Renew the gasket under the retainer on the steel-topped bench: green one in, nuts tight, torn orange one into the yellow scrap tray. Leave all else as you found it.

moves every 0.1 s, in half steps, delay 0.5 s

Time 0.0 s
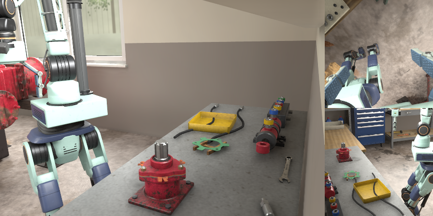C514 R384546466500600501422501437138e388439545

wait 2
Re491500500
hold
Re484502501
hold
Re479502502
Re474502502
Re475504501
hold
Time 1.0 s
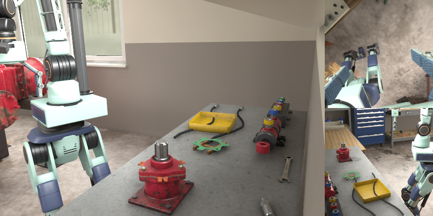C514 R384546466500600501422501437138e386440546

Re488502501
hold
hold
hold
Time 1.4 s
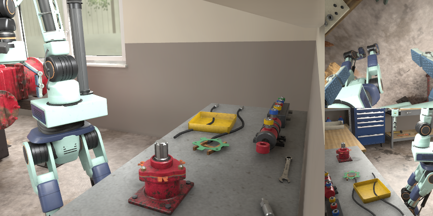C514 R384546466500600501422501437138e382440546

B503499507
B510497520
B519495536
B527493550
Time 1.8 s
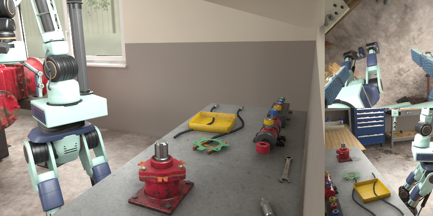C514 R384546466500600501422500437138e379440546

B532492562
B535491568
B536491569
B534491565
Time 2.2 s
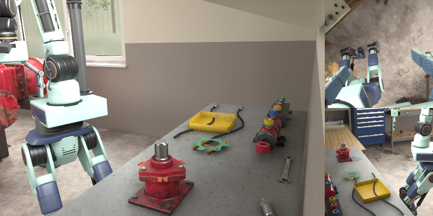C514 R388546463500600500425500434138e381440542

B530492558
B524494548
B516496532
B508498516
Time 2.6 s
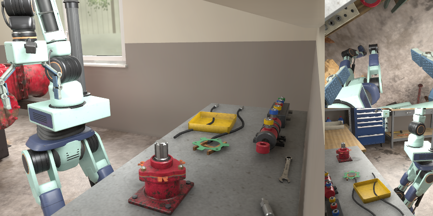C514 R411546452500600501438500421138e390440527

hold
hold
hold
hold
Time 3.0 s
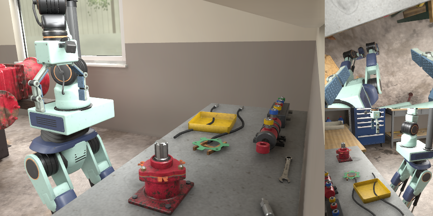C514 R431546445500600501451500413138e398440518

R512500493500518500460
R526502484499542498460
R545504473498570501460
R557504463500592500460
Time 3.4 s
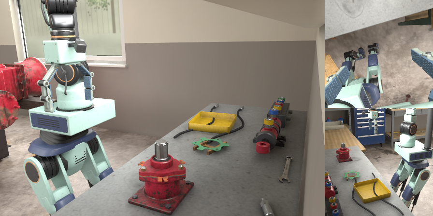C514 R435546445500600501453500412138e399440517

R565504459499604498460
R565504459499606498460
R563504460499604498460e607522482
R566504458499608498460
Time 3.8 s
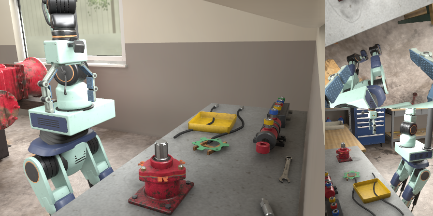C514 R437546444500600500440500420129e404440516

R568504459499608498460
R563504460499606498473
R565504459499608498500
R566506458499608498500
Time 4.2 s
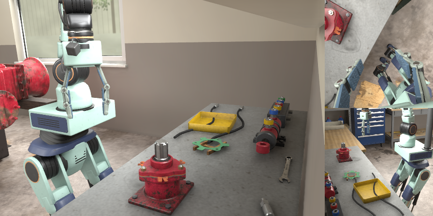C514 R450547436500600500402500481073e427441512

R565506459499606498500
R565504459499606498500e577562477
R563504460499606498500e570564475
R562506462499602498500e556562474
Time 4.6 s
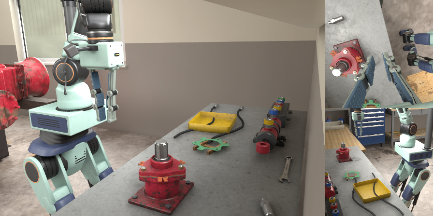C514 R465548427500600500418499558017e450449508

R548504470499580498500e538548477
R532502479499554498500
R515500490499528498500
hold
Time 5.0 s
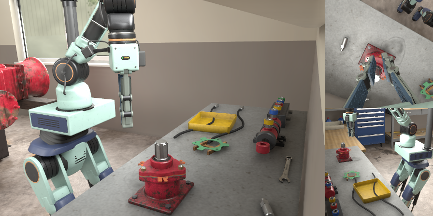C514 R479549418499600500485500599017e468461503

hold
hold
R491508495
R484520490
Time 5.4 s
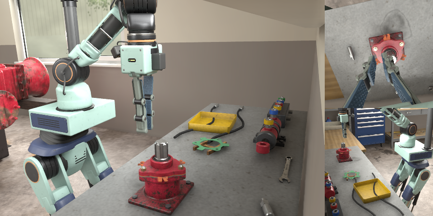C514 R490550411499600500546500589017e478473497

R479540487
R483556488500498500500
R491562495
R500560500
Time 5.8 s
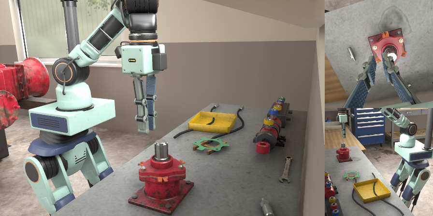C514 R490550411500600500547500588017e478473497

R504558502
R505556503
R504542502e514520499
R501528502
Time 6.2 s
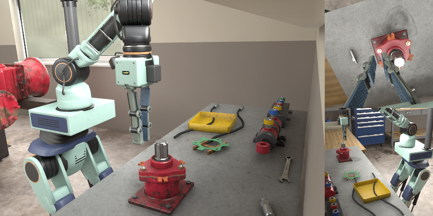C514 R486559408500600500546500589017e479476494

R501514502
hold
hold
R500500500500500500483
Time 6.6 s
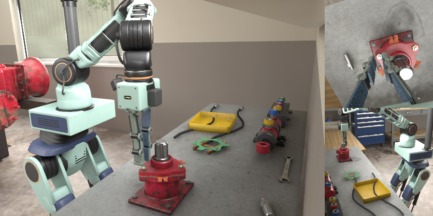C514 R487572409500600500546500589017e482480493

hold
hold
hold
hold
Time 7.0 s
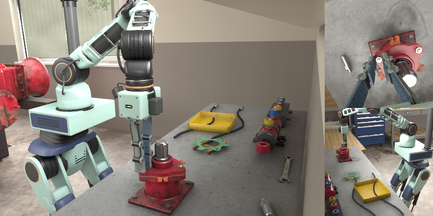C514 R487574409500600500546500589017e482481493

hold
R501498502500498500500
R501498502500486500500
R500498500500464500500
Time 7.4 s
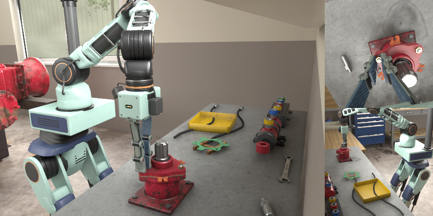C514 R487574409500600500546500589012e482481493

R500498500500428500500
R500498500500398500500
R500498500500384500500e475474489
R500498500500378500500
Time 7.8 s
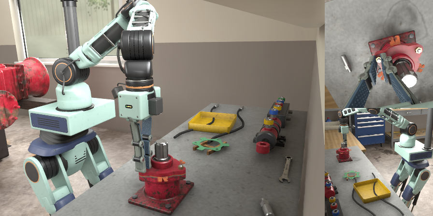C514 R487574409500600500543500590012e482480493

R500498500500380500500
R500498500501380502500
R500498500501380502500
R500498500500380500500e472482485
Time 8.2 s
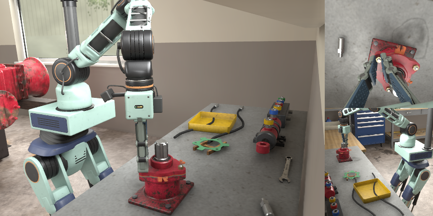C514 R487574409500600500477500597012e477475491

R500498500500382500500
R500498500501380502500
R500498500501380502500
R500498500500380500500
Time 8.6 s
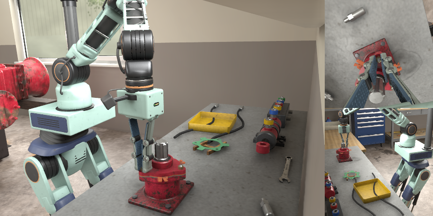C514 R487574409500600500414500551012e472471489

R500498500500380500500
R500498500500380500500e474490485
R500498500500380500500
R499498498498378501500
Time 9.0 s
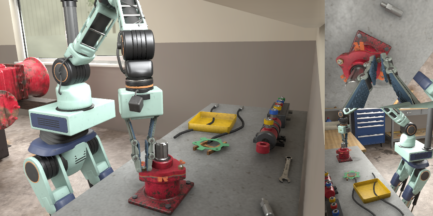C514 R487574409500600500406500465012e466467485

R499500498498380501500
R499498498500386500500
R499498498500430500500
R499498498500478500510
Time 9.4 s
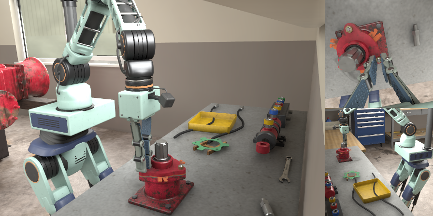C514 R487574409500600500469500405012e459464482

R499490498500512500505
R497484497500536500500
R500490500500572500500
R497498500500604500500e528506518
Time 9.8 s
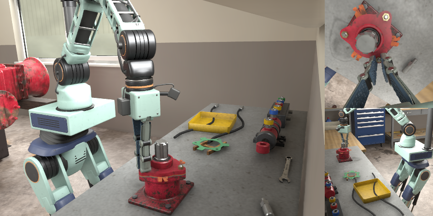C514 R487574409500600500552500414012e452462478

R498500501500618500500
R500500500500618500500
R500500500500620500500
R500500500500620500500
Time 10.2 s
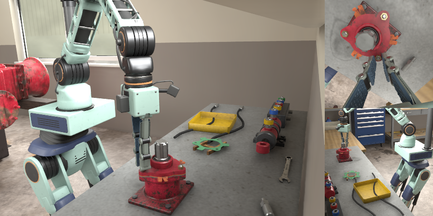C514 R487572409500600500527500404017e453462479

R501500502500618500500e532514517
R500502500499620498500
R500500500499620498500
R498500501502622499500
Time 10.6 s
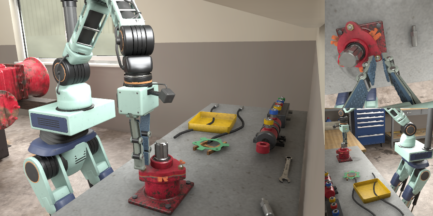C514 R487572409500600500442500419017e460464483

R500500500502620499500e536524515
R502502499500620500500
R503500500500618500500
R500500500500622500500
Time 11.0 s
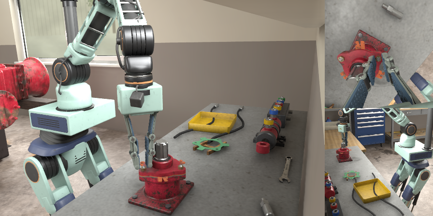C514 R487572409500600500400500494017e466467486

R500500500499622498500
R501502502500622500500e533530514
R501508502500620500500
R504516502500612500500
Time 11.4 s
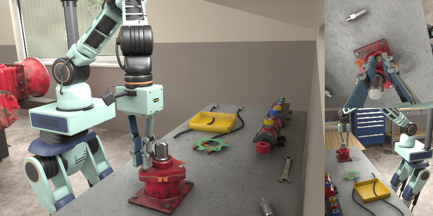C514 R487572409500600500425500566017e472470489

R501512502500570500500
R498506501500526500500
hold
R500500500500500500500
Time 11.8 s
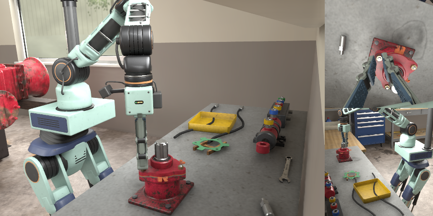C514 R487572409500600500517500599017e480478492

hold
R502500499500498500491
R502500499500484500500
R500500500500464500500
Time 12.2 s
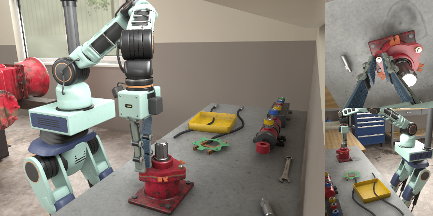C514 R487574409500600500547500588017e482480493

R498500501500430500500e487486497
R500500500500398500500
R500498500500384500500
R499498498500380500500
R499498498500380500500e471474487
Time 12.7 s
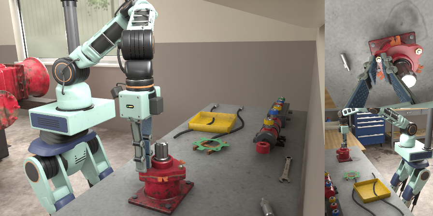C514 R488574409500600500539500592013e481480493

R499498498500380500500
R499498498500378500500
R499498498500380500500
R500498497500382500500
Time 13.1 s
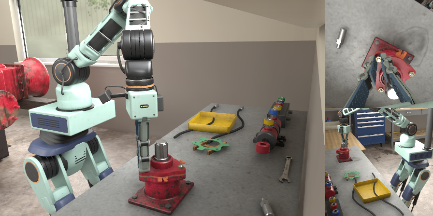C514 R488574409500600500466500594012e477475491

R500498497498380501500e473486486
R500498497498378501500
R500498497500378500500
R500498497500378500500
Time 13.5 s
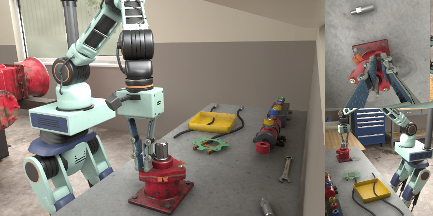C514 R487574409500600500405500532012e470470488

R500498497500380500500
R502498499500382500500
R502498499500380500500e476490486
R502498499500382500500
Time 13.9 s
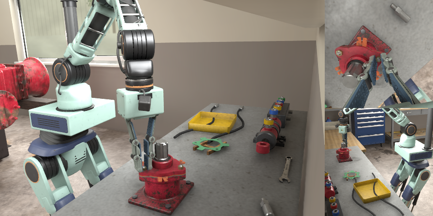C514 R487574409500600500416500445012e464466485

R502498499500388500500
R502498499500428500500
R502498499500476500510
R499490498499512498505
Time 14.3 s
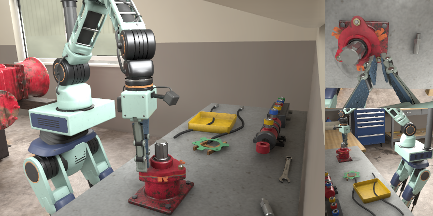C514 R487574409500600500502500400012e456463480

R499484498499536498500
R497490500500570500500
R498498501502602499500
R498502501502616499500e532510517
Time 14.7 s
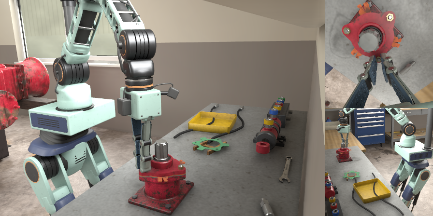C514 R487574409500600500553500415014e452462478

R498500501500622500500
R503500500500622500500
R500500500502620499500
R499500498502620499500
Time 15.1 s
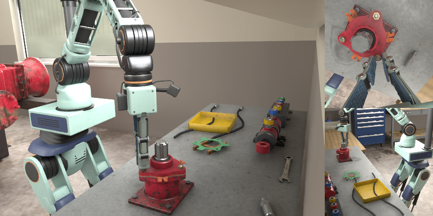C514 R487572409500600500518500402017e453462479

R500500500500620500500
R501500502500620500500e534518519
R500502503500620500500
R500502500500622500500
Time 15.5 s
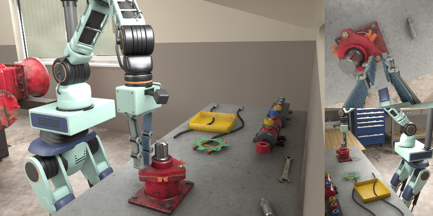C514 R487571409500600500426500433017e461464484

R500500500500620500500
R499500498500618500500e533524514
R500500500499620498500
R503500500499620498500
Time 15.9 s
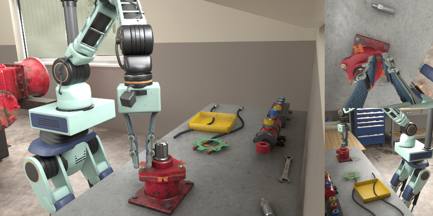C514 R487572409500600500401500516017e468468487

R501502502502620499500
R501510502502620499500e535536510
R501516502500612500500
R501512502500570500500
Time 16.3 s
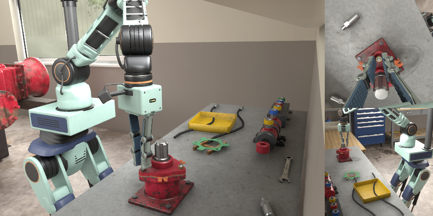C514 R487572409500600500452500588017e475473490

R500504500500528500500
hold
hold
R500500500500484500491
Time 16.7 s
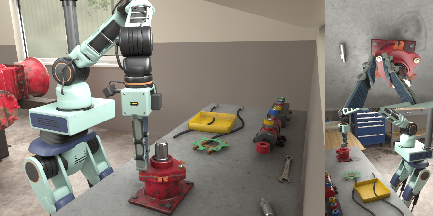C514 R487573409500600500535500594017e481479493

R500500500500462500500
R500500500500428500500
R500500500500398500500
R500500500500382500500e474474490
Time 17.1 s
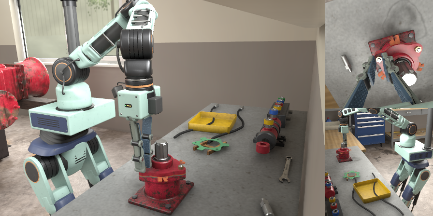C514 R487574409500600500547500588017e482480493

R500500500500380500495
R500500500500382500504
R500500500500380500500
R500500500500380500500
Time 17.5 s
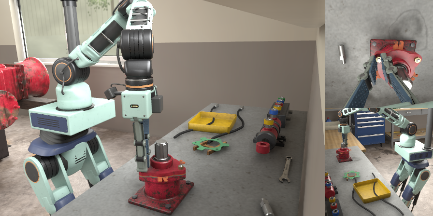C514 R487574409500600500498500600012e478476491

R500500500500378500500e473482486
R502500499500380500500
R502500499500380500500
R502500499500378500500
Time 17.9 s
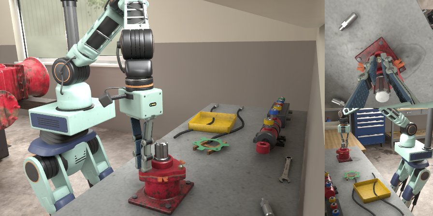C514 R487574409500600500428500570012e474472489

R502500499498378501500
R502500499498380501500
R502500499500380500500
R502500499500382500500e476492486
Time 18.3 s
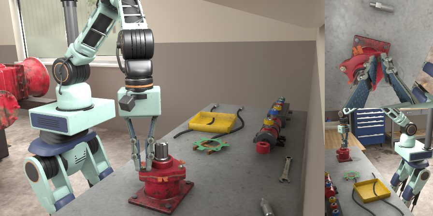C514 R487574409500600500403500477012e465467485

R502500499500382500500
R502500499500380500500
R502500499500390500500
R502500499500430500500
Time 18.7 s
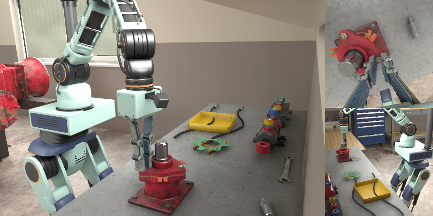C514 R487574409500600500449500414012e460464483

R502498499500476500510
R500492497500512500505
R499484498500536500500
R497488500500572500500
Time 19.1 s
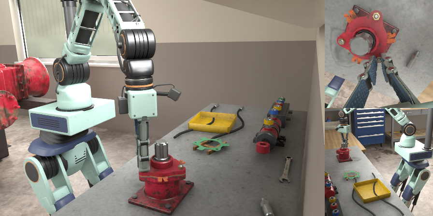C514 R487574409500600500543500410012e453462478

R497496500500602500500
R500502500500618500500e531508519
R500502500500618500500
R500500500500620500500
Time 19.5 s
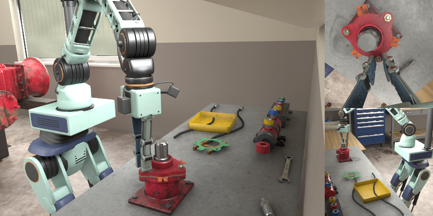C514 R487572409500600500542500409017e452462478

R499500498500622500500
R498500501500620500500e534514519
R498500501499620498500
R501500502499620498500
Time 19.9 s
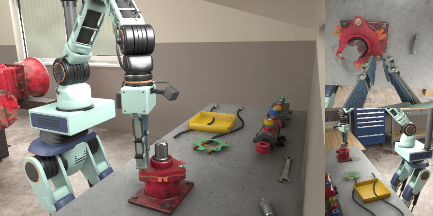C514 R487571409500600500463500407017e458463482

R500502500502620499500
R500502500502622499500e533524514
R500500500500622500500
R500500500500618500500
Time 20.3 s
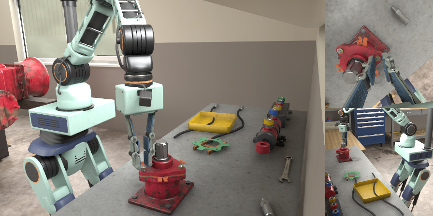C514 R487571409500600500408500461017e463465484

R500500500500620500500
R500500500500620500500
R501502502500618500500e534528516
R501510502499620498500
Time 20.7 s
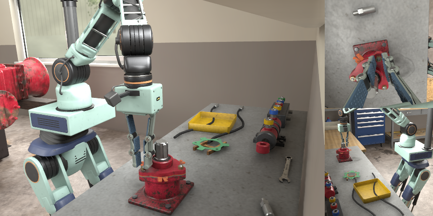C514 R487572409500600500413500549017e469469488

R504516502500612500500
R501512502500572500500
R500504500500528500500
hold
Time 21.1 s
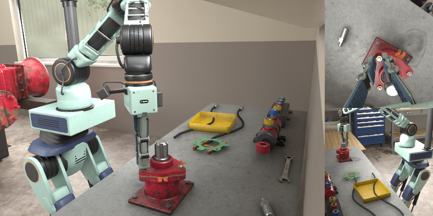C514 R487571409500600500483500599017e475474491

hold
R502500499500482500491
R502500499500462500500
R500500500500428500500e486486496
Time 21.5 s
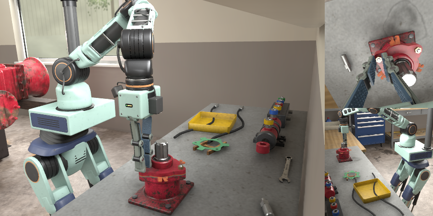C514 R487574409500600500547500588017e482480493

R500500500500398500500
R500500500500382500500
R500500500500380500495
R500500500500378500504e473476489
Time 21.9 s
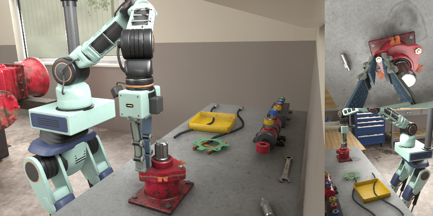C514 R488574409500600500539500592013e481479493

R499500498500382500500
R499498498500382500500
R500498497500380500500
R500498497498380501500
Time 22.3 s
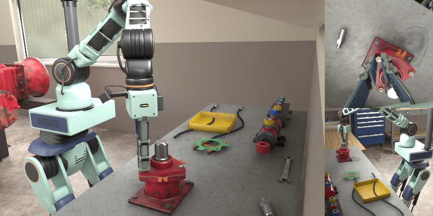C514 R488574409500600500455500589012e475473490

R500498497498380501500
R500498497500380500500e474486485
R500498497500378500500
R500498497500380500500
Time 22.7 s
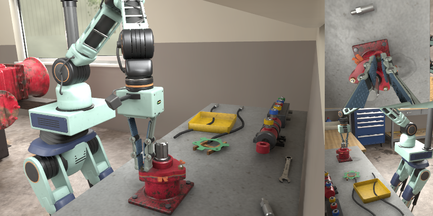C514 R487574409500600500402500521012e468469487

R502498499500378500500
R502498499500380500500
R502498499500380500500
R502498499500380500500
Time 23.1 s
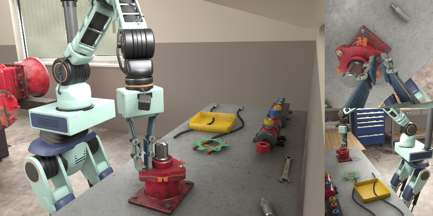C514 R487574409500600500423500436012e462465484

R502498499500388500500
R502498499500430500500
R502498499500476500510e500500503
R502490499499512498505
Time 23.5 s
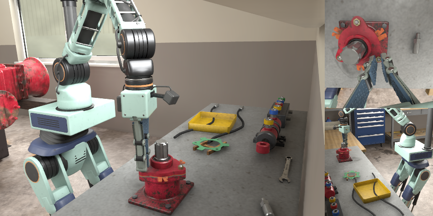C514 R487574409500600500502500400012e455463480

R499484498499536498500
R494490499500572500500
R497498500503604500500
R500502500502618499500
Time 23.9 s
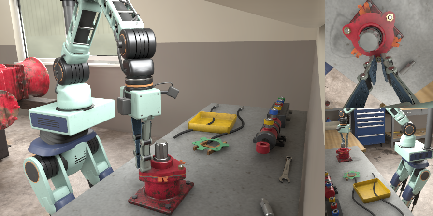C514 R487573409500600500553500415013e452462478

R500500500500622500500
R500500503500620500500e534512519
R501500502500620500500
R500500500500622500500
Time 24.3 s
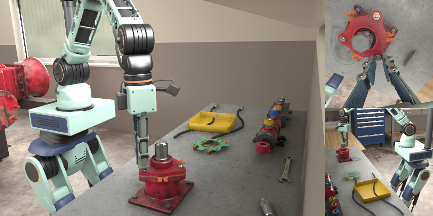C514 R487571409500600500518500402017e453461480

R499500498500622500500
R500500500502620499500
R501500502502622499500e535518518
R500500500500620500500
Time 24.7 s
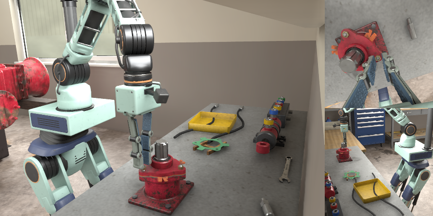C514 R487571409500600500426500432017e461464484

R500502500500622500500
R500502500500620500500
R500500500500618500500
R501500502500622500500e532528517
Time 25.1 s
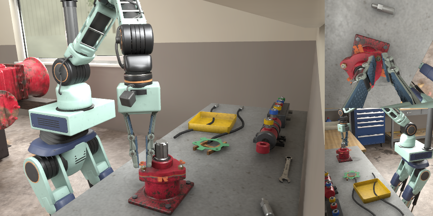C514 R487571409500600501400500505017e465466486

R501502502500620500500
R503510500500618500500
R503514500500614500500
R501512502500572500500
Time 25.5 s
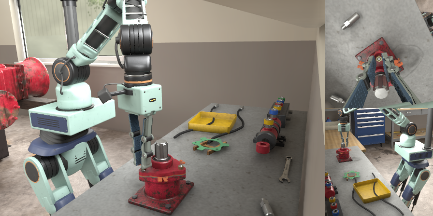C514 R487571409500600500442500581017e472471489

hold
hold
R502500499500500500500
hold
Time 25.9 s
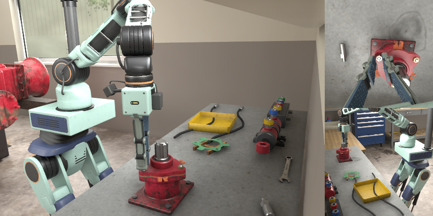C514 R487572409500600500527500596017e479477492

hold
R501500502500484500491e503500503
R501500502500464500500
R500500500500428500500
R498500501500398500500
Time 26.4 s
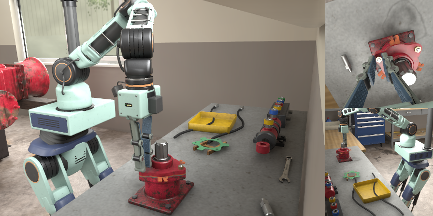C514 R487573409500600500547500588017e481480492

R500500500500384500500
R500500500500382500495e473476489
R499500498500380500504
R499500498500378500500
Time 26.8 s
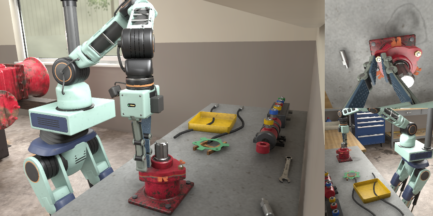C514 R488573409500600500519500598012e480478492

R499500498500378500500
R499500498500382500500
R500500497500382500500e473484486
R500500497498380501500
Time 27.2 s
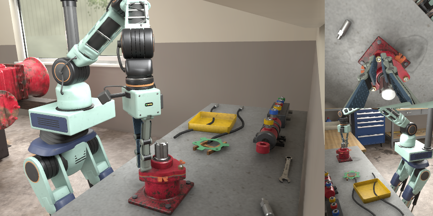C514 R488573409500600500446500584012e475473490

R500500497498378501500
R500500497500378500500
R500500497500382500500
R503500497500378500500
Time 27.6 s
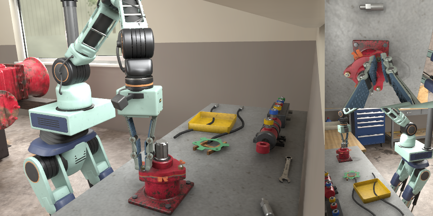C514 R487573409500600500400500499012e467467486

R503500497500380500500e477492485
R502500499500378500500
R502500499500380500500
R502500499500386500500
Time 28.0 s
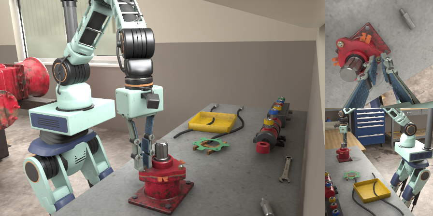C514 R487573409500600500439500421012e460464483

R502500499500430500500
R502498499500476500510
R502492499500512500505
R500484500499536498500
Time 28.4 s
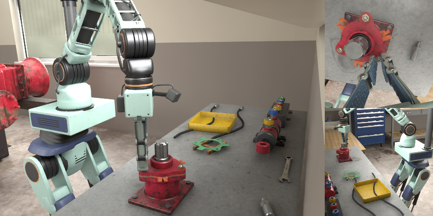C514 R487573409500600500525500403012e454462479

R497488500500570500500
R496496498500604500500
R500502500500618500500
R501502502500620500500e534512519
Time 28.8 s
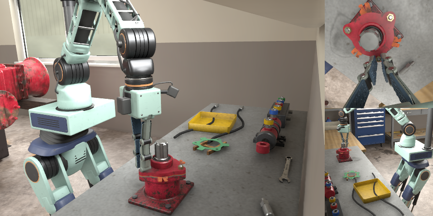C514 R487573409500600500552500414014e452462478

R498500501502622499500
R500500500502620499500
R500500500500622500500
R500502500500622500500e534516519
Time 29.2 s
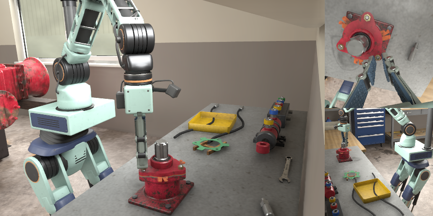C514 R487571409500600500495500400017e454462480

R500500500500620500500
R500500500500620500500
R500500500500620500500
R500502500500620500500
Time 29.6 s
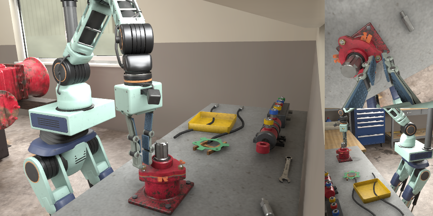C514 R487571409500600500419500442017e460464483

R500500500499622498500e535524518
R500500500499622498500
R501500502500622500500
R501502502500620500500
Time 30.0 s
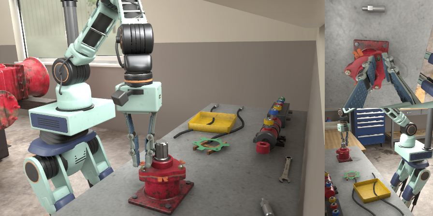C514 R487571409500600500404500527017e467467487

R501510502500620500500
R503516503500610500500e532536510
R500512500500572500500e524526506
hold
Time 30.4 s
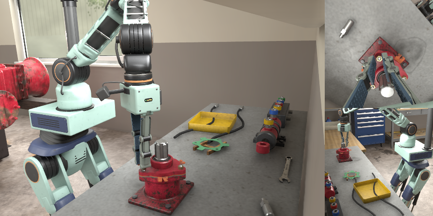C514 R487571409500600500462500592017e474472490

hold
R502500499500500500500
hold
hold
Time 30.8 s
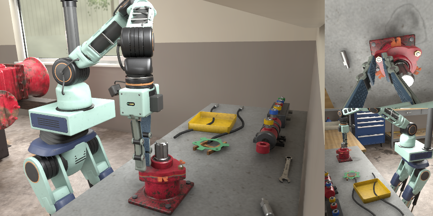C514 R487573409499600500545500589017e482480493

R501500502500500500491
hold
hold
hold
hold
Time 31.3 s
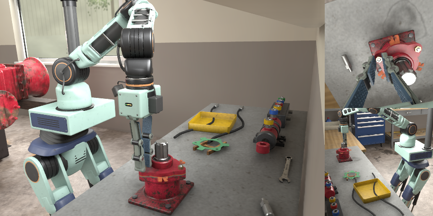C514 R487573409500600500547500588017e482480493

R500500500500498500495
R500500500500496500504
R500500500500484500500
R500500500500464500500
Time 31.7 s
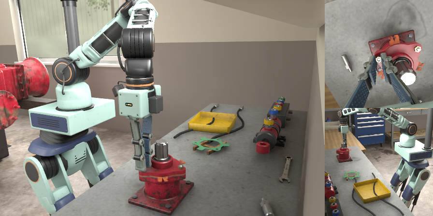C514 R487573409500600500547500588012e482480493

R500500500500430500500
R500500500500398500500
R500500500500382500500e473474489
R500500500500380500500
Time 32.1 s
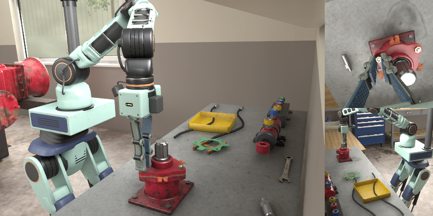C514 R487573409500600500542500591012e481479493

R500500500500380500500
R500500500501380502500
R500498500501380502500
R500498500500380500500e472482485
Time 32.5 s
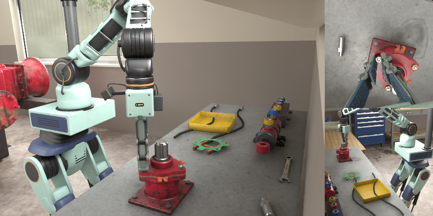C514 R487573409500600500476500597012e477474491

R500498500500378500500
R502498499501378502500
R502498499501378502500
R500498497500380500500
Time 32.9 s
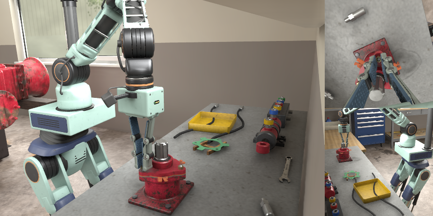C514 R487573409500600500414500552012e471470489

R502498499500380500500
R502498499500382500500e473488486
R502498499500378500500
R502498499500380500500
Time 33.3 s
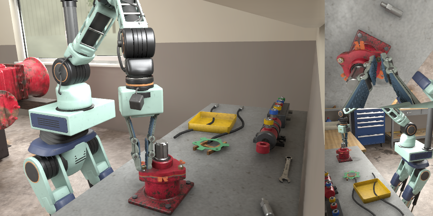C514 R487573409499600500406499465012e465466485

R502498499500382500500
R502496499500382500500
R502492499500396500500e478494489
R502488499500418500500e483494496
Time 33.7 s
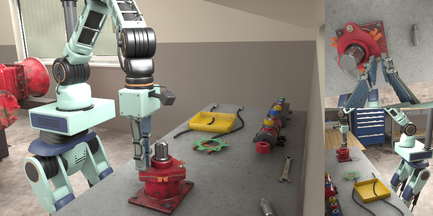C514 R487573409500600500470500405012e458464482

R500490500500450500500e490496498
hold
hold
hold
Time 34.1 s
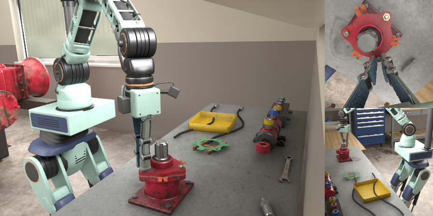C514 R487573409500600500560500420012e451461478

R500500500
hold
R496496498500506500500
R491488495500514500500
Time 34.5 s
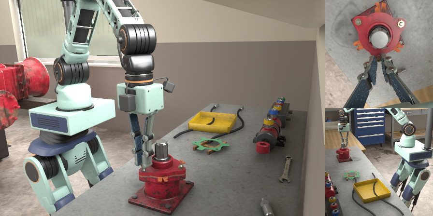C514 R487571409500600500576500435012e450461477

R479482499500536500500
R465482511500566500500
R460488533500586500500
R460498559500594500500
R463508575500600500500
R464512576502602499500
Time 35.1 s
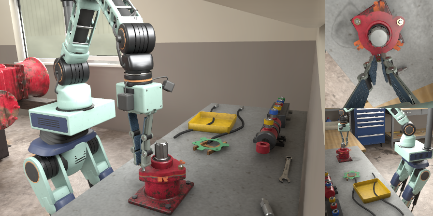C514 R487570408500600500573500432012e449461478

R471526563502602499500
R480544545503602500500
R489564527503600500500e541516505
R493580514500602500500
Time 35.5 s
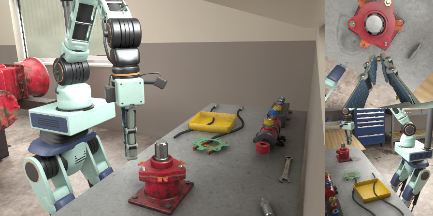C514 R478568417500600499513499401012e446453489

R497582505500588500500
R498574501500564500500
R500560500500542500500
R500542500499520498500
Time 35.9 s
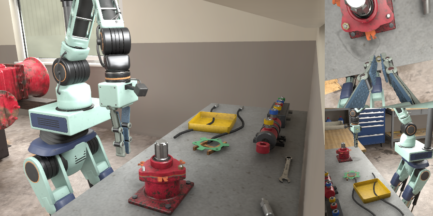C514 R472575430500600500441500419012e449452494

R500520500
hold
hold
R501502502501498502510
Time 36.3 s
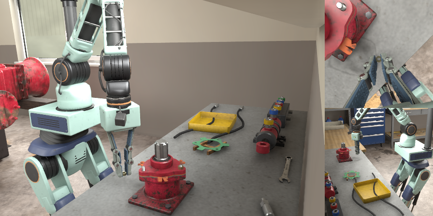C514 R471592431499600500406500465012e460460490

R501500502501498502505
R500498500
R500494500500500500500
R500484500499504498500
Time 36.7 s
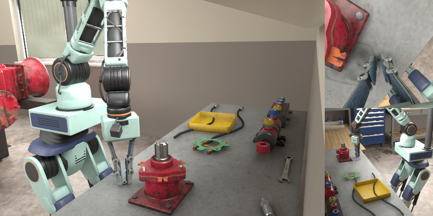C514 R471596431500600499405500470012e460461489

R501470502499512498500
R501448502500540500500
R503430500500572500500
R503424500500594500500
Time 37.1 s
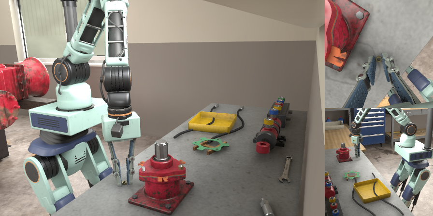C514 R471596431500600500405500470017e460461489

R506426501502604499500e510490549
R517436502502606499500
R528448505500606500500
R544464505501606502500
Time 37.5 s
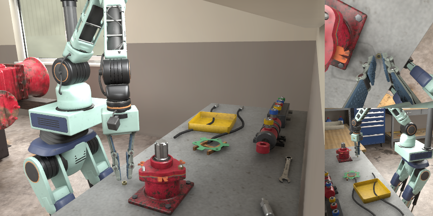C514 R471587431500600500400500491017e459457496

R558476507503606500500
R568484506500606500500
R572488508500606500500e559546534
R573494507499604498500e561554527
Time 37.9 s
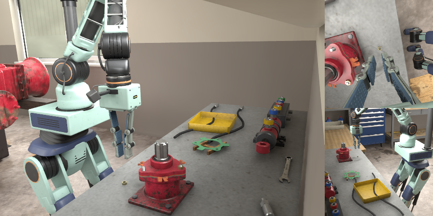C514 R473573431501600500416501554017e460455503

R567504499499596498500
R543522486502562499500
R515538474502524499500
R502538477
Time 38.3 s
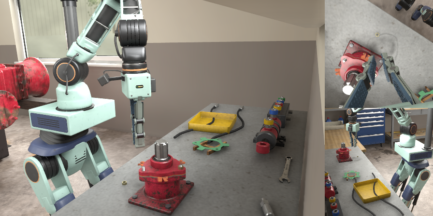C514 R487567433500600500490500600017e473464513

R500528490499502498500
R500514500
hold
hold
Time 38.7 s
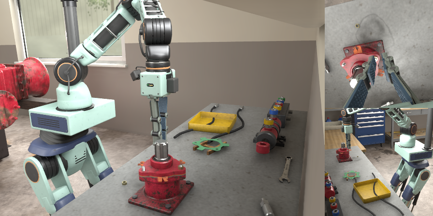C514 R498568432499600500544500590017e481472514

hold
R500500500500500500483
hold
hold
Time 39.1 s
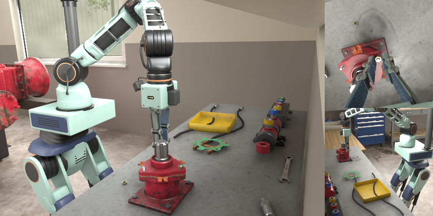C514 R498574429500600500547500588017e483475510

hold
hold
hold
R501498502500490500500
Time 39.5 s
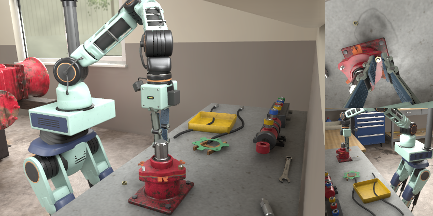C514 R498574429500600500547500588013e483475510

R501498502500476500500
R501498502500448500500
R501498502500412500500
R500498500500386500500e473472483
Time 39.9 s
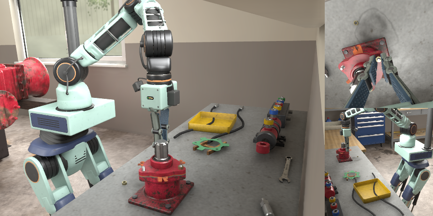C514 R498574429500600500547500588012e483475510

R500498500500378500500
R500498500501380502500
R500498500501380502500
R500500500500378500500
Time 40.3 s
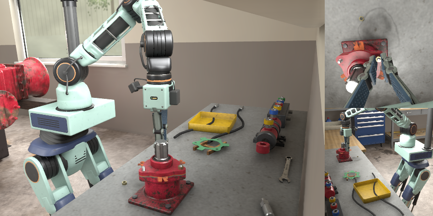C514 R498574429500600500510500599012e480472509

R500500497500382500500
R500500497500380500500e472484479
R500500497500382500500
R500500497500380500500
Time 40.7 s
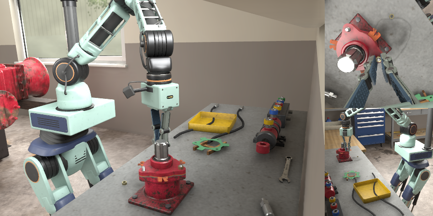C514 R498574430500600500428500569012e473466504

R500500497500380500500
R502500499500380500500
R503500497498378501500
R503500497498378501500
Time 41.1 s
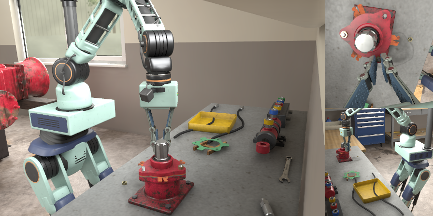C514 R498574430500600500401500486012e467461499

R502500499500380500500e480494483
R502500499500380500500
R502500499500382500500
R502500499500408500500
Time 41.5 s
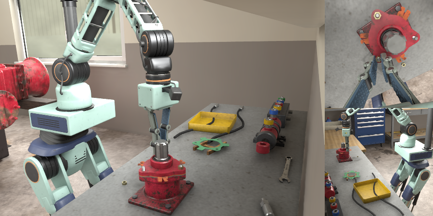C514 R498574430500600500449500414012e460459494

R503500500500456500500
R503496500500496500510
R501488502500522500505
R500486503500554500500
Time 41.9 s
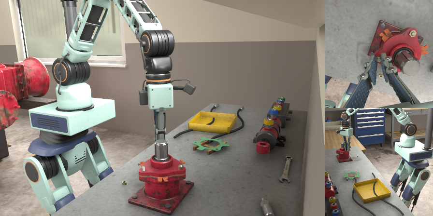C514 R498574429500600500536500407012e455457490

R498492504500590500500
R500500503500612500500
R500502503500622500500
R500500500500622500500e528508524
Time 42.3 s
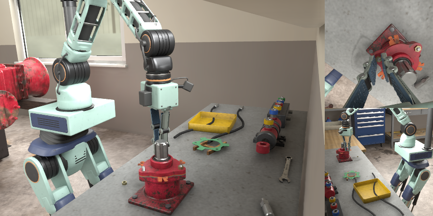C514 R498574429500600500550500414017e454457489

R500500500502622499500
R500500500502620499500
R499500498500618500500
R500500500500620500500e533514527
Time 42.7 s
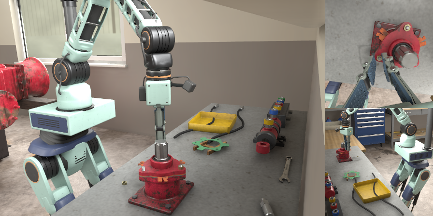C514 R498572430500600500473500404017e458457494

R501500502500620500500
R500502500500622500500
R500502500500618500500
R500500500500618500500
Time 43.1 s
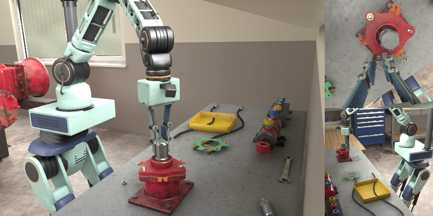C514 R498572430500600500413500452017e462459497

R498500501500622500500e534526526
R500500500499622498500
R500500500500622500500
R500504497500620500500
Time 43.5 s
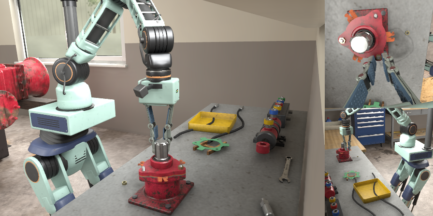C514 R498572430500600500407500538017e469462502

R500514497500620500500
R499516498500594500500e531534513
R500508497500546500500
hold
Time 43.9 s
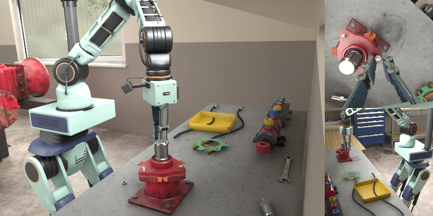C514 R498572430500600500484500599017e477469508

hold
hold
R500500500500484500491
R500500500500462500500
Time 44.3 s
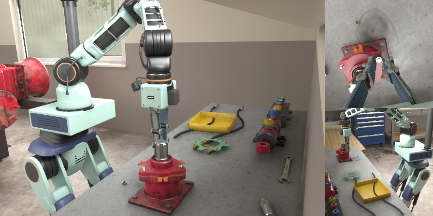C514 R498574429500600500546500589017e482474510

R498500501500428500500
R498500501500398500500
R498500501500382500500e470472483
R500500500500380500500
R500500500500378500500
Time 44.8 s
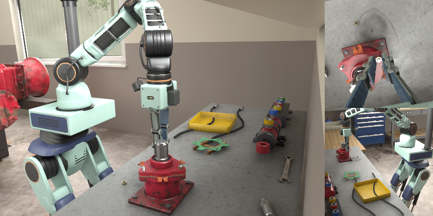C514 R498574429500600500543500590014e483474510

R499500498500378500500
R499500498500380500500
R499500498500380500500
R499500498498378501500e473484480
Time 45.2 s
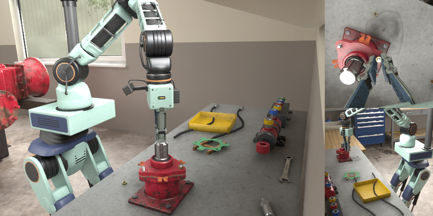C514 R498574429500600500477500597012e477469507

R499500498498380501500
R500500497498378501500
R500500497501382502500
R502500499501378502500
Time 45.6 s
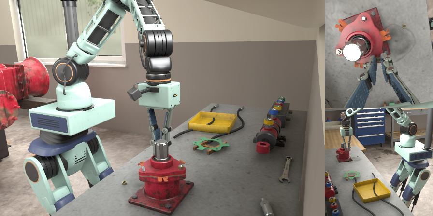C514 R498574429500600500405500531012e468462500

R502500499500378500500
R502500499500378500500
R502500499500380500500e479494484
R502500499500380500500
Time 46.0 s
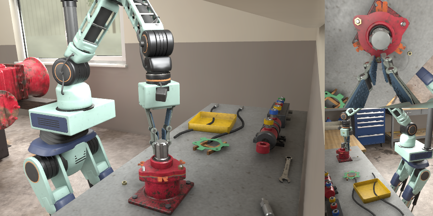C514 R498574430500600500411500455012e464460497

R502500499500388500500
R502500499500430500500
R500498500500476500510
R501492502500512500505
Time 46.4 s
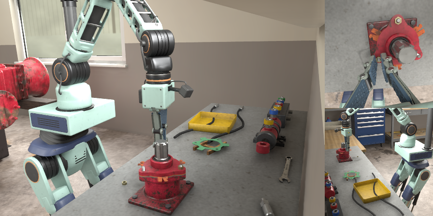C514 R498574429500600500491500400012e457458491

R501484502500536500500
R500488503499570498500
R500496503500602500500
R500500503502620499500
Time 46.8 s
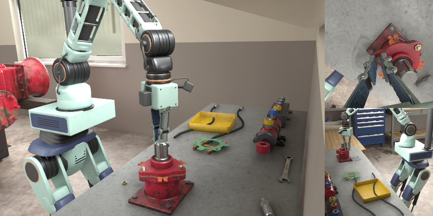C514 R498574429500600500552500415012e454457489

R500500500502622499500e529508523
R498502501500620500500
R501502502500618500500
R500500500500618500500
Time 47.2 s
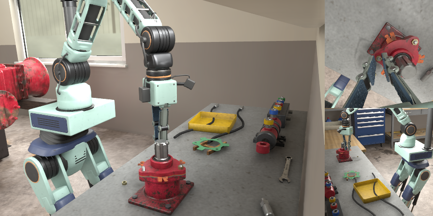C514 R498572430500600500528500404017e454456491

R499500498500618500500
R500500500500618500500
R500500500500622500500e533518524
R500500500500622500500
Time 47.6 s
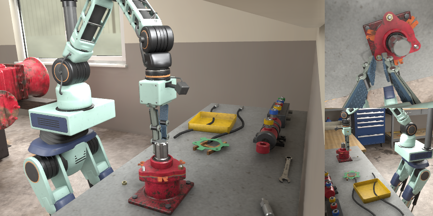C514 R498572430500600500433500426017e461458497

R501500502499620498500
R500500500499618498500
R498502501502620499500e535526523
R502502499502622499500
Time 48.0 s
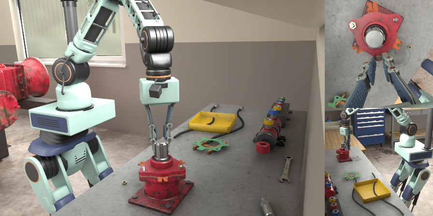C514 R498572430500600500400500493017e465460500

R502502499500620500500
R500508497500618500500
R500514497500612500500
R500512500500570500500
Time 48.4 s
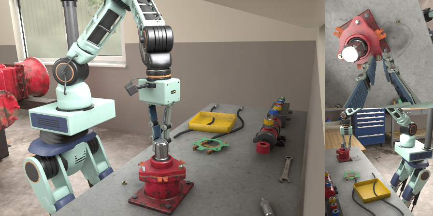C514 R498572430500600500433500574017e472464505

hold
R500500500500504500500
hold
R500502500
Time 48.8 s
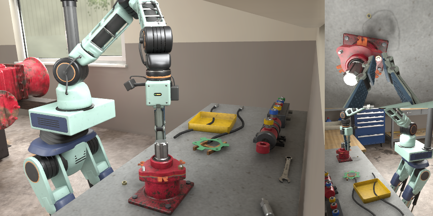C514 R498572429500600500517500599017e479471509

hold
hold
hold
R498500501
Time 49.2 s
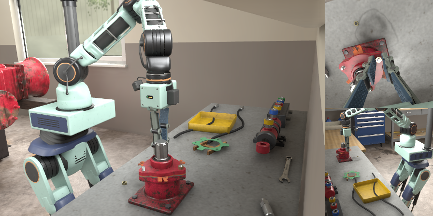C514 R498574429500600500547500588017e482474510

hold
hold
hold
R500500500500484500491e500500500
R500500500500464500500
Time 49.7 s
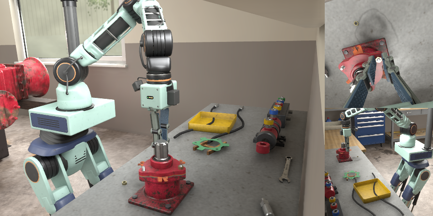C514 R498574429500600500546500589017e482474510

R500500500500428500500
R500500500500398500500
R500500500500384500500
R500498500500380500496e471474480
R501498502500380500500
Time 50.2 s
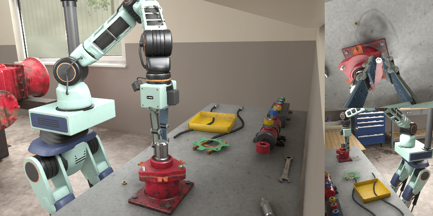C514 R498574429500600500543500590014e482474510

R501498502500378500500
R501498502501380502500
R501498502501378502500
R500498503501380502500
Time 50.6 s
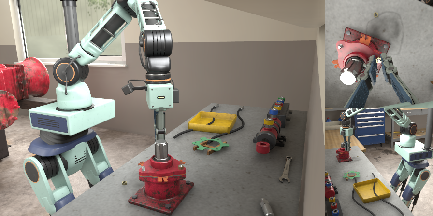C514 R498574429500600500466500594012e475467506

R498498501500380500500
R498498501501382502500e473488480
R498498501501380502500
R498498501501378502500
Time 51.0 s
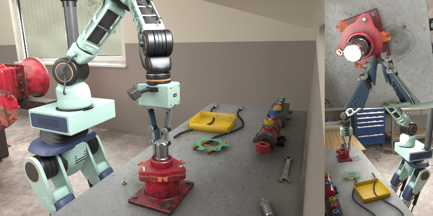C514 R498574429500600499405500531012e468462501

R498498501501380502500
R497498500501378502500
R497498500500380500500
R497498500500378500500e479494484
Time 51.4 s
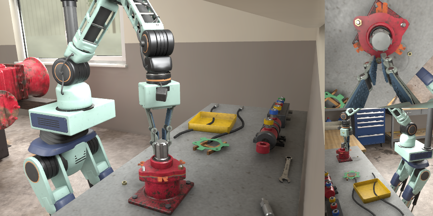C514 R498574429500600499411500455012e463460497

R497498500498390501500
R497498500498430501500
R497498497500478500510
R497490500500512500505
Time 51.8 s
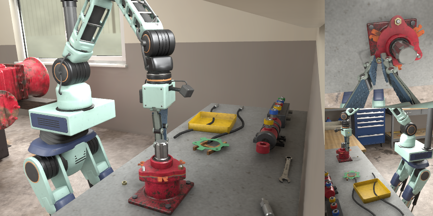C514 R498574429500600500480500402012e458458492

R497484500500536500500
R500488503500572500500
R501498502500602500500
R501502502502618499500
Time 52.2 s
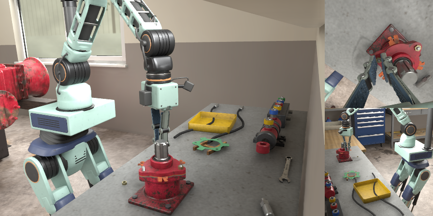C514 R498574430500600500553500415012e453457489

R501500502502620499500
R498500501500620500500
R500500500500620500500e530510524
R500500500502620499500
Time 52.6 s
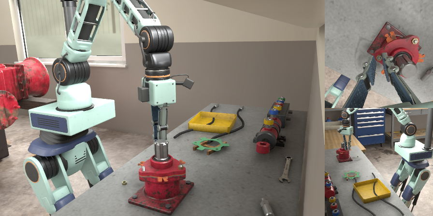C514 R498571430500600500517500402017e455456492

R502500499502622499500
R500500500500620500500
R500500500500620500500e533516527
R498500501500622500500
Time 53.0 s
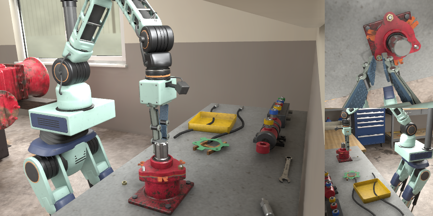C514 R498572430500600500442500418017e459457495

R501502502500620500500
R500502500500622500500
R500500500500620500500
R500500500500618500500
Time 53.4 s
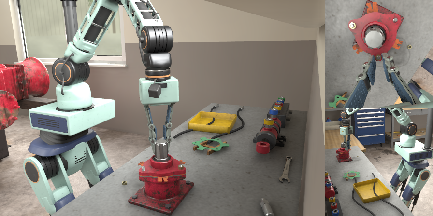C514 R498571430500600500400500505017e467461501

R500502500500620500500e536532522
R500508497499622498500
R500514497499612498500
R499512498500570500500
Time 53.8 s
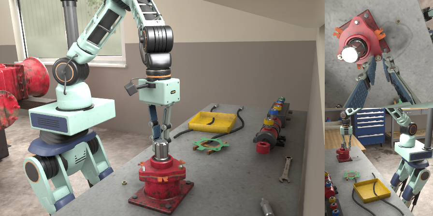C514 R498572430500600500434500575017e472464505

R499506498500524500500
R502500499
hold
R500500500500498500491
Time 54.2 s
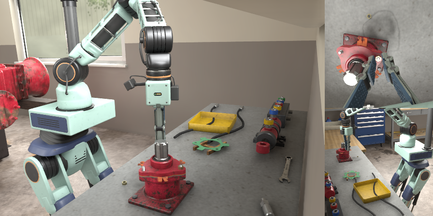C514 R498573430500600500527500596017e481472510

R500500500500484500500
R500500500500464500500
R500500500500428500500e484484490
R500500500500398500500
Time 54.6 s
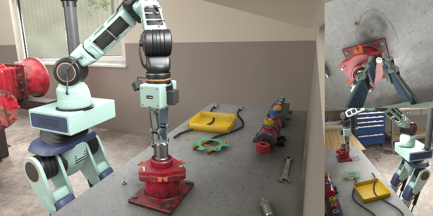C514 R498574429500600500547500589017e482473510

R500500500501382502495
R500500500501380502504
R500500500500378500500
R500500500500378500500e469476479
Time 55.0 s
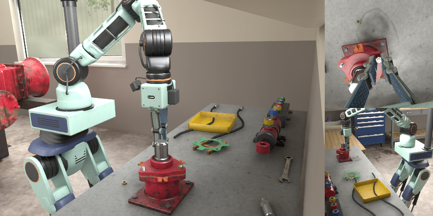C514 R498574429500600500535500594012e481472509

R500500500500378500500
R500500500500380500500
R500500500501380502500
R500500500501380502500
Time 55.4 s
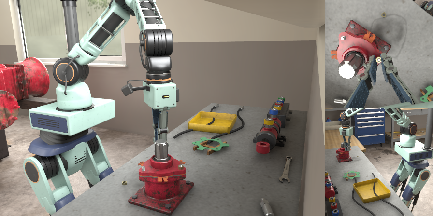C514 R498574429500600500446500584012e473465504

R500500500500380500500e475488482
R498500501500380500500
R498500501498378501500
R498500501498380501500
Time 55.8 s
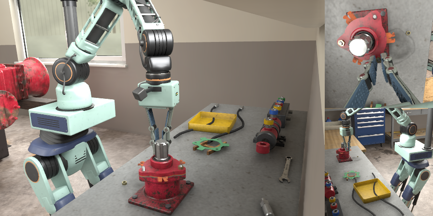C514 R498574429500600500400500509012e466461499

R500500500501382502500
R499500498501378502500
R499500498500378500500
R497500500500388500500
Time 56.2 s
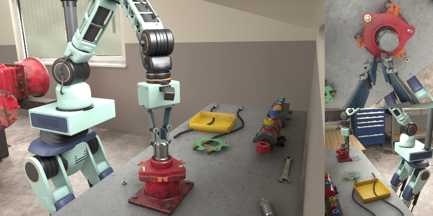C514 R498574429500600500423500436012e462459496

R499500498498430501500
R499498498500480500510
R498490501500512500505
R498484501500534500500e507496518
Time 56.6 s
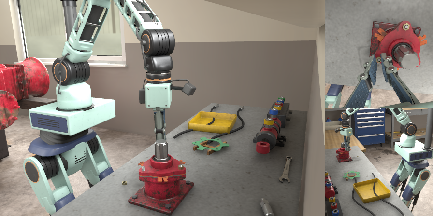C514 R498574429500600500503500400012e456457491

R500488503500570500500
R503496503500604500500
R501500502500618500500
R500500503500618500500
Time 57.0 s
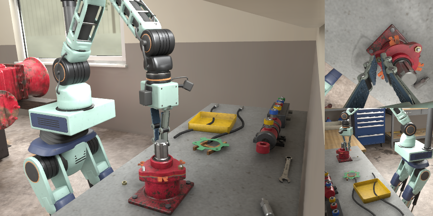C514 R498573429500600500552500414014e452456488

R500502500500620500500
R500502500500620500500
R500500500500620500500e530512524
R500500500500620497500
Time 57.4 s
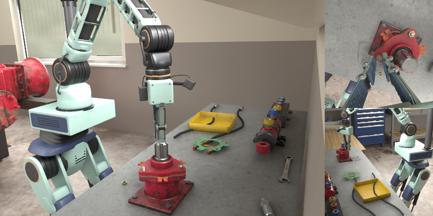C514 R498571430500600500495500400017e456456493

R501500502500620497500
R500500500500618500500
R500500500500620500500
R500500500500622500500e536522525
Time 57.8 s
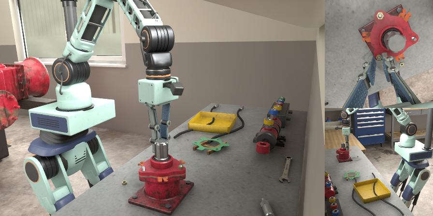C514 R498571430500600500419500442017e462458497

R500500500500620500500
R502500499500620500500
R499502498500620500500
R499502498502622499500
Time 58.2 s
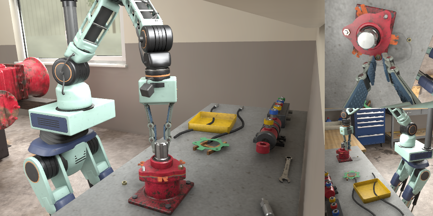C514 R498571430500600500404500527017e467461502

R502510499499620498500e537536519
R502514499500614500500e539540519
R500512500500572500500
hold
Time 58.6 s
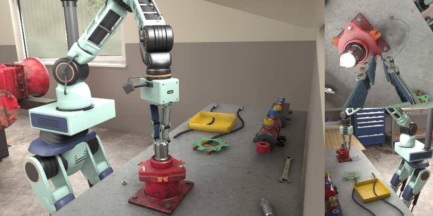C514 R498571430500600500462500592017e475466507

hold
hold
hold
R500500500500500500500
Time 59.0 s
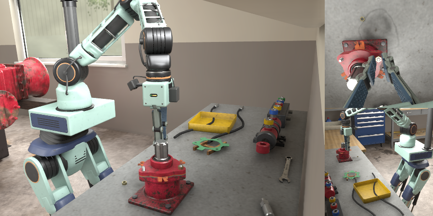C514 R498573430500600500542500591017e482473510

R500500500500492500491
R500500500500478500500
R499500498500448500500
R500500500500412500500
R500500500500386500500
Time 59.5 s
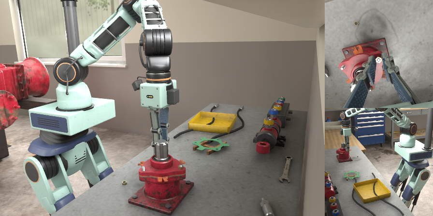C514 R498573429500600500546500589017e482473510

R500500500500380500495
R500500500501380502504e472478482
R500498500501380502500
R500498500500378500500
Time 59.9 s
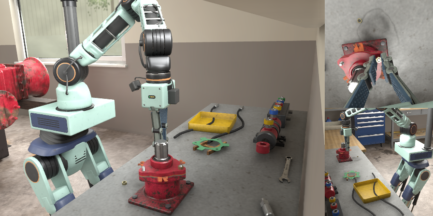C514 R498574429500600500520500598012e478470508

R500500500500382500500
R500500500500382500500
R500500500500378500500
R500500500500380500500e475486482
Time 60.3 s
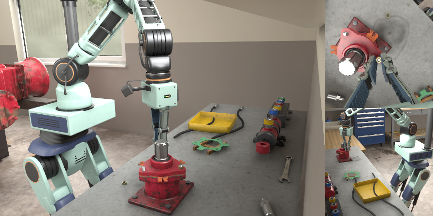C514 R498574429500600500436500577012e472465503

R500500500500380500500
R500500500498380501500
R500500500498382501500
R500500500501378502500
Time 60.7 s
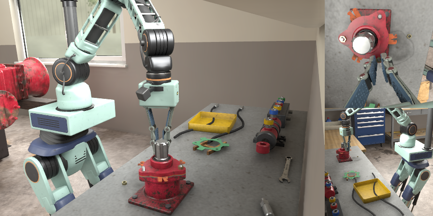C514 R498574429500600500400500509012e466461499

R499498498501380502500
R499500498500378500500
R499500498500380500500
R499500498498406501500e487498490
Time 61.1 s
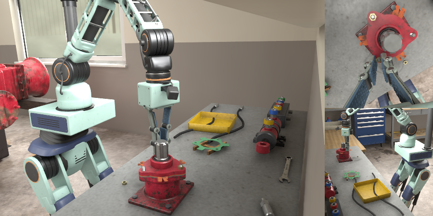C514 R498573429500600499439500421012e459458494

R499500498500454500500
R500494500500498500510
R498486501500524500505
R500484503500552500500
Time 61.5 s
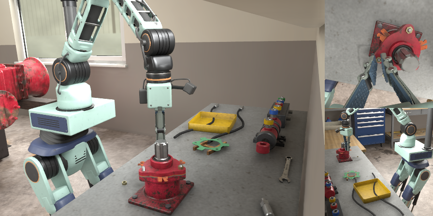C514 R498573429500600500513500401012e455457490

R501492502500588500500
R501500502500614500500
R500502503500618500500
R498500501500622500500
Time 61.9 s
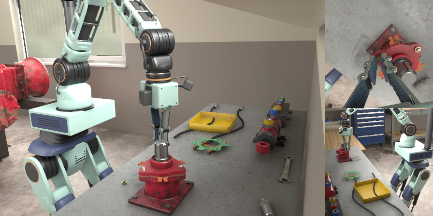C514 R498573429500600500549500413018e453456489

R500500500500622500500e530508524
R502500499500620500500
R501500502500620500500
R500500500500622500500
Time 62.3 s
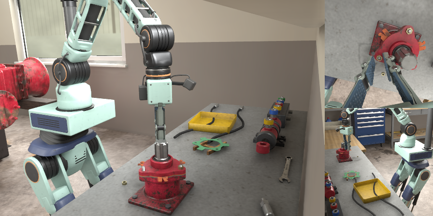C514 R498571430500600500484500401021e456457493

R500502500499620498500
R500500500499620498500e530516524
R498500501502620499500
R500500500502622499500
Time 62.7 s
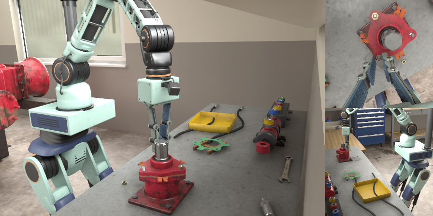C514 R498571430500600500419500441017e461458497

R500502500500620500500
R500500500500620500500
R502500499500618500500e536530525
R500506497500620500500
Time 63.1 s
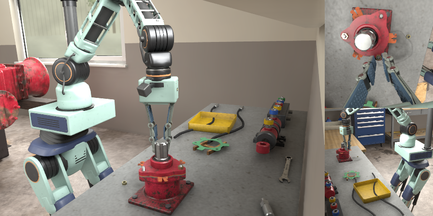C514 R498571430500600500407500538017e468462502

R500514497500620500500
R499514498500594500500
R500508500500548500500
hold
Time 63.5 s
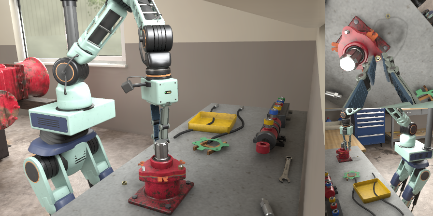C514 R498571430500600500472500596017e475467507

hold
R499500498500498500491
hold
hold
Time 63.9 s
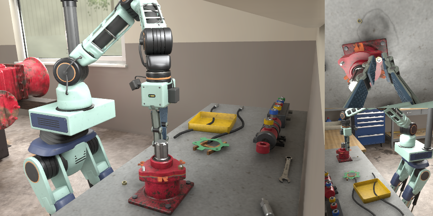C514 R498573429500600500545500589017e481473509

hold
R500500500500498500500
R500500500500484500496
R500500500500462500500
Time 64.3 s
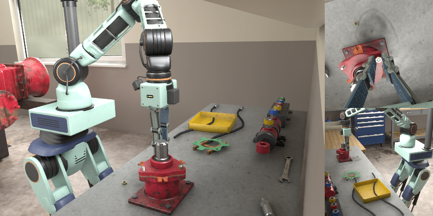C514 R498573429500600500546500589013e481473509

R500500500500426500500
R500498500500396500500e476476486
R500498500500382500500
R500498500500380500500
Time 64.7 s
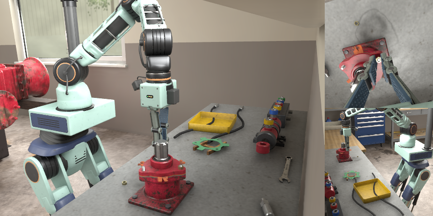C514 R498573429500600500545500589012e481472509

R500498500500382500500
R500498500500382500500
R500498500500378500500
R500498500500380500500
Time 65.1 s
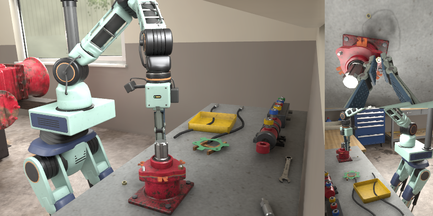C514 R498573429500600500497500600012e477469507

R500498500500380500500e475486482
R500498500500382500500
R500498500498378501500
R500498500498378501500
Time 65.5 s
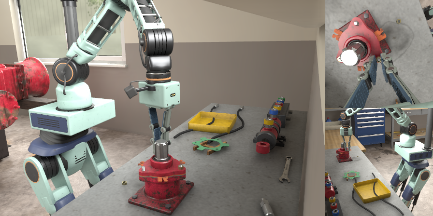C514 R498573429500600500420500560012e470463502

R499498498501382502500
R499498498501378502500
R499498498498380501500
R497498500498378501500
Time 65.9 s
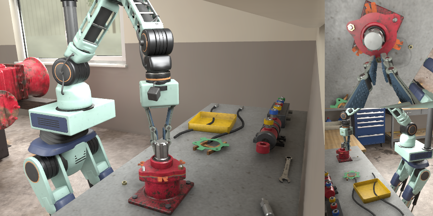C514 R498573429500600500407500464012e462459496

R499498498500382500500
R499496498500384500500e480496485
R499492498500394500500
R499486498500418500500
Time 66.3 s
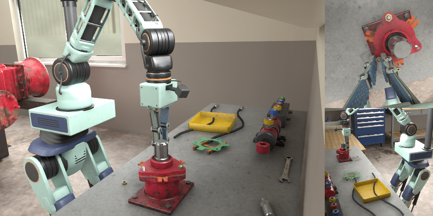C514 R498573429500600500459500409012e458458493

R499488498500452500500
R498498501500484500500
hold
hold
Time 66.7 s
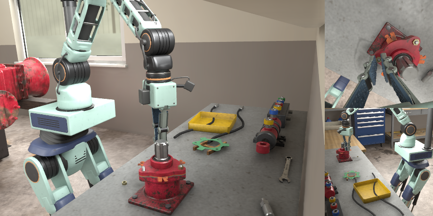C514 R498573429500600500554500416012e452456488

hold
hold
R500492510500512500500
R499482521500530500500
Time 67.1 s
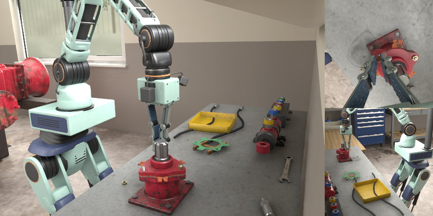C514 R498571429500600500577500436012e450456487

R481480534500562500500
R459488542500590500500
R441500538500604500500
R433514535503610500500
R441534526503610500500
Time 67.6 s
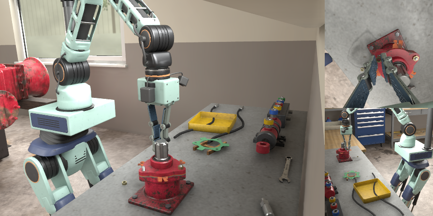C514 R498571430500600500575500433012e450455488

R453552518500610500500
R471568511501608502500e538516499
R481580508500608500500
R490580503500588500500
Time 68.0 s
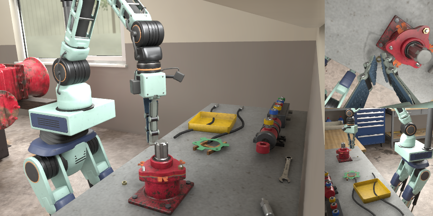C514 R488569439501600499514499401012e444449498

R490576503500570500500
R494556502500540500500
R498536501499516498500
R500514500
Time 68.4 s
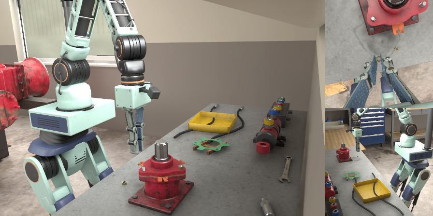C514 R479579442500600500445500417012e448450499

R500504500
hold
hold
R500502500500498500510
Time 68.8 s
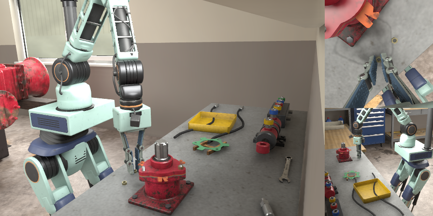C514 R478595443500600500410500456012e458457494

R500500500500498500505
hold
R503496500500500500500
R503484500500502500500
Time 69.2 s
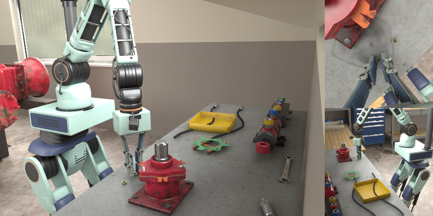C514 R477596443500600500410500456012e458457494

R503468500500508500500
R504442499500530500500
R512418495500556500500
R523404494500580500500
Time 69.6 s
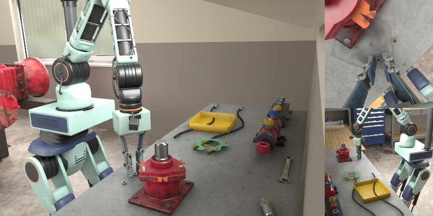C514 R477596443500600500410500456017e458457494

R534408490500596500500
R560434481500602500500
R586466473502600499500e570540515
R604486469503600500500e589558507
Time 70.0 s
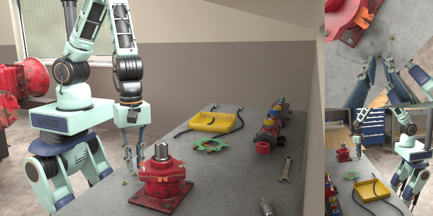C514 R478586443500600500404500471017e455453501

R605496467500598500500
R602498454500602500500
R590500439499602498500
R570500419499602498500
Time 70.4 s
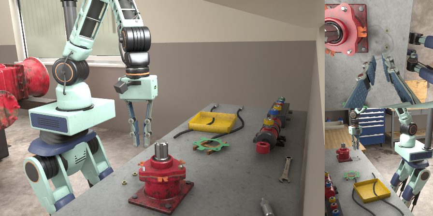C514 R486570440500600499405501531017e456452507

R544500409500598497500
R503494407499596496500
R469494419497588497500
R457512458499554498500
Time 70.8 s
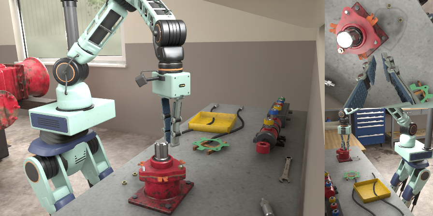C514 R508568433499600500452499587017e475466507

R465534492499522498500
R479538507
R491526505
R497514500
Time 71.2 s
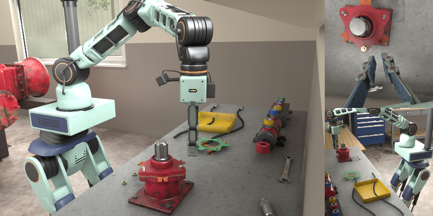C514 R518568414499600501523500597017e483482493

hold
R500500500
hold
R500500500500500500483
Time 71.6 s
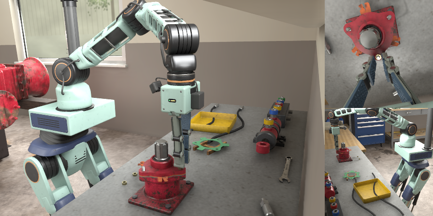C514 R511573410500600500547500588017e483484491

hold
hold
hold
hold
hold
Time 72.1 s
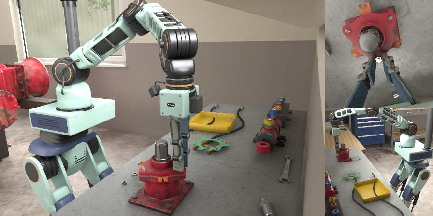C514 R510574410500600500547500588017e484484491

R500500500500496500500
R500500500500484500500e503502500
R500500500500466500500
R500500500500430500500
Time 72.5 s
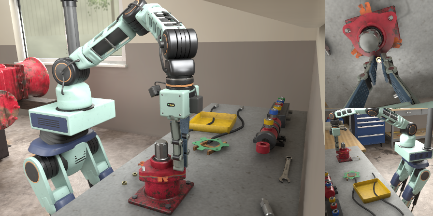C514 R510574410500600500547500588012e484484491

R500500500500396500500
R500500500501384502500
R500500500501380502500
R500500500500378500500e480482488
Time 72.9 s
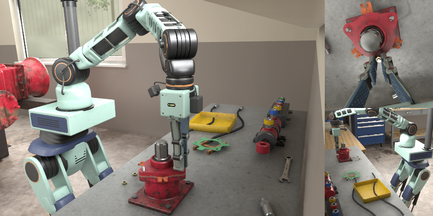C514 R510574410500600500542500591012e484484491

R500500500500380500500
R500500500500378500500
R500500500500378500500
R500500500501378502500
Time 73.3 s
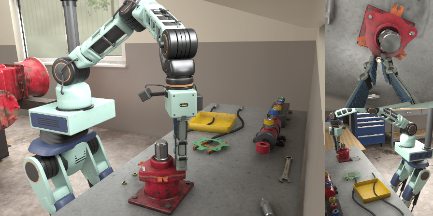C514 R510574410500600500477500597012e480481489

R500500500501380502500
R500500500500380500500
R500500500500380500500e480490485
R500500500498382501500
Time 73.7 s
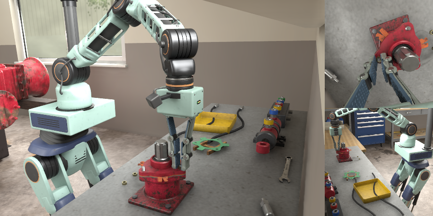C514 R510574410500600500409500542012e476477486

R500500500498380501500
R500500500500378500500
R499500498501378502500
R500500500500380503500
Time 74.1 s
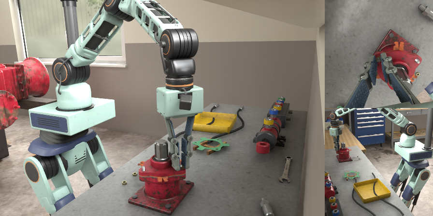C514 R510574410500600500416500445012e469473481

R500500500500388500500
R499500498500430500500
R499498498500478500510
R502492499500512500505
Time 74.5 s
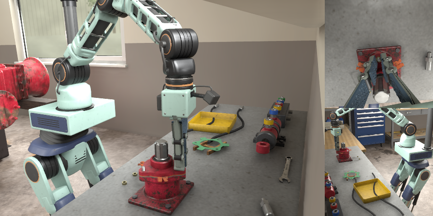C514 R510574410500600500491500400012e464471477

R502486499500536500500
R501488502500572500500e517502517
R503496500500602500500e525506521
R503500500500616500500
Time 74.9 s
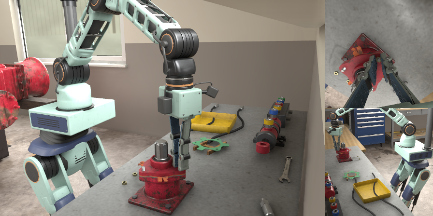C514 R510574410500600500553500415012e461470474

R502500499502618499500
R500500500500620497500
R500500500500620500500
R500500500500618500500
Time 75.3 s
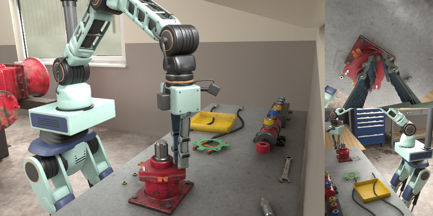C514 R510572410500600500527500404017e462470476

R500502500500618500500e528514521
R498500501500620500500
R501500502500620500500
R500500500500622500500
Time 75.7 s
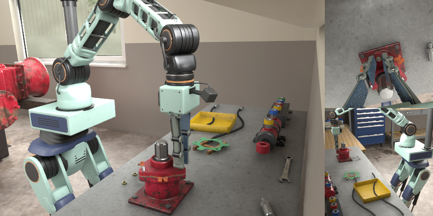C514 R511572410500600500442500418017e467472480

R500500500499622498500
R500500500499620498500
R500502500500618500500e526522515
R500502500502618499500
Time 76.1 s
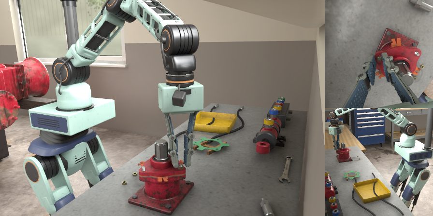C514 R511572410500600500400500505017e474475485

R498502501502622499500
R496508501500620500500
R497516503500612500500e526528515
R498512501500570500500
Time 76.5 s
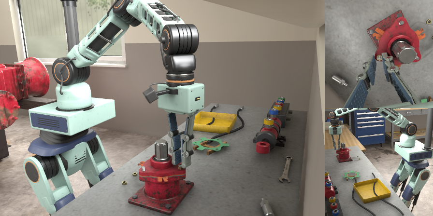C514 R511572410500600500442500581017e478479488

R500504500500528500500
hold
hold
hold
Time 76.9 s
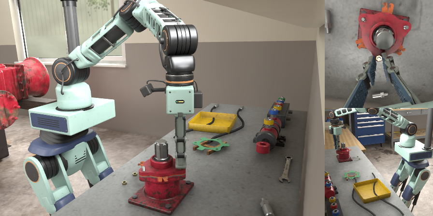C514 R510573410500600500527500596017e483484491

hold
R500500500500484500491
R500500500500462500500
R500500500500428500500
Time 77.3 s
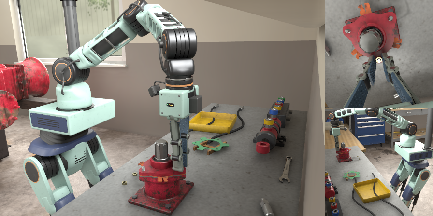C514 R510574410500600500547500588017e484485491

R500498500500398500500
R500498500500384500500
R500498500500380500496
R500498500500380500500e481484490
R500498500500380500500
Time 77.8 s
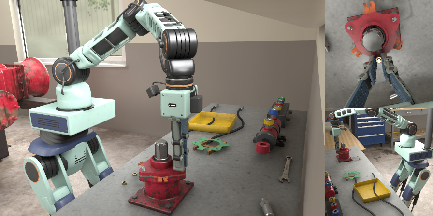C514 R510574410500600500535500594013e483484491

R500498500498380501500
R500498500500378500500
R500498500500378500500
R500498500500382500500
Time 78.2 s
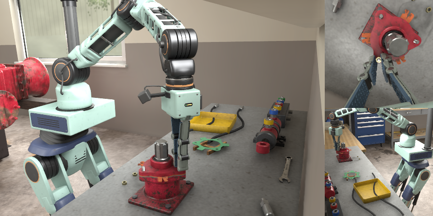C514 R510574410500600500445500584012e478479487

R500498500500380500500
R500498500501378502500
R500498500501380502500e482494484
R499498498500382500500
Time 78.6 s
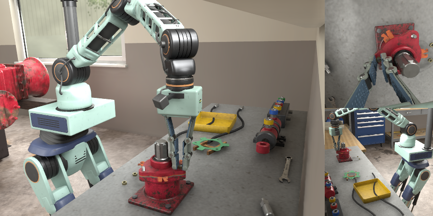C514 R510574410500600500402500520012e474476485

R499498498500380500500
R499498498500380500500
R499498498500380500500
R499498498500388500500
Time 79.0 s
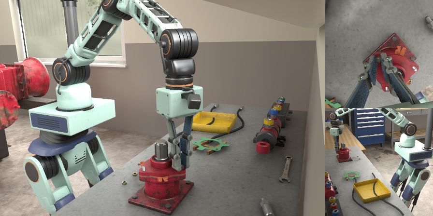C514 R510574410500600500431500428012e468473480

R499498498500428500500
R499498498500476500510
R500490497500512500505
R502484499500536500500
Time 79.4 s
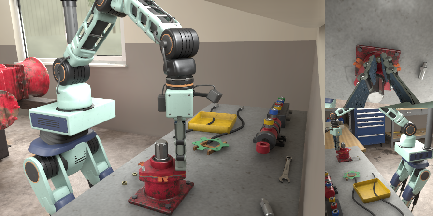C514 R510574410500600500502500400012e464471477

R503490503500572500500
R504496502500604500500
R503502500500618500500e529508523
R500502500500620500500
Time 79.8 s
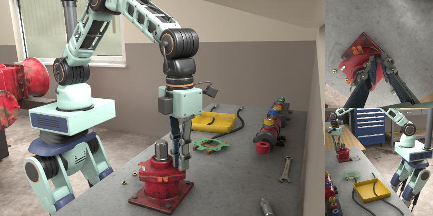C514 R510574410500600500553500415015e461471474

R500500500500622500500
R500498500500622500500
R500500500499620498500
R500502500499620498500
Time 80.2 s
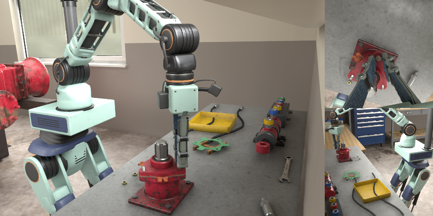C514 R511572410500600500495500400017e465471478

R500500500502620499500
R500500500502620499500e527518520
R500500500500622500500
R501500502500620500500
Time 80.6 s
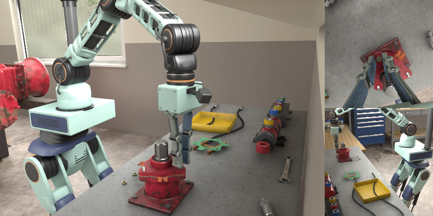C514 R511572410500600500426500433017e468473481

R500500500500618500500
R500502500500622500500
R498500501499620498500
R498502501499620498500
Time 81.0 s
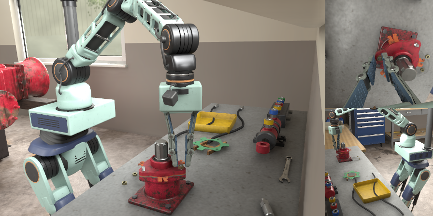C514 R511572409500600500401500517017e473475484

R498508501500620500500e526526515
R498516501502614499500e527530514
R498512501500572500500e516518507
hold
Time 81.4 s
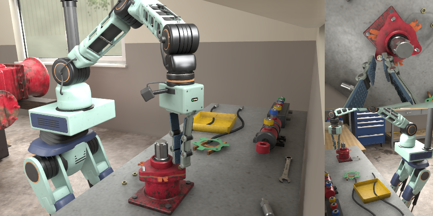C514 R511572410500600500462500592017e479480488

hold
hold
R500500500500484500491
R500500500500464500500
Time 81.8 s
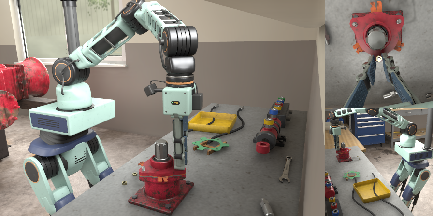C514 R510574410500600500543500590017e484484491

R500500500500428500500
R500500500500396500500
R500500500500382500500
R500500500500382500495e481484487
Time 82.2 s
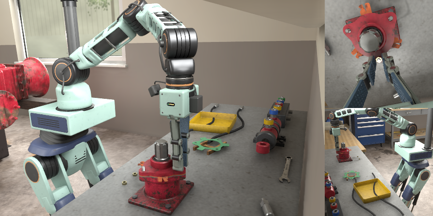C514 R510574410500600500545500589017e484484491

R500500500500378500504
R500500500501380502500
R500500500501380502500
R500500500500380500500
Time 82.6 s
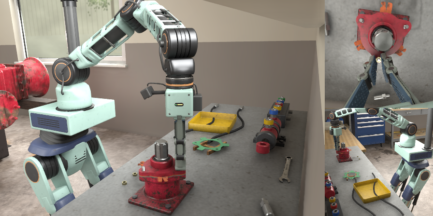C514 R510574410500600500488500599012e480480489

R500500500500380500500
R500500500500380500500
R500500500501378502500e480488485
R500500500501380502500
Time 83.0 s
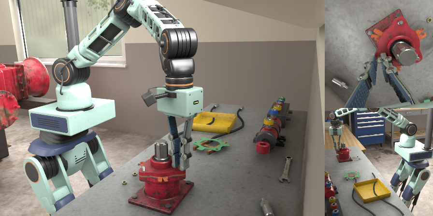C514 R510574410500600500421500561012e476478486

R500500500500380500500
R500500500500378500500
R500500500500378500500
R500500500498378501500
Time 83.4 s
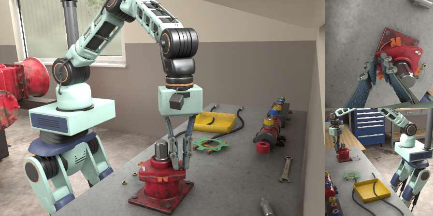C514 R510574410500600500406500465012e470473482

R499500498498378501500
R499500498500388500500e481498487
R499500498500432500500
R499498498500478500510
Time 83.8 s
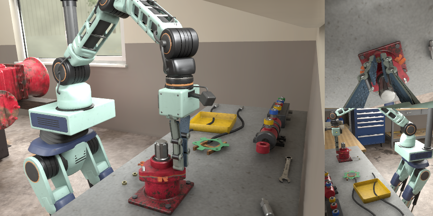C514 R510574410500600500469500405012e465471477

R500492497500512500505
R502484499500534500500
R504488502500570500500
R503496500500604500500
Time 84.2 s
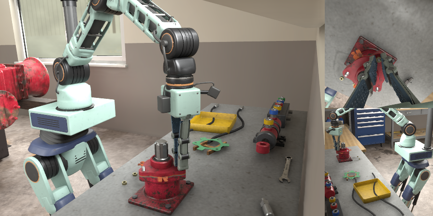C514 R510574410500600500549500413012e461471475

R502502499500618500500
R500500500500620500500
R500500500500622500500
R501500502502622499500
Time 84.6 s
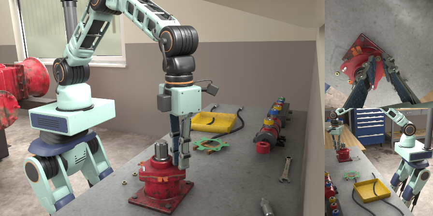C514 R510572410500600500536500407017e462470476

R501500502502618499500
R500500500500620500500e528512521
R500500500500620500500
R500500500500620500500
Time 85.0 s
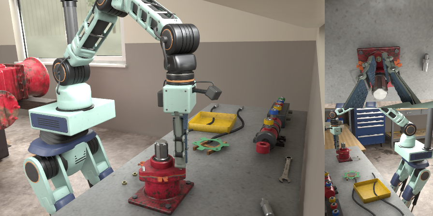C514 R511571410500600500452500412017e467472480

R499502498500620500500
R500500500499620498500
R501500502499622498500
R500500500500622500500e525522518
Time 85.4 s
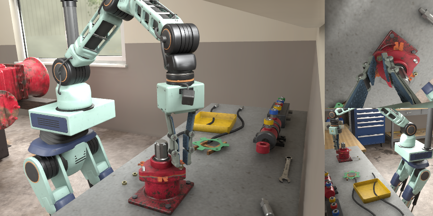C514 R511571410500600500404500472017e471474482

R500502500500622500500
R498502501500618500500
R497508503500622500500
R497516503502610499500
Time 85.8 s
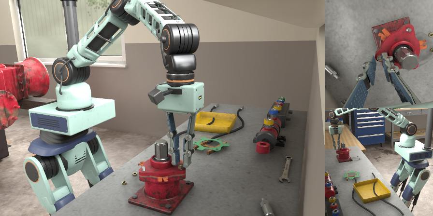C514 R511572410500600500418500557017e475476486

R500512500500572500500e518520509
R500504500500528500500
hold
hold
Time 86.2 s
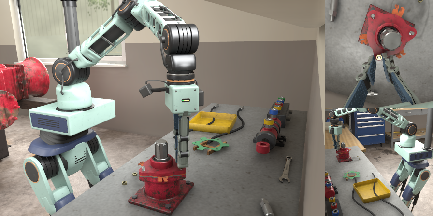C514 R511572410500600500495500600017e480481489

R499500498500482500491
R500500500500462500500
R500500500500430500500
R500500500500398500500
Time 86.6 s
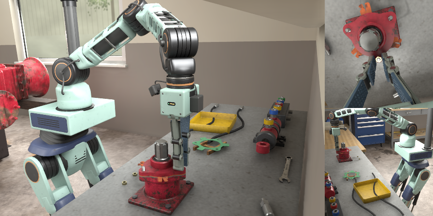C514 R510574410500600500547500588017e484484491

R500500500500384500500
R500500500500378500495e480482488
R500500500500380500504
R500500500500378500500
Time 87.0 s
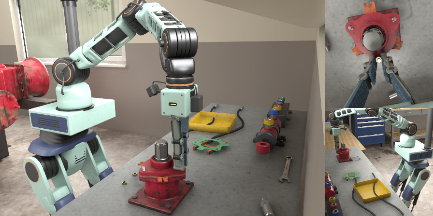C514 R510574410500600500535500594013e483484490

R500500500500380500500
R500500500500380500500
R499500498500378500500
R499500498500378500500
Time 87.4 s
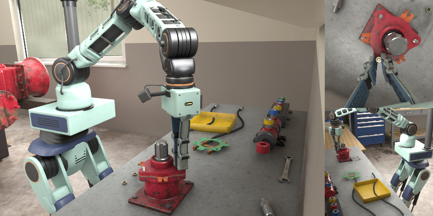C514 R510574410500600500446500584012e478478487

R499500498498380501500e481490487
R500500500498378501500
R499500498498378501500
R499500498501380502500
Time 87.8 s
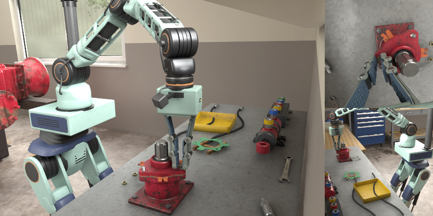C514 R510574410500600500400500509012e472474483

R499500498501380502500
R499500498498380501500
R499500498500380500500
R499500498500388500500
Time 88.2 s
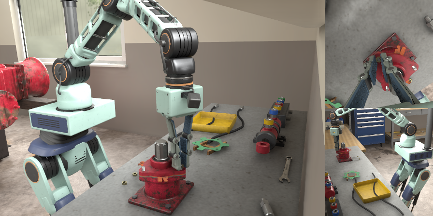C514 R510574410500600500423500436012e469473481

R499500498500430500500
R499498498500478500510
R499492498500512500505e508498509
R503484500500536500500
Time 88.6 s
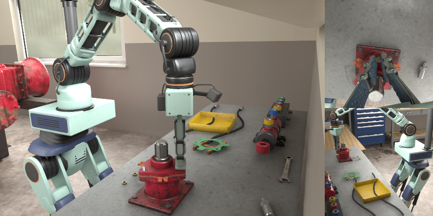C514 R510574410500600500514500401012e462471475

R504488502500572500500
R503496500500602500500
R502502499500616500500
R501500502500620500500
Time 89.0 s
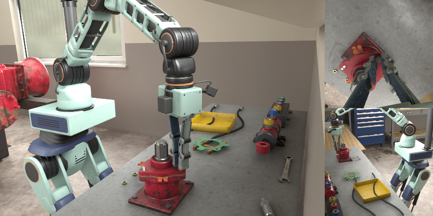C514 R510573409500600500552500414019e460470474

R501500502500620500500
R500500500500622500500
R500500500499620498500
R500500500499622498500e525510521
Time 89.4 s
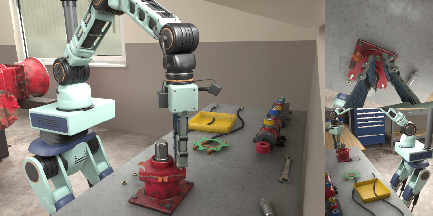C514 R510571409500600500495500400017e464471478

R500500500502622499500
R500500500502622499500
R500500500500622500500
R501500502500620500500
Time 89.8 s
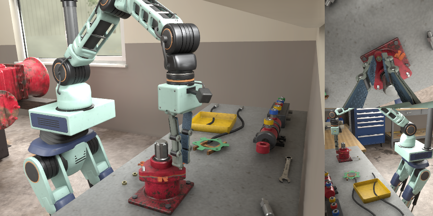C514 R511571410500600500426500433017e468472480

R500500500500620500500e527520520
R499502498500622500500
R500502500500622500500
R498502501499620498500
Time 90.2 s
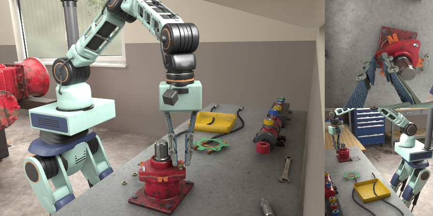C514 R510571410500600500404500527017e474475485

R497508503499618498500
R498514504500612500500
R500512500500570500500
R500504500500526500500
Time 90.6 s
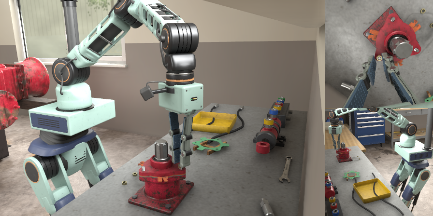C514 R510571410500600500452500588017e478479488

hold
hold
R502502499500484500491e503502500
R500500500500464500500
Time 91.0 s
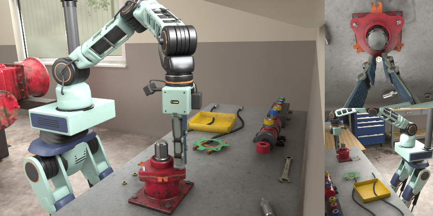C514 R510573410500600500542500591017e483483491

R500500500500430500500
R500500500500396500500
R500500500500382500500
R500500500500380500495
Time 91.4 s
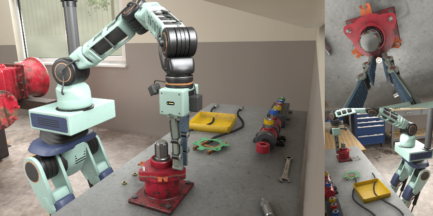C514 R510573410500600500547500588017e483483491

R500500500501378502504e481486487
R500500500501380502500
R500500500498380501500
R500500500500378500500
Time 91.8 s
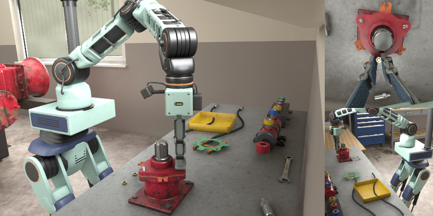C514 R510573410500600500499500600012e481481489

R500500500500380500500
R500500500501380502500
R500500500501378502500
R499500498500380500500e479492484
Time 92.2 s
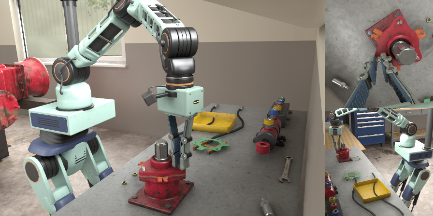C514 R510573410500600500421500562012e476477486

R499500498500378500500
R499500498500380500500
R499500498500380500500
R499500498498380501500
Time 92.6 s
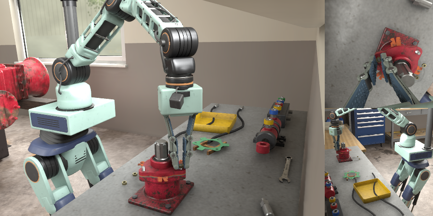C514 R510573410500600500403500476012e471473482

R499500498498380501500
R499500498498386501500
R499500498500430500500
R499498498500478500510
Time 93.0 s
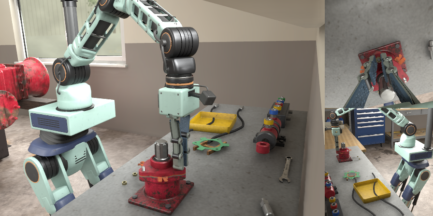C514 R510573410500600500469500405012e464471478

R500492497500512500505
R503486500500536500500
R504488502500570500500
R503496500500602500500e525506521
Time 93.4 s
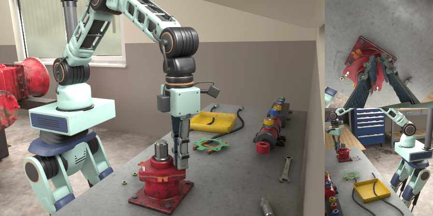C514 R510573410500600500543500410012e461470475

R502500499500616500500
R502500499500618500500
R500500500502620499500
R501500502502620499500
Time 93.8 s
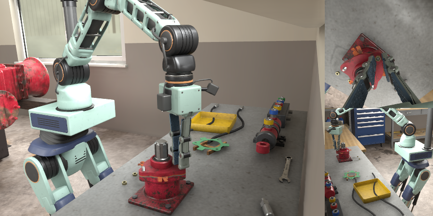C514 R510571410500600500535500406017e461470475

R500500500500620500500
R500500500500622500500
R500502500500622500500e528514521
R500500500500620500500
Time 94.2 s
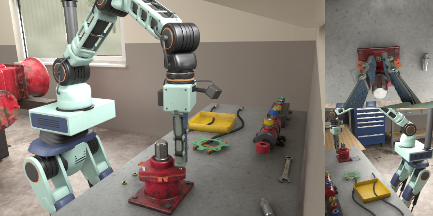C514 R511571409500600500462500407017e465471479

R501500502499618498500
R498500501499620498500
R498500501500622500500
R500502500502618499500
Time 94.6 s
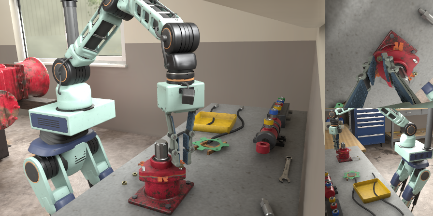C514 R511571409500600500404500472017e470473482

R500502500500620500500e527522517
R498502501500620500500
R501508502500620500500
R498514501500614500500
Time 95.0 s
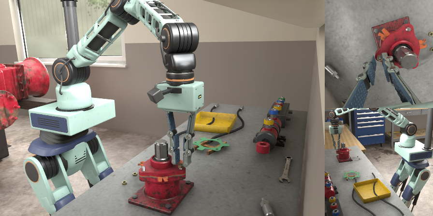C514 R511571410500600500419500558017e475476486

R497512500500570500500
hold
hold
R500500500500500500500
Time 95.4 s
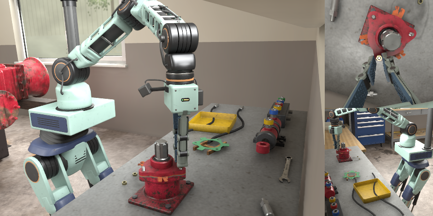C514 R511571410500600500506500600017e481482490

hold
hold
R500500500500500500491
hold
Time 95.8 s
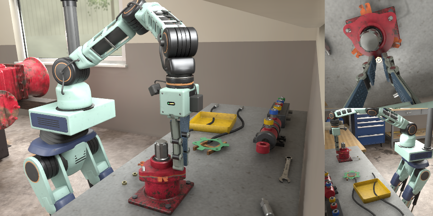C514 R510573410500600500546500589017e483483490

hold
hold
R500500500500496500500
R500500500500482500495
R500500500500464500504
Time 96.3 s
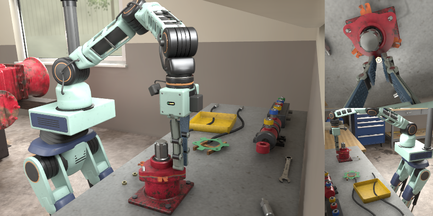C514 R510573410500600500547500588013e483483490

R500498500500430500500e490490498
R500498500500396500500
R500498500500382500500
R500498500500380500500
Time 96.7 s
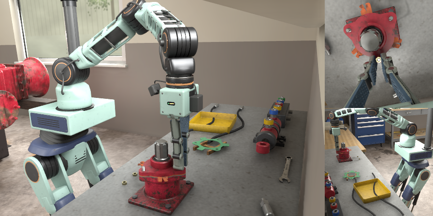C514 R510573410500600500542500591012e483483490

R500498500500380500500
R500498500500378500500
R500498500500378500500e479484487
R500498500500380500500
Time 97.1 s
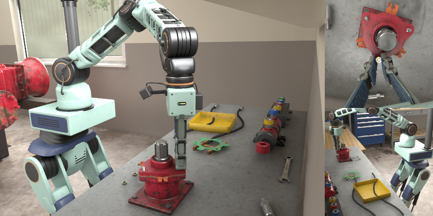C514 R510573410500600500487500599012e481481489

R500498500500380500500
R500498500500380500500
R500498500498378501500
R499498498498380501500
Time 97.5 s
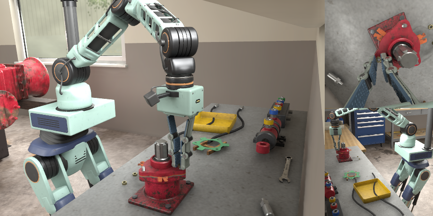C514 R510573410500600500409500541012e474476485

R499498498501380502500
R499498498501380502500e482494484
R499496498500380500500
R499496498498378501500
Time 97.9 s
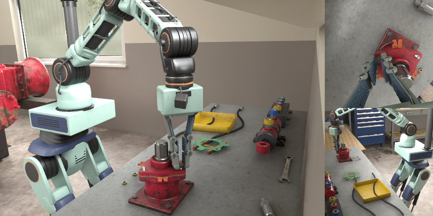C514 R510573410500600500406500465012e470473482

R499496498498380501500
R499496498500384500500
R499490498500398500500
R499486498500416500500
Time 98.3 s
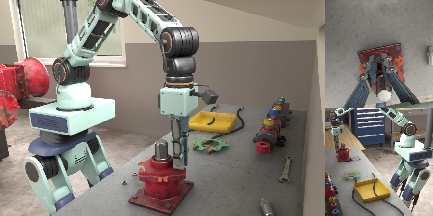C514 R510573410500600500470500405012e466472478

R499488498500452500500
hold
R503502503500498500500
hold
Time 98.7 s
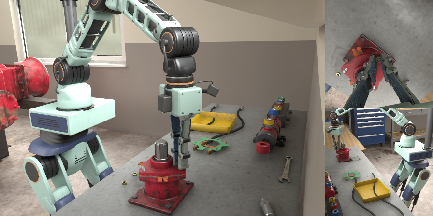C514 R510573410500600500561500421012e459470474

R501500502
R506492498500506500500
R512484490500516500500
R513484466500538500500
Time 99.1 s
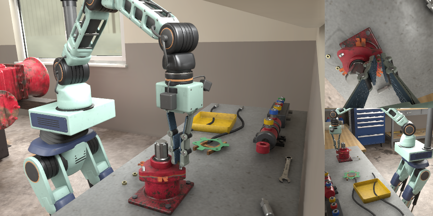C514 R510571410500600500576500435012e458469473

R502488443500558500500
R463496440500570500500
R425500453500576497500
R404500478500578497500e473470512
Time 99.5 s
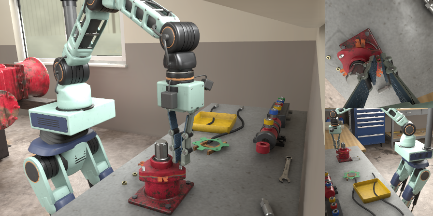C514 R511569409500600500573500431012e459470473

R399500500500578500500
R408502530500576503500
R410502551500576503500
R417502563500574500500
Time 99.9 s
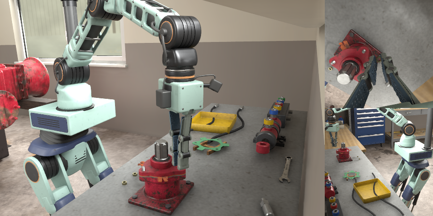C514 R505568398500600500532500405012e459474468

R421506565502574499500
R429524562503578500500
R435548554503584503500
R457576539501582502500
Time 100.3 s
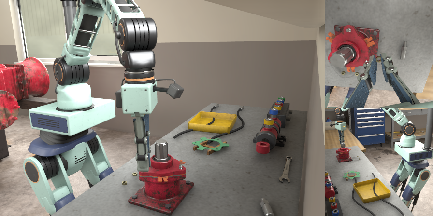C514 R486569401500600500481500402012e454466474

R478592521500572500500
R489590509501556502500
R494574505500538500500
R497550503500520500500
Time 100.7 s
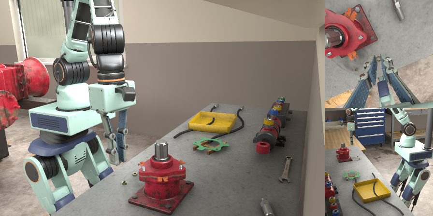C514 R468574416500600500424500435012e448455486

R498530501
R500516500
hold
hold
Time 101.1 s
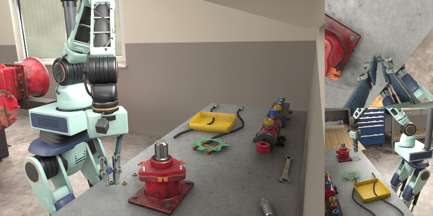C514 R465592419499600500404500472012e455462481

R500502500500500500510
R500500500500500500505
hold
R500496500
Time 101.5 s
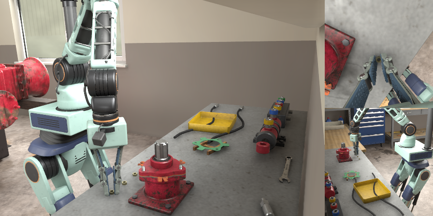C514 R464596419500600500403500475012e456463479

R500486500
R499472498
R499448498
R500424500e485470538
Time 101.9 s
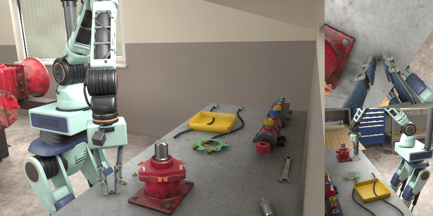C514 R464596419500600500403500476018e456463480

R502406499
R503400500
R507400499
R520404499500504500500
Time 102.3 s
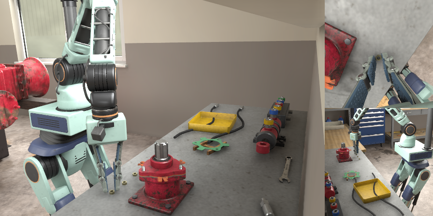C514 R464590419500600500403500475017e454460482

R544416497500508500500
R569438495501512502500
R592464492501516502500
R602486491500518500540
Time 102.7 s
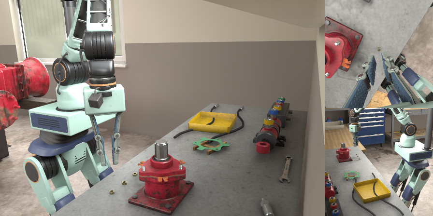C514 R465569419500600500403500475017e448453492

R602508491500518500540
R593526493502516499540
R563556495500512497538
R532580497499506498500
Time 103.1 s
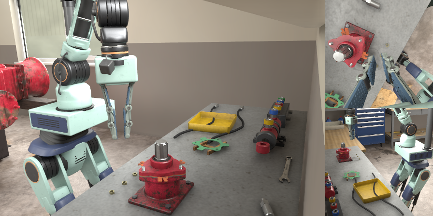C514 R476555418500600500402500482017e448452495

R509576498
R502560499
R500538500e513512497
R498526501
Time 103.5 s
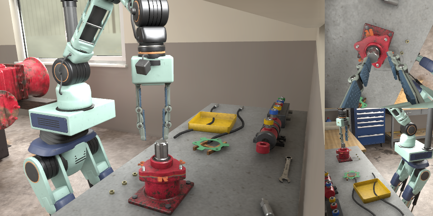C514 R497560416500600500400500495055e462461491

R500512500
hold
hold
R498504501500500500490
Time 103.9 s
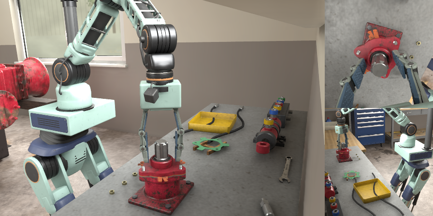C514 R499572416500600500400500496066e465465488

R498504501500500500490
R500504500500500500460
R500504500500500500460
R500504500500500500490
R500504500500500500490
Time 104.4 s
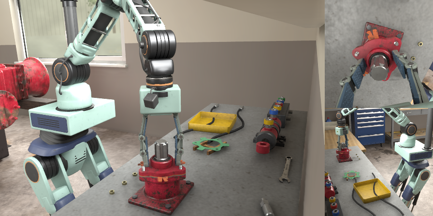C514 R499574416500600500400500496066e467466488

R500498500500500500490
R500486500
R500460500
R498424501
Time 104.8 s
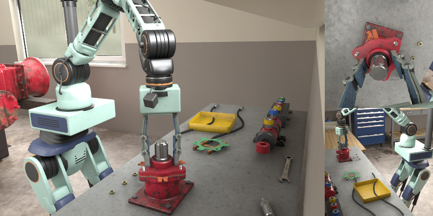C514 R498574416500600500400500496057e467466488

R498398501
R498390501
R497406500
R498438501
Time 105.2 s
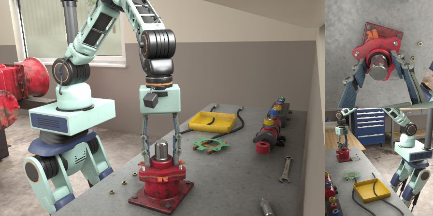C514 R498574416500600500400500496057e466466489

R500468503
hold
hold
hold
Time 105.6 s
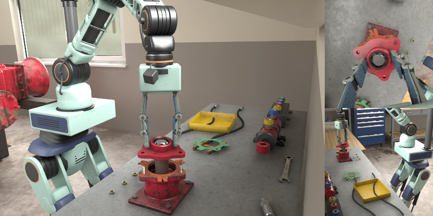C514 R499558416500600500400500496057e462461492

R500496500
R502494506
R507494518
R515496540
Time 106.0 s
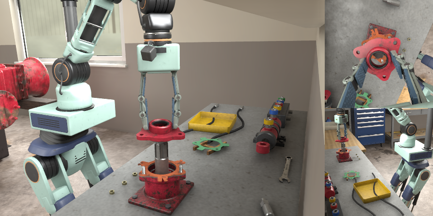C514 R498549416500600500400500496057e460459493

R525496562
R532496583
R538494593
R538498596503500500500
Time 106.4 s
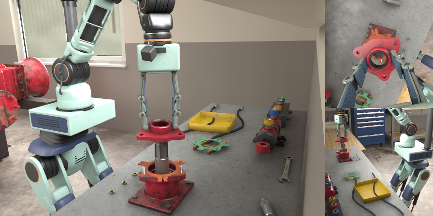C514 R499550416500600500400500496057e460459493

R539506597e494486549
R535528586
R529552572
R520576549
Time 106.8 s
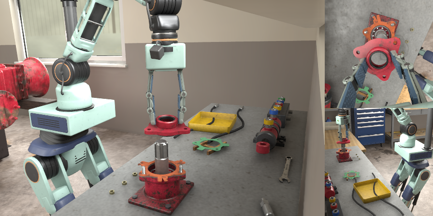C514 R504550431500600499400500496057e458454503

R510592525
R502598509
R498596501
R500584500
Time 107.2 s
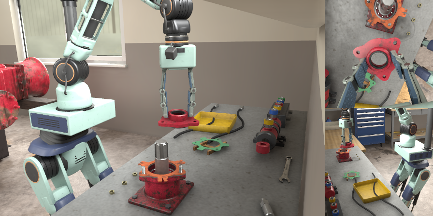C514 R512555451500600500400500496057e458453512

R500564500
R499544498
R499526498
R497512500
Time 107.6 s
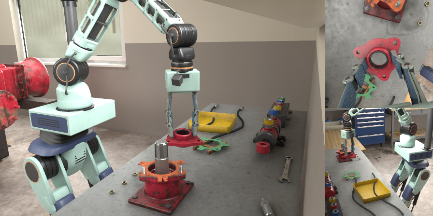C514 R514575456500600500400500496057e466458510

R498504501
hold
hold
R500504500498500501510
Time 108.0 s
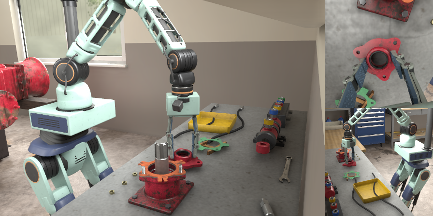C514 R514589456500600500400500496057e471463507

R500502500
R500498500
R500494500
R500482500
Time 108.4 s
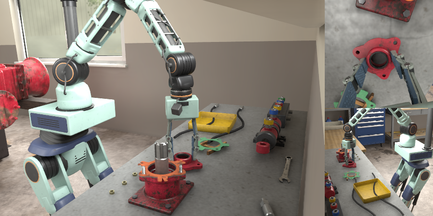C514 R514590456501600500400501496057e471463507

R500468500
R499440498
R501418492
R503416466
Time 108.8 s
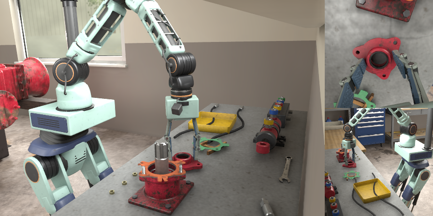C514 R514590456501600500400501496067e471463508

R506430435501500502469
R510460409
R510488396e534542444
R510502390
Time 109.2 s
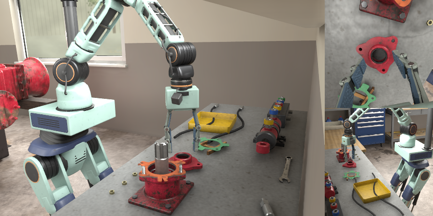C514 R514580456501600499400500496067e468460509

R511502387
R506502386
R498502388
R476502395
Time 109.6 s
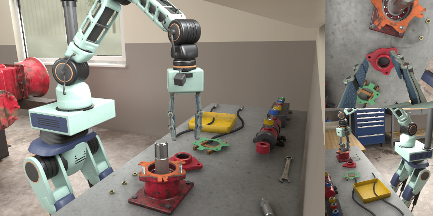C514 R516568441500600500400500496048e466459505

R451500406
R426500429
R415504456
R434526492
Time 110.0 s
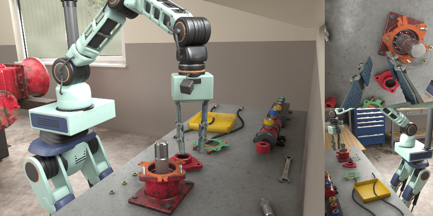C514 R518568416499600501400499496036e473471489

R464548519
R489548522
R499530511
R500516503
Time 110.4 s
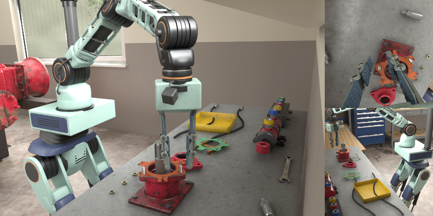C514 R504569398500600501400500496036e468477474

hold
hold
hold
hold
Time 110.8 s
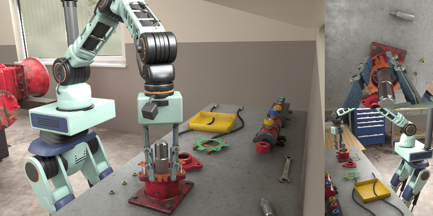C514 R499577401500600500400500496036e467475476

hold
hold
R502500499
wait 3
R500500500500500500483
hold
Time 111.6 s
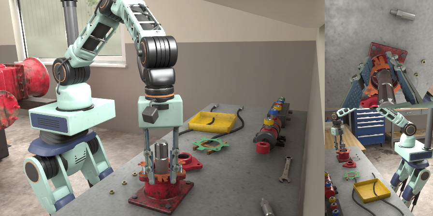C514 R499578401500600500400500496036e467475476

hold
hold
hold
hold
R500492500500500500495
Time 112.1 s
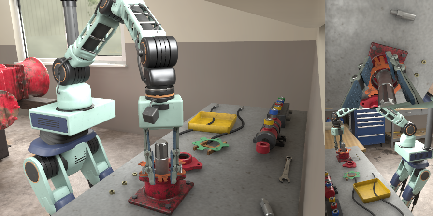C514 R499578401500600500400500496028e468476476

R500480500
R500456500
R498428501
R505412512e490472526
R514410533
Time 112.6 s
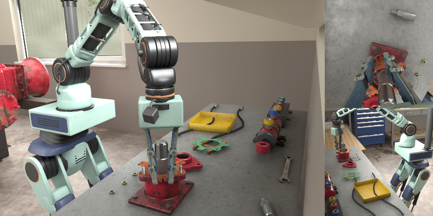C514 R499578401500600500400500496023e468476476

R526432559501498502500
R535466583501496502500
R544490596500496500500
R546500599500496500500
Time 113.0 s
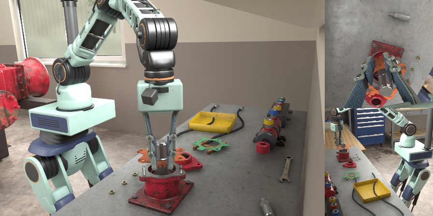C514 R499564401501600500400501496023e465471479

R546500602501496502500
R546500602501496502500
R545500601
R544500604502496499500
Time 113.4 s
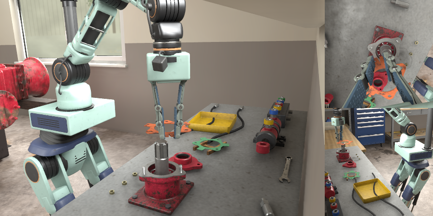C514 R505554415500600500400500494023e464464488

R543500599
R545500601502496499500
R545500601501496502500
R545500601501496502500e504498546
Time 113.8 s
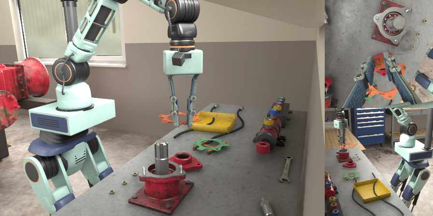C514 R516554440500600499400500492023e463457504

R543500599502496499500
R546500602502496499500
R545500601502496499500
R545500601
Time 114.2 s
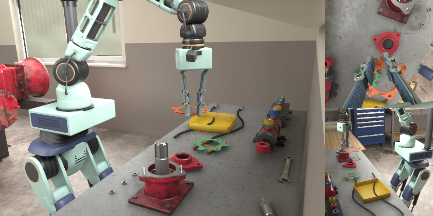C514 R524554459500600500401500489023e461455512

R543500599500496500500
R545500601
R545502601502496499500
R546500602502496499500
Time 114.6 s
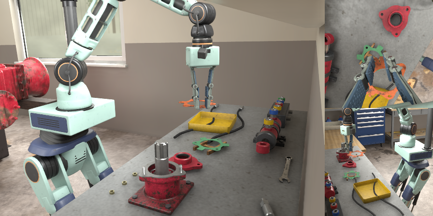C514 R533554481500600500401500486023e462454521

R545500601502496499500
R545500601502496499500
R542508598502496499500
R541522596500496500500e530536543
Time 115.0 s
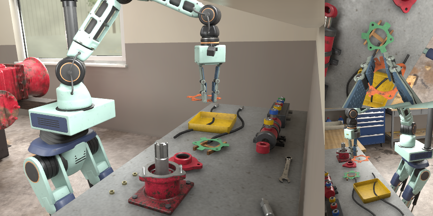C514 R543555502500600499401500484023e464456529

R536548582500496500500
R527576561
R517592536
R507596515
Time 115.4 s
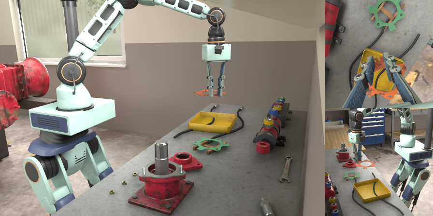C514 R552555524500600500402500481023e468460536

R501580502
R500554497
R499528498
R500510500
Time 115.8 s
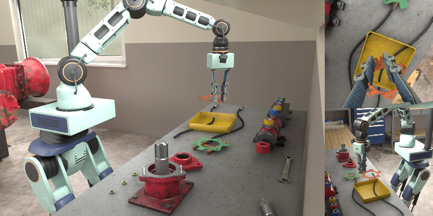C514 R559567540499600499402499479023e475469544

hold
R500500500
hold
R497506500
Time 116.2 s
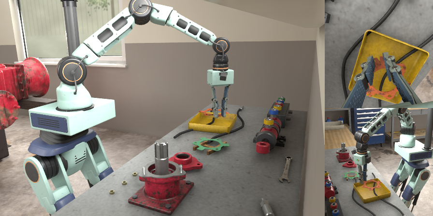C514 R559582541500600500402500479023e480475546

R494516502
R493532504
R494544502
R497542500
R502532499
R500520500
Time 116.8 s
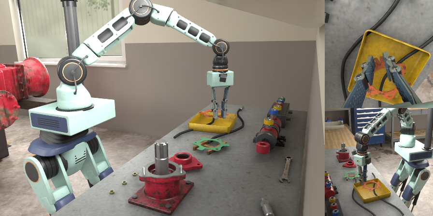C514 R559583541500600500402500479023e480475546

hold
hold
hold
R500498500500500500510
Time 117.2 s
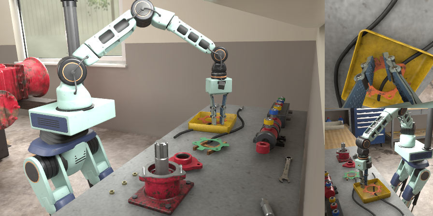C514 R558592541500600500402500479023e482478546

R500498500500500500509
hold
hold
hold
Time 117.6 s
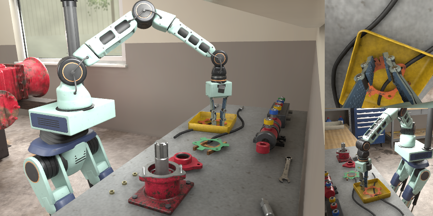C514 R558593541500600500402500479023e483479546

R500498500
R500490500
R500478500
R500456500
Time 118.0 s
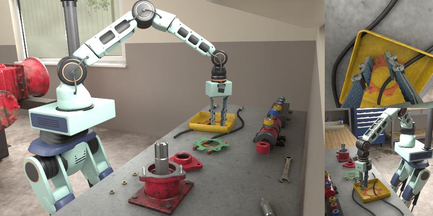C514 R558593541500600500402500479032e483479546

R500428497500498500500
R500408484500492500500
R500404466500480500500
R501420439500464503500
R503448412500448503500
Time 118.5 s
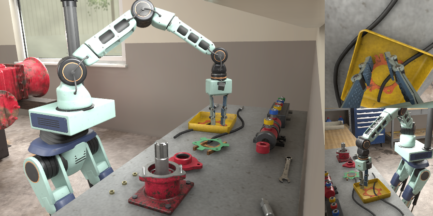C514 R558588541500600500402500479032e481476546

R504476395500438500500e505492446
R503492391500436500500
R503498388498434501500
R505502387498432501500
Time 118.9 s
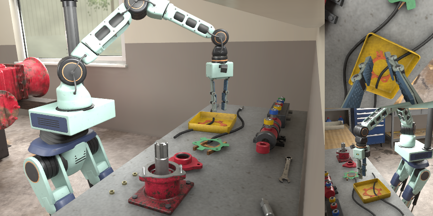C514 R558569534500600500407500464032e476469540

R503516394500436500500
R502538402500440500500
R501562423500454500500
R504580455499472498500
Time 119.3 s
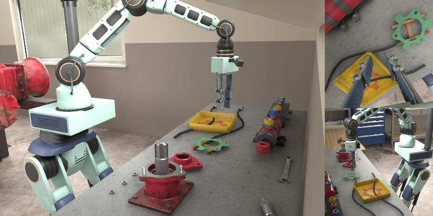C514 R559566514500600500429500430032e477467531

R502574480497486500500
R501556494
R499530498
R498510501
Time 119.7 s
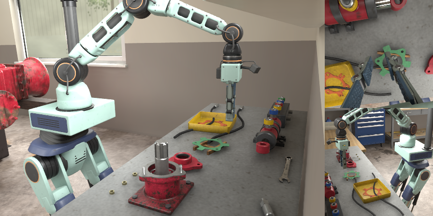C514 R560571492500600501468501405032e480471517

hold
R501500502
hold
R499504498
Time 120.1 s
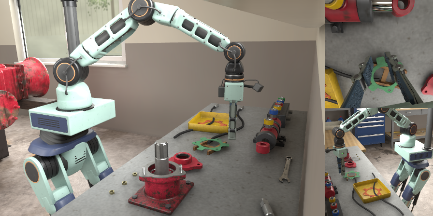C514 R560585487499600500477500403032e485477512

R494512499
R493522501
R494528502
R496530501
R497524500
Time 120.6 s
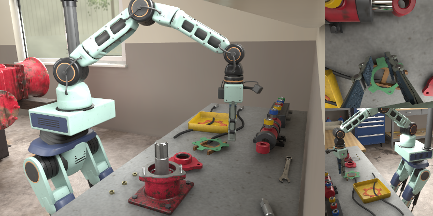C514 R560586488500600500477500403032e485478513

R500512500
R500504500
hold
R500500500500500500487
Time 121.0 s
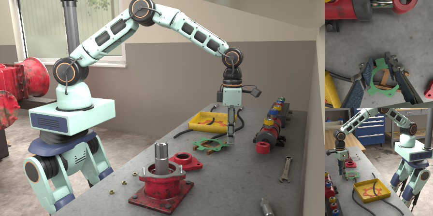C514 R559591488500600500477500403032e486479512

hold
hold
hold
hold
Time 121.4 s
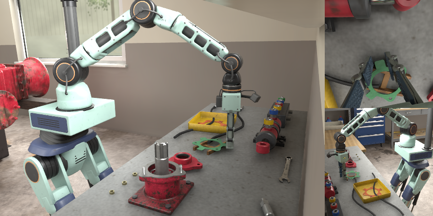C514 R559593488500600500477500403032e487480512

hold
R500488500
R500470500
R500444500
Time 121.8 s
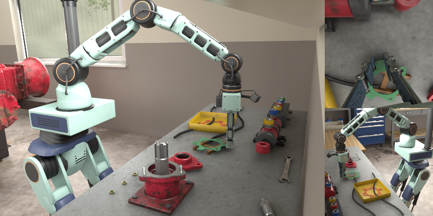C514 R559593488500600500477500403023e487480512

R500422500
R499404498
R495396494500502500500
R487398475500510500500
R475408451501518502500
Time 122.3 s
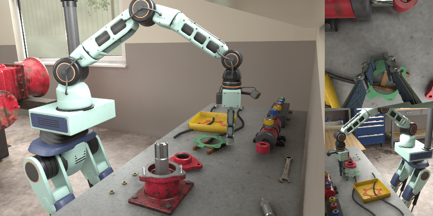C514 R559589488500600500477500403023e486478512

R458434421501530502500
R445462400501538502500
R435484387500544500500e477486469
R433496384500546500500e482490468
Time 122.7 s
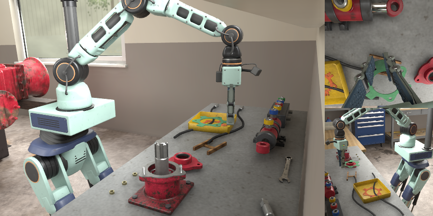C514 R558568487501600499475500403023e480471513

R430500384500546500500e483496464
R430500387498544501500
R425500388498546501500
R425500391500546500500
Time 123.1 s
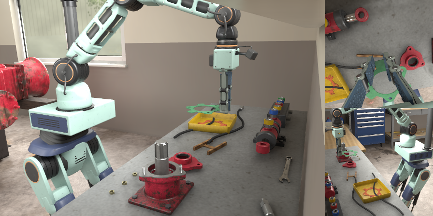C514 R547556465500600500449500414023e472464506

R423500392500544500500
R421500392498546501500
R420500397498546501500
R420500400497546500500
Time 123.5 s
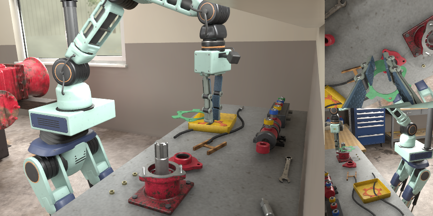C514 R533556444500600500426500433023e470464500

R425500409499542498500
R434500420500536500500
R453500443498526501500
R471502465498516501500
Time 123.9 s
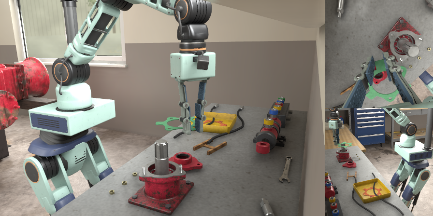C514 R515555417500600500406500467023e466466487

R487500485498508501500
R496500495
R500500500500500500500
hold
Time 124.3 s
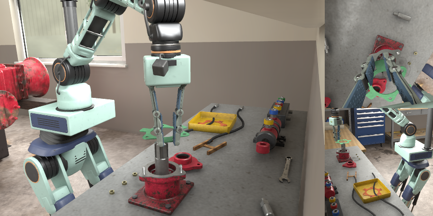C514 R501556400500600500400500493023e463470478

R501502502
R501514502
R501530502
R501554502
R501568502e517518496
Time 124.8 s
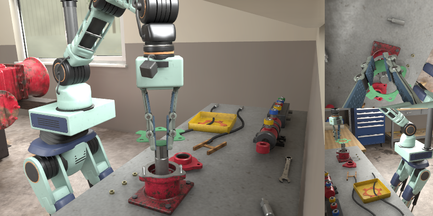C514 R499556398500600500400500497023e463470477

R500560500e515516496
R500540500e509512495
R500518500e504504499
R500506500e503502500
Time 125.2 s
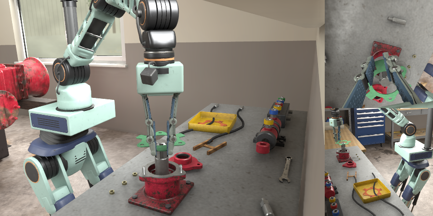C514 R499562399500600500400500497023e464472476

hold
hold
R500502500500498500500
R500506500
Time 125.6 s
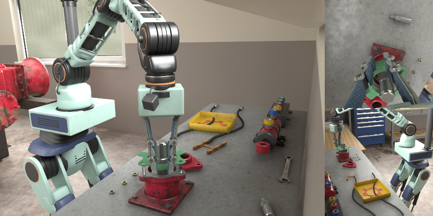C514 R499571399500600500400500497023e466474475

R500512500
R500514500
R500518500
R500520500
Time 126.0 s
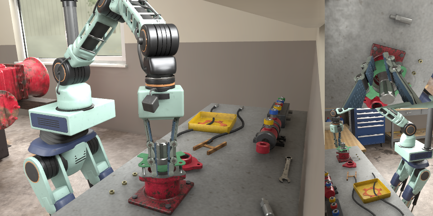C514 R499572399500600500400500496023e466475475

R500518500
R500514500
R500508500
hold
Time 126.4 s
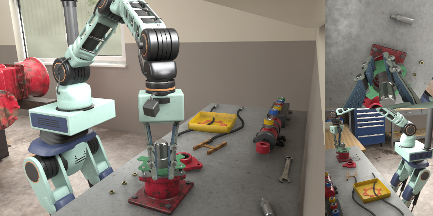C514 R499574399500600500400500496023e467475475

hold
R500500500500500500511
R500498500
hold
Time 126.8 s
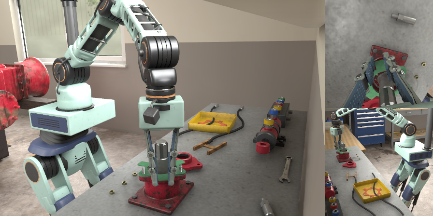C514 R499578399500600500400500496023e467477474

R500494500
R500486497
R503474495
R510458490
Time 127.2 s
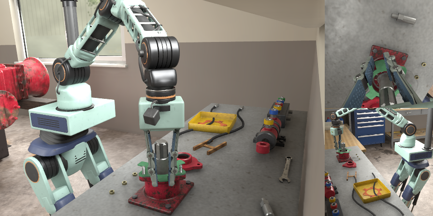C514 R499578399499600500400499496030e467477474

R522450489
R552466506
R580488530
R584500560
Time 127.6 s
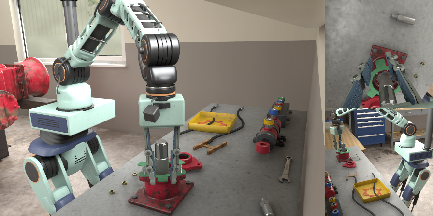C514 R500575398500600500400500496034e467476474

R562500578
R537498594
R515500602
R497500606
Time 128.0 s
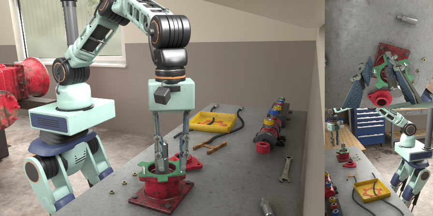C514 R510568400500600500400500496034e469478475

R488498601502500499500
R487500604
R487502604e475458567
R488514598
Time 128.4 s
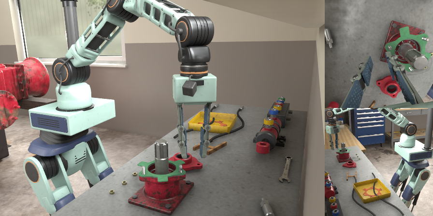C514 R519568416499600500400499496034e472474484

R489532590
R491556562
R497570531500500500536
R499560508
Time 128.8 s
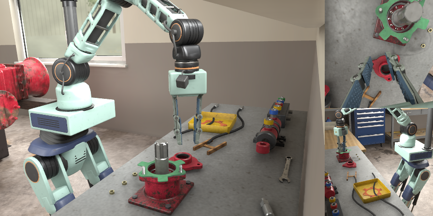C514 R516568439501600500400500496034e467462499

R500538503
R500516500
hold
hold
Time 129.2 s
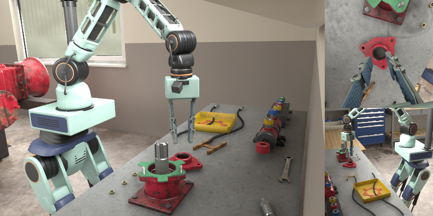C514 R514577455500600500400500496034e464457509

hold
hold
hold
R500508500500500500497
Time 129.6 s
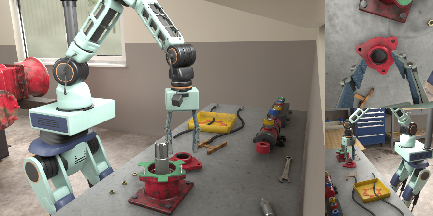C514 R514584456500600500400500496070e468460508

R500518500
R500528500
R500532500
R500528500500502500500
R500520500
R500510500500500500500
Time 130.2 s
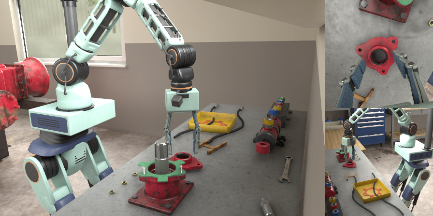C514 R514585456500600500400500496067e468460508

R500504500
hold
R500504500500500500460
R500504500500500500490
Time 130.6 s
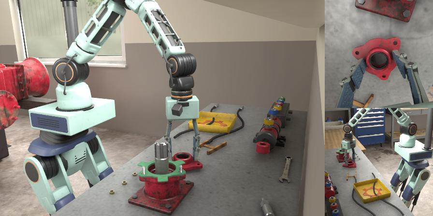C514 R514591456500600500400500497067e471464506

R500504500500500500490
R500506500500500500460
R500506500500500500490
R500506500500500500490
R500506500500500500490
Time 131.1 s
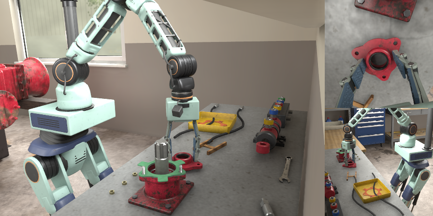C514 R514591456500600500400500497062e472464506

hold
hold
hold
R500492500
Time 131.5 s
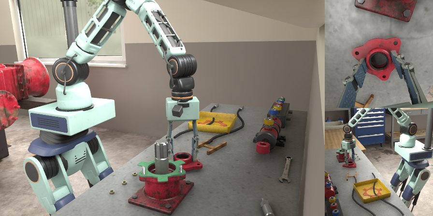C514 R514591456500600500400500497057e472464506

R500474500
R500436500
R499406498499500498500
R500386500
R499382496
R493386482
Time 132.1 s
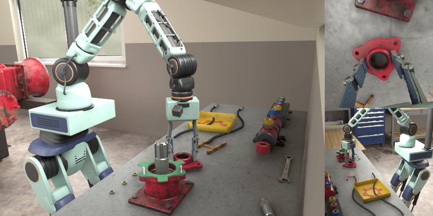C514 R514591456499600500400499496057e471463507

R484398462
R474422434
R464452413
R460478398
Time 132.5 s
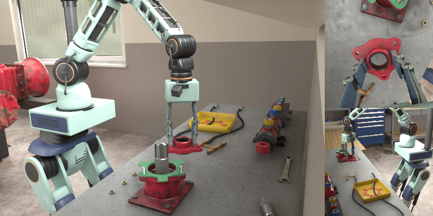C514 R514571456500600500400500496057e461454511

R459490397e519524451
R460496401
R466496412
R474496434
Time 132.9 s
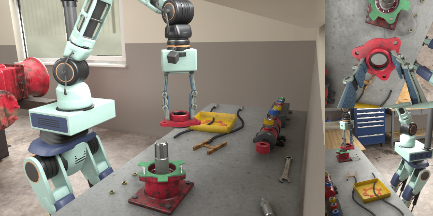C514 R511553448500600500400500496057e456452509

R484496462
R493496485
hold
hold
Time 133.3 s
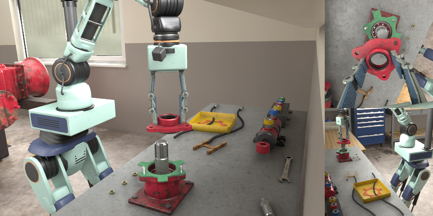C514 R503551426500600501400500496057e459457498

hold
hold
R498494501
hold
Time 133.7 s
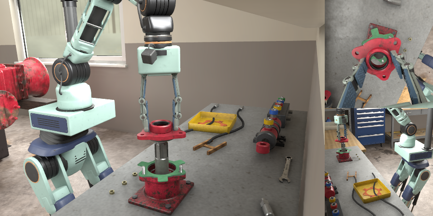C514 R499551416500600500400500496057e460460492

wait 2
R498508501
R497524503
R500544503
R500556500
R500554500
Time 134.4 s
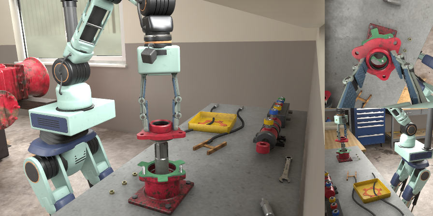C514 R499551416500600500400500496057e460459492

R498544501
R498534501
R500534503
R500540503
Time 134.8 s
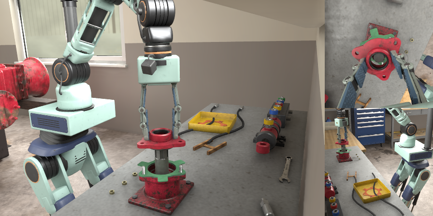C514 R499558416500600500400500496057e461460491

R500540503
R500536503
R500534503
R500524503
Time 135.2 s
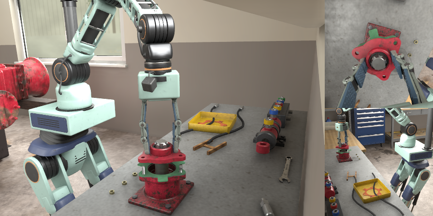C514 R498566416501600499400501496057e463463490

hold
hold
R498514501
R498518501
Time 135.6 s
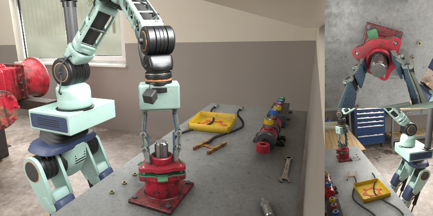C514 R499573416500600499400500497057e465465488

hold
R500518503
hold
hold
R498508501
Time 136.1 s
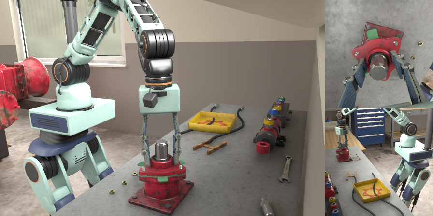C514 R499574416500600500400500497057e465466487

R498502501500500500510
R500500503
R500498503
hold
R500496500
R500486500
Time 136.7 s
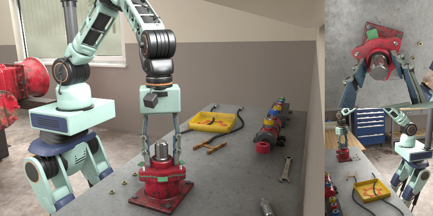C514 R499574416500600500400500497057e465466488

R500472500
R500448500
R496428501
R474424503500494500500
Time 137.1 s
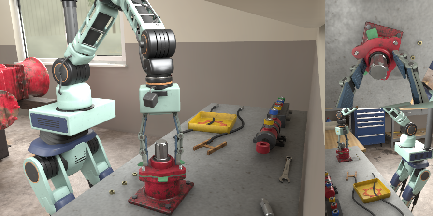C514 R498574416500600500400500497067e465465488

R447432505500490500500
R419460505501486502500
R401488506501482502500
R400512508501482502500
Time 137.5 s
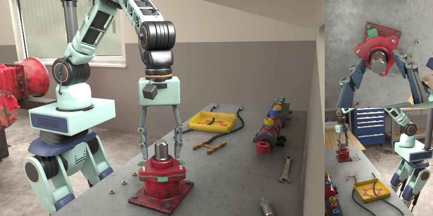C514 R498568416500600500400500497067e463463489

R407528507500484500500e467480507
R421556505500486500500
R447578505501490502500
R473594502
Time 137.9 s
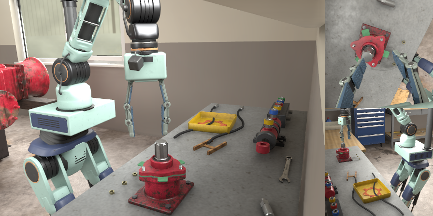C514 R485554417500600500401500488067e451453494

R490598500500498503460
R497596500498500501460
R500586500500500500460
R500560500500500500465
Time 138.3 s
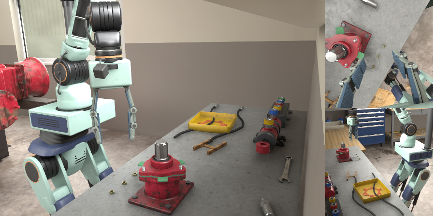C514 R467563419501600500403501476067e447452493

R500536500
R500514500
R500506500499500498500
hold
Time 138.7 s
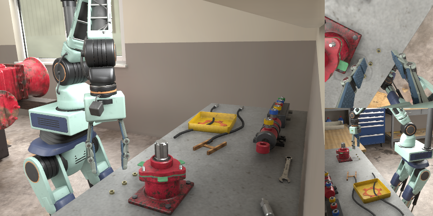C514 R464583419500600500403500475052e453458484

hold
hold
hold
hold
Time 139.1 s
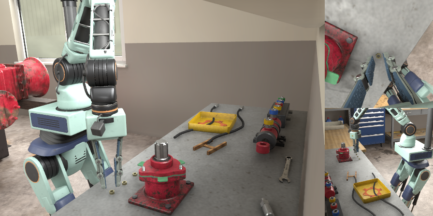C514 R464590419500600500403500475023e454460482

hold
R502500499
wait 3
R500512500500500500497
R501522502500502500500
R500526503
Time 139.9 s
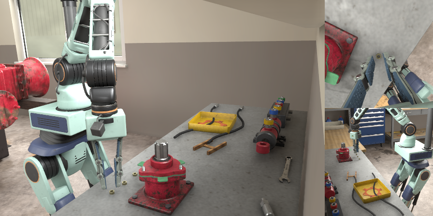C514 R464590419500600500403500475023e454460482

R498522501
R499514498
hold
hold
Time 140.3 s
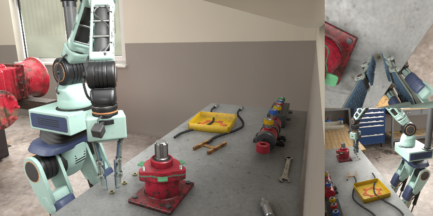C514 R465592419500600500403500475020e454461482

R501500502500500500490
R501500502500500500490
R500500500500500500489
hold
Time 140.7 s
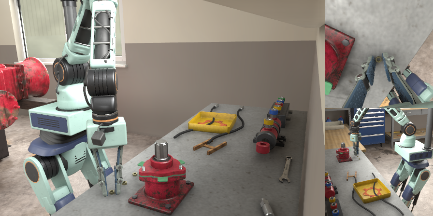C514 R464596419500600500403500476020e455463479

hold
R500500500500500500495
R500500500500500500504
hold
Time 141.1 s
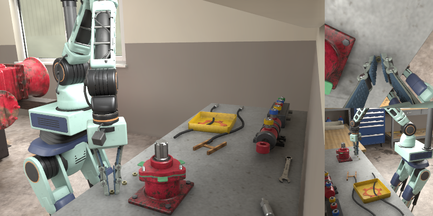C514 R465596419500600500403500476012e455463479

hold
hold
hold
R500488500500498500500
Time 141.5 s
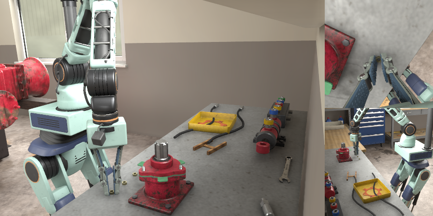C514 R464596419500600500403500476012e455463479

R502472499500492500500
R503452500500464500500
R503438497500434500500
R505434496501412502500
R508438494501402502500
R509444492500398500500
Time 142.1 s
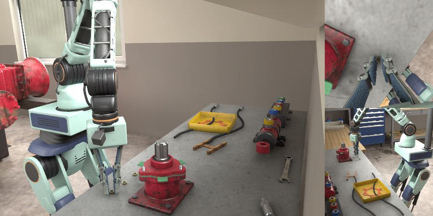C514 R464595419500600500403500475012e455462480

R512448490500398500500e474484509
R520454486498398501500
R529462481498394501500
R536474475501396502500
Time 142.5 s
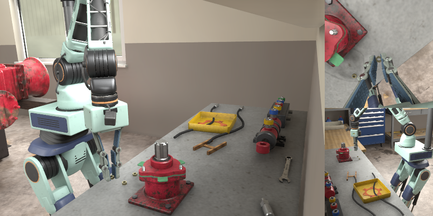C514 R466581418500600500429500430012e446455484

R543482470501398502500
R548486468500398500500
R550490472499400498500
R548504486499424498500
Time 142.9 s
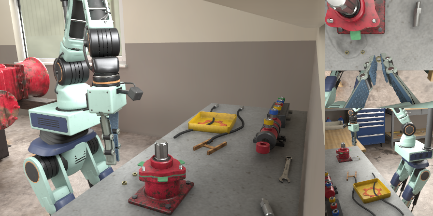C514 R469570416500600500498500400012e441453484

R548518499499450498500
R535526505500476500500
R517524504
R504514502
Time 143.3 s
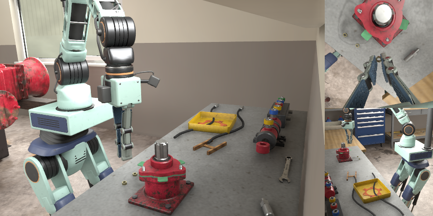C514 R479566409499600500568501427012e442457477

R498504501499500498500
R498500501
hold
hold
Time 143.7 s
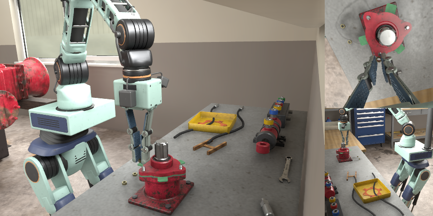C514 R487569409500600500588501452012e444460474

R502500499
R502502499
R500508500
R500510500
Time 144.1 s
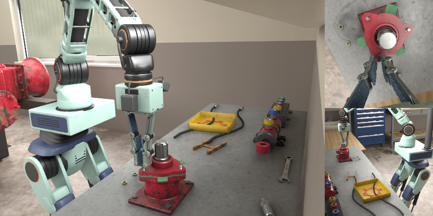C514 R487571409500600500588500452012e444460474

R500510500
R500510500
hold
hold
R500504500500516500500
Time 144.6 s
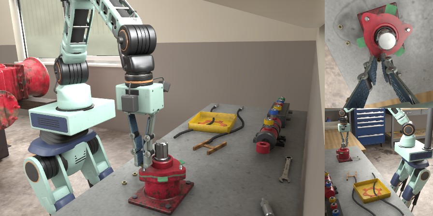C514 R487572409500600500588500452012e445461474

R500504500500536500500
R500504500500570500500
R500504500500602500500
R500504500502618499500
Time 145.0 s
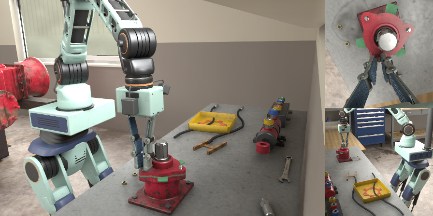C514 R487573409500600500588500452012e445461473

R500504500502622499500e534506519
R500504500500622500500
R500504500500622500500
R500502500500624500500
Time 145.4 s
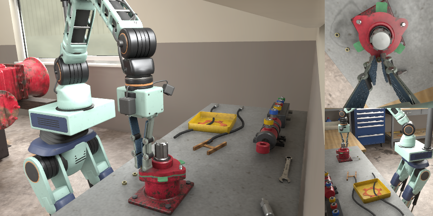C514 R487573409500600500571500429012e446461475

R500502500500624500500
R500502500500620500500
R500502500502622499500
R500502500502622499500
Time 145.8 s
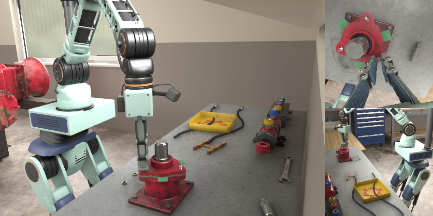C514 R487573409500600500480500402012e454462479

R500502500500622500500e535516520
R500502500500622500500
R500502500500620500500
R500502500500620500500
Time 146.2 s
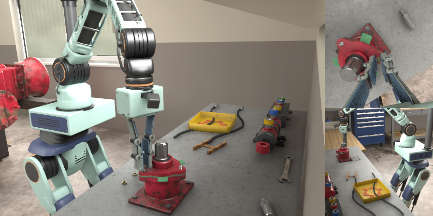C514 R487573409500600500411500455012e460464483

R500500500500622500500
R500500500500620500500e535524520
R500500500500614500500
R501500502500572500500
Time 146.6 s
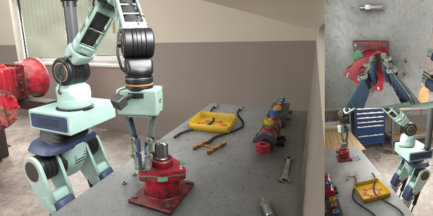C514 R487573409500600500405500533012e465467485

R500498500500522500510
R500492500500488500505
R499486498498466501500
R496490498498430501500
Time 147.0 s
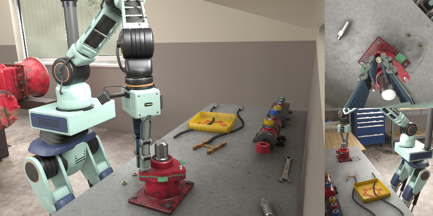C514 R487573409500600500477500597012e474472489

R496496498500396500500
R497500500500384500500
R500500500500382500500
R500498500501380502500e474486485
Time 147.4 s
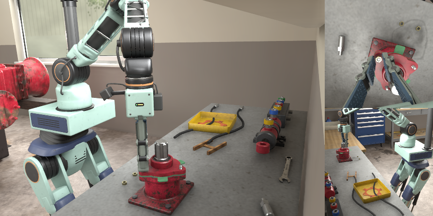C514 R487572409500600500489500599017e473471490

R500498497501378502500
R500500500500378500500
R500500500500380500500
R500500500500382500500
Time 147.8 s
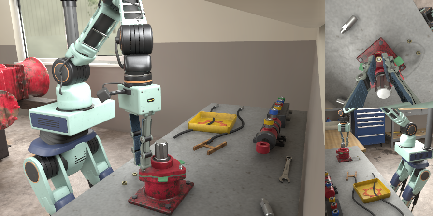C514 R487571409500600500424500565017e466467487

R500500500500380500500
R500500500500378500500
R500500500498382501500
R500500500498378501500e480494488
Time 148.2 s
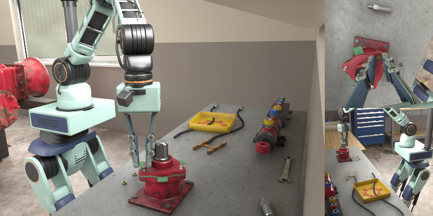C514 R487571409500600500402500481017e460464483

R500500500501380502500
R501500502501382502500
R501502502500378500500
R501508502500378500500
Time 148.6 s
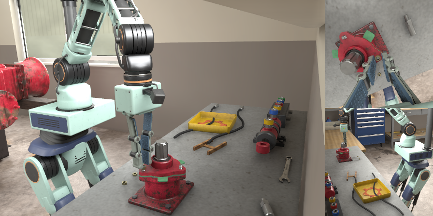C514 R487571409500600500444500417017e455462480

R501514502500390500500
R503512500500428500500
hold
hold
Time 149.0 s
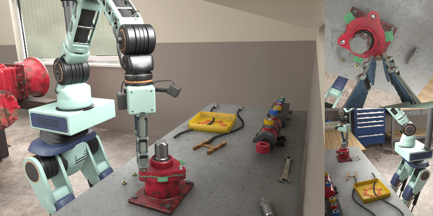C514 R487571409500600500541500409017e448461476

hold
R500500500500516500491
R500500500500536500500
R500502500500570500500
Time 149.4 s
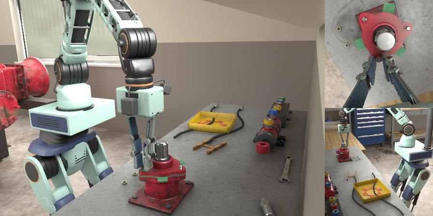C514 R487573409500600500587500451017e445461474

R500502500500604500500
R500502500500616500500
R500500500500620500495e532504520
R500500500500620500504
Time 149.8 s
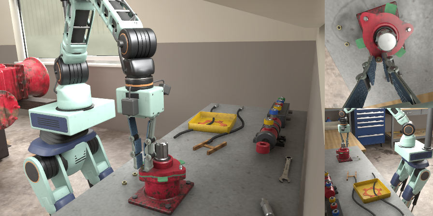C514 R487573409500600500586500448016e446461474

R500500500499622498500
R500500500499622498500
R500500500500620500500
R500500500502620499500
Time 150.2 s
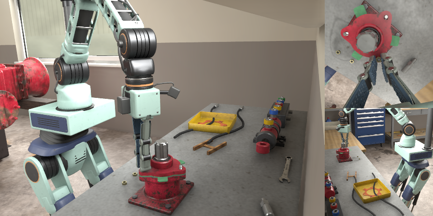C514 R487573409500600500524500403012e452462477

R500502500500620500500
R500502500500618500500e535516520
R500502500500620500500
R501502502500622500500
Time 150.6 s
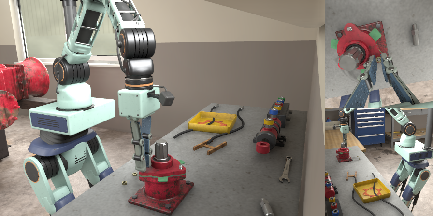C514 R487573409500600500447500415012e456462480

R501500502499622498500
R501500502499620498500
R501502502500618500500
R501502502500620500500e534526516
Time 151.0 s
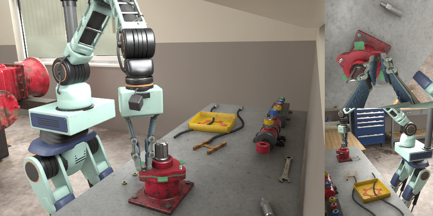C514 R487573409500600500400500499012e464466485

R501502502500610500500
R501500502500572500500
R501500502500522500510
R500492500500488500505
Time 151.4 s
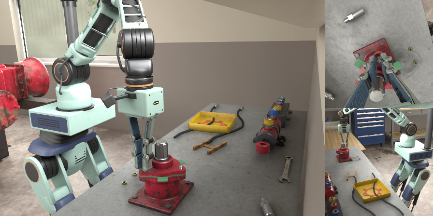C514 R487573409500600500429500570012e469468487

R498486501500464500500
R496488498500430500500
R496496498500398500500
R497500497500382500500e472480485
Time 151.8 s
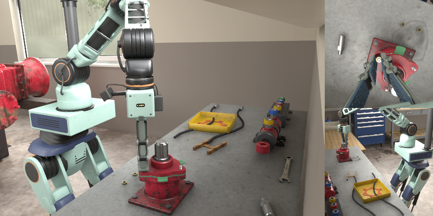C514 R487573409500600500497500600012e475473490

R499500498500380500500
R500500500500380500500
R500500500500378500500
R500498500501380502500
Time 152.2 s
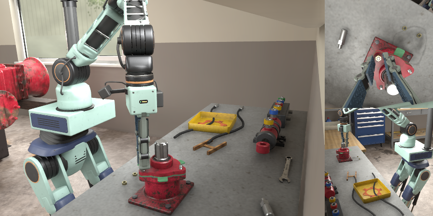C514 R487571409500600500460500592022e470469489

R500500500500380503500
R500500500500380500500
R500500500500380500500e476490486
R499500498500382500500
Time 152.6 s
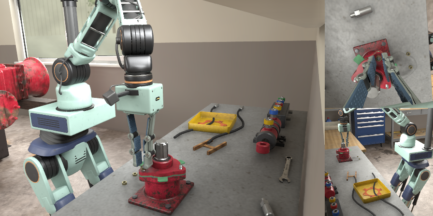C514 R487572409500600500403500525017e463465485

R500500500500380500500
R500500500500380500500
R500500500498382501500
R501500502498378501500
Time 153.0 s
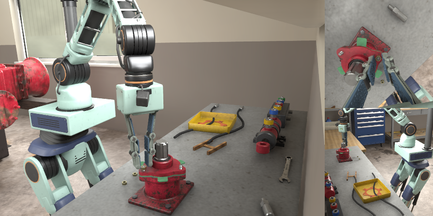C514 R487571409500600500420500440017e457463482

R501500502501380502500
R503508500501380502500
R503516500500388500500e484504484
R501512502500430500500
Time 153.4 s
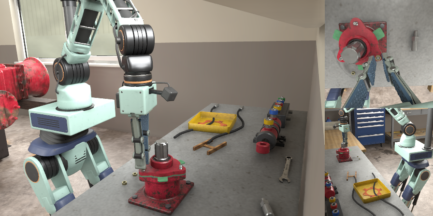C514 R487571409500600500497500400017e451461478

R500504500500474500500
hold
hold
R500500500500516500491
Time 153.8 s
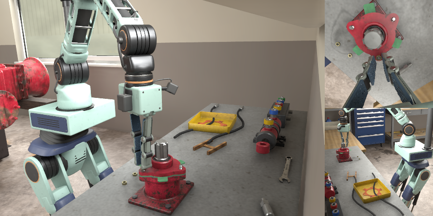C514 R487572409500600500569500427017e447461475

R498500501500536500500
R501500502500572500500
R501500502500602500500
R501500502499616498500
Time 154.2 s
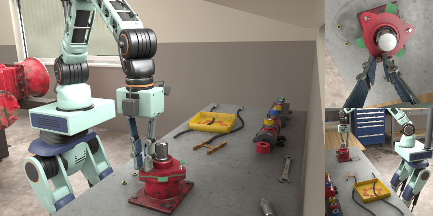C514 R488574409500600500588500452017e446461474

R501500502499622498495
R501500502502620499504
R501500502502622499500
R501500502500620500500e534508519
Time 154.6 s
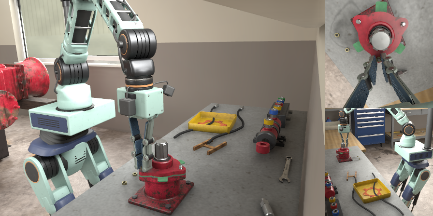C514 R487574409500600500570500429012e448461475

R501500502500620500500
R500500500500620500500
R500500500499622498500
R500500500499620498500
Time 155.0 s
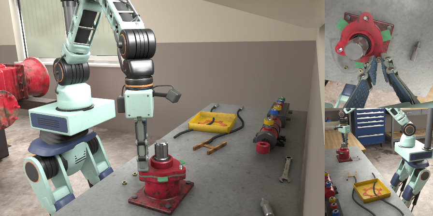C514 R487574409500600500479500402012e454462479

R500500500500622500500
R500500500502622499500e535520518
R500500500499618498500
R500500500500620500500
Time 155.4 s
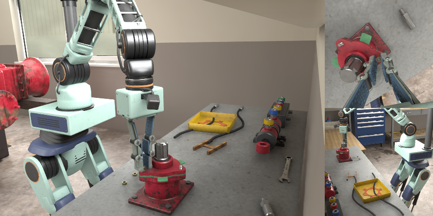C514 R487574409500600500416500446012e460464482

R500500500500620500500
R500500500500622500500
R500500500500614500500
R501500502500572500500
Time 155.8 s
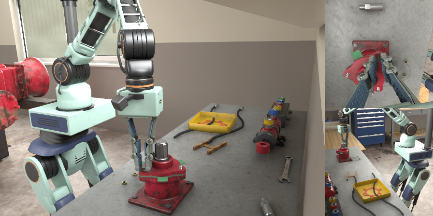C514 R487574409500600500410500543012e468468487

R500498500500522500510
R498492501500488500505
R497484500500464500500e491490502
R496488498500428500500
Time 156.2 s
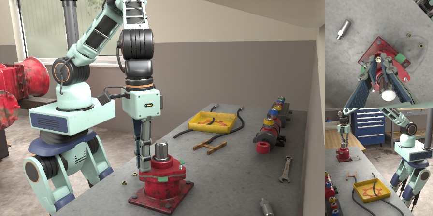C514 R487574409500600500477500597012e474473490

R497496497498398501500
R499500498500384500500
R500500500500380500500
R500500500500380500500
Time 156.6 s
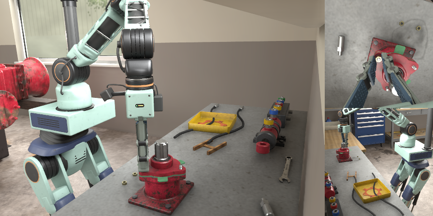C514 R488573409500600500493500600020e474472490

R500500500500382500500
R500500500498382501500e476488486
R500500500498378501500
R501500502501380502500
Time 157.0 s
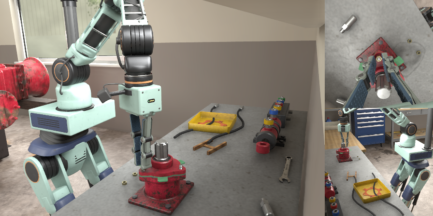C514 R487572409500600500424500565017e467467487

R499498498501378502500
R499500498500380500500
R500500500500378500500
R500500500498380501500
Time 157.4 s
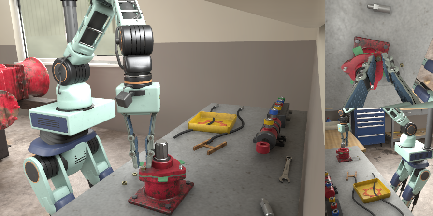C514 R487572409500600500400500492017e462465485

R500500500498378501500
R500500503500380500500e479496487
R501502502501382502500
R503508500501380502500
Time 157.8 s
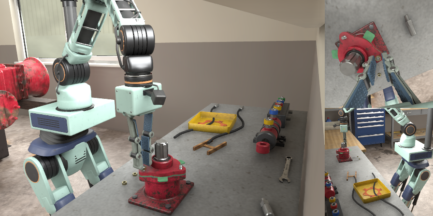C514 R487572409500600500444500417017e456462481

R503514500500386500500
R501512502500428500500
hold
hold
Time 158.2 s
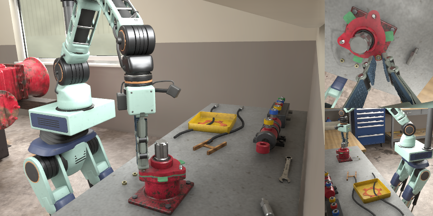C514 R487572409500600500540500408017e449461477

hold
R500500500500516500491
R500500500500536500500
R500500500499572498500
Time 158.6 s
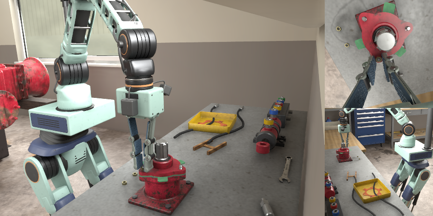C514 R487574409500600500588500452017e446461474

R500500500499604498500
R500500500502618499500
R500500500502618499495
R500500500500618500504e532506520
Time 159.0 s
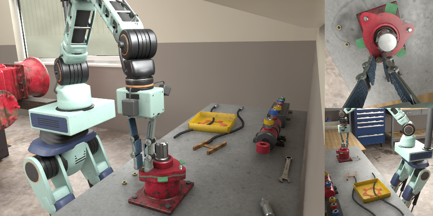C514 R487574409500600500586500448017e446461474

R500500500500622500500
R500500500500620500500
R500500500500620500500
R500500500500618500500
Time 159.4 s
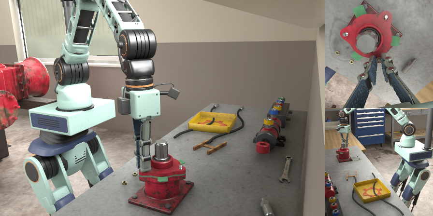C514 R487574409500600500524500403012e451462477

R501500502500620500500
R501500502500620500500e534514519
R501500502499620498500
R501500502499620498500
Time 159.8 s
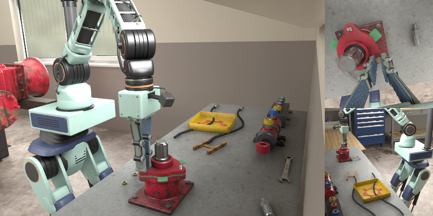C514 R487574409500600500447500415012e457463481

R501500502500622497500
R501500502502620499500e534522516
R501500502500620500500
R501500502500620500500
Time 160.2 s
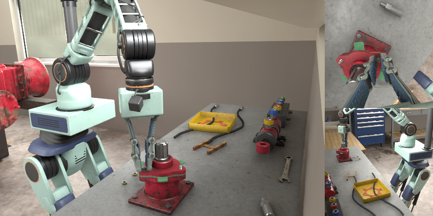C514 R487574409500600500401500488012e463466484

R501500502500612500500
R501500502500570500500
R501498502500522500510
R501492502500488500505
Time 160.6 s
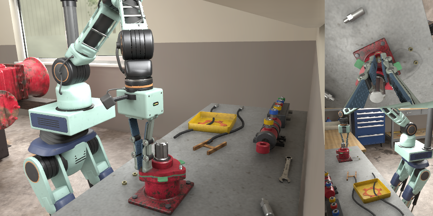C514 R487574409500600500429500571012e470469488

R500484500500464500500
R496488498500428500500
R495496497500398500500e475482489
R496500498500384500500
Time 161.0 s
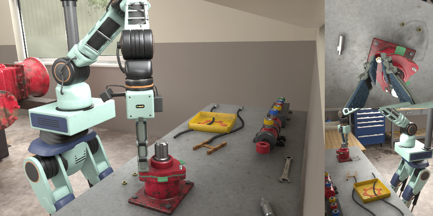C514 R487574409500600500497500600012e475474490

R500502500500380500500
R500500500498380501500
R500500500498382501500
R500500500501378502500
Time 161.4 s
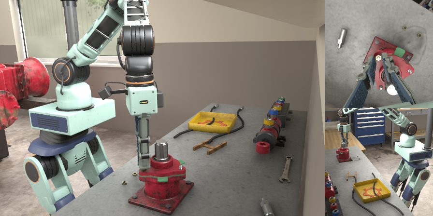C514 R487572409500600500459500591017e471470489

R499500498501380502500
R499498498500378500500
R500498500500380500500e474490488
R500500500500382500500
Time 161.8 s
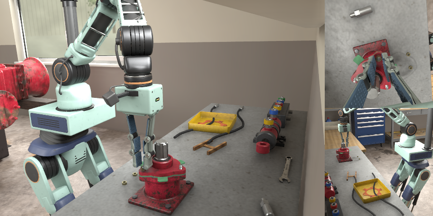C514 R487572409500600500403500526017e464466486

R503502500500378500500
R500500500500378500500
R500500500498380501500
R500500500498382501500
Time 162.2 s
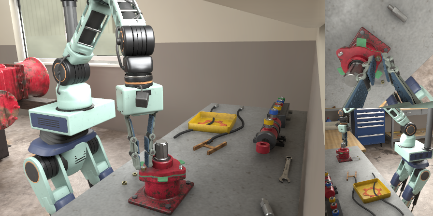C514 R487572409500600500420500441017e458463482

R501500502501380502500
R501508502501380502500
R501516502500388500500e484502484
R501512502500428500500
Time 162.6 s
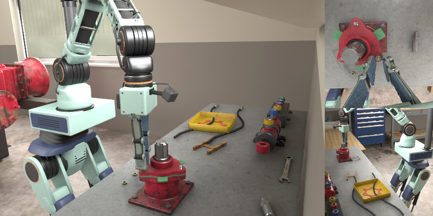C514 R487572409500600500487500401017e453462479

R500504500500474500500
hold
R500500500
R501500502500504500491
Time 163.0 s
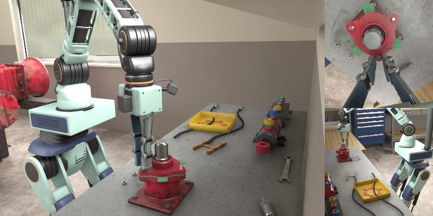C514 R487572409500600500568500427017e448461475

R501500502500516500500
R500500500500534500500
R500500500500570500500
R500500500499604498500
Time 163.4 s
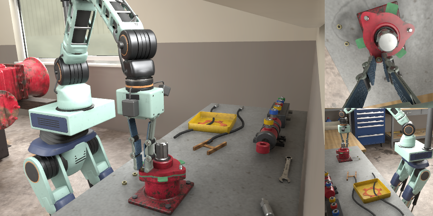C514 R487574409500600500588500452017e447461474

R500500500499616498495
R500500500500620500504
R500500500502620499500
R500500500502620499500
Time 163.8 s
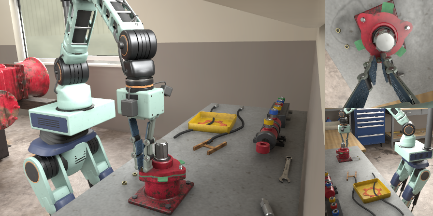C514 R487574409500600500581500442012e447461475

R500500500500622500500e534510519
R500500500500622500500
R500500500500622500500
R501500502500622500500
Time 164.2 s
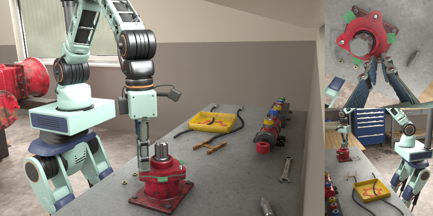C514 R487574409500600500502500400012e454462479

R501500502500618500500
R501500502500620500500e534516519
R501500502499618498500
R501500502499622498500
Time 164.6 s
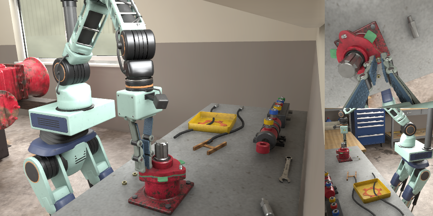C514 R487574409500600500430500428012e459464482

R501500502502620499500
R501500502502620499500e535524518
R501500502500620500500
R501500502500612500500
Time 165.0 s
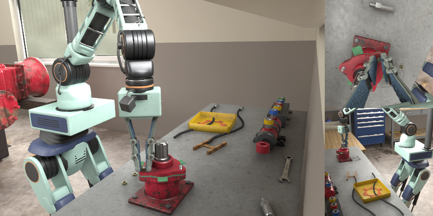C514 R487574409500600500402500522012e467468486

R501500502500572500500
R501498502500524500510
R501492502500488500505
R500484500500464500500
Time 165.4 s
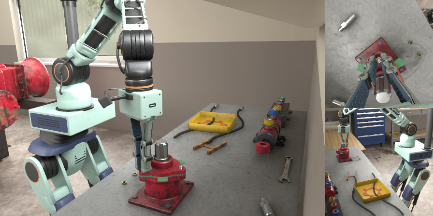C514 R487574409500600500446500584012e472471488

R496488498498428501500
R495496497498396501500
R496500498500384500500e470480486
R499500498500380500500
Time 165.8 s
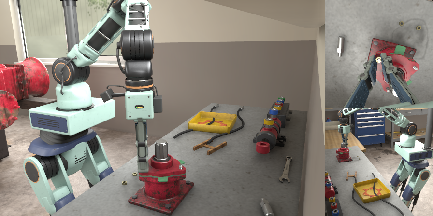C514 R488574409500600500496500600017e476474490

R500500500500380500500
R500500500501380502500
R500500500501380502500
R500500500500378500500
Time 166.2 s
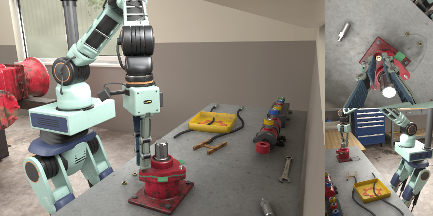C514 R487572409500600500450500587017e471470489

R500500500500378500500
R499500498498380501500e477490488
R500500500500380500500
R500500500500380500500
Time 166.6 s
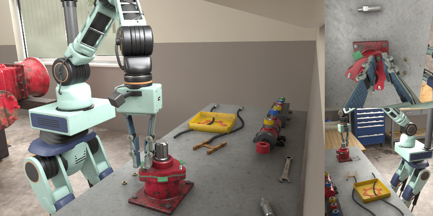C514 R487572409500600500400500504017e463465485

R499498498500380500500
R500500500498378501500
R501500502498380501500
R501502502501382502500
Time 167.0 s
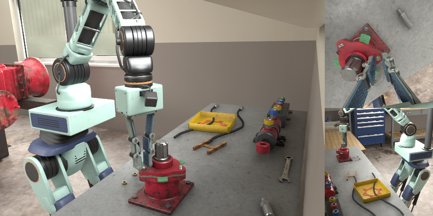C514 R487572409500600500427500431017e458463482

R503508500501380502500
R503516500500386500500e484502484
R501512502500430500500
R501504502500476500500
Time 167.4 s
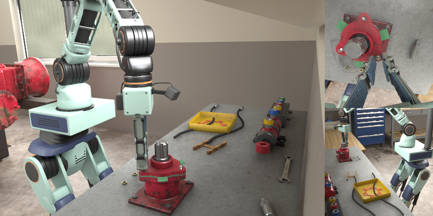C514 R487572409500600500520500402017e451461478

hold
hold
R500498500500500500483
hold
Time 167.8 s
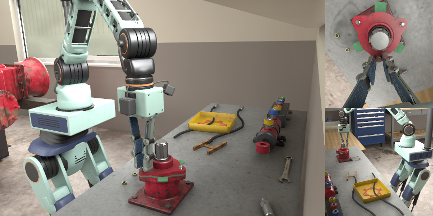C514 R488574409500600500586500448017e447461474

R500500500
hold
hold
hold
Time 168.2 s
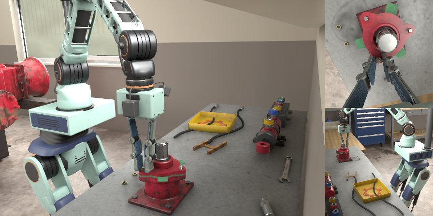C514 R488574409500600500588500452017e447461474

R500500500500502500500
R500500500500512500500
R500500500500528500500
R500500500500564500500
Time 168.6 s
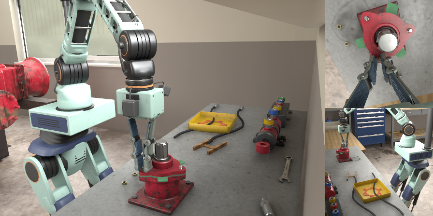C514 R487574409500600500588500453012e447461474

R500500500500598500500
R500500500499612498500
R500500500499616498500
R500500500500616500500
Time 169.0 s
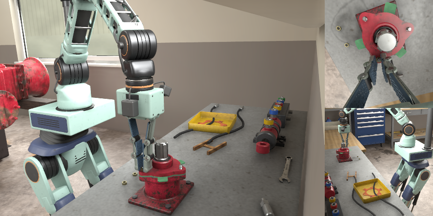C514 R487574409500600500583500444012e448461475

R500500500500620500500
R500500500500618500500e531510519
R500500500500616497500
R500500500499618498500
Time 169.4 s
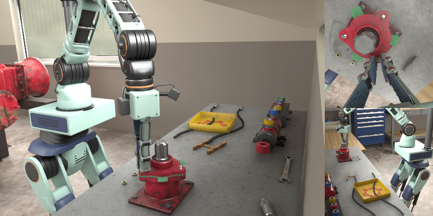C514 R487574409500600500519500402012e452462478

R500500500500616500500
R501500502500616500500
R501500502500618500500e534516519
R501500502502616499500
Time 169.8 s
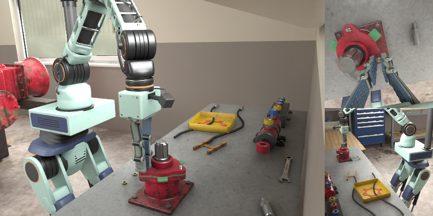C514 R487574409500600500436500423012e458464481

R501500502499618498500
R501500502499614498500
R501500502500616500500e534522516
R501500502502618499500
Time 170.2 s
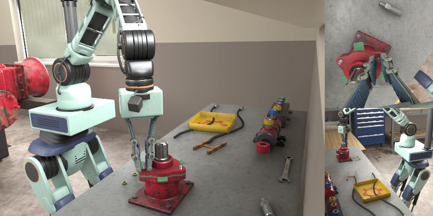C514 R487574409500600500400500499012e465466485

R501500502499610498500
R501500502500586500500
R501500502500558500500
R501500502500546500500
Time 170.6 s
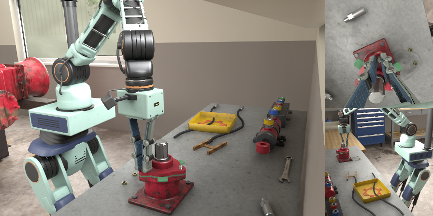C514 R487574409500600500428500569012e469469487

R501500502500542500500e514512507
R501500502500544500500
R501500502500544500500
R501500502500542497500
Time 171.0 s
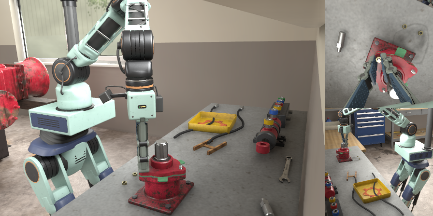C514 R487574409500600500490500600012e475474490

R500500503502540499500
R498500501500526500500
hold
hold
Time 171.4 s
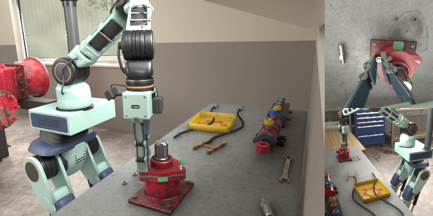C514 R487574409500600500525500597012e478476492

R500500503501502502510
R500498503501502502504
hold
R497496503
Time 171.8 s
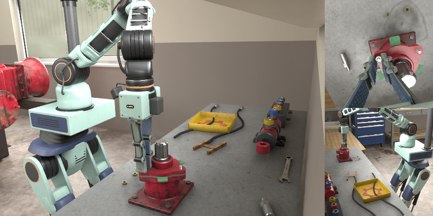C514 R488574409500600499542500591013e479477492

R497486503500498500500
R494476499500492500500
R482472491500464500500
R467472491500436500500e471472490
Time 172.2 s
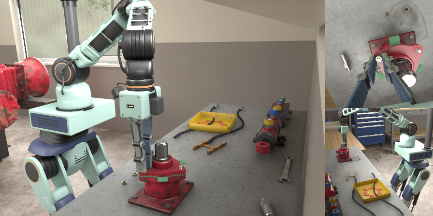C514 R488574409500600500543500590017e480478492

R459482516500414500500e464456509
R460496549500404500500e457444530
R467504569501400502500
R466506572501398502500
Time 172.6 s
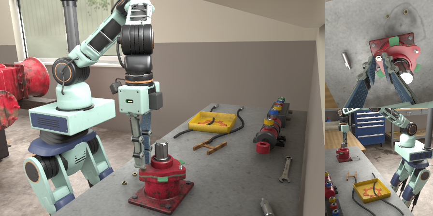C514 R486570409500600500533500594017e477475492

R470514567501396502500
R473526556501396502500
R484544537501400502500
R489560522501400502507
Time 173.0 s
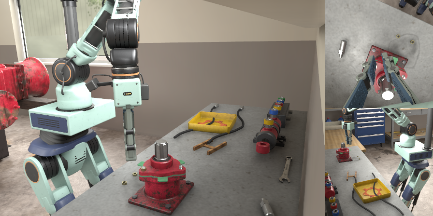C514 R478568415500600500475501597017e471467495

R493570511500402500500
R497570505500408500500
R498556501500428500500
R500536500500454500500
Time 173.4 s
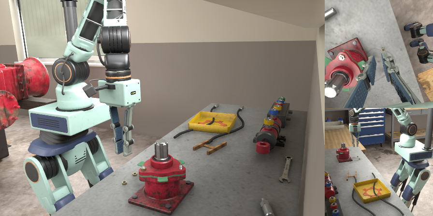C514 R472574429500600500410500544017e458455500

R501516502500478500500
hold
hold
R499500498500500500500
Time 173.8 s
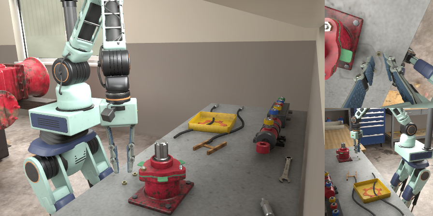C514 R471588430500600500402500480024e456457492

hold
R500500500
R500502500500500500497
R500512500
R500522500500502500500
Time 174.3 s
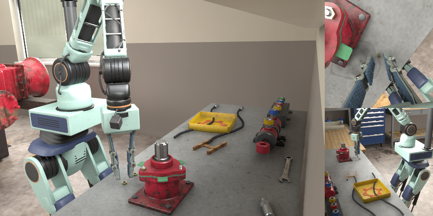C514 R471590431500600500405500470024e456458490

R501526502
R501522502
R500512500
R498504501
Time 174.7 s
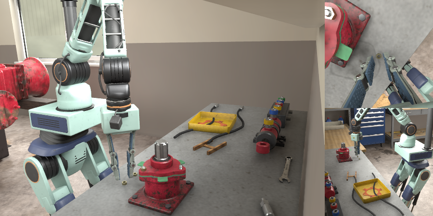C514 R471591430500600500405500470021e457458490

hold
R500500500500500500487
hold
hold
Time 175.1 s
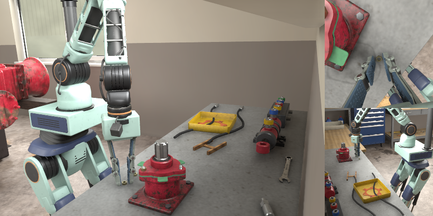C514 R471595431500600500404500471021e458460488

hold
hold
R500500500500500500495
R500500500500500500504
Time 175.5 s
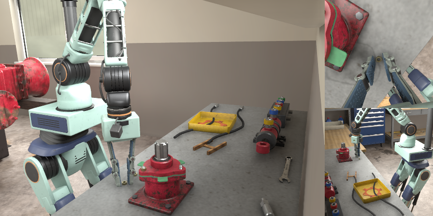C514 R471596431500600500404500471018e458460488

hold
hold
hold
hold
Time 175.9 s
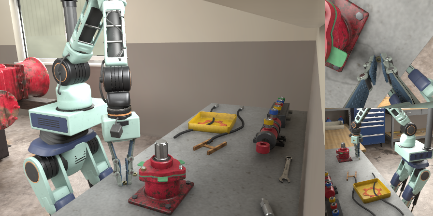C514 R471596431500600500404500471012e458460488

R500488500500498500500e500494510
R500472500500490500500e494486518
R501450502500464500500
R503432500500434500500
R503426500500412500500
R503430500500400500500
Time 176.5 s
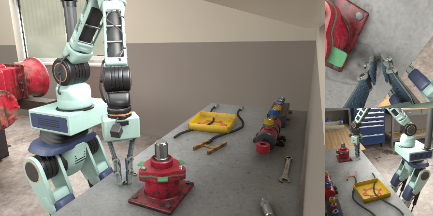C514 R471595431500600500404500471012e458460488

R511438501500396503500
R520448502500396503500
R535460505501396502500
R545470507500396500500
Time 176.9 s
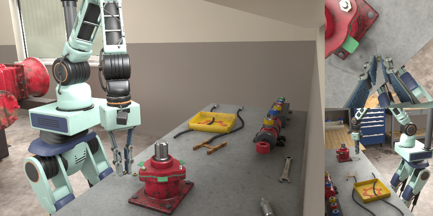C514 R472586431500600500415500447012e453455492

R558480507500394500500
R566486510500394500500
R570490509500394500500
R566494508500398500500e519512489
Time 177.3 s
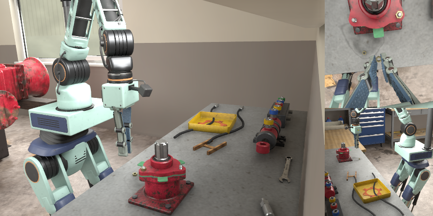C514 R474572431500600500477500403012e443450495

R555504491500416500500
R538518477500444500500
R519526476500472497500
R505524488
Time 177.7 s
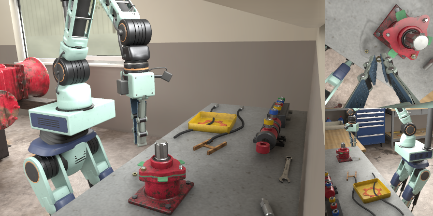C514 R486567433500600500553500415012e443450493

R499514496499500498500
hold
hold
hold
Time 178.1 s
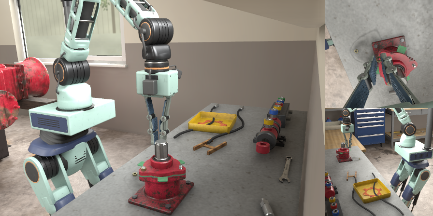C514 R498568430499600500593501463012e449455487

hold
R500502500
R500508500
R500512500
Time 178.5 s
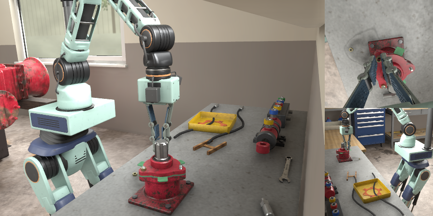C514 R498571430500600500593500464012e449455486

R500512500
R500508500
hold
hold
R500506500500514500500
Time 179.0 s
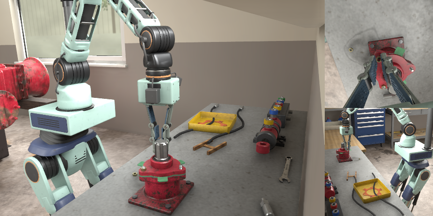C514 R498572430500600500593500464012e449456486

R500506500500536500500
R500506500500572500500
R500504500500602500500
R500504500500618500500
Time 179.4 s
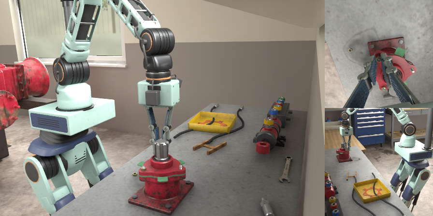C514 R498573429500600500593500464012e450456486

R500504500500622500500
R500504500502622499500
R500504500502620499500e529508523
R501504502500624500500
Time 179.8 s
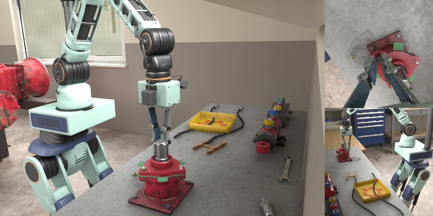C514 R498573429500600500573500432012e451456487

R501504502500622500500
R501504502500622500500
R501504502500624500500
R501502502500620500500
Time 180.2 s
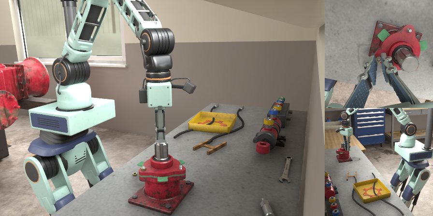C514 R498573429501600500482500402012e457457492

R501502502502622499500e533516524
R501502502502620499500
R501502502500620500500
R501502502500622500500
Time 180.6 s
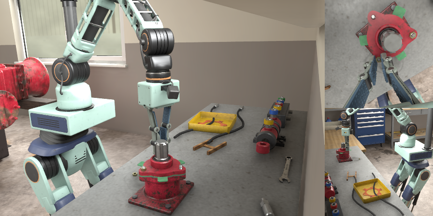C514 R498573429500600500411500454012e463459497

R501502502500622500500
R501502502500620500500
R501502502500614500500e534528526
R501502502500570500500
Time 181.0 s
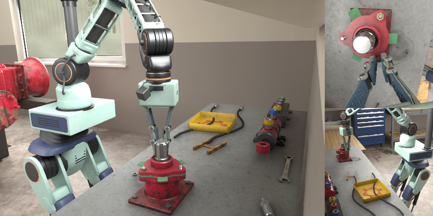C514 R498573429500600500409500540012e469463502

R501500502500524500510
R500492503500488500505
R501486504500464500500
R500488503500430500500
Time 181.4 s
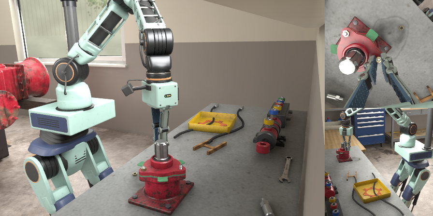C514 R498573429500600500464500593012e474466505

R498496501500398500500
R500500500500382500500
R500500500500378500500e471480480
R500498500500380500500
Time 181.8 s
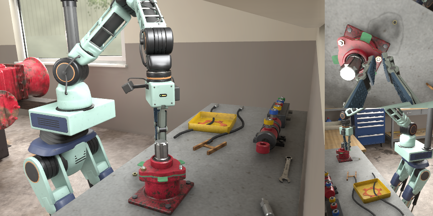C514 R498572430500600500472500596017e475467507

R500500500500380500500
R499500498500380500500
R500500500498378501500
R500500500498378501500
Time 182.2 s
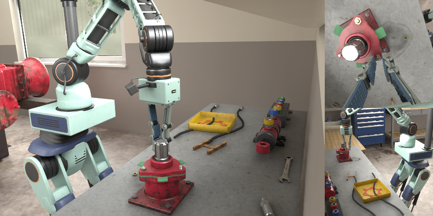C514 R498571430500600500410500544017e469462503

R500500500500380500500
R499500498500382500500e479494481
R500498500500380500500
R501500502500378503500
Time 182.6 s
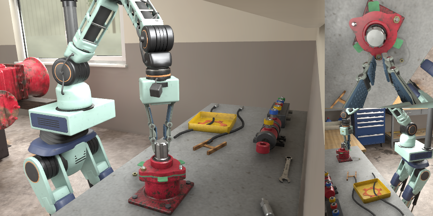C514 R498571430500600500409500458017e462458498

R502500499498378501500
R500500497500378500500
R499500498501382502500
R499508498500382500500
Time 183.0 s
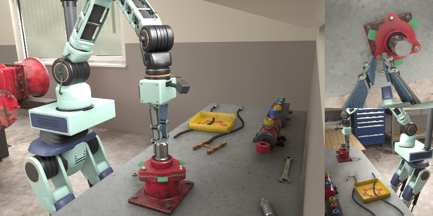C514 R498571430500600500476500403017e457457494

R500516497500386500500
R499512498500430500500
R500504500500474500500
hold
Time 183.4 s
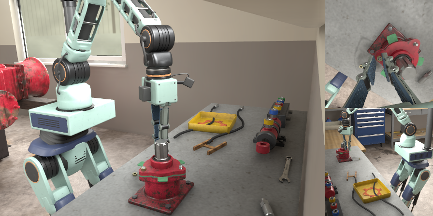C514 R498571430500600500552500415017e453456490

R500500500
R500502500500504500491
R500500500500516500500
R500500500500534500500e512500511
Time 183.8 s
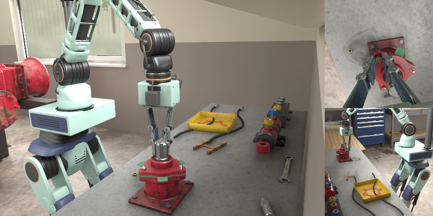C514 R498573430500600500593500464017e449456485

R500500500500570500500
R500500500500602500500
R500500500500620500495
R500500500500620500504
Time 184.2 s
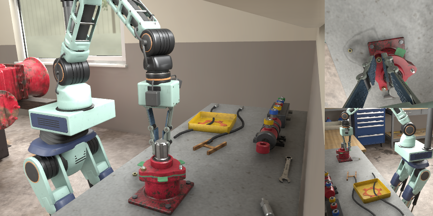C514 R498573430500600500593500462013e449456485

R500500500500622500500
R500500500502620499500
R498500501502620499500e528508524
R498500501500618500500
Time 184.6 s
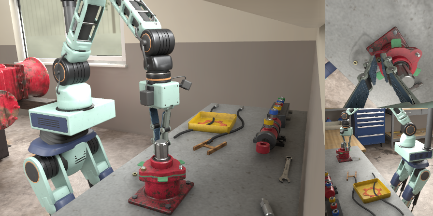C514 R498573430500600500557500418012e453456488

R500500503500620500500
R500500503500620500500
R500500503500620500500
R500500503500620500500
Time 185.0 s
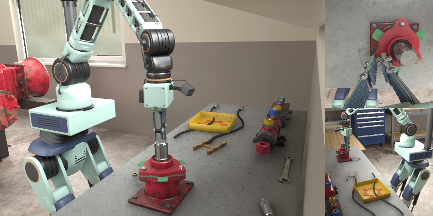C514 R498574429500600500470500405012e457457492

R500500503502622499500e533518524
R500500503502620499500
R500500503500618500500
R501500502500620500500
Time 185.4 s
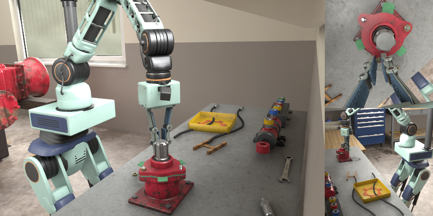C514 R498574429500600500407500464012e463460497

R501500502500620500500
R501500502500610500500e532526523
R501500502500568500500
R501498502500524500510
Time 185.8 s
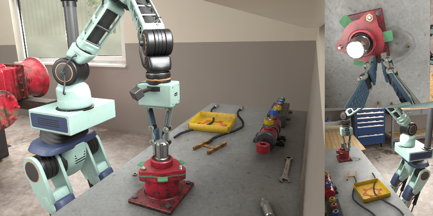C514 R498574429500600500420500560012e471464503

R503492503500488500505
R501484504500464500500
R498488504500428500500
R498498501500398500500
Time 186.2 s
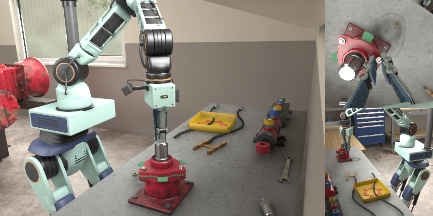C514 R498574429500600500482500598012e477469507

R499500498500382500500e471478480
R500500500500380500500
R500500500500380500500
R500500500498378501500
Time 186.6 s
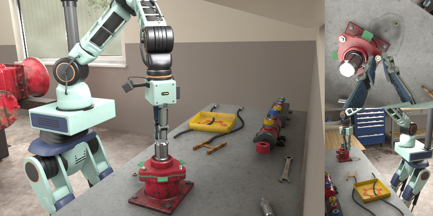C514 R498571430500600500458500591017e474466507

R499498498498380501500
R500498500501378502500
R500500500501380502500
R500500500500382500500e478492482
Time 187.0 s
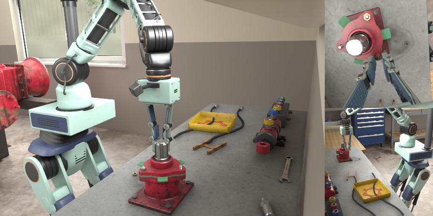C514 R498572430500600500406500535017e469462503

R500500500500378500500
R500500500500378500500
R500500500500380500500
R500500500500380500500
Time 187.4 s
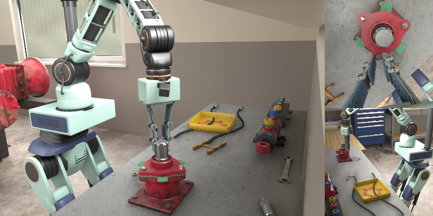C514 R498571430500600500420500439017e461458497

R502500499498380501500
R500502497498380501500
R500508497500380500500e486500480
R500514497500388500500
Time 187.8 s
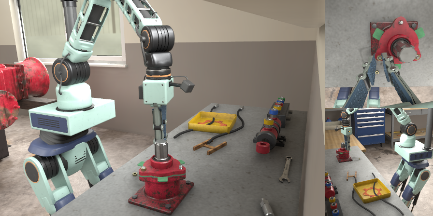C514 R498571430500600500487500401017e457457494

R499512498500428500500
R498504501500474500500
R500500500
hold
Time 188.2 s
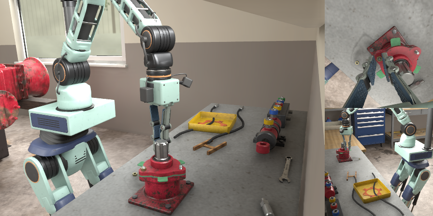C514 R498572430500600500570500428017e452456489

R500500500500504500491
R500500500500516500500
R500500500500534500500
R500500500500570500500
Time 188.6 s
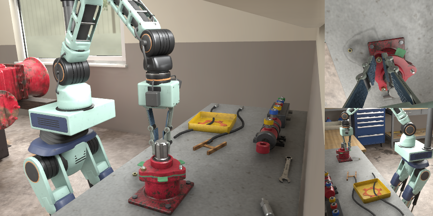C514 R498574430500600500593500464017e450456486

R500500500500604500500
R500500500500616500495
R500500500502618499504
R500500500502620499500
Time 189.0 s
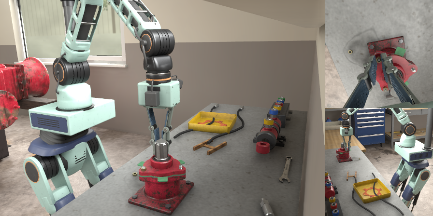C514 R498574430500600500588500453012e451456487

R500500500500622500500e529508525
R500500500500622500500
R498500501500622500500
R500500503500622500500
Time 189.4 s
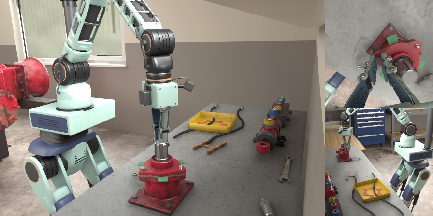C514 R498574430500600500536500407012e454457489

R500500503500620500500
R500500503502620499500e532514526
R500500503502622499500
R500500503500622500500
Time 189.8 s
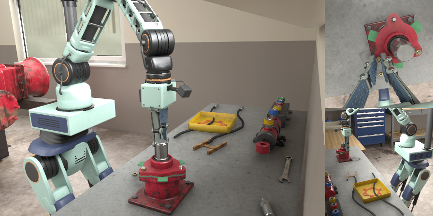C514 R498574429500600500440500420012e461459495

R501500504500620500500
R503500503500620500500
R503500503500620500500
R503500503500618500500e533528524
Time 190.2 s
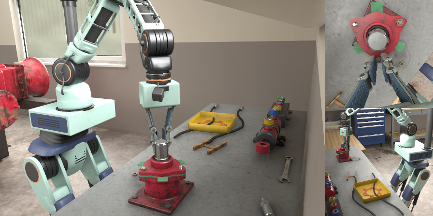C514 R498574429500600500400500498012e467462500

R503500503500612497500
R503500503499570498500
R503498503500524500510
R503492503500488500505
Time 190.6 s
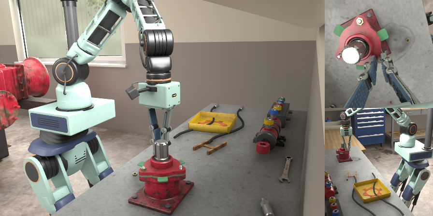C514 R498574429500600500436500577012e474466504

R501486504500464500500
R498488501500428500500
R498496501501396502500e475478482
R500500500501382502500
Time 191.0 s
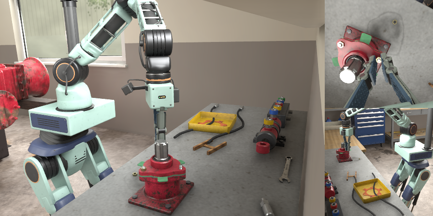C514 R498574429500600500484500599014e478470508

R500500500500380500500
R499500498500380500500
R498500501500378500500
R502500499500378500500e473486480
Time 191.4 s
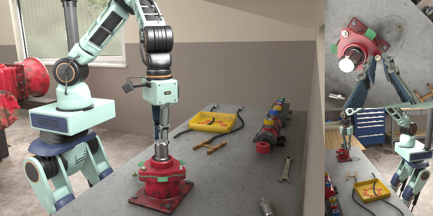C514 R498572430500600500448500586017e475466507

R500500500500380500500
R500500500498380501500
R500500500498380501500
R500500500501380502500
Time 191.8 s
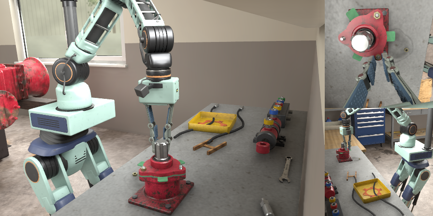C514 R498572430500600500401500513017e468462502

R500500500501380502500
R500498500500380500500
R500500500500378500500e479494484
R499500498500378500500
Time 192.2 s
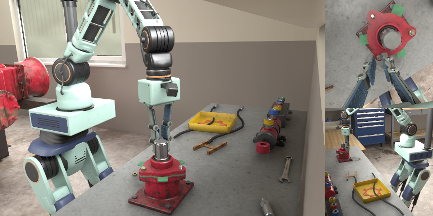C514 R498572430500600500437500423017e460458496

R500502497500378500500
R500508497500380500500
R500514497500390500500
R500512500500430500500
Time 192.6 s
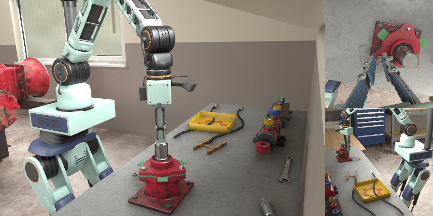C514 R498572430500600500509500400017e456457493

R500504500500474500500
R500500500
hold
R500500500500502500491
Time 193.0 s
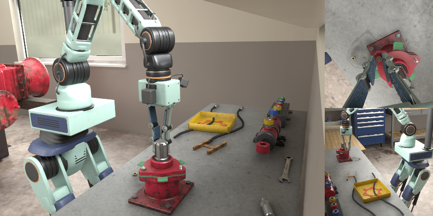C514 R498573430500600500584500445017e452456488

R500500500500516500500
R500500500500536500500
R500500500500570500500
R500500500500602500500e523502522
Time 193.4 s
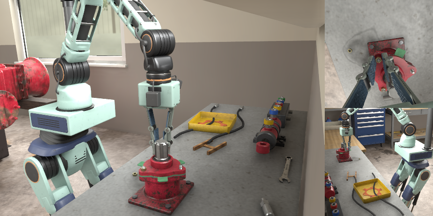C514 R498574430500600500593500464017e450456486

R500500500500618500495
R500500500500620500504
R500500500500618500500
R500500500500622500500
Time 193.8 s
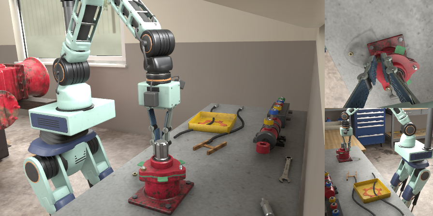C514 R498574430500600500585500447012e451456486

R501500502500622500500
R501500502500620500500e529510525
R500500503500618500500
R500500503499618498500
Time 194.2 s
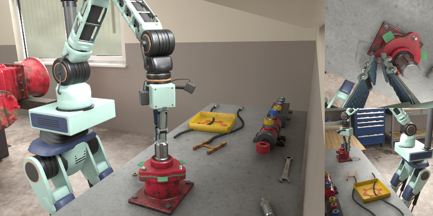C514 R498574429500600500504500400012e457458492

R500500503499618498500
R500500503502620499500e533518524
R501500502502620499500
R501500502500618500500
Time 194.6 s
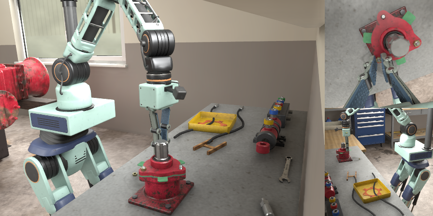C514 R498574429500600500423500436012e463460496

R501500502500620500500
R501500502500620500500
R501500502500620500500e533526524
R503500503500614500500
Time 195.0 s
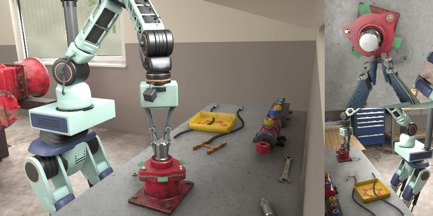C514 R498574429500600500402500520012e469463501

R503500503499572498500
R503498503499522498510
R503492503500488500505
R500486503501464502500
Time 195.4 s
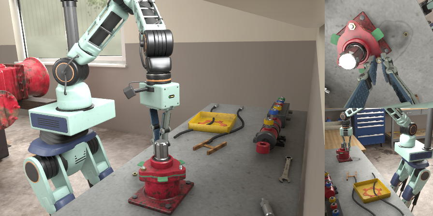C514 R498574429500600500444500583012e474466505

R498488501500428500500e480480491
R496496501500398500500e473476486
R498500501500384500500
R500500500500380500500
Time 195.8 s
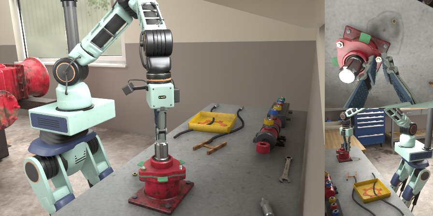C514 R498573430500600500480500598020e478469508

R500500500500380500500
R500500500500378503500
R500500497498380501500e475486479
R500500500500380500500
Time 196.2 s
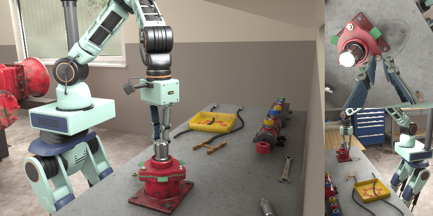C514 R498572430500600500423500563017e472464505

R500500500500380500500
R500498500501378502500
R500498500501382502500
R500500500500380500500
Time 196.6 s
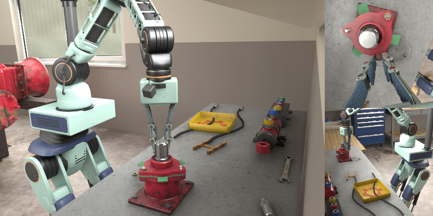C514 R498572430500600500401500490017e467461501

R500500500500382500500e479494484
R500500500500382500500
R500502500498380501500
R499502498498378501500
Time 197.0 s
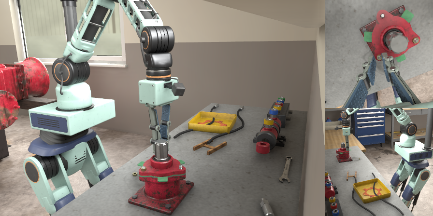C514 R498572430500600500446500416017e461458496

R500508497500382500500
R502514496500386500500
R500512497500428500500
hold
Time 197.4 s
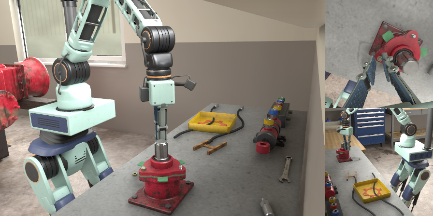C514 R498572430500600500532500405017e456457492

hold
hold
R500500500500516500491
R500500500500536500500
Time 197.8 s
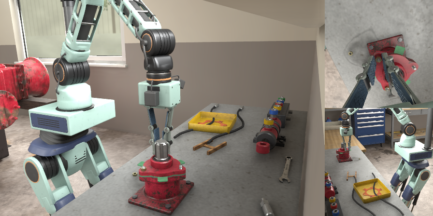C514 R498574429500600500592500460017e451456487

R500500500500572500500e518502516
R500500500500602500500
R500500500500616500500
R500500500502620499495
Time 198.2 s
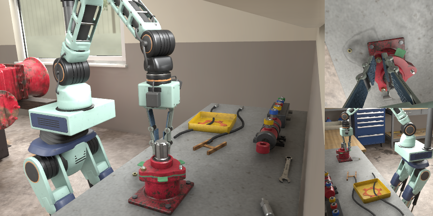C514 R498574430500600500592500460017e451456486

R500500500502620499504
R500500500500622500500e529508525
R500500500500620500500
R498500501500622500500
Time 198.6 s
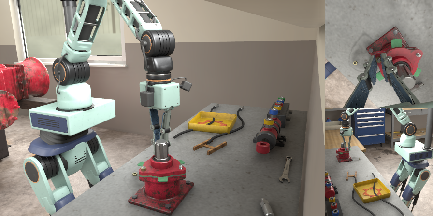C514 R498574429500600500546500411012e455457490

R498500501500620500500
R500500503500620500500e532512526
R500500503500620500500
R500500503500620500500
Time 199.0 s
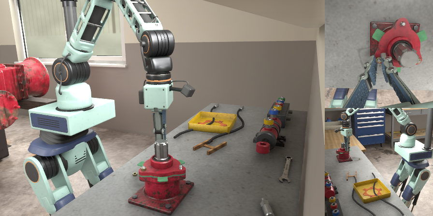C514 R498574429500600500470500405012e459458493

R500500503500620500500
R500500503500620500500e532522526
R500500503500622500500
R500500503500622500500
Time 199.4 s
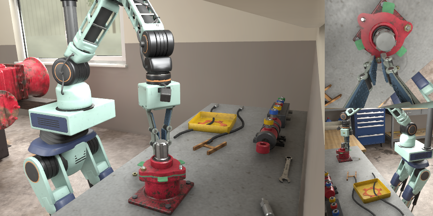C514 R498574429500600500407500464012e465460498

R500500503499618498500
R500500503499610498500e532528523
R501500502500572500500
R501498502500524500510
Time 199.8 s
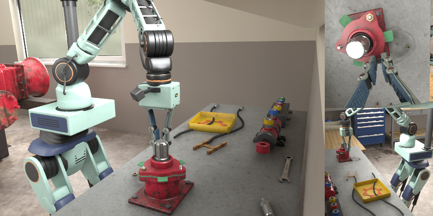C514 R498574429500600500414500551012e471464503

R500490503500488500505
R500484503500464500500
R498490501500428500500
R498498501501396502500
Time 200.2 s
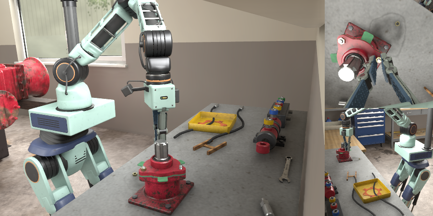C514 R498574429500600500480500598012e478470508

R498500501501382502500
R502498499500378500500e471478480
R500498500500380500500
R500500500500380500500
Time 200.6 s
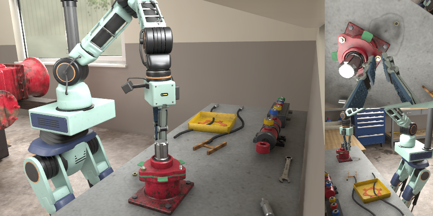C514 R498572430500600500466500594017e478469508

R500500500500380500500
R500500500500380500500
R500500500498380501500
R500500500498380501500
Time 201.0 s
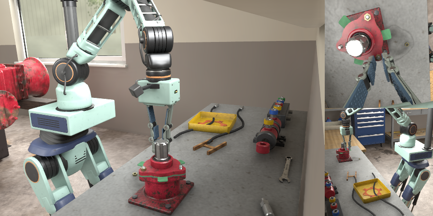C514 R498572430500600500403500524017e469463503

R500500500500380500500e478492482
R500500500500380500500
R500500500500378500500
R500500500498380501500
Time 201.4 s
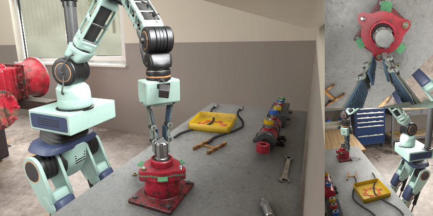C514 R498572430500600500415500448017e464460499

R499500498498378501500
R500500497501378502500
R500508497501380502500
R500516497500388500500
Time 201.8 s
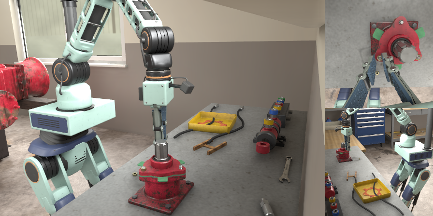C514 R498572430500600500498500400017e457457494

R500512500500430500500e497502490
hold
R501500502500496500500
R499500498
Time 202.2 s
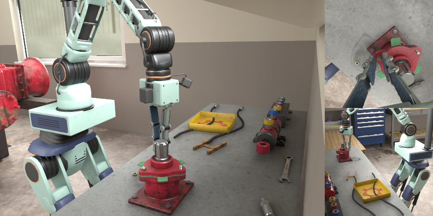C514 R498573430500600500578500437017e452456488

hold
R500500500500500500483
hold
hold
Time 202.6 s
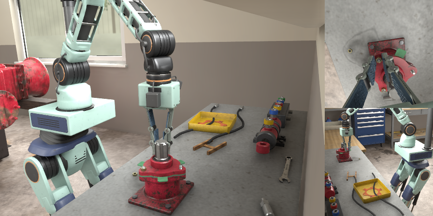C514 R498574430500600500593500464017e452457487

hold
hold
hold
R500500500500502500500
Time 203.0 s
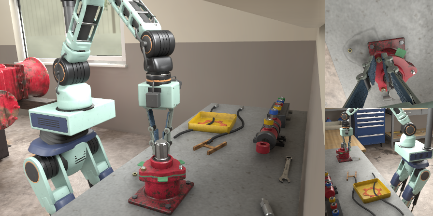C514 R498574430500600500593500465013e452457487

R500500500500512500500
R500500500500528500500
R500500500500564500500
R500500500500598500500
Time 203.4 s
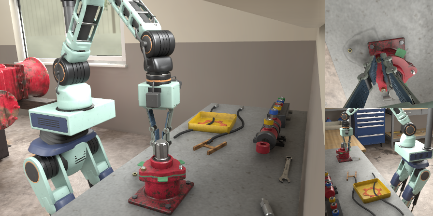C514 R498574430500600500593500465012e452457487

R500500500500614500500
R500500500499618498500
R500500500499616498500
R500500500500616500500e526508522
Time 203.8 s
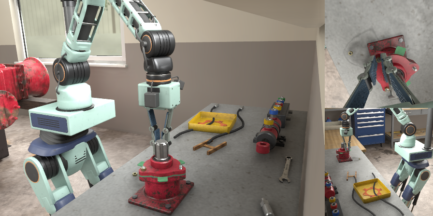C514 R498574430500600500582500442012e453457488

R500500500500620500500
R498500501500618500500
R498500501502614499500
R498500501502618499500e530512524
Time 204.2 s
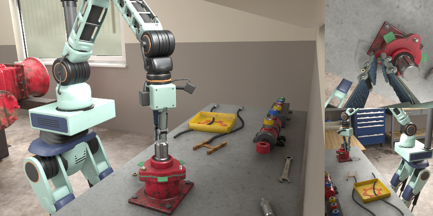C514 R498574429500600500510500401012e457458492

R498500501500616500500
R500500503500618500500
R500500503500618500500
R500500503500616500500
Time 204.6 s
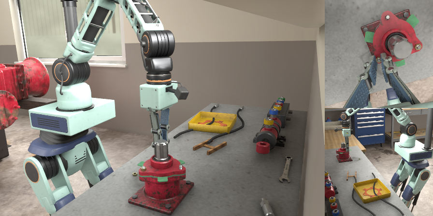C514 R498574429500600500429500429012e463460496

R500500503500618500500e533524524
R500500503500618500500
R501500502500618500500
R501500502500614500500
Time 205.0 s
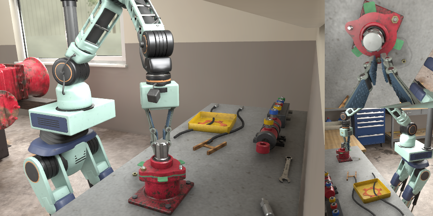C514 R498574429500600500400500498012e468462500

R501500502499586498500
R501500502499556498500e517516514
R501500502500544500500
R501500502500542500500
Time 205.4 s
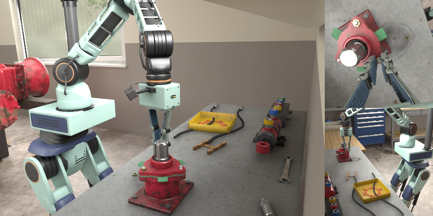C514 R498574429500600500434500575012e474467505

R501500502500542500500
R501500502500544500500
R500500500502546499500
R498500501502542499500
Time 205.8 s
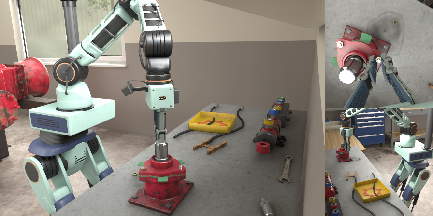C514 R498574429500600500486500599012e479471508

R498500501500526500500
hold
hold
R498500501500502500510
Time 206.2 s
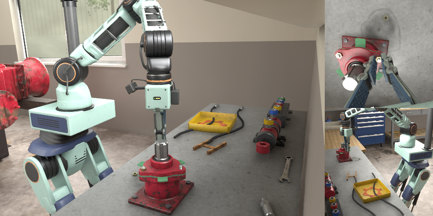C514 R498574429500600500516500599013e482474510

R498500501500502500504
R498498501
hold
hold
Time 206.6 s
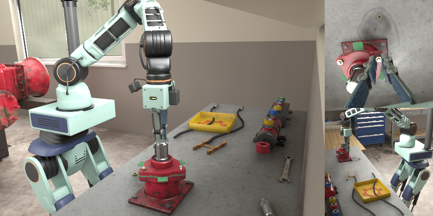C514 R498574429500600500531500595013e483475510

hold
R500496500
R500488500
R500478503500492500500
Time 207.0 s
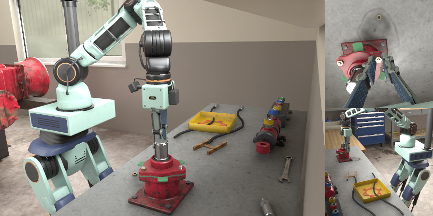C514 R498574429500600500531500595017e483475511

R497472518501466502500
R491472533501436502500e471462524
R474482537500414500500
R453496534500404500500
R442504527500398500500
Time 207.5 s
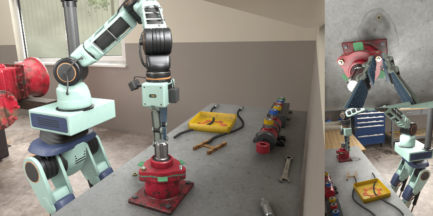C514 R498572430500600500531500595017e482474511

R442510524501398502500
R448522519500398503500
R459534516498400501500e463476481
R471546511500400500500e478490474
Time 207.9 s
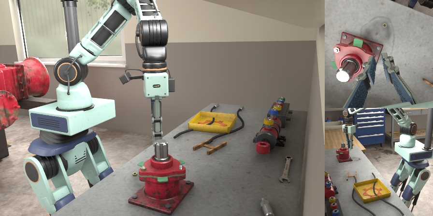C514 R492568437500600500472500596017e472463515

R481556508501398502507e488500463
R488564505500400503500
R491564502498406501500
R494550502500424500500
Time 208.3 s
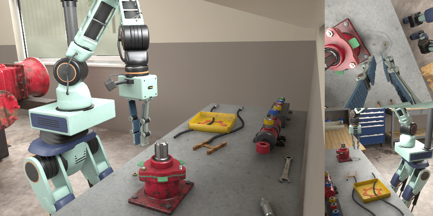C514 R482571441500600500419500558017e463455513

R496534501500448500500
R498516501500476500500
R498504501500492500500
hold
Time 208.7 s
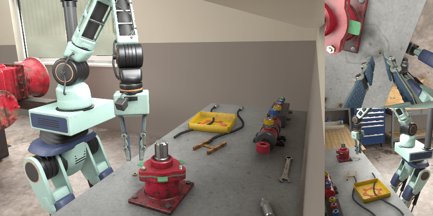C514 R478586443500600500402500479024e459455503

hold
R500512500500502500497
R500522500
R500526500
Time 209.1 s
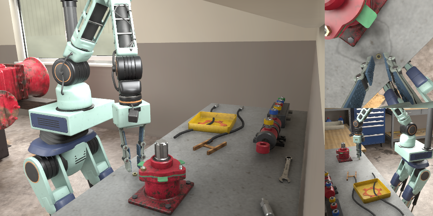C514 R477590443500600500410500456024e459456500

R500522500
R500514500
hold
hold
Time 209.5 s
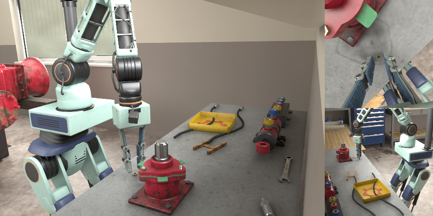C514 R477593443500600500410500456021e460457499

R500502500500500500487
hold
hold
hold
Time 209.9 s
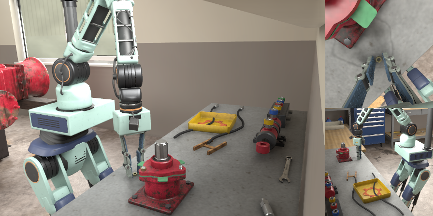C514 R477596443500600500410500456021e462458497

R500500500
R500500500500502500495
R500500500500502500504
R500500500500500500500
hold
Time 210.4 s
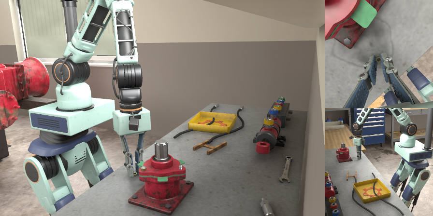C514 R477596443500600500410500456012e462459497

hold
hold
hold
R500488500
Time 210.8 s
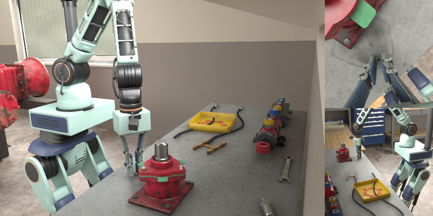C514 R477596443500600500410500457012e462459497

R500470500500494500500
R504444499500478500500
R510424497500458500500
R519408495500438500500
R529406491501422502500
R556428482500412503500e488492505
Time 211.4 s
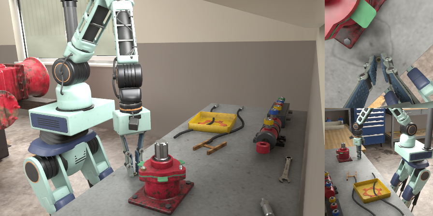C514 R477595443500600500410500457012e461458497

R580456475498408501500e521512488
R599482472500410500500
R601494468500418500500
R599498460500418500500
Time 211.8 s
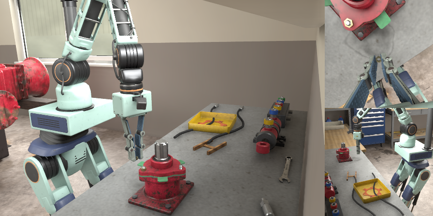C514 R480580442501600500426500433012e452451502

R590500452499418498500
R576500435500416497500
R556498417499414498500
R523492406499414498500
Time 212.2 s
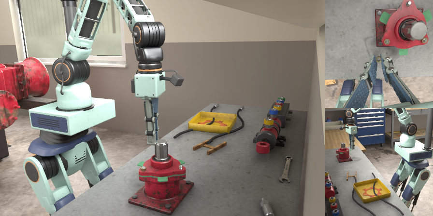C514 R498568437500600500491500400012e457455498

R491488411499420498500
R467498442499440498500
R455514477499464498500
R466522500499484498500
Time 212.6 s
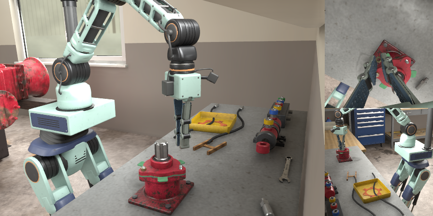C514 R514568427499600500543501410012e463463489

R484520503500496500500
R497514503
hold
R500500500
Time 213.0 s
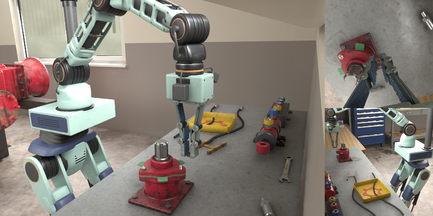C514 R513568410500600500586500449012e461470475

hold
hold
hold
R500500500
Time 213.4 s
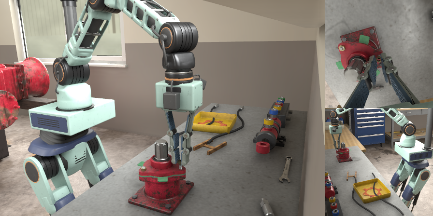C514 R510571410500600500588500453012e460469475

R500502500
R500506500
R500510500
R500512500
R500510500
Re507502505
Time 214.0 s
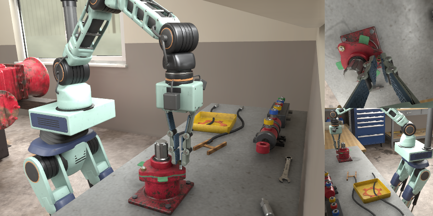C514 R510571410500600500588500453012e460469475

hold
hold
hold
R500502500500516500500
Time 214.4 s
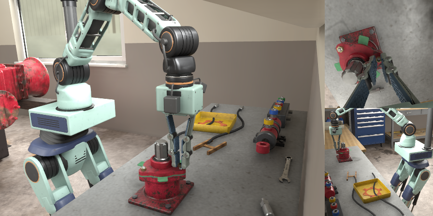C514 R510573410500600500588500453012e461470474

R500502500500536500500
R500502500500570500500
R500502500500602500500
R500502500500618500500
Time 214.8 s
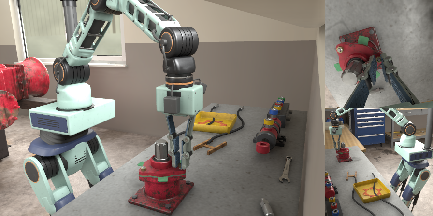C514 R510573410500600500588500453012e461470475

R500502500500620500500
R500502500500618500500e528510521
R500502500500622500500
R500502500500620500500
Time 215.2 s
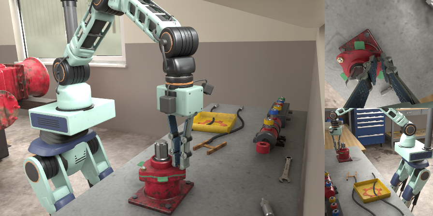C514 R510573410500600500564500423012e463471476

R500502500500620500500
R500502500499622498500
R500500500499622498500e525516521
R500500500502622499500
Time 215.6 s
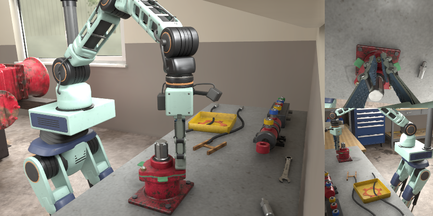C514 R510573410500600500469500405012e469473481

R500500500502620499500
R500500500500620500500
R501500502500620500500e527520520
R501500502500618500500
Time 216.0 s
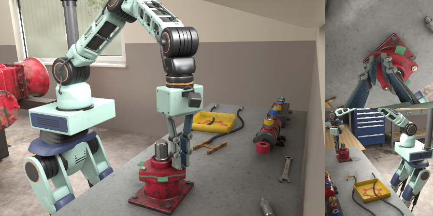C514 R510573410500600500406500466012e474476485

R501500502500620500500
R501500502500620500500
R501500502500612500500
R501500502500570500500e515516511
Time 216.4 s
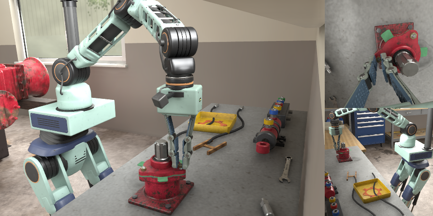C514 R510573410500600500415500552012e479480488

R501498502500524500510
R501490502500490500505
R503484500500464500500
R500488497500428500500
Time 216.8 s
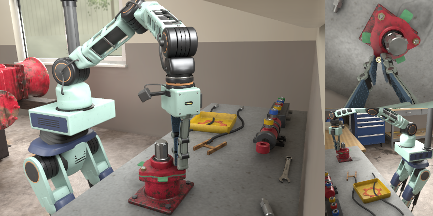C514 R510573410500600500475500597012e482483490

R500498497500396500500
R500500497500384500500
R500500500498382501500e483484488
R500498500498382501500
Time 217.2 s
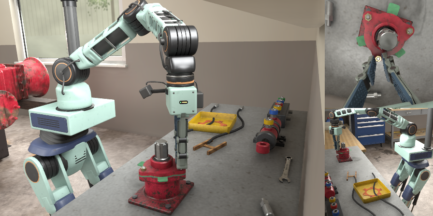C514 R511571410500600500484500599017e483484491

R500500500500380500500
R499498498500380500500
R500500500501378502500e480486485
R501500502501378502500
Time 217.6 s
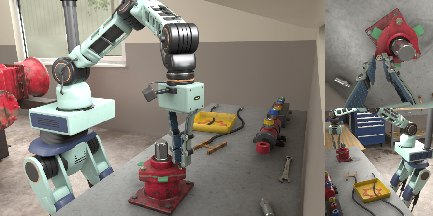C514 R511571410500600500423500564017e480480489

R500500500500378500500
R499498498500380500500
R500500500498380501500
R502500499498378501500e481492487
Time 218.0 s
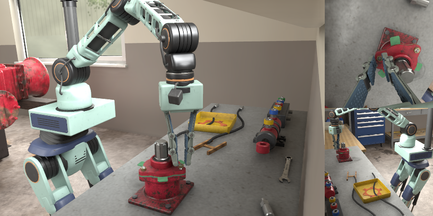C514 R511571410500600500405500470017e474475485

R500500500500380500500
R497500500500380500500
R497502500500380500500
R498508501501382502500
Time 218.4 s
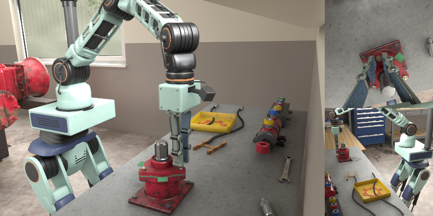C514 R511571410500600500465500406017e469472481

R498514501498388501500
R498512501500430500500
R498504501500474500500
hold
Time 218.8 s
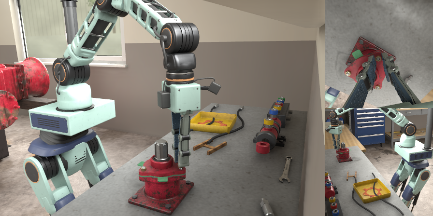C514 R511571410500600500542500409017e465471479

hold
R500500500500516500491e509500508
R500500500500536500500
R501500502500572500500
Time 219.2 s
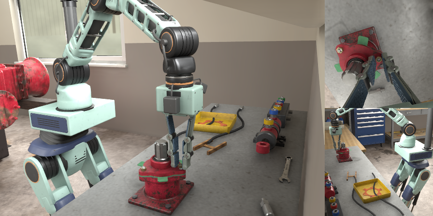C514 R510573410500600500588500453017e461470475

R501500502502604499500
R501500502502616499500
R501500502500622500495
R501500502500622500504e529510523
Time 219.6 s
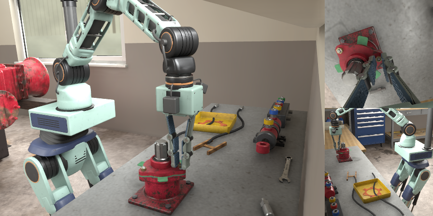C514 R510573410500600500584500446013e461470475

R503500500500618500500
R503500500500618500500
R503500500499620498500
R503500500499620498500
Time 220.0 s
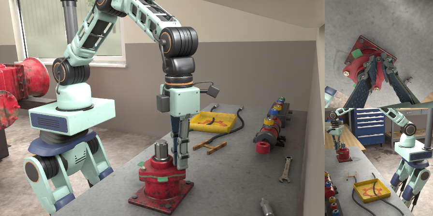C514 R510573410500600500512500401012e466472479

R502500499499622498500e525518518
R502500499502622499500
R500500500500618500500
R500500500499620498500
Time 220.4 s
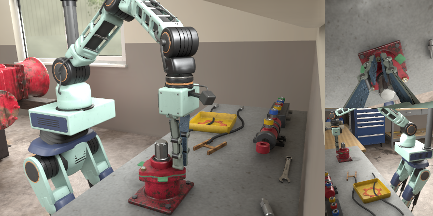C514 R510573410500600500431500428012e472474483

R500500500499622498500e527518520
R500500500500620500500
R500502500500622500500
R498502501500622500500
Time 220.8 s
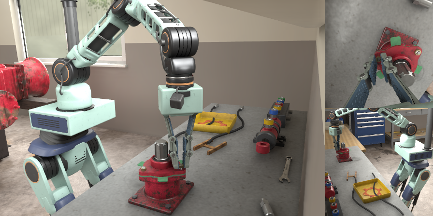C514 R510573410500600501400500498012e476477486

R498502501500612500500
R500500503500570500500
R500500503500524500510
R500492503500488500505e501502502
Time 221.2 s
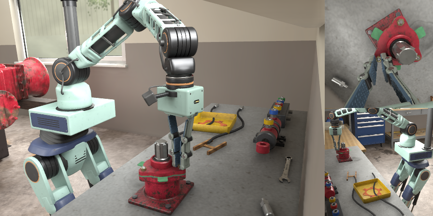C514 R510573410500600500436500577012e481481489

R501486502500464500500
R503488497500428500500
R502496496500396500500
R500500497498382501500
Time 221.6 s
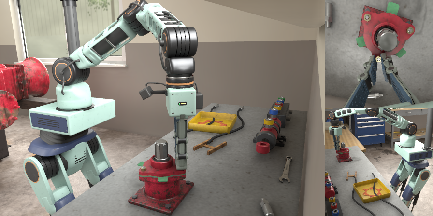C514 R510573410500600500496500600014e484484491

R500500500498380501500
R500498500501380502500e481484487
R499500498501378502500
R500500500500378500500
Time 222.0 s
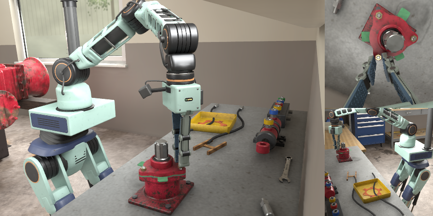C514 R511571410500600500449500586017e481482490

R500500500500380500500
R500498500500378500500
R500500500498380501500e481488487
R500500500498380501500
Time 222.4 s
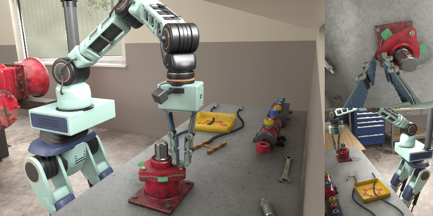C514 R511571410500600500401500513017e477478487

R500500500501380502500
R499500498501380502500
R500500500500378500500
R498500501500380500500e480490488
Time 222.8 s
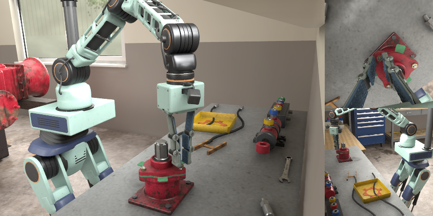C514 R511571410500600500420500440017e473475484

R498500501500380500500
R498508501500380500500
R497514500500388500500
R497512500500430500500
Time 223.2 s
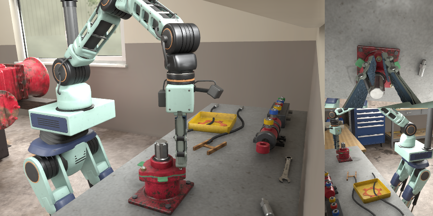C514 R511571410500600500509500400017e467472480

R500504500500474500500
R501500502
hold
hold
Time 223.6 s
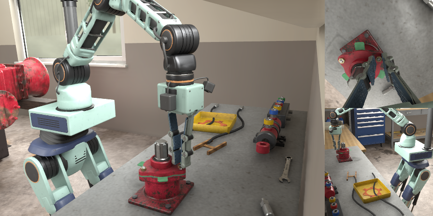C514 R510572410500600500576500436017e463471477

hold
R500500500500516500491
R500500500500538500500
R500500500500572500500
R500500500500602500500
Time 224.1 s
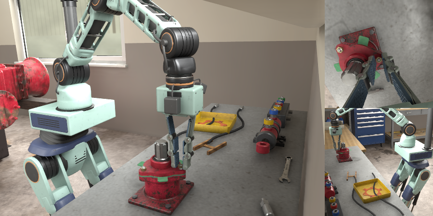C514 R510573410500600500588500453017e462470475

R500500500500616500500e528508521
R500500500500618500495
R498500501500622500504
R498500501500620500500
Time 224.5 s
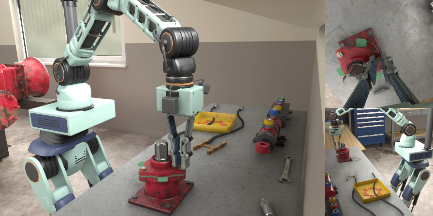C514 R510573410500600500571500429012e463471476

R498500501500620500500
R498500501500620500500e528514521
R498500501500620500500
R500500503500620500500
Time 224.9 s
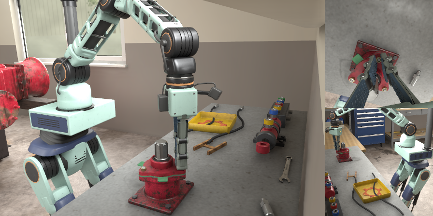C514 R510573410500600500491500400012e468473481

R500500503500620500500
R500500503500620500500
R500500503500622500500e525520518
R500500503500622500500
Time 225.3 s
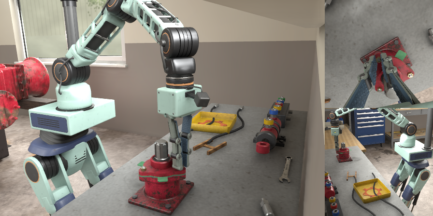C514 R510573410500600500423500436012e472474483

R500500503499620498500
R500500503499620498500e523522515
R501502502502622499500
R501502502502612499500
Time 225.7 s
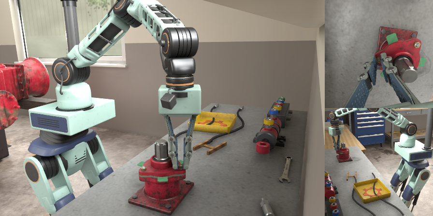C514 R510574410500600500405500532012e478479488

R501500502500570500500
R501500502500524500510
R503492500500488500505
R503486500500464500500
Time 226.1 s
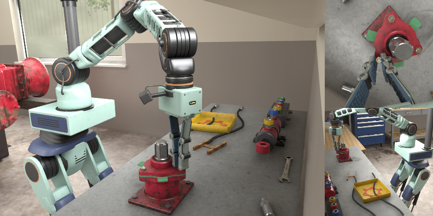C514 R510574410500600500455500589012e482482490

R502488499500428500500e489488496
R500496497500398500500e486486493
R502500499500382500500
R500500500498380501500
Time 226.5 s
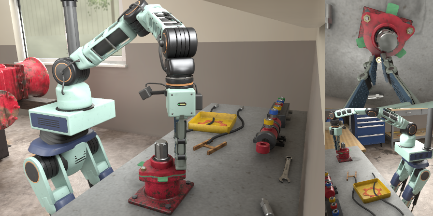C514 R510573410500600500492500600018e484485491

R500500500498380501500
R500498500500378500500
R499498498501378502500e479484484
R499500498501378502500
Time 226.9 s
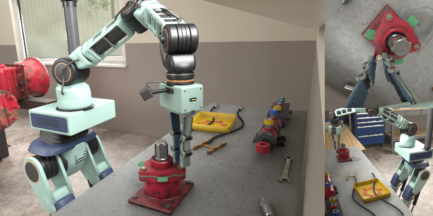C514 R511572410500600500440500580017e482482490

R502500499500380500500
R500500500500380500500
R500500500500380500500e480488488
R500500500500380500500
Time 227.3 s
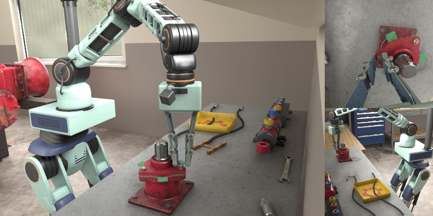C514 R511571410500600500400500502017e477477487

R500500500498380501500
R500500500498380501500
R498500501500380500500
R498502501501382502500
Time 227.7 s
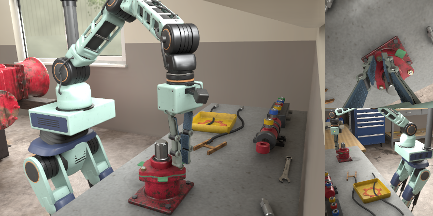C514 R511571410500600500445500416017e471474483

R497508500500380500500e482496484
R498514501500388500500
R498512501500428500500
hold
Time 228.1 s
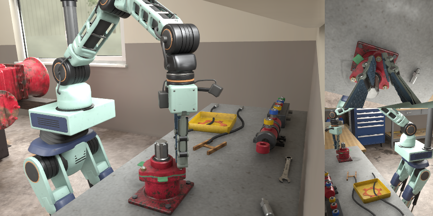C514 R511572410500600500520500402017e467472480

R500500500500496500500
hold
hold
R500500500500516500491
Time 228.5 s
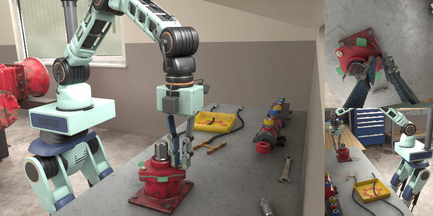C514 R510574410500600500588500452017e462471476

R500500500500538500500
R500502503500572500500
R501500502500602500500
R501500502500616500500
R501500502500622500495
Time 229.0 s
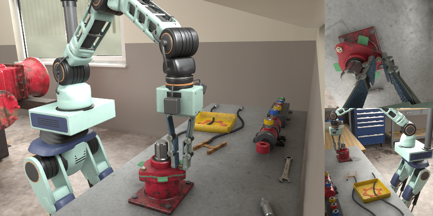C514 R510574410500600500588500452017e462471476

R500500500500622500504e528512521
R500500500500620497500
R500500500499620498500
R501500502500620500500
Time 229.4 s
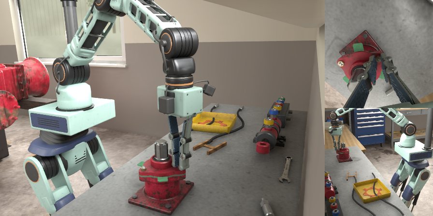C514 R510574410500600500555500417012e465471478

R500500500500620500500
R500500500500618500500e528520518
R500502500500622500500
R500502500500620500500
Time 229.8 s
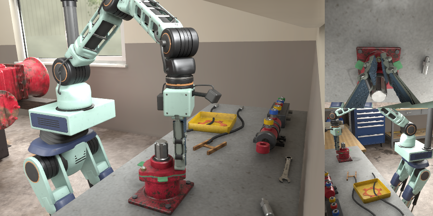C514 R510574410500600500469500405012e470473482

R500502500500620500500
R500502500499620498500
R500502500499618498500e524522516
R500502500500620500500
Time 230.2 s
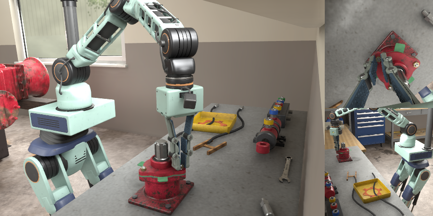C514 R510574410500600500403500476012e477477486

R500502500500622500500
R500502500500614500500
R498502501500572500500
R498500501500524500510
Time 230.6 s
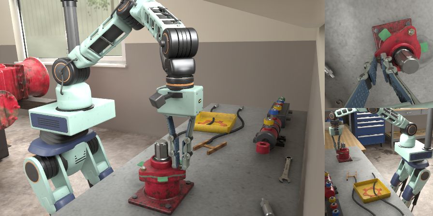C514 R510574410500600500421500561012e481481489

R501492502500488500505
R503486500500464500500e497494500
R503488497500428500500e491488495
R502498499500398500500e484482490
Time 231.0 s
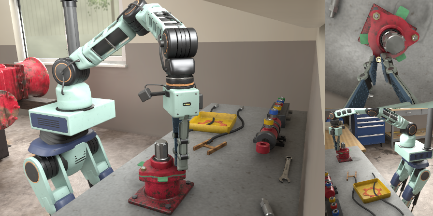C514 R510574410500600500485500599012e484485491

R500500497500384500500
R499498498500378500500
R500498500498378501500
R500500500498380501500e481482490
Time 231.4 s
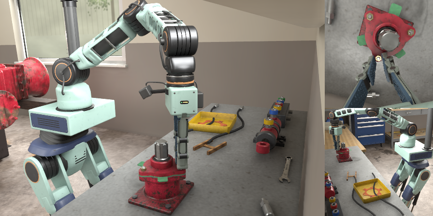C514 R511572410500600500484500599017e484484491

R500500500500378500500
R499500498501378502500
R499498498500382500500
R501500502500380500500e481488487
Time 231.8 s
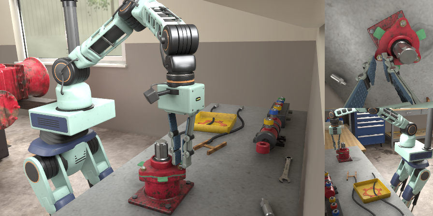C514 R511572410500600500417500555017e480480489

R500500500498380501500
R500500500498380501500
R500500500501380502500
R500500500501382502500
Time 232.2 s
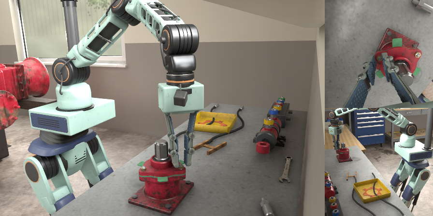C514 R511572410500600500409500459017e473475484

R500500500500378500500
R498500501500378500500e479490487
R496508501500378500500
R498516501500390500500
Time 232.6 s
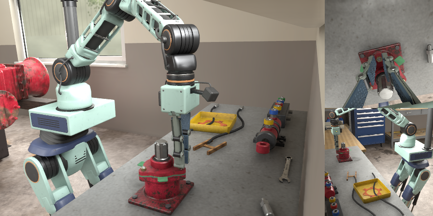C514 R511572410500600500466500406017e470473482

R499512498500430500500
hold
hold
R498500501
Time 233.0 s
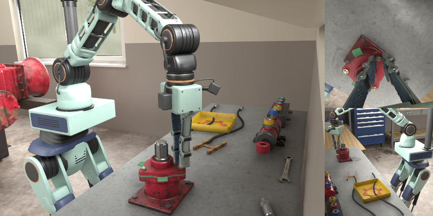C514 R510572410500600500561500421017e464471477

hold
R498500501500502500491
R500500500500516500500
R501500502500536500500
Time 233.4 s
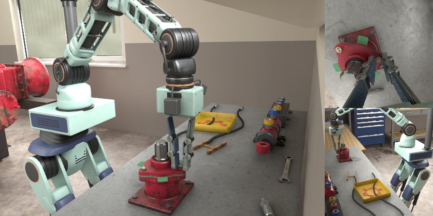C514 R510574410500600500588500453017e462471475

R501500502500570500500
R501500502500602500500
R501500502500616500495e526508522
R501500502500618500504
R501500502500618500500
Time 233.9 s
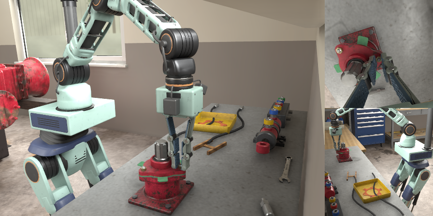C514 R510574410500600500584500445013e463471476

R501500502500622500500
R501500502499620498500e527512520
R501500502499622498500
R501500502500622500500
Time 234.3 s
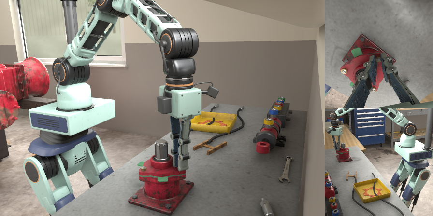C514 R510574410500600500525500403012e468472480

R500500500502622499500
R500500500502620499500e525518518
R500500500500622500500
R501500502500622500500
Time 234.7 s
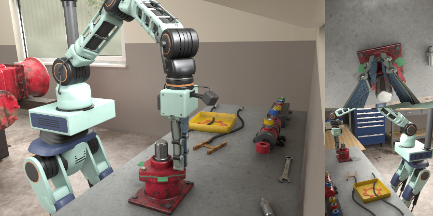C514 R510574410500600500440500420012e473475484

R501500502500620500500
R500500500500620500500
R500500500500622500500e524526516
R500500503500620500500
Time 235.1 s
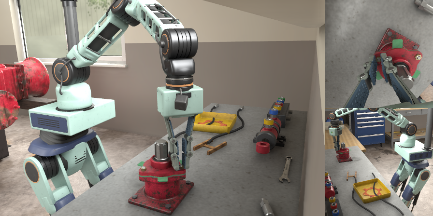C514 R510574410500600500400500498012e478479487

R500500503500610500500
R500500503500570500500
R500498503500524500510
R501492502500490500505
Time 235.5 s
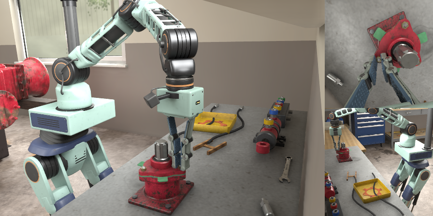C514 R510574410500600500428500569012e481482489

R501484502500464500500
R500488497498428501500
R500496497498396501500e485484492
R502500499500382500500
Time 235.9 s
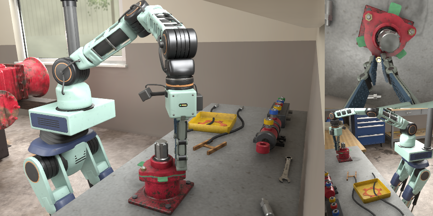C514 R510574410500600500495500600012e485486492

R500500500500380500500
R499500498500380500500
R499500498500380503500e481484487
R502500499498378501500
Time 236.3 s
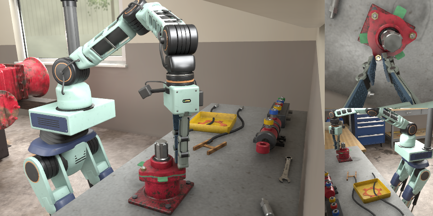C514 R511572410500600500459500591017e482483491

R501500502500378500500
R497500500501382502500e480486485
R499500498501378502500
R502500499500380500500
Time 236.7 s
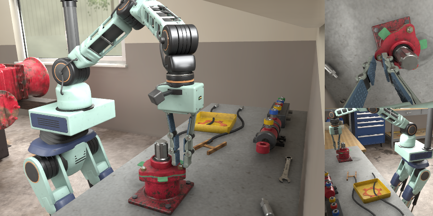C514 R511572410500600500407500536017e479479488

R500498500500378500500
R498498501500380500500
R500500500500380500500e480492488
R500500500498380501500
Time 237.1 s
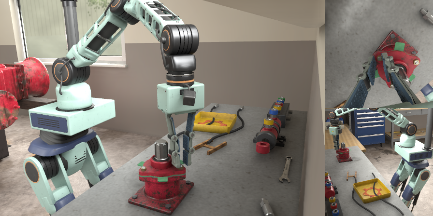C514 R510572410500600500420500440017e473475484

R498502501498380501500
R497508500500378500500
R497514500500390500500
R498512501500428500500
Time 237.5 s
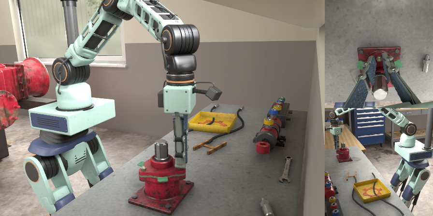C514 R511572410500600500486500401017e469473481

R500504503500474500500
hold
hold
R500500500500500500483
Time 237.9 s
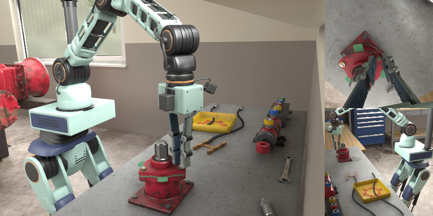C514 R510572410500600500569500427017e464471477

hold
hold
hold
hold
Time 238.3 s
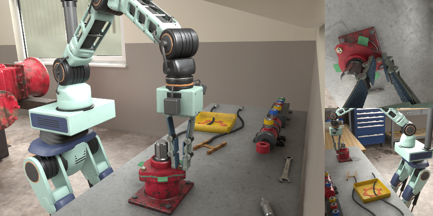C514 R510574410500600500588500453017e462471476

hold
R500500500500506500500
R500500500500518500500
R500500500500544500500
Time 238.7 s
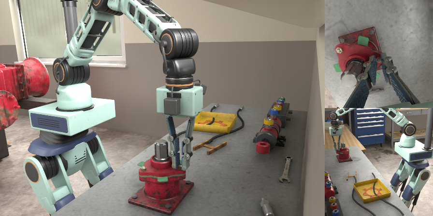C514 R510574410500600500588500453012e462471476

R500500500500582500500
R500500500500608500500e527508520
R500500500500616500500
R500500500502618499500
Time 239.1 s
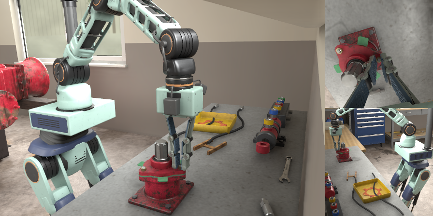C514 R510574410500600500587500450012e462471476

R498500501502618499500
R498500501500618500500e527512520
R498500501500618500500
R498500501500616500500
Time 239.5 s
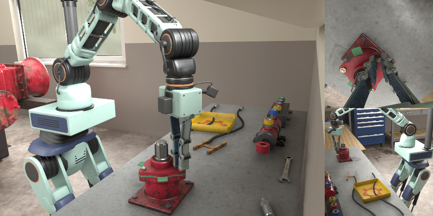C514 R510574410500600500530500405012e467472480

R498502501500616500500
R498502501502618499500e525518518
R500502503502618499500
R500502503500618500500
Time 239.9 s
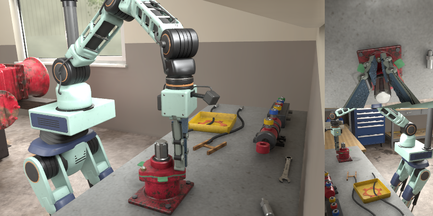C514 R510574410500600500445500416012e472474483

R500502503500618500500
R500502503500618500500
R500502503500618500500e524524516
R500502503500618500500
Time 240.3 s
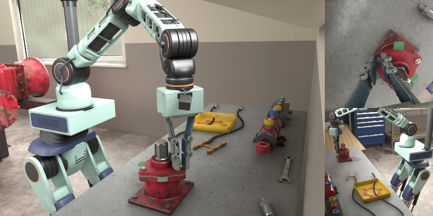C514 R510574410500600500403500478012e476477486

R501502502500618500500
R501502502499602498500
R501502502499572498500
R501502502500550500500e511512507
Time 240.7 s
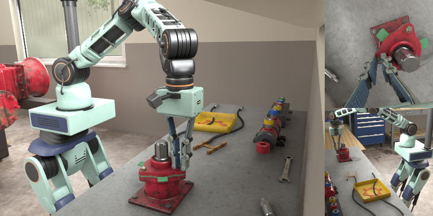C514 R510574410500600500427500569012e482482490

R501502502502542499500
R501502502502542499500
R501502502500544500500
R501502502500546500500
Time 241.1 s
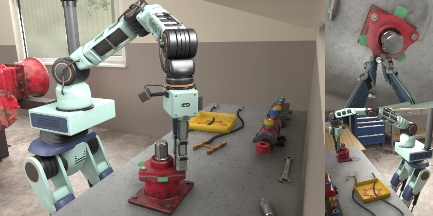C514 R510574410500600500490500600012e485485492

R501502502500546500500
R498502501500534500500
hold
hold
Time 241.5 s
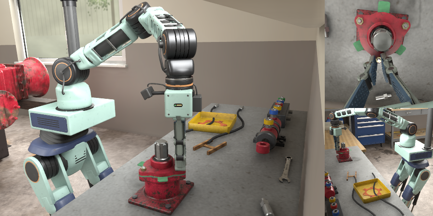C514 R510574410500600500516500599012e486487492

hold
R500500503503502500510
R500498503503502500504e503508500
R500498500500502500500e503506503
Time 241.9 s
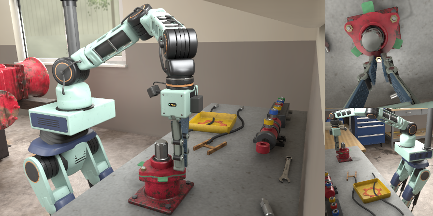C514 R510574410500600499542501591013e487488493

R500496500
R500488500
R503478497
R515470490
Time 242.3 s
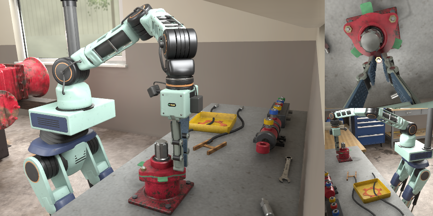C514 R510574410500600500543500590020e487488493

R526462484
R525442487
R518422490500500500540
R511416494500500500540
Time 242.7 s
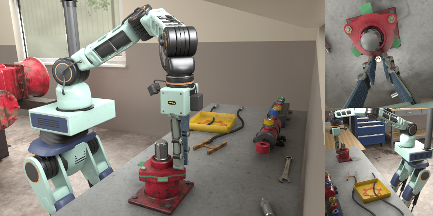C514 R511571410500600500543500590017e487488493

R506424495500500500540
R505446496500500500531
R503468497
R503486500
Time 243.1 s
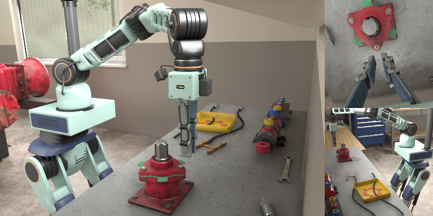C514 R515562407500600500543500590017e485488490

hold
R500500500
hold
hold
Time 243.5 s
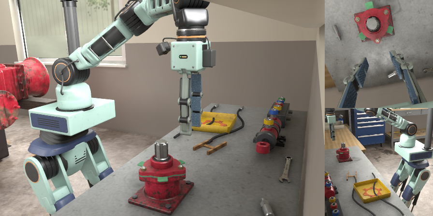C514 R517547406500600500543500590060e482485487

hold
hold
hold
hold
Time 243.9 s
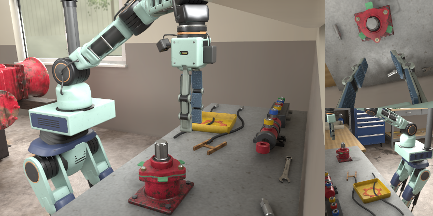C514 R517546406500600500543500590059e481484486

hold
hold
hold
hold
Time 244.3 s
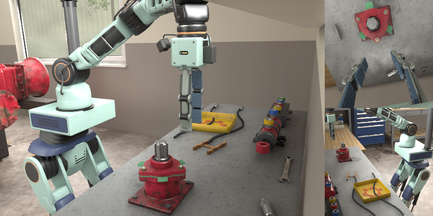C514 R517546406500600500543500590059e481484486

hold
hold
hold
hold
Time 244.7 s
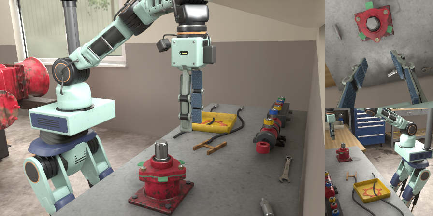C514 R517546406500600500543500590059e481484486

done
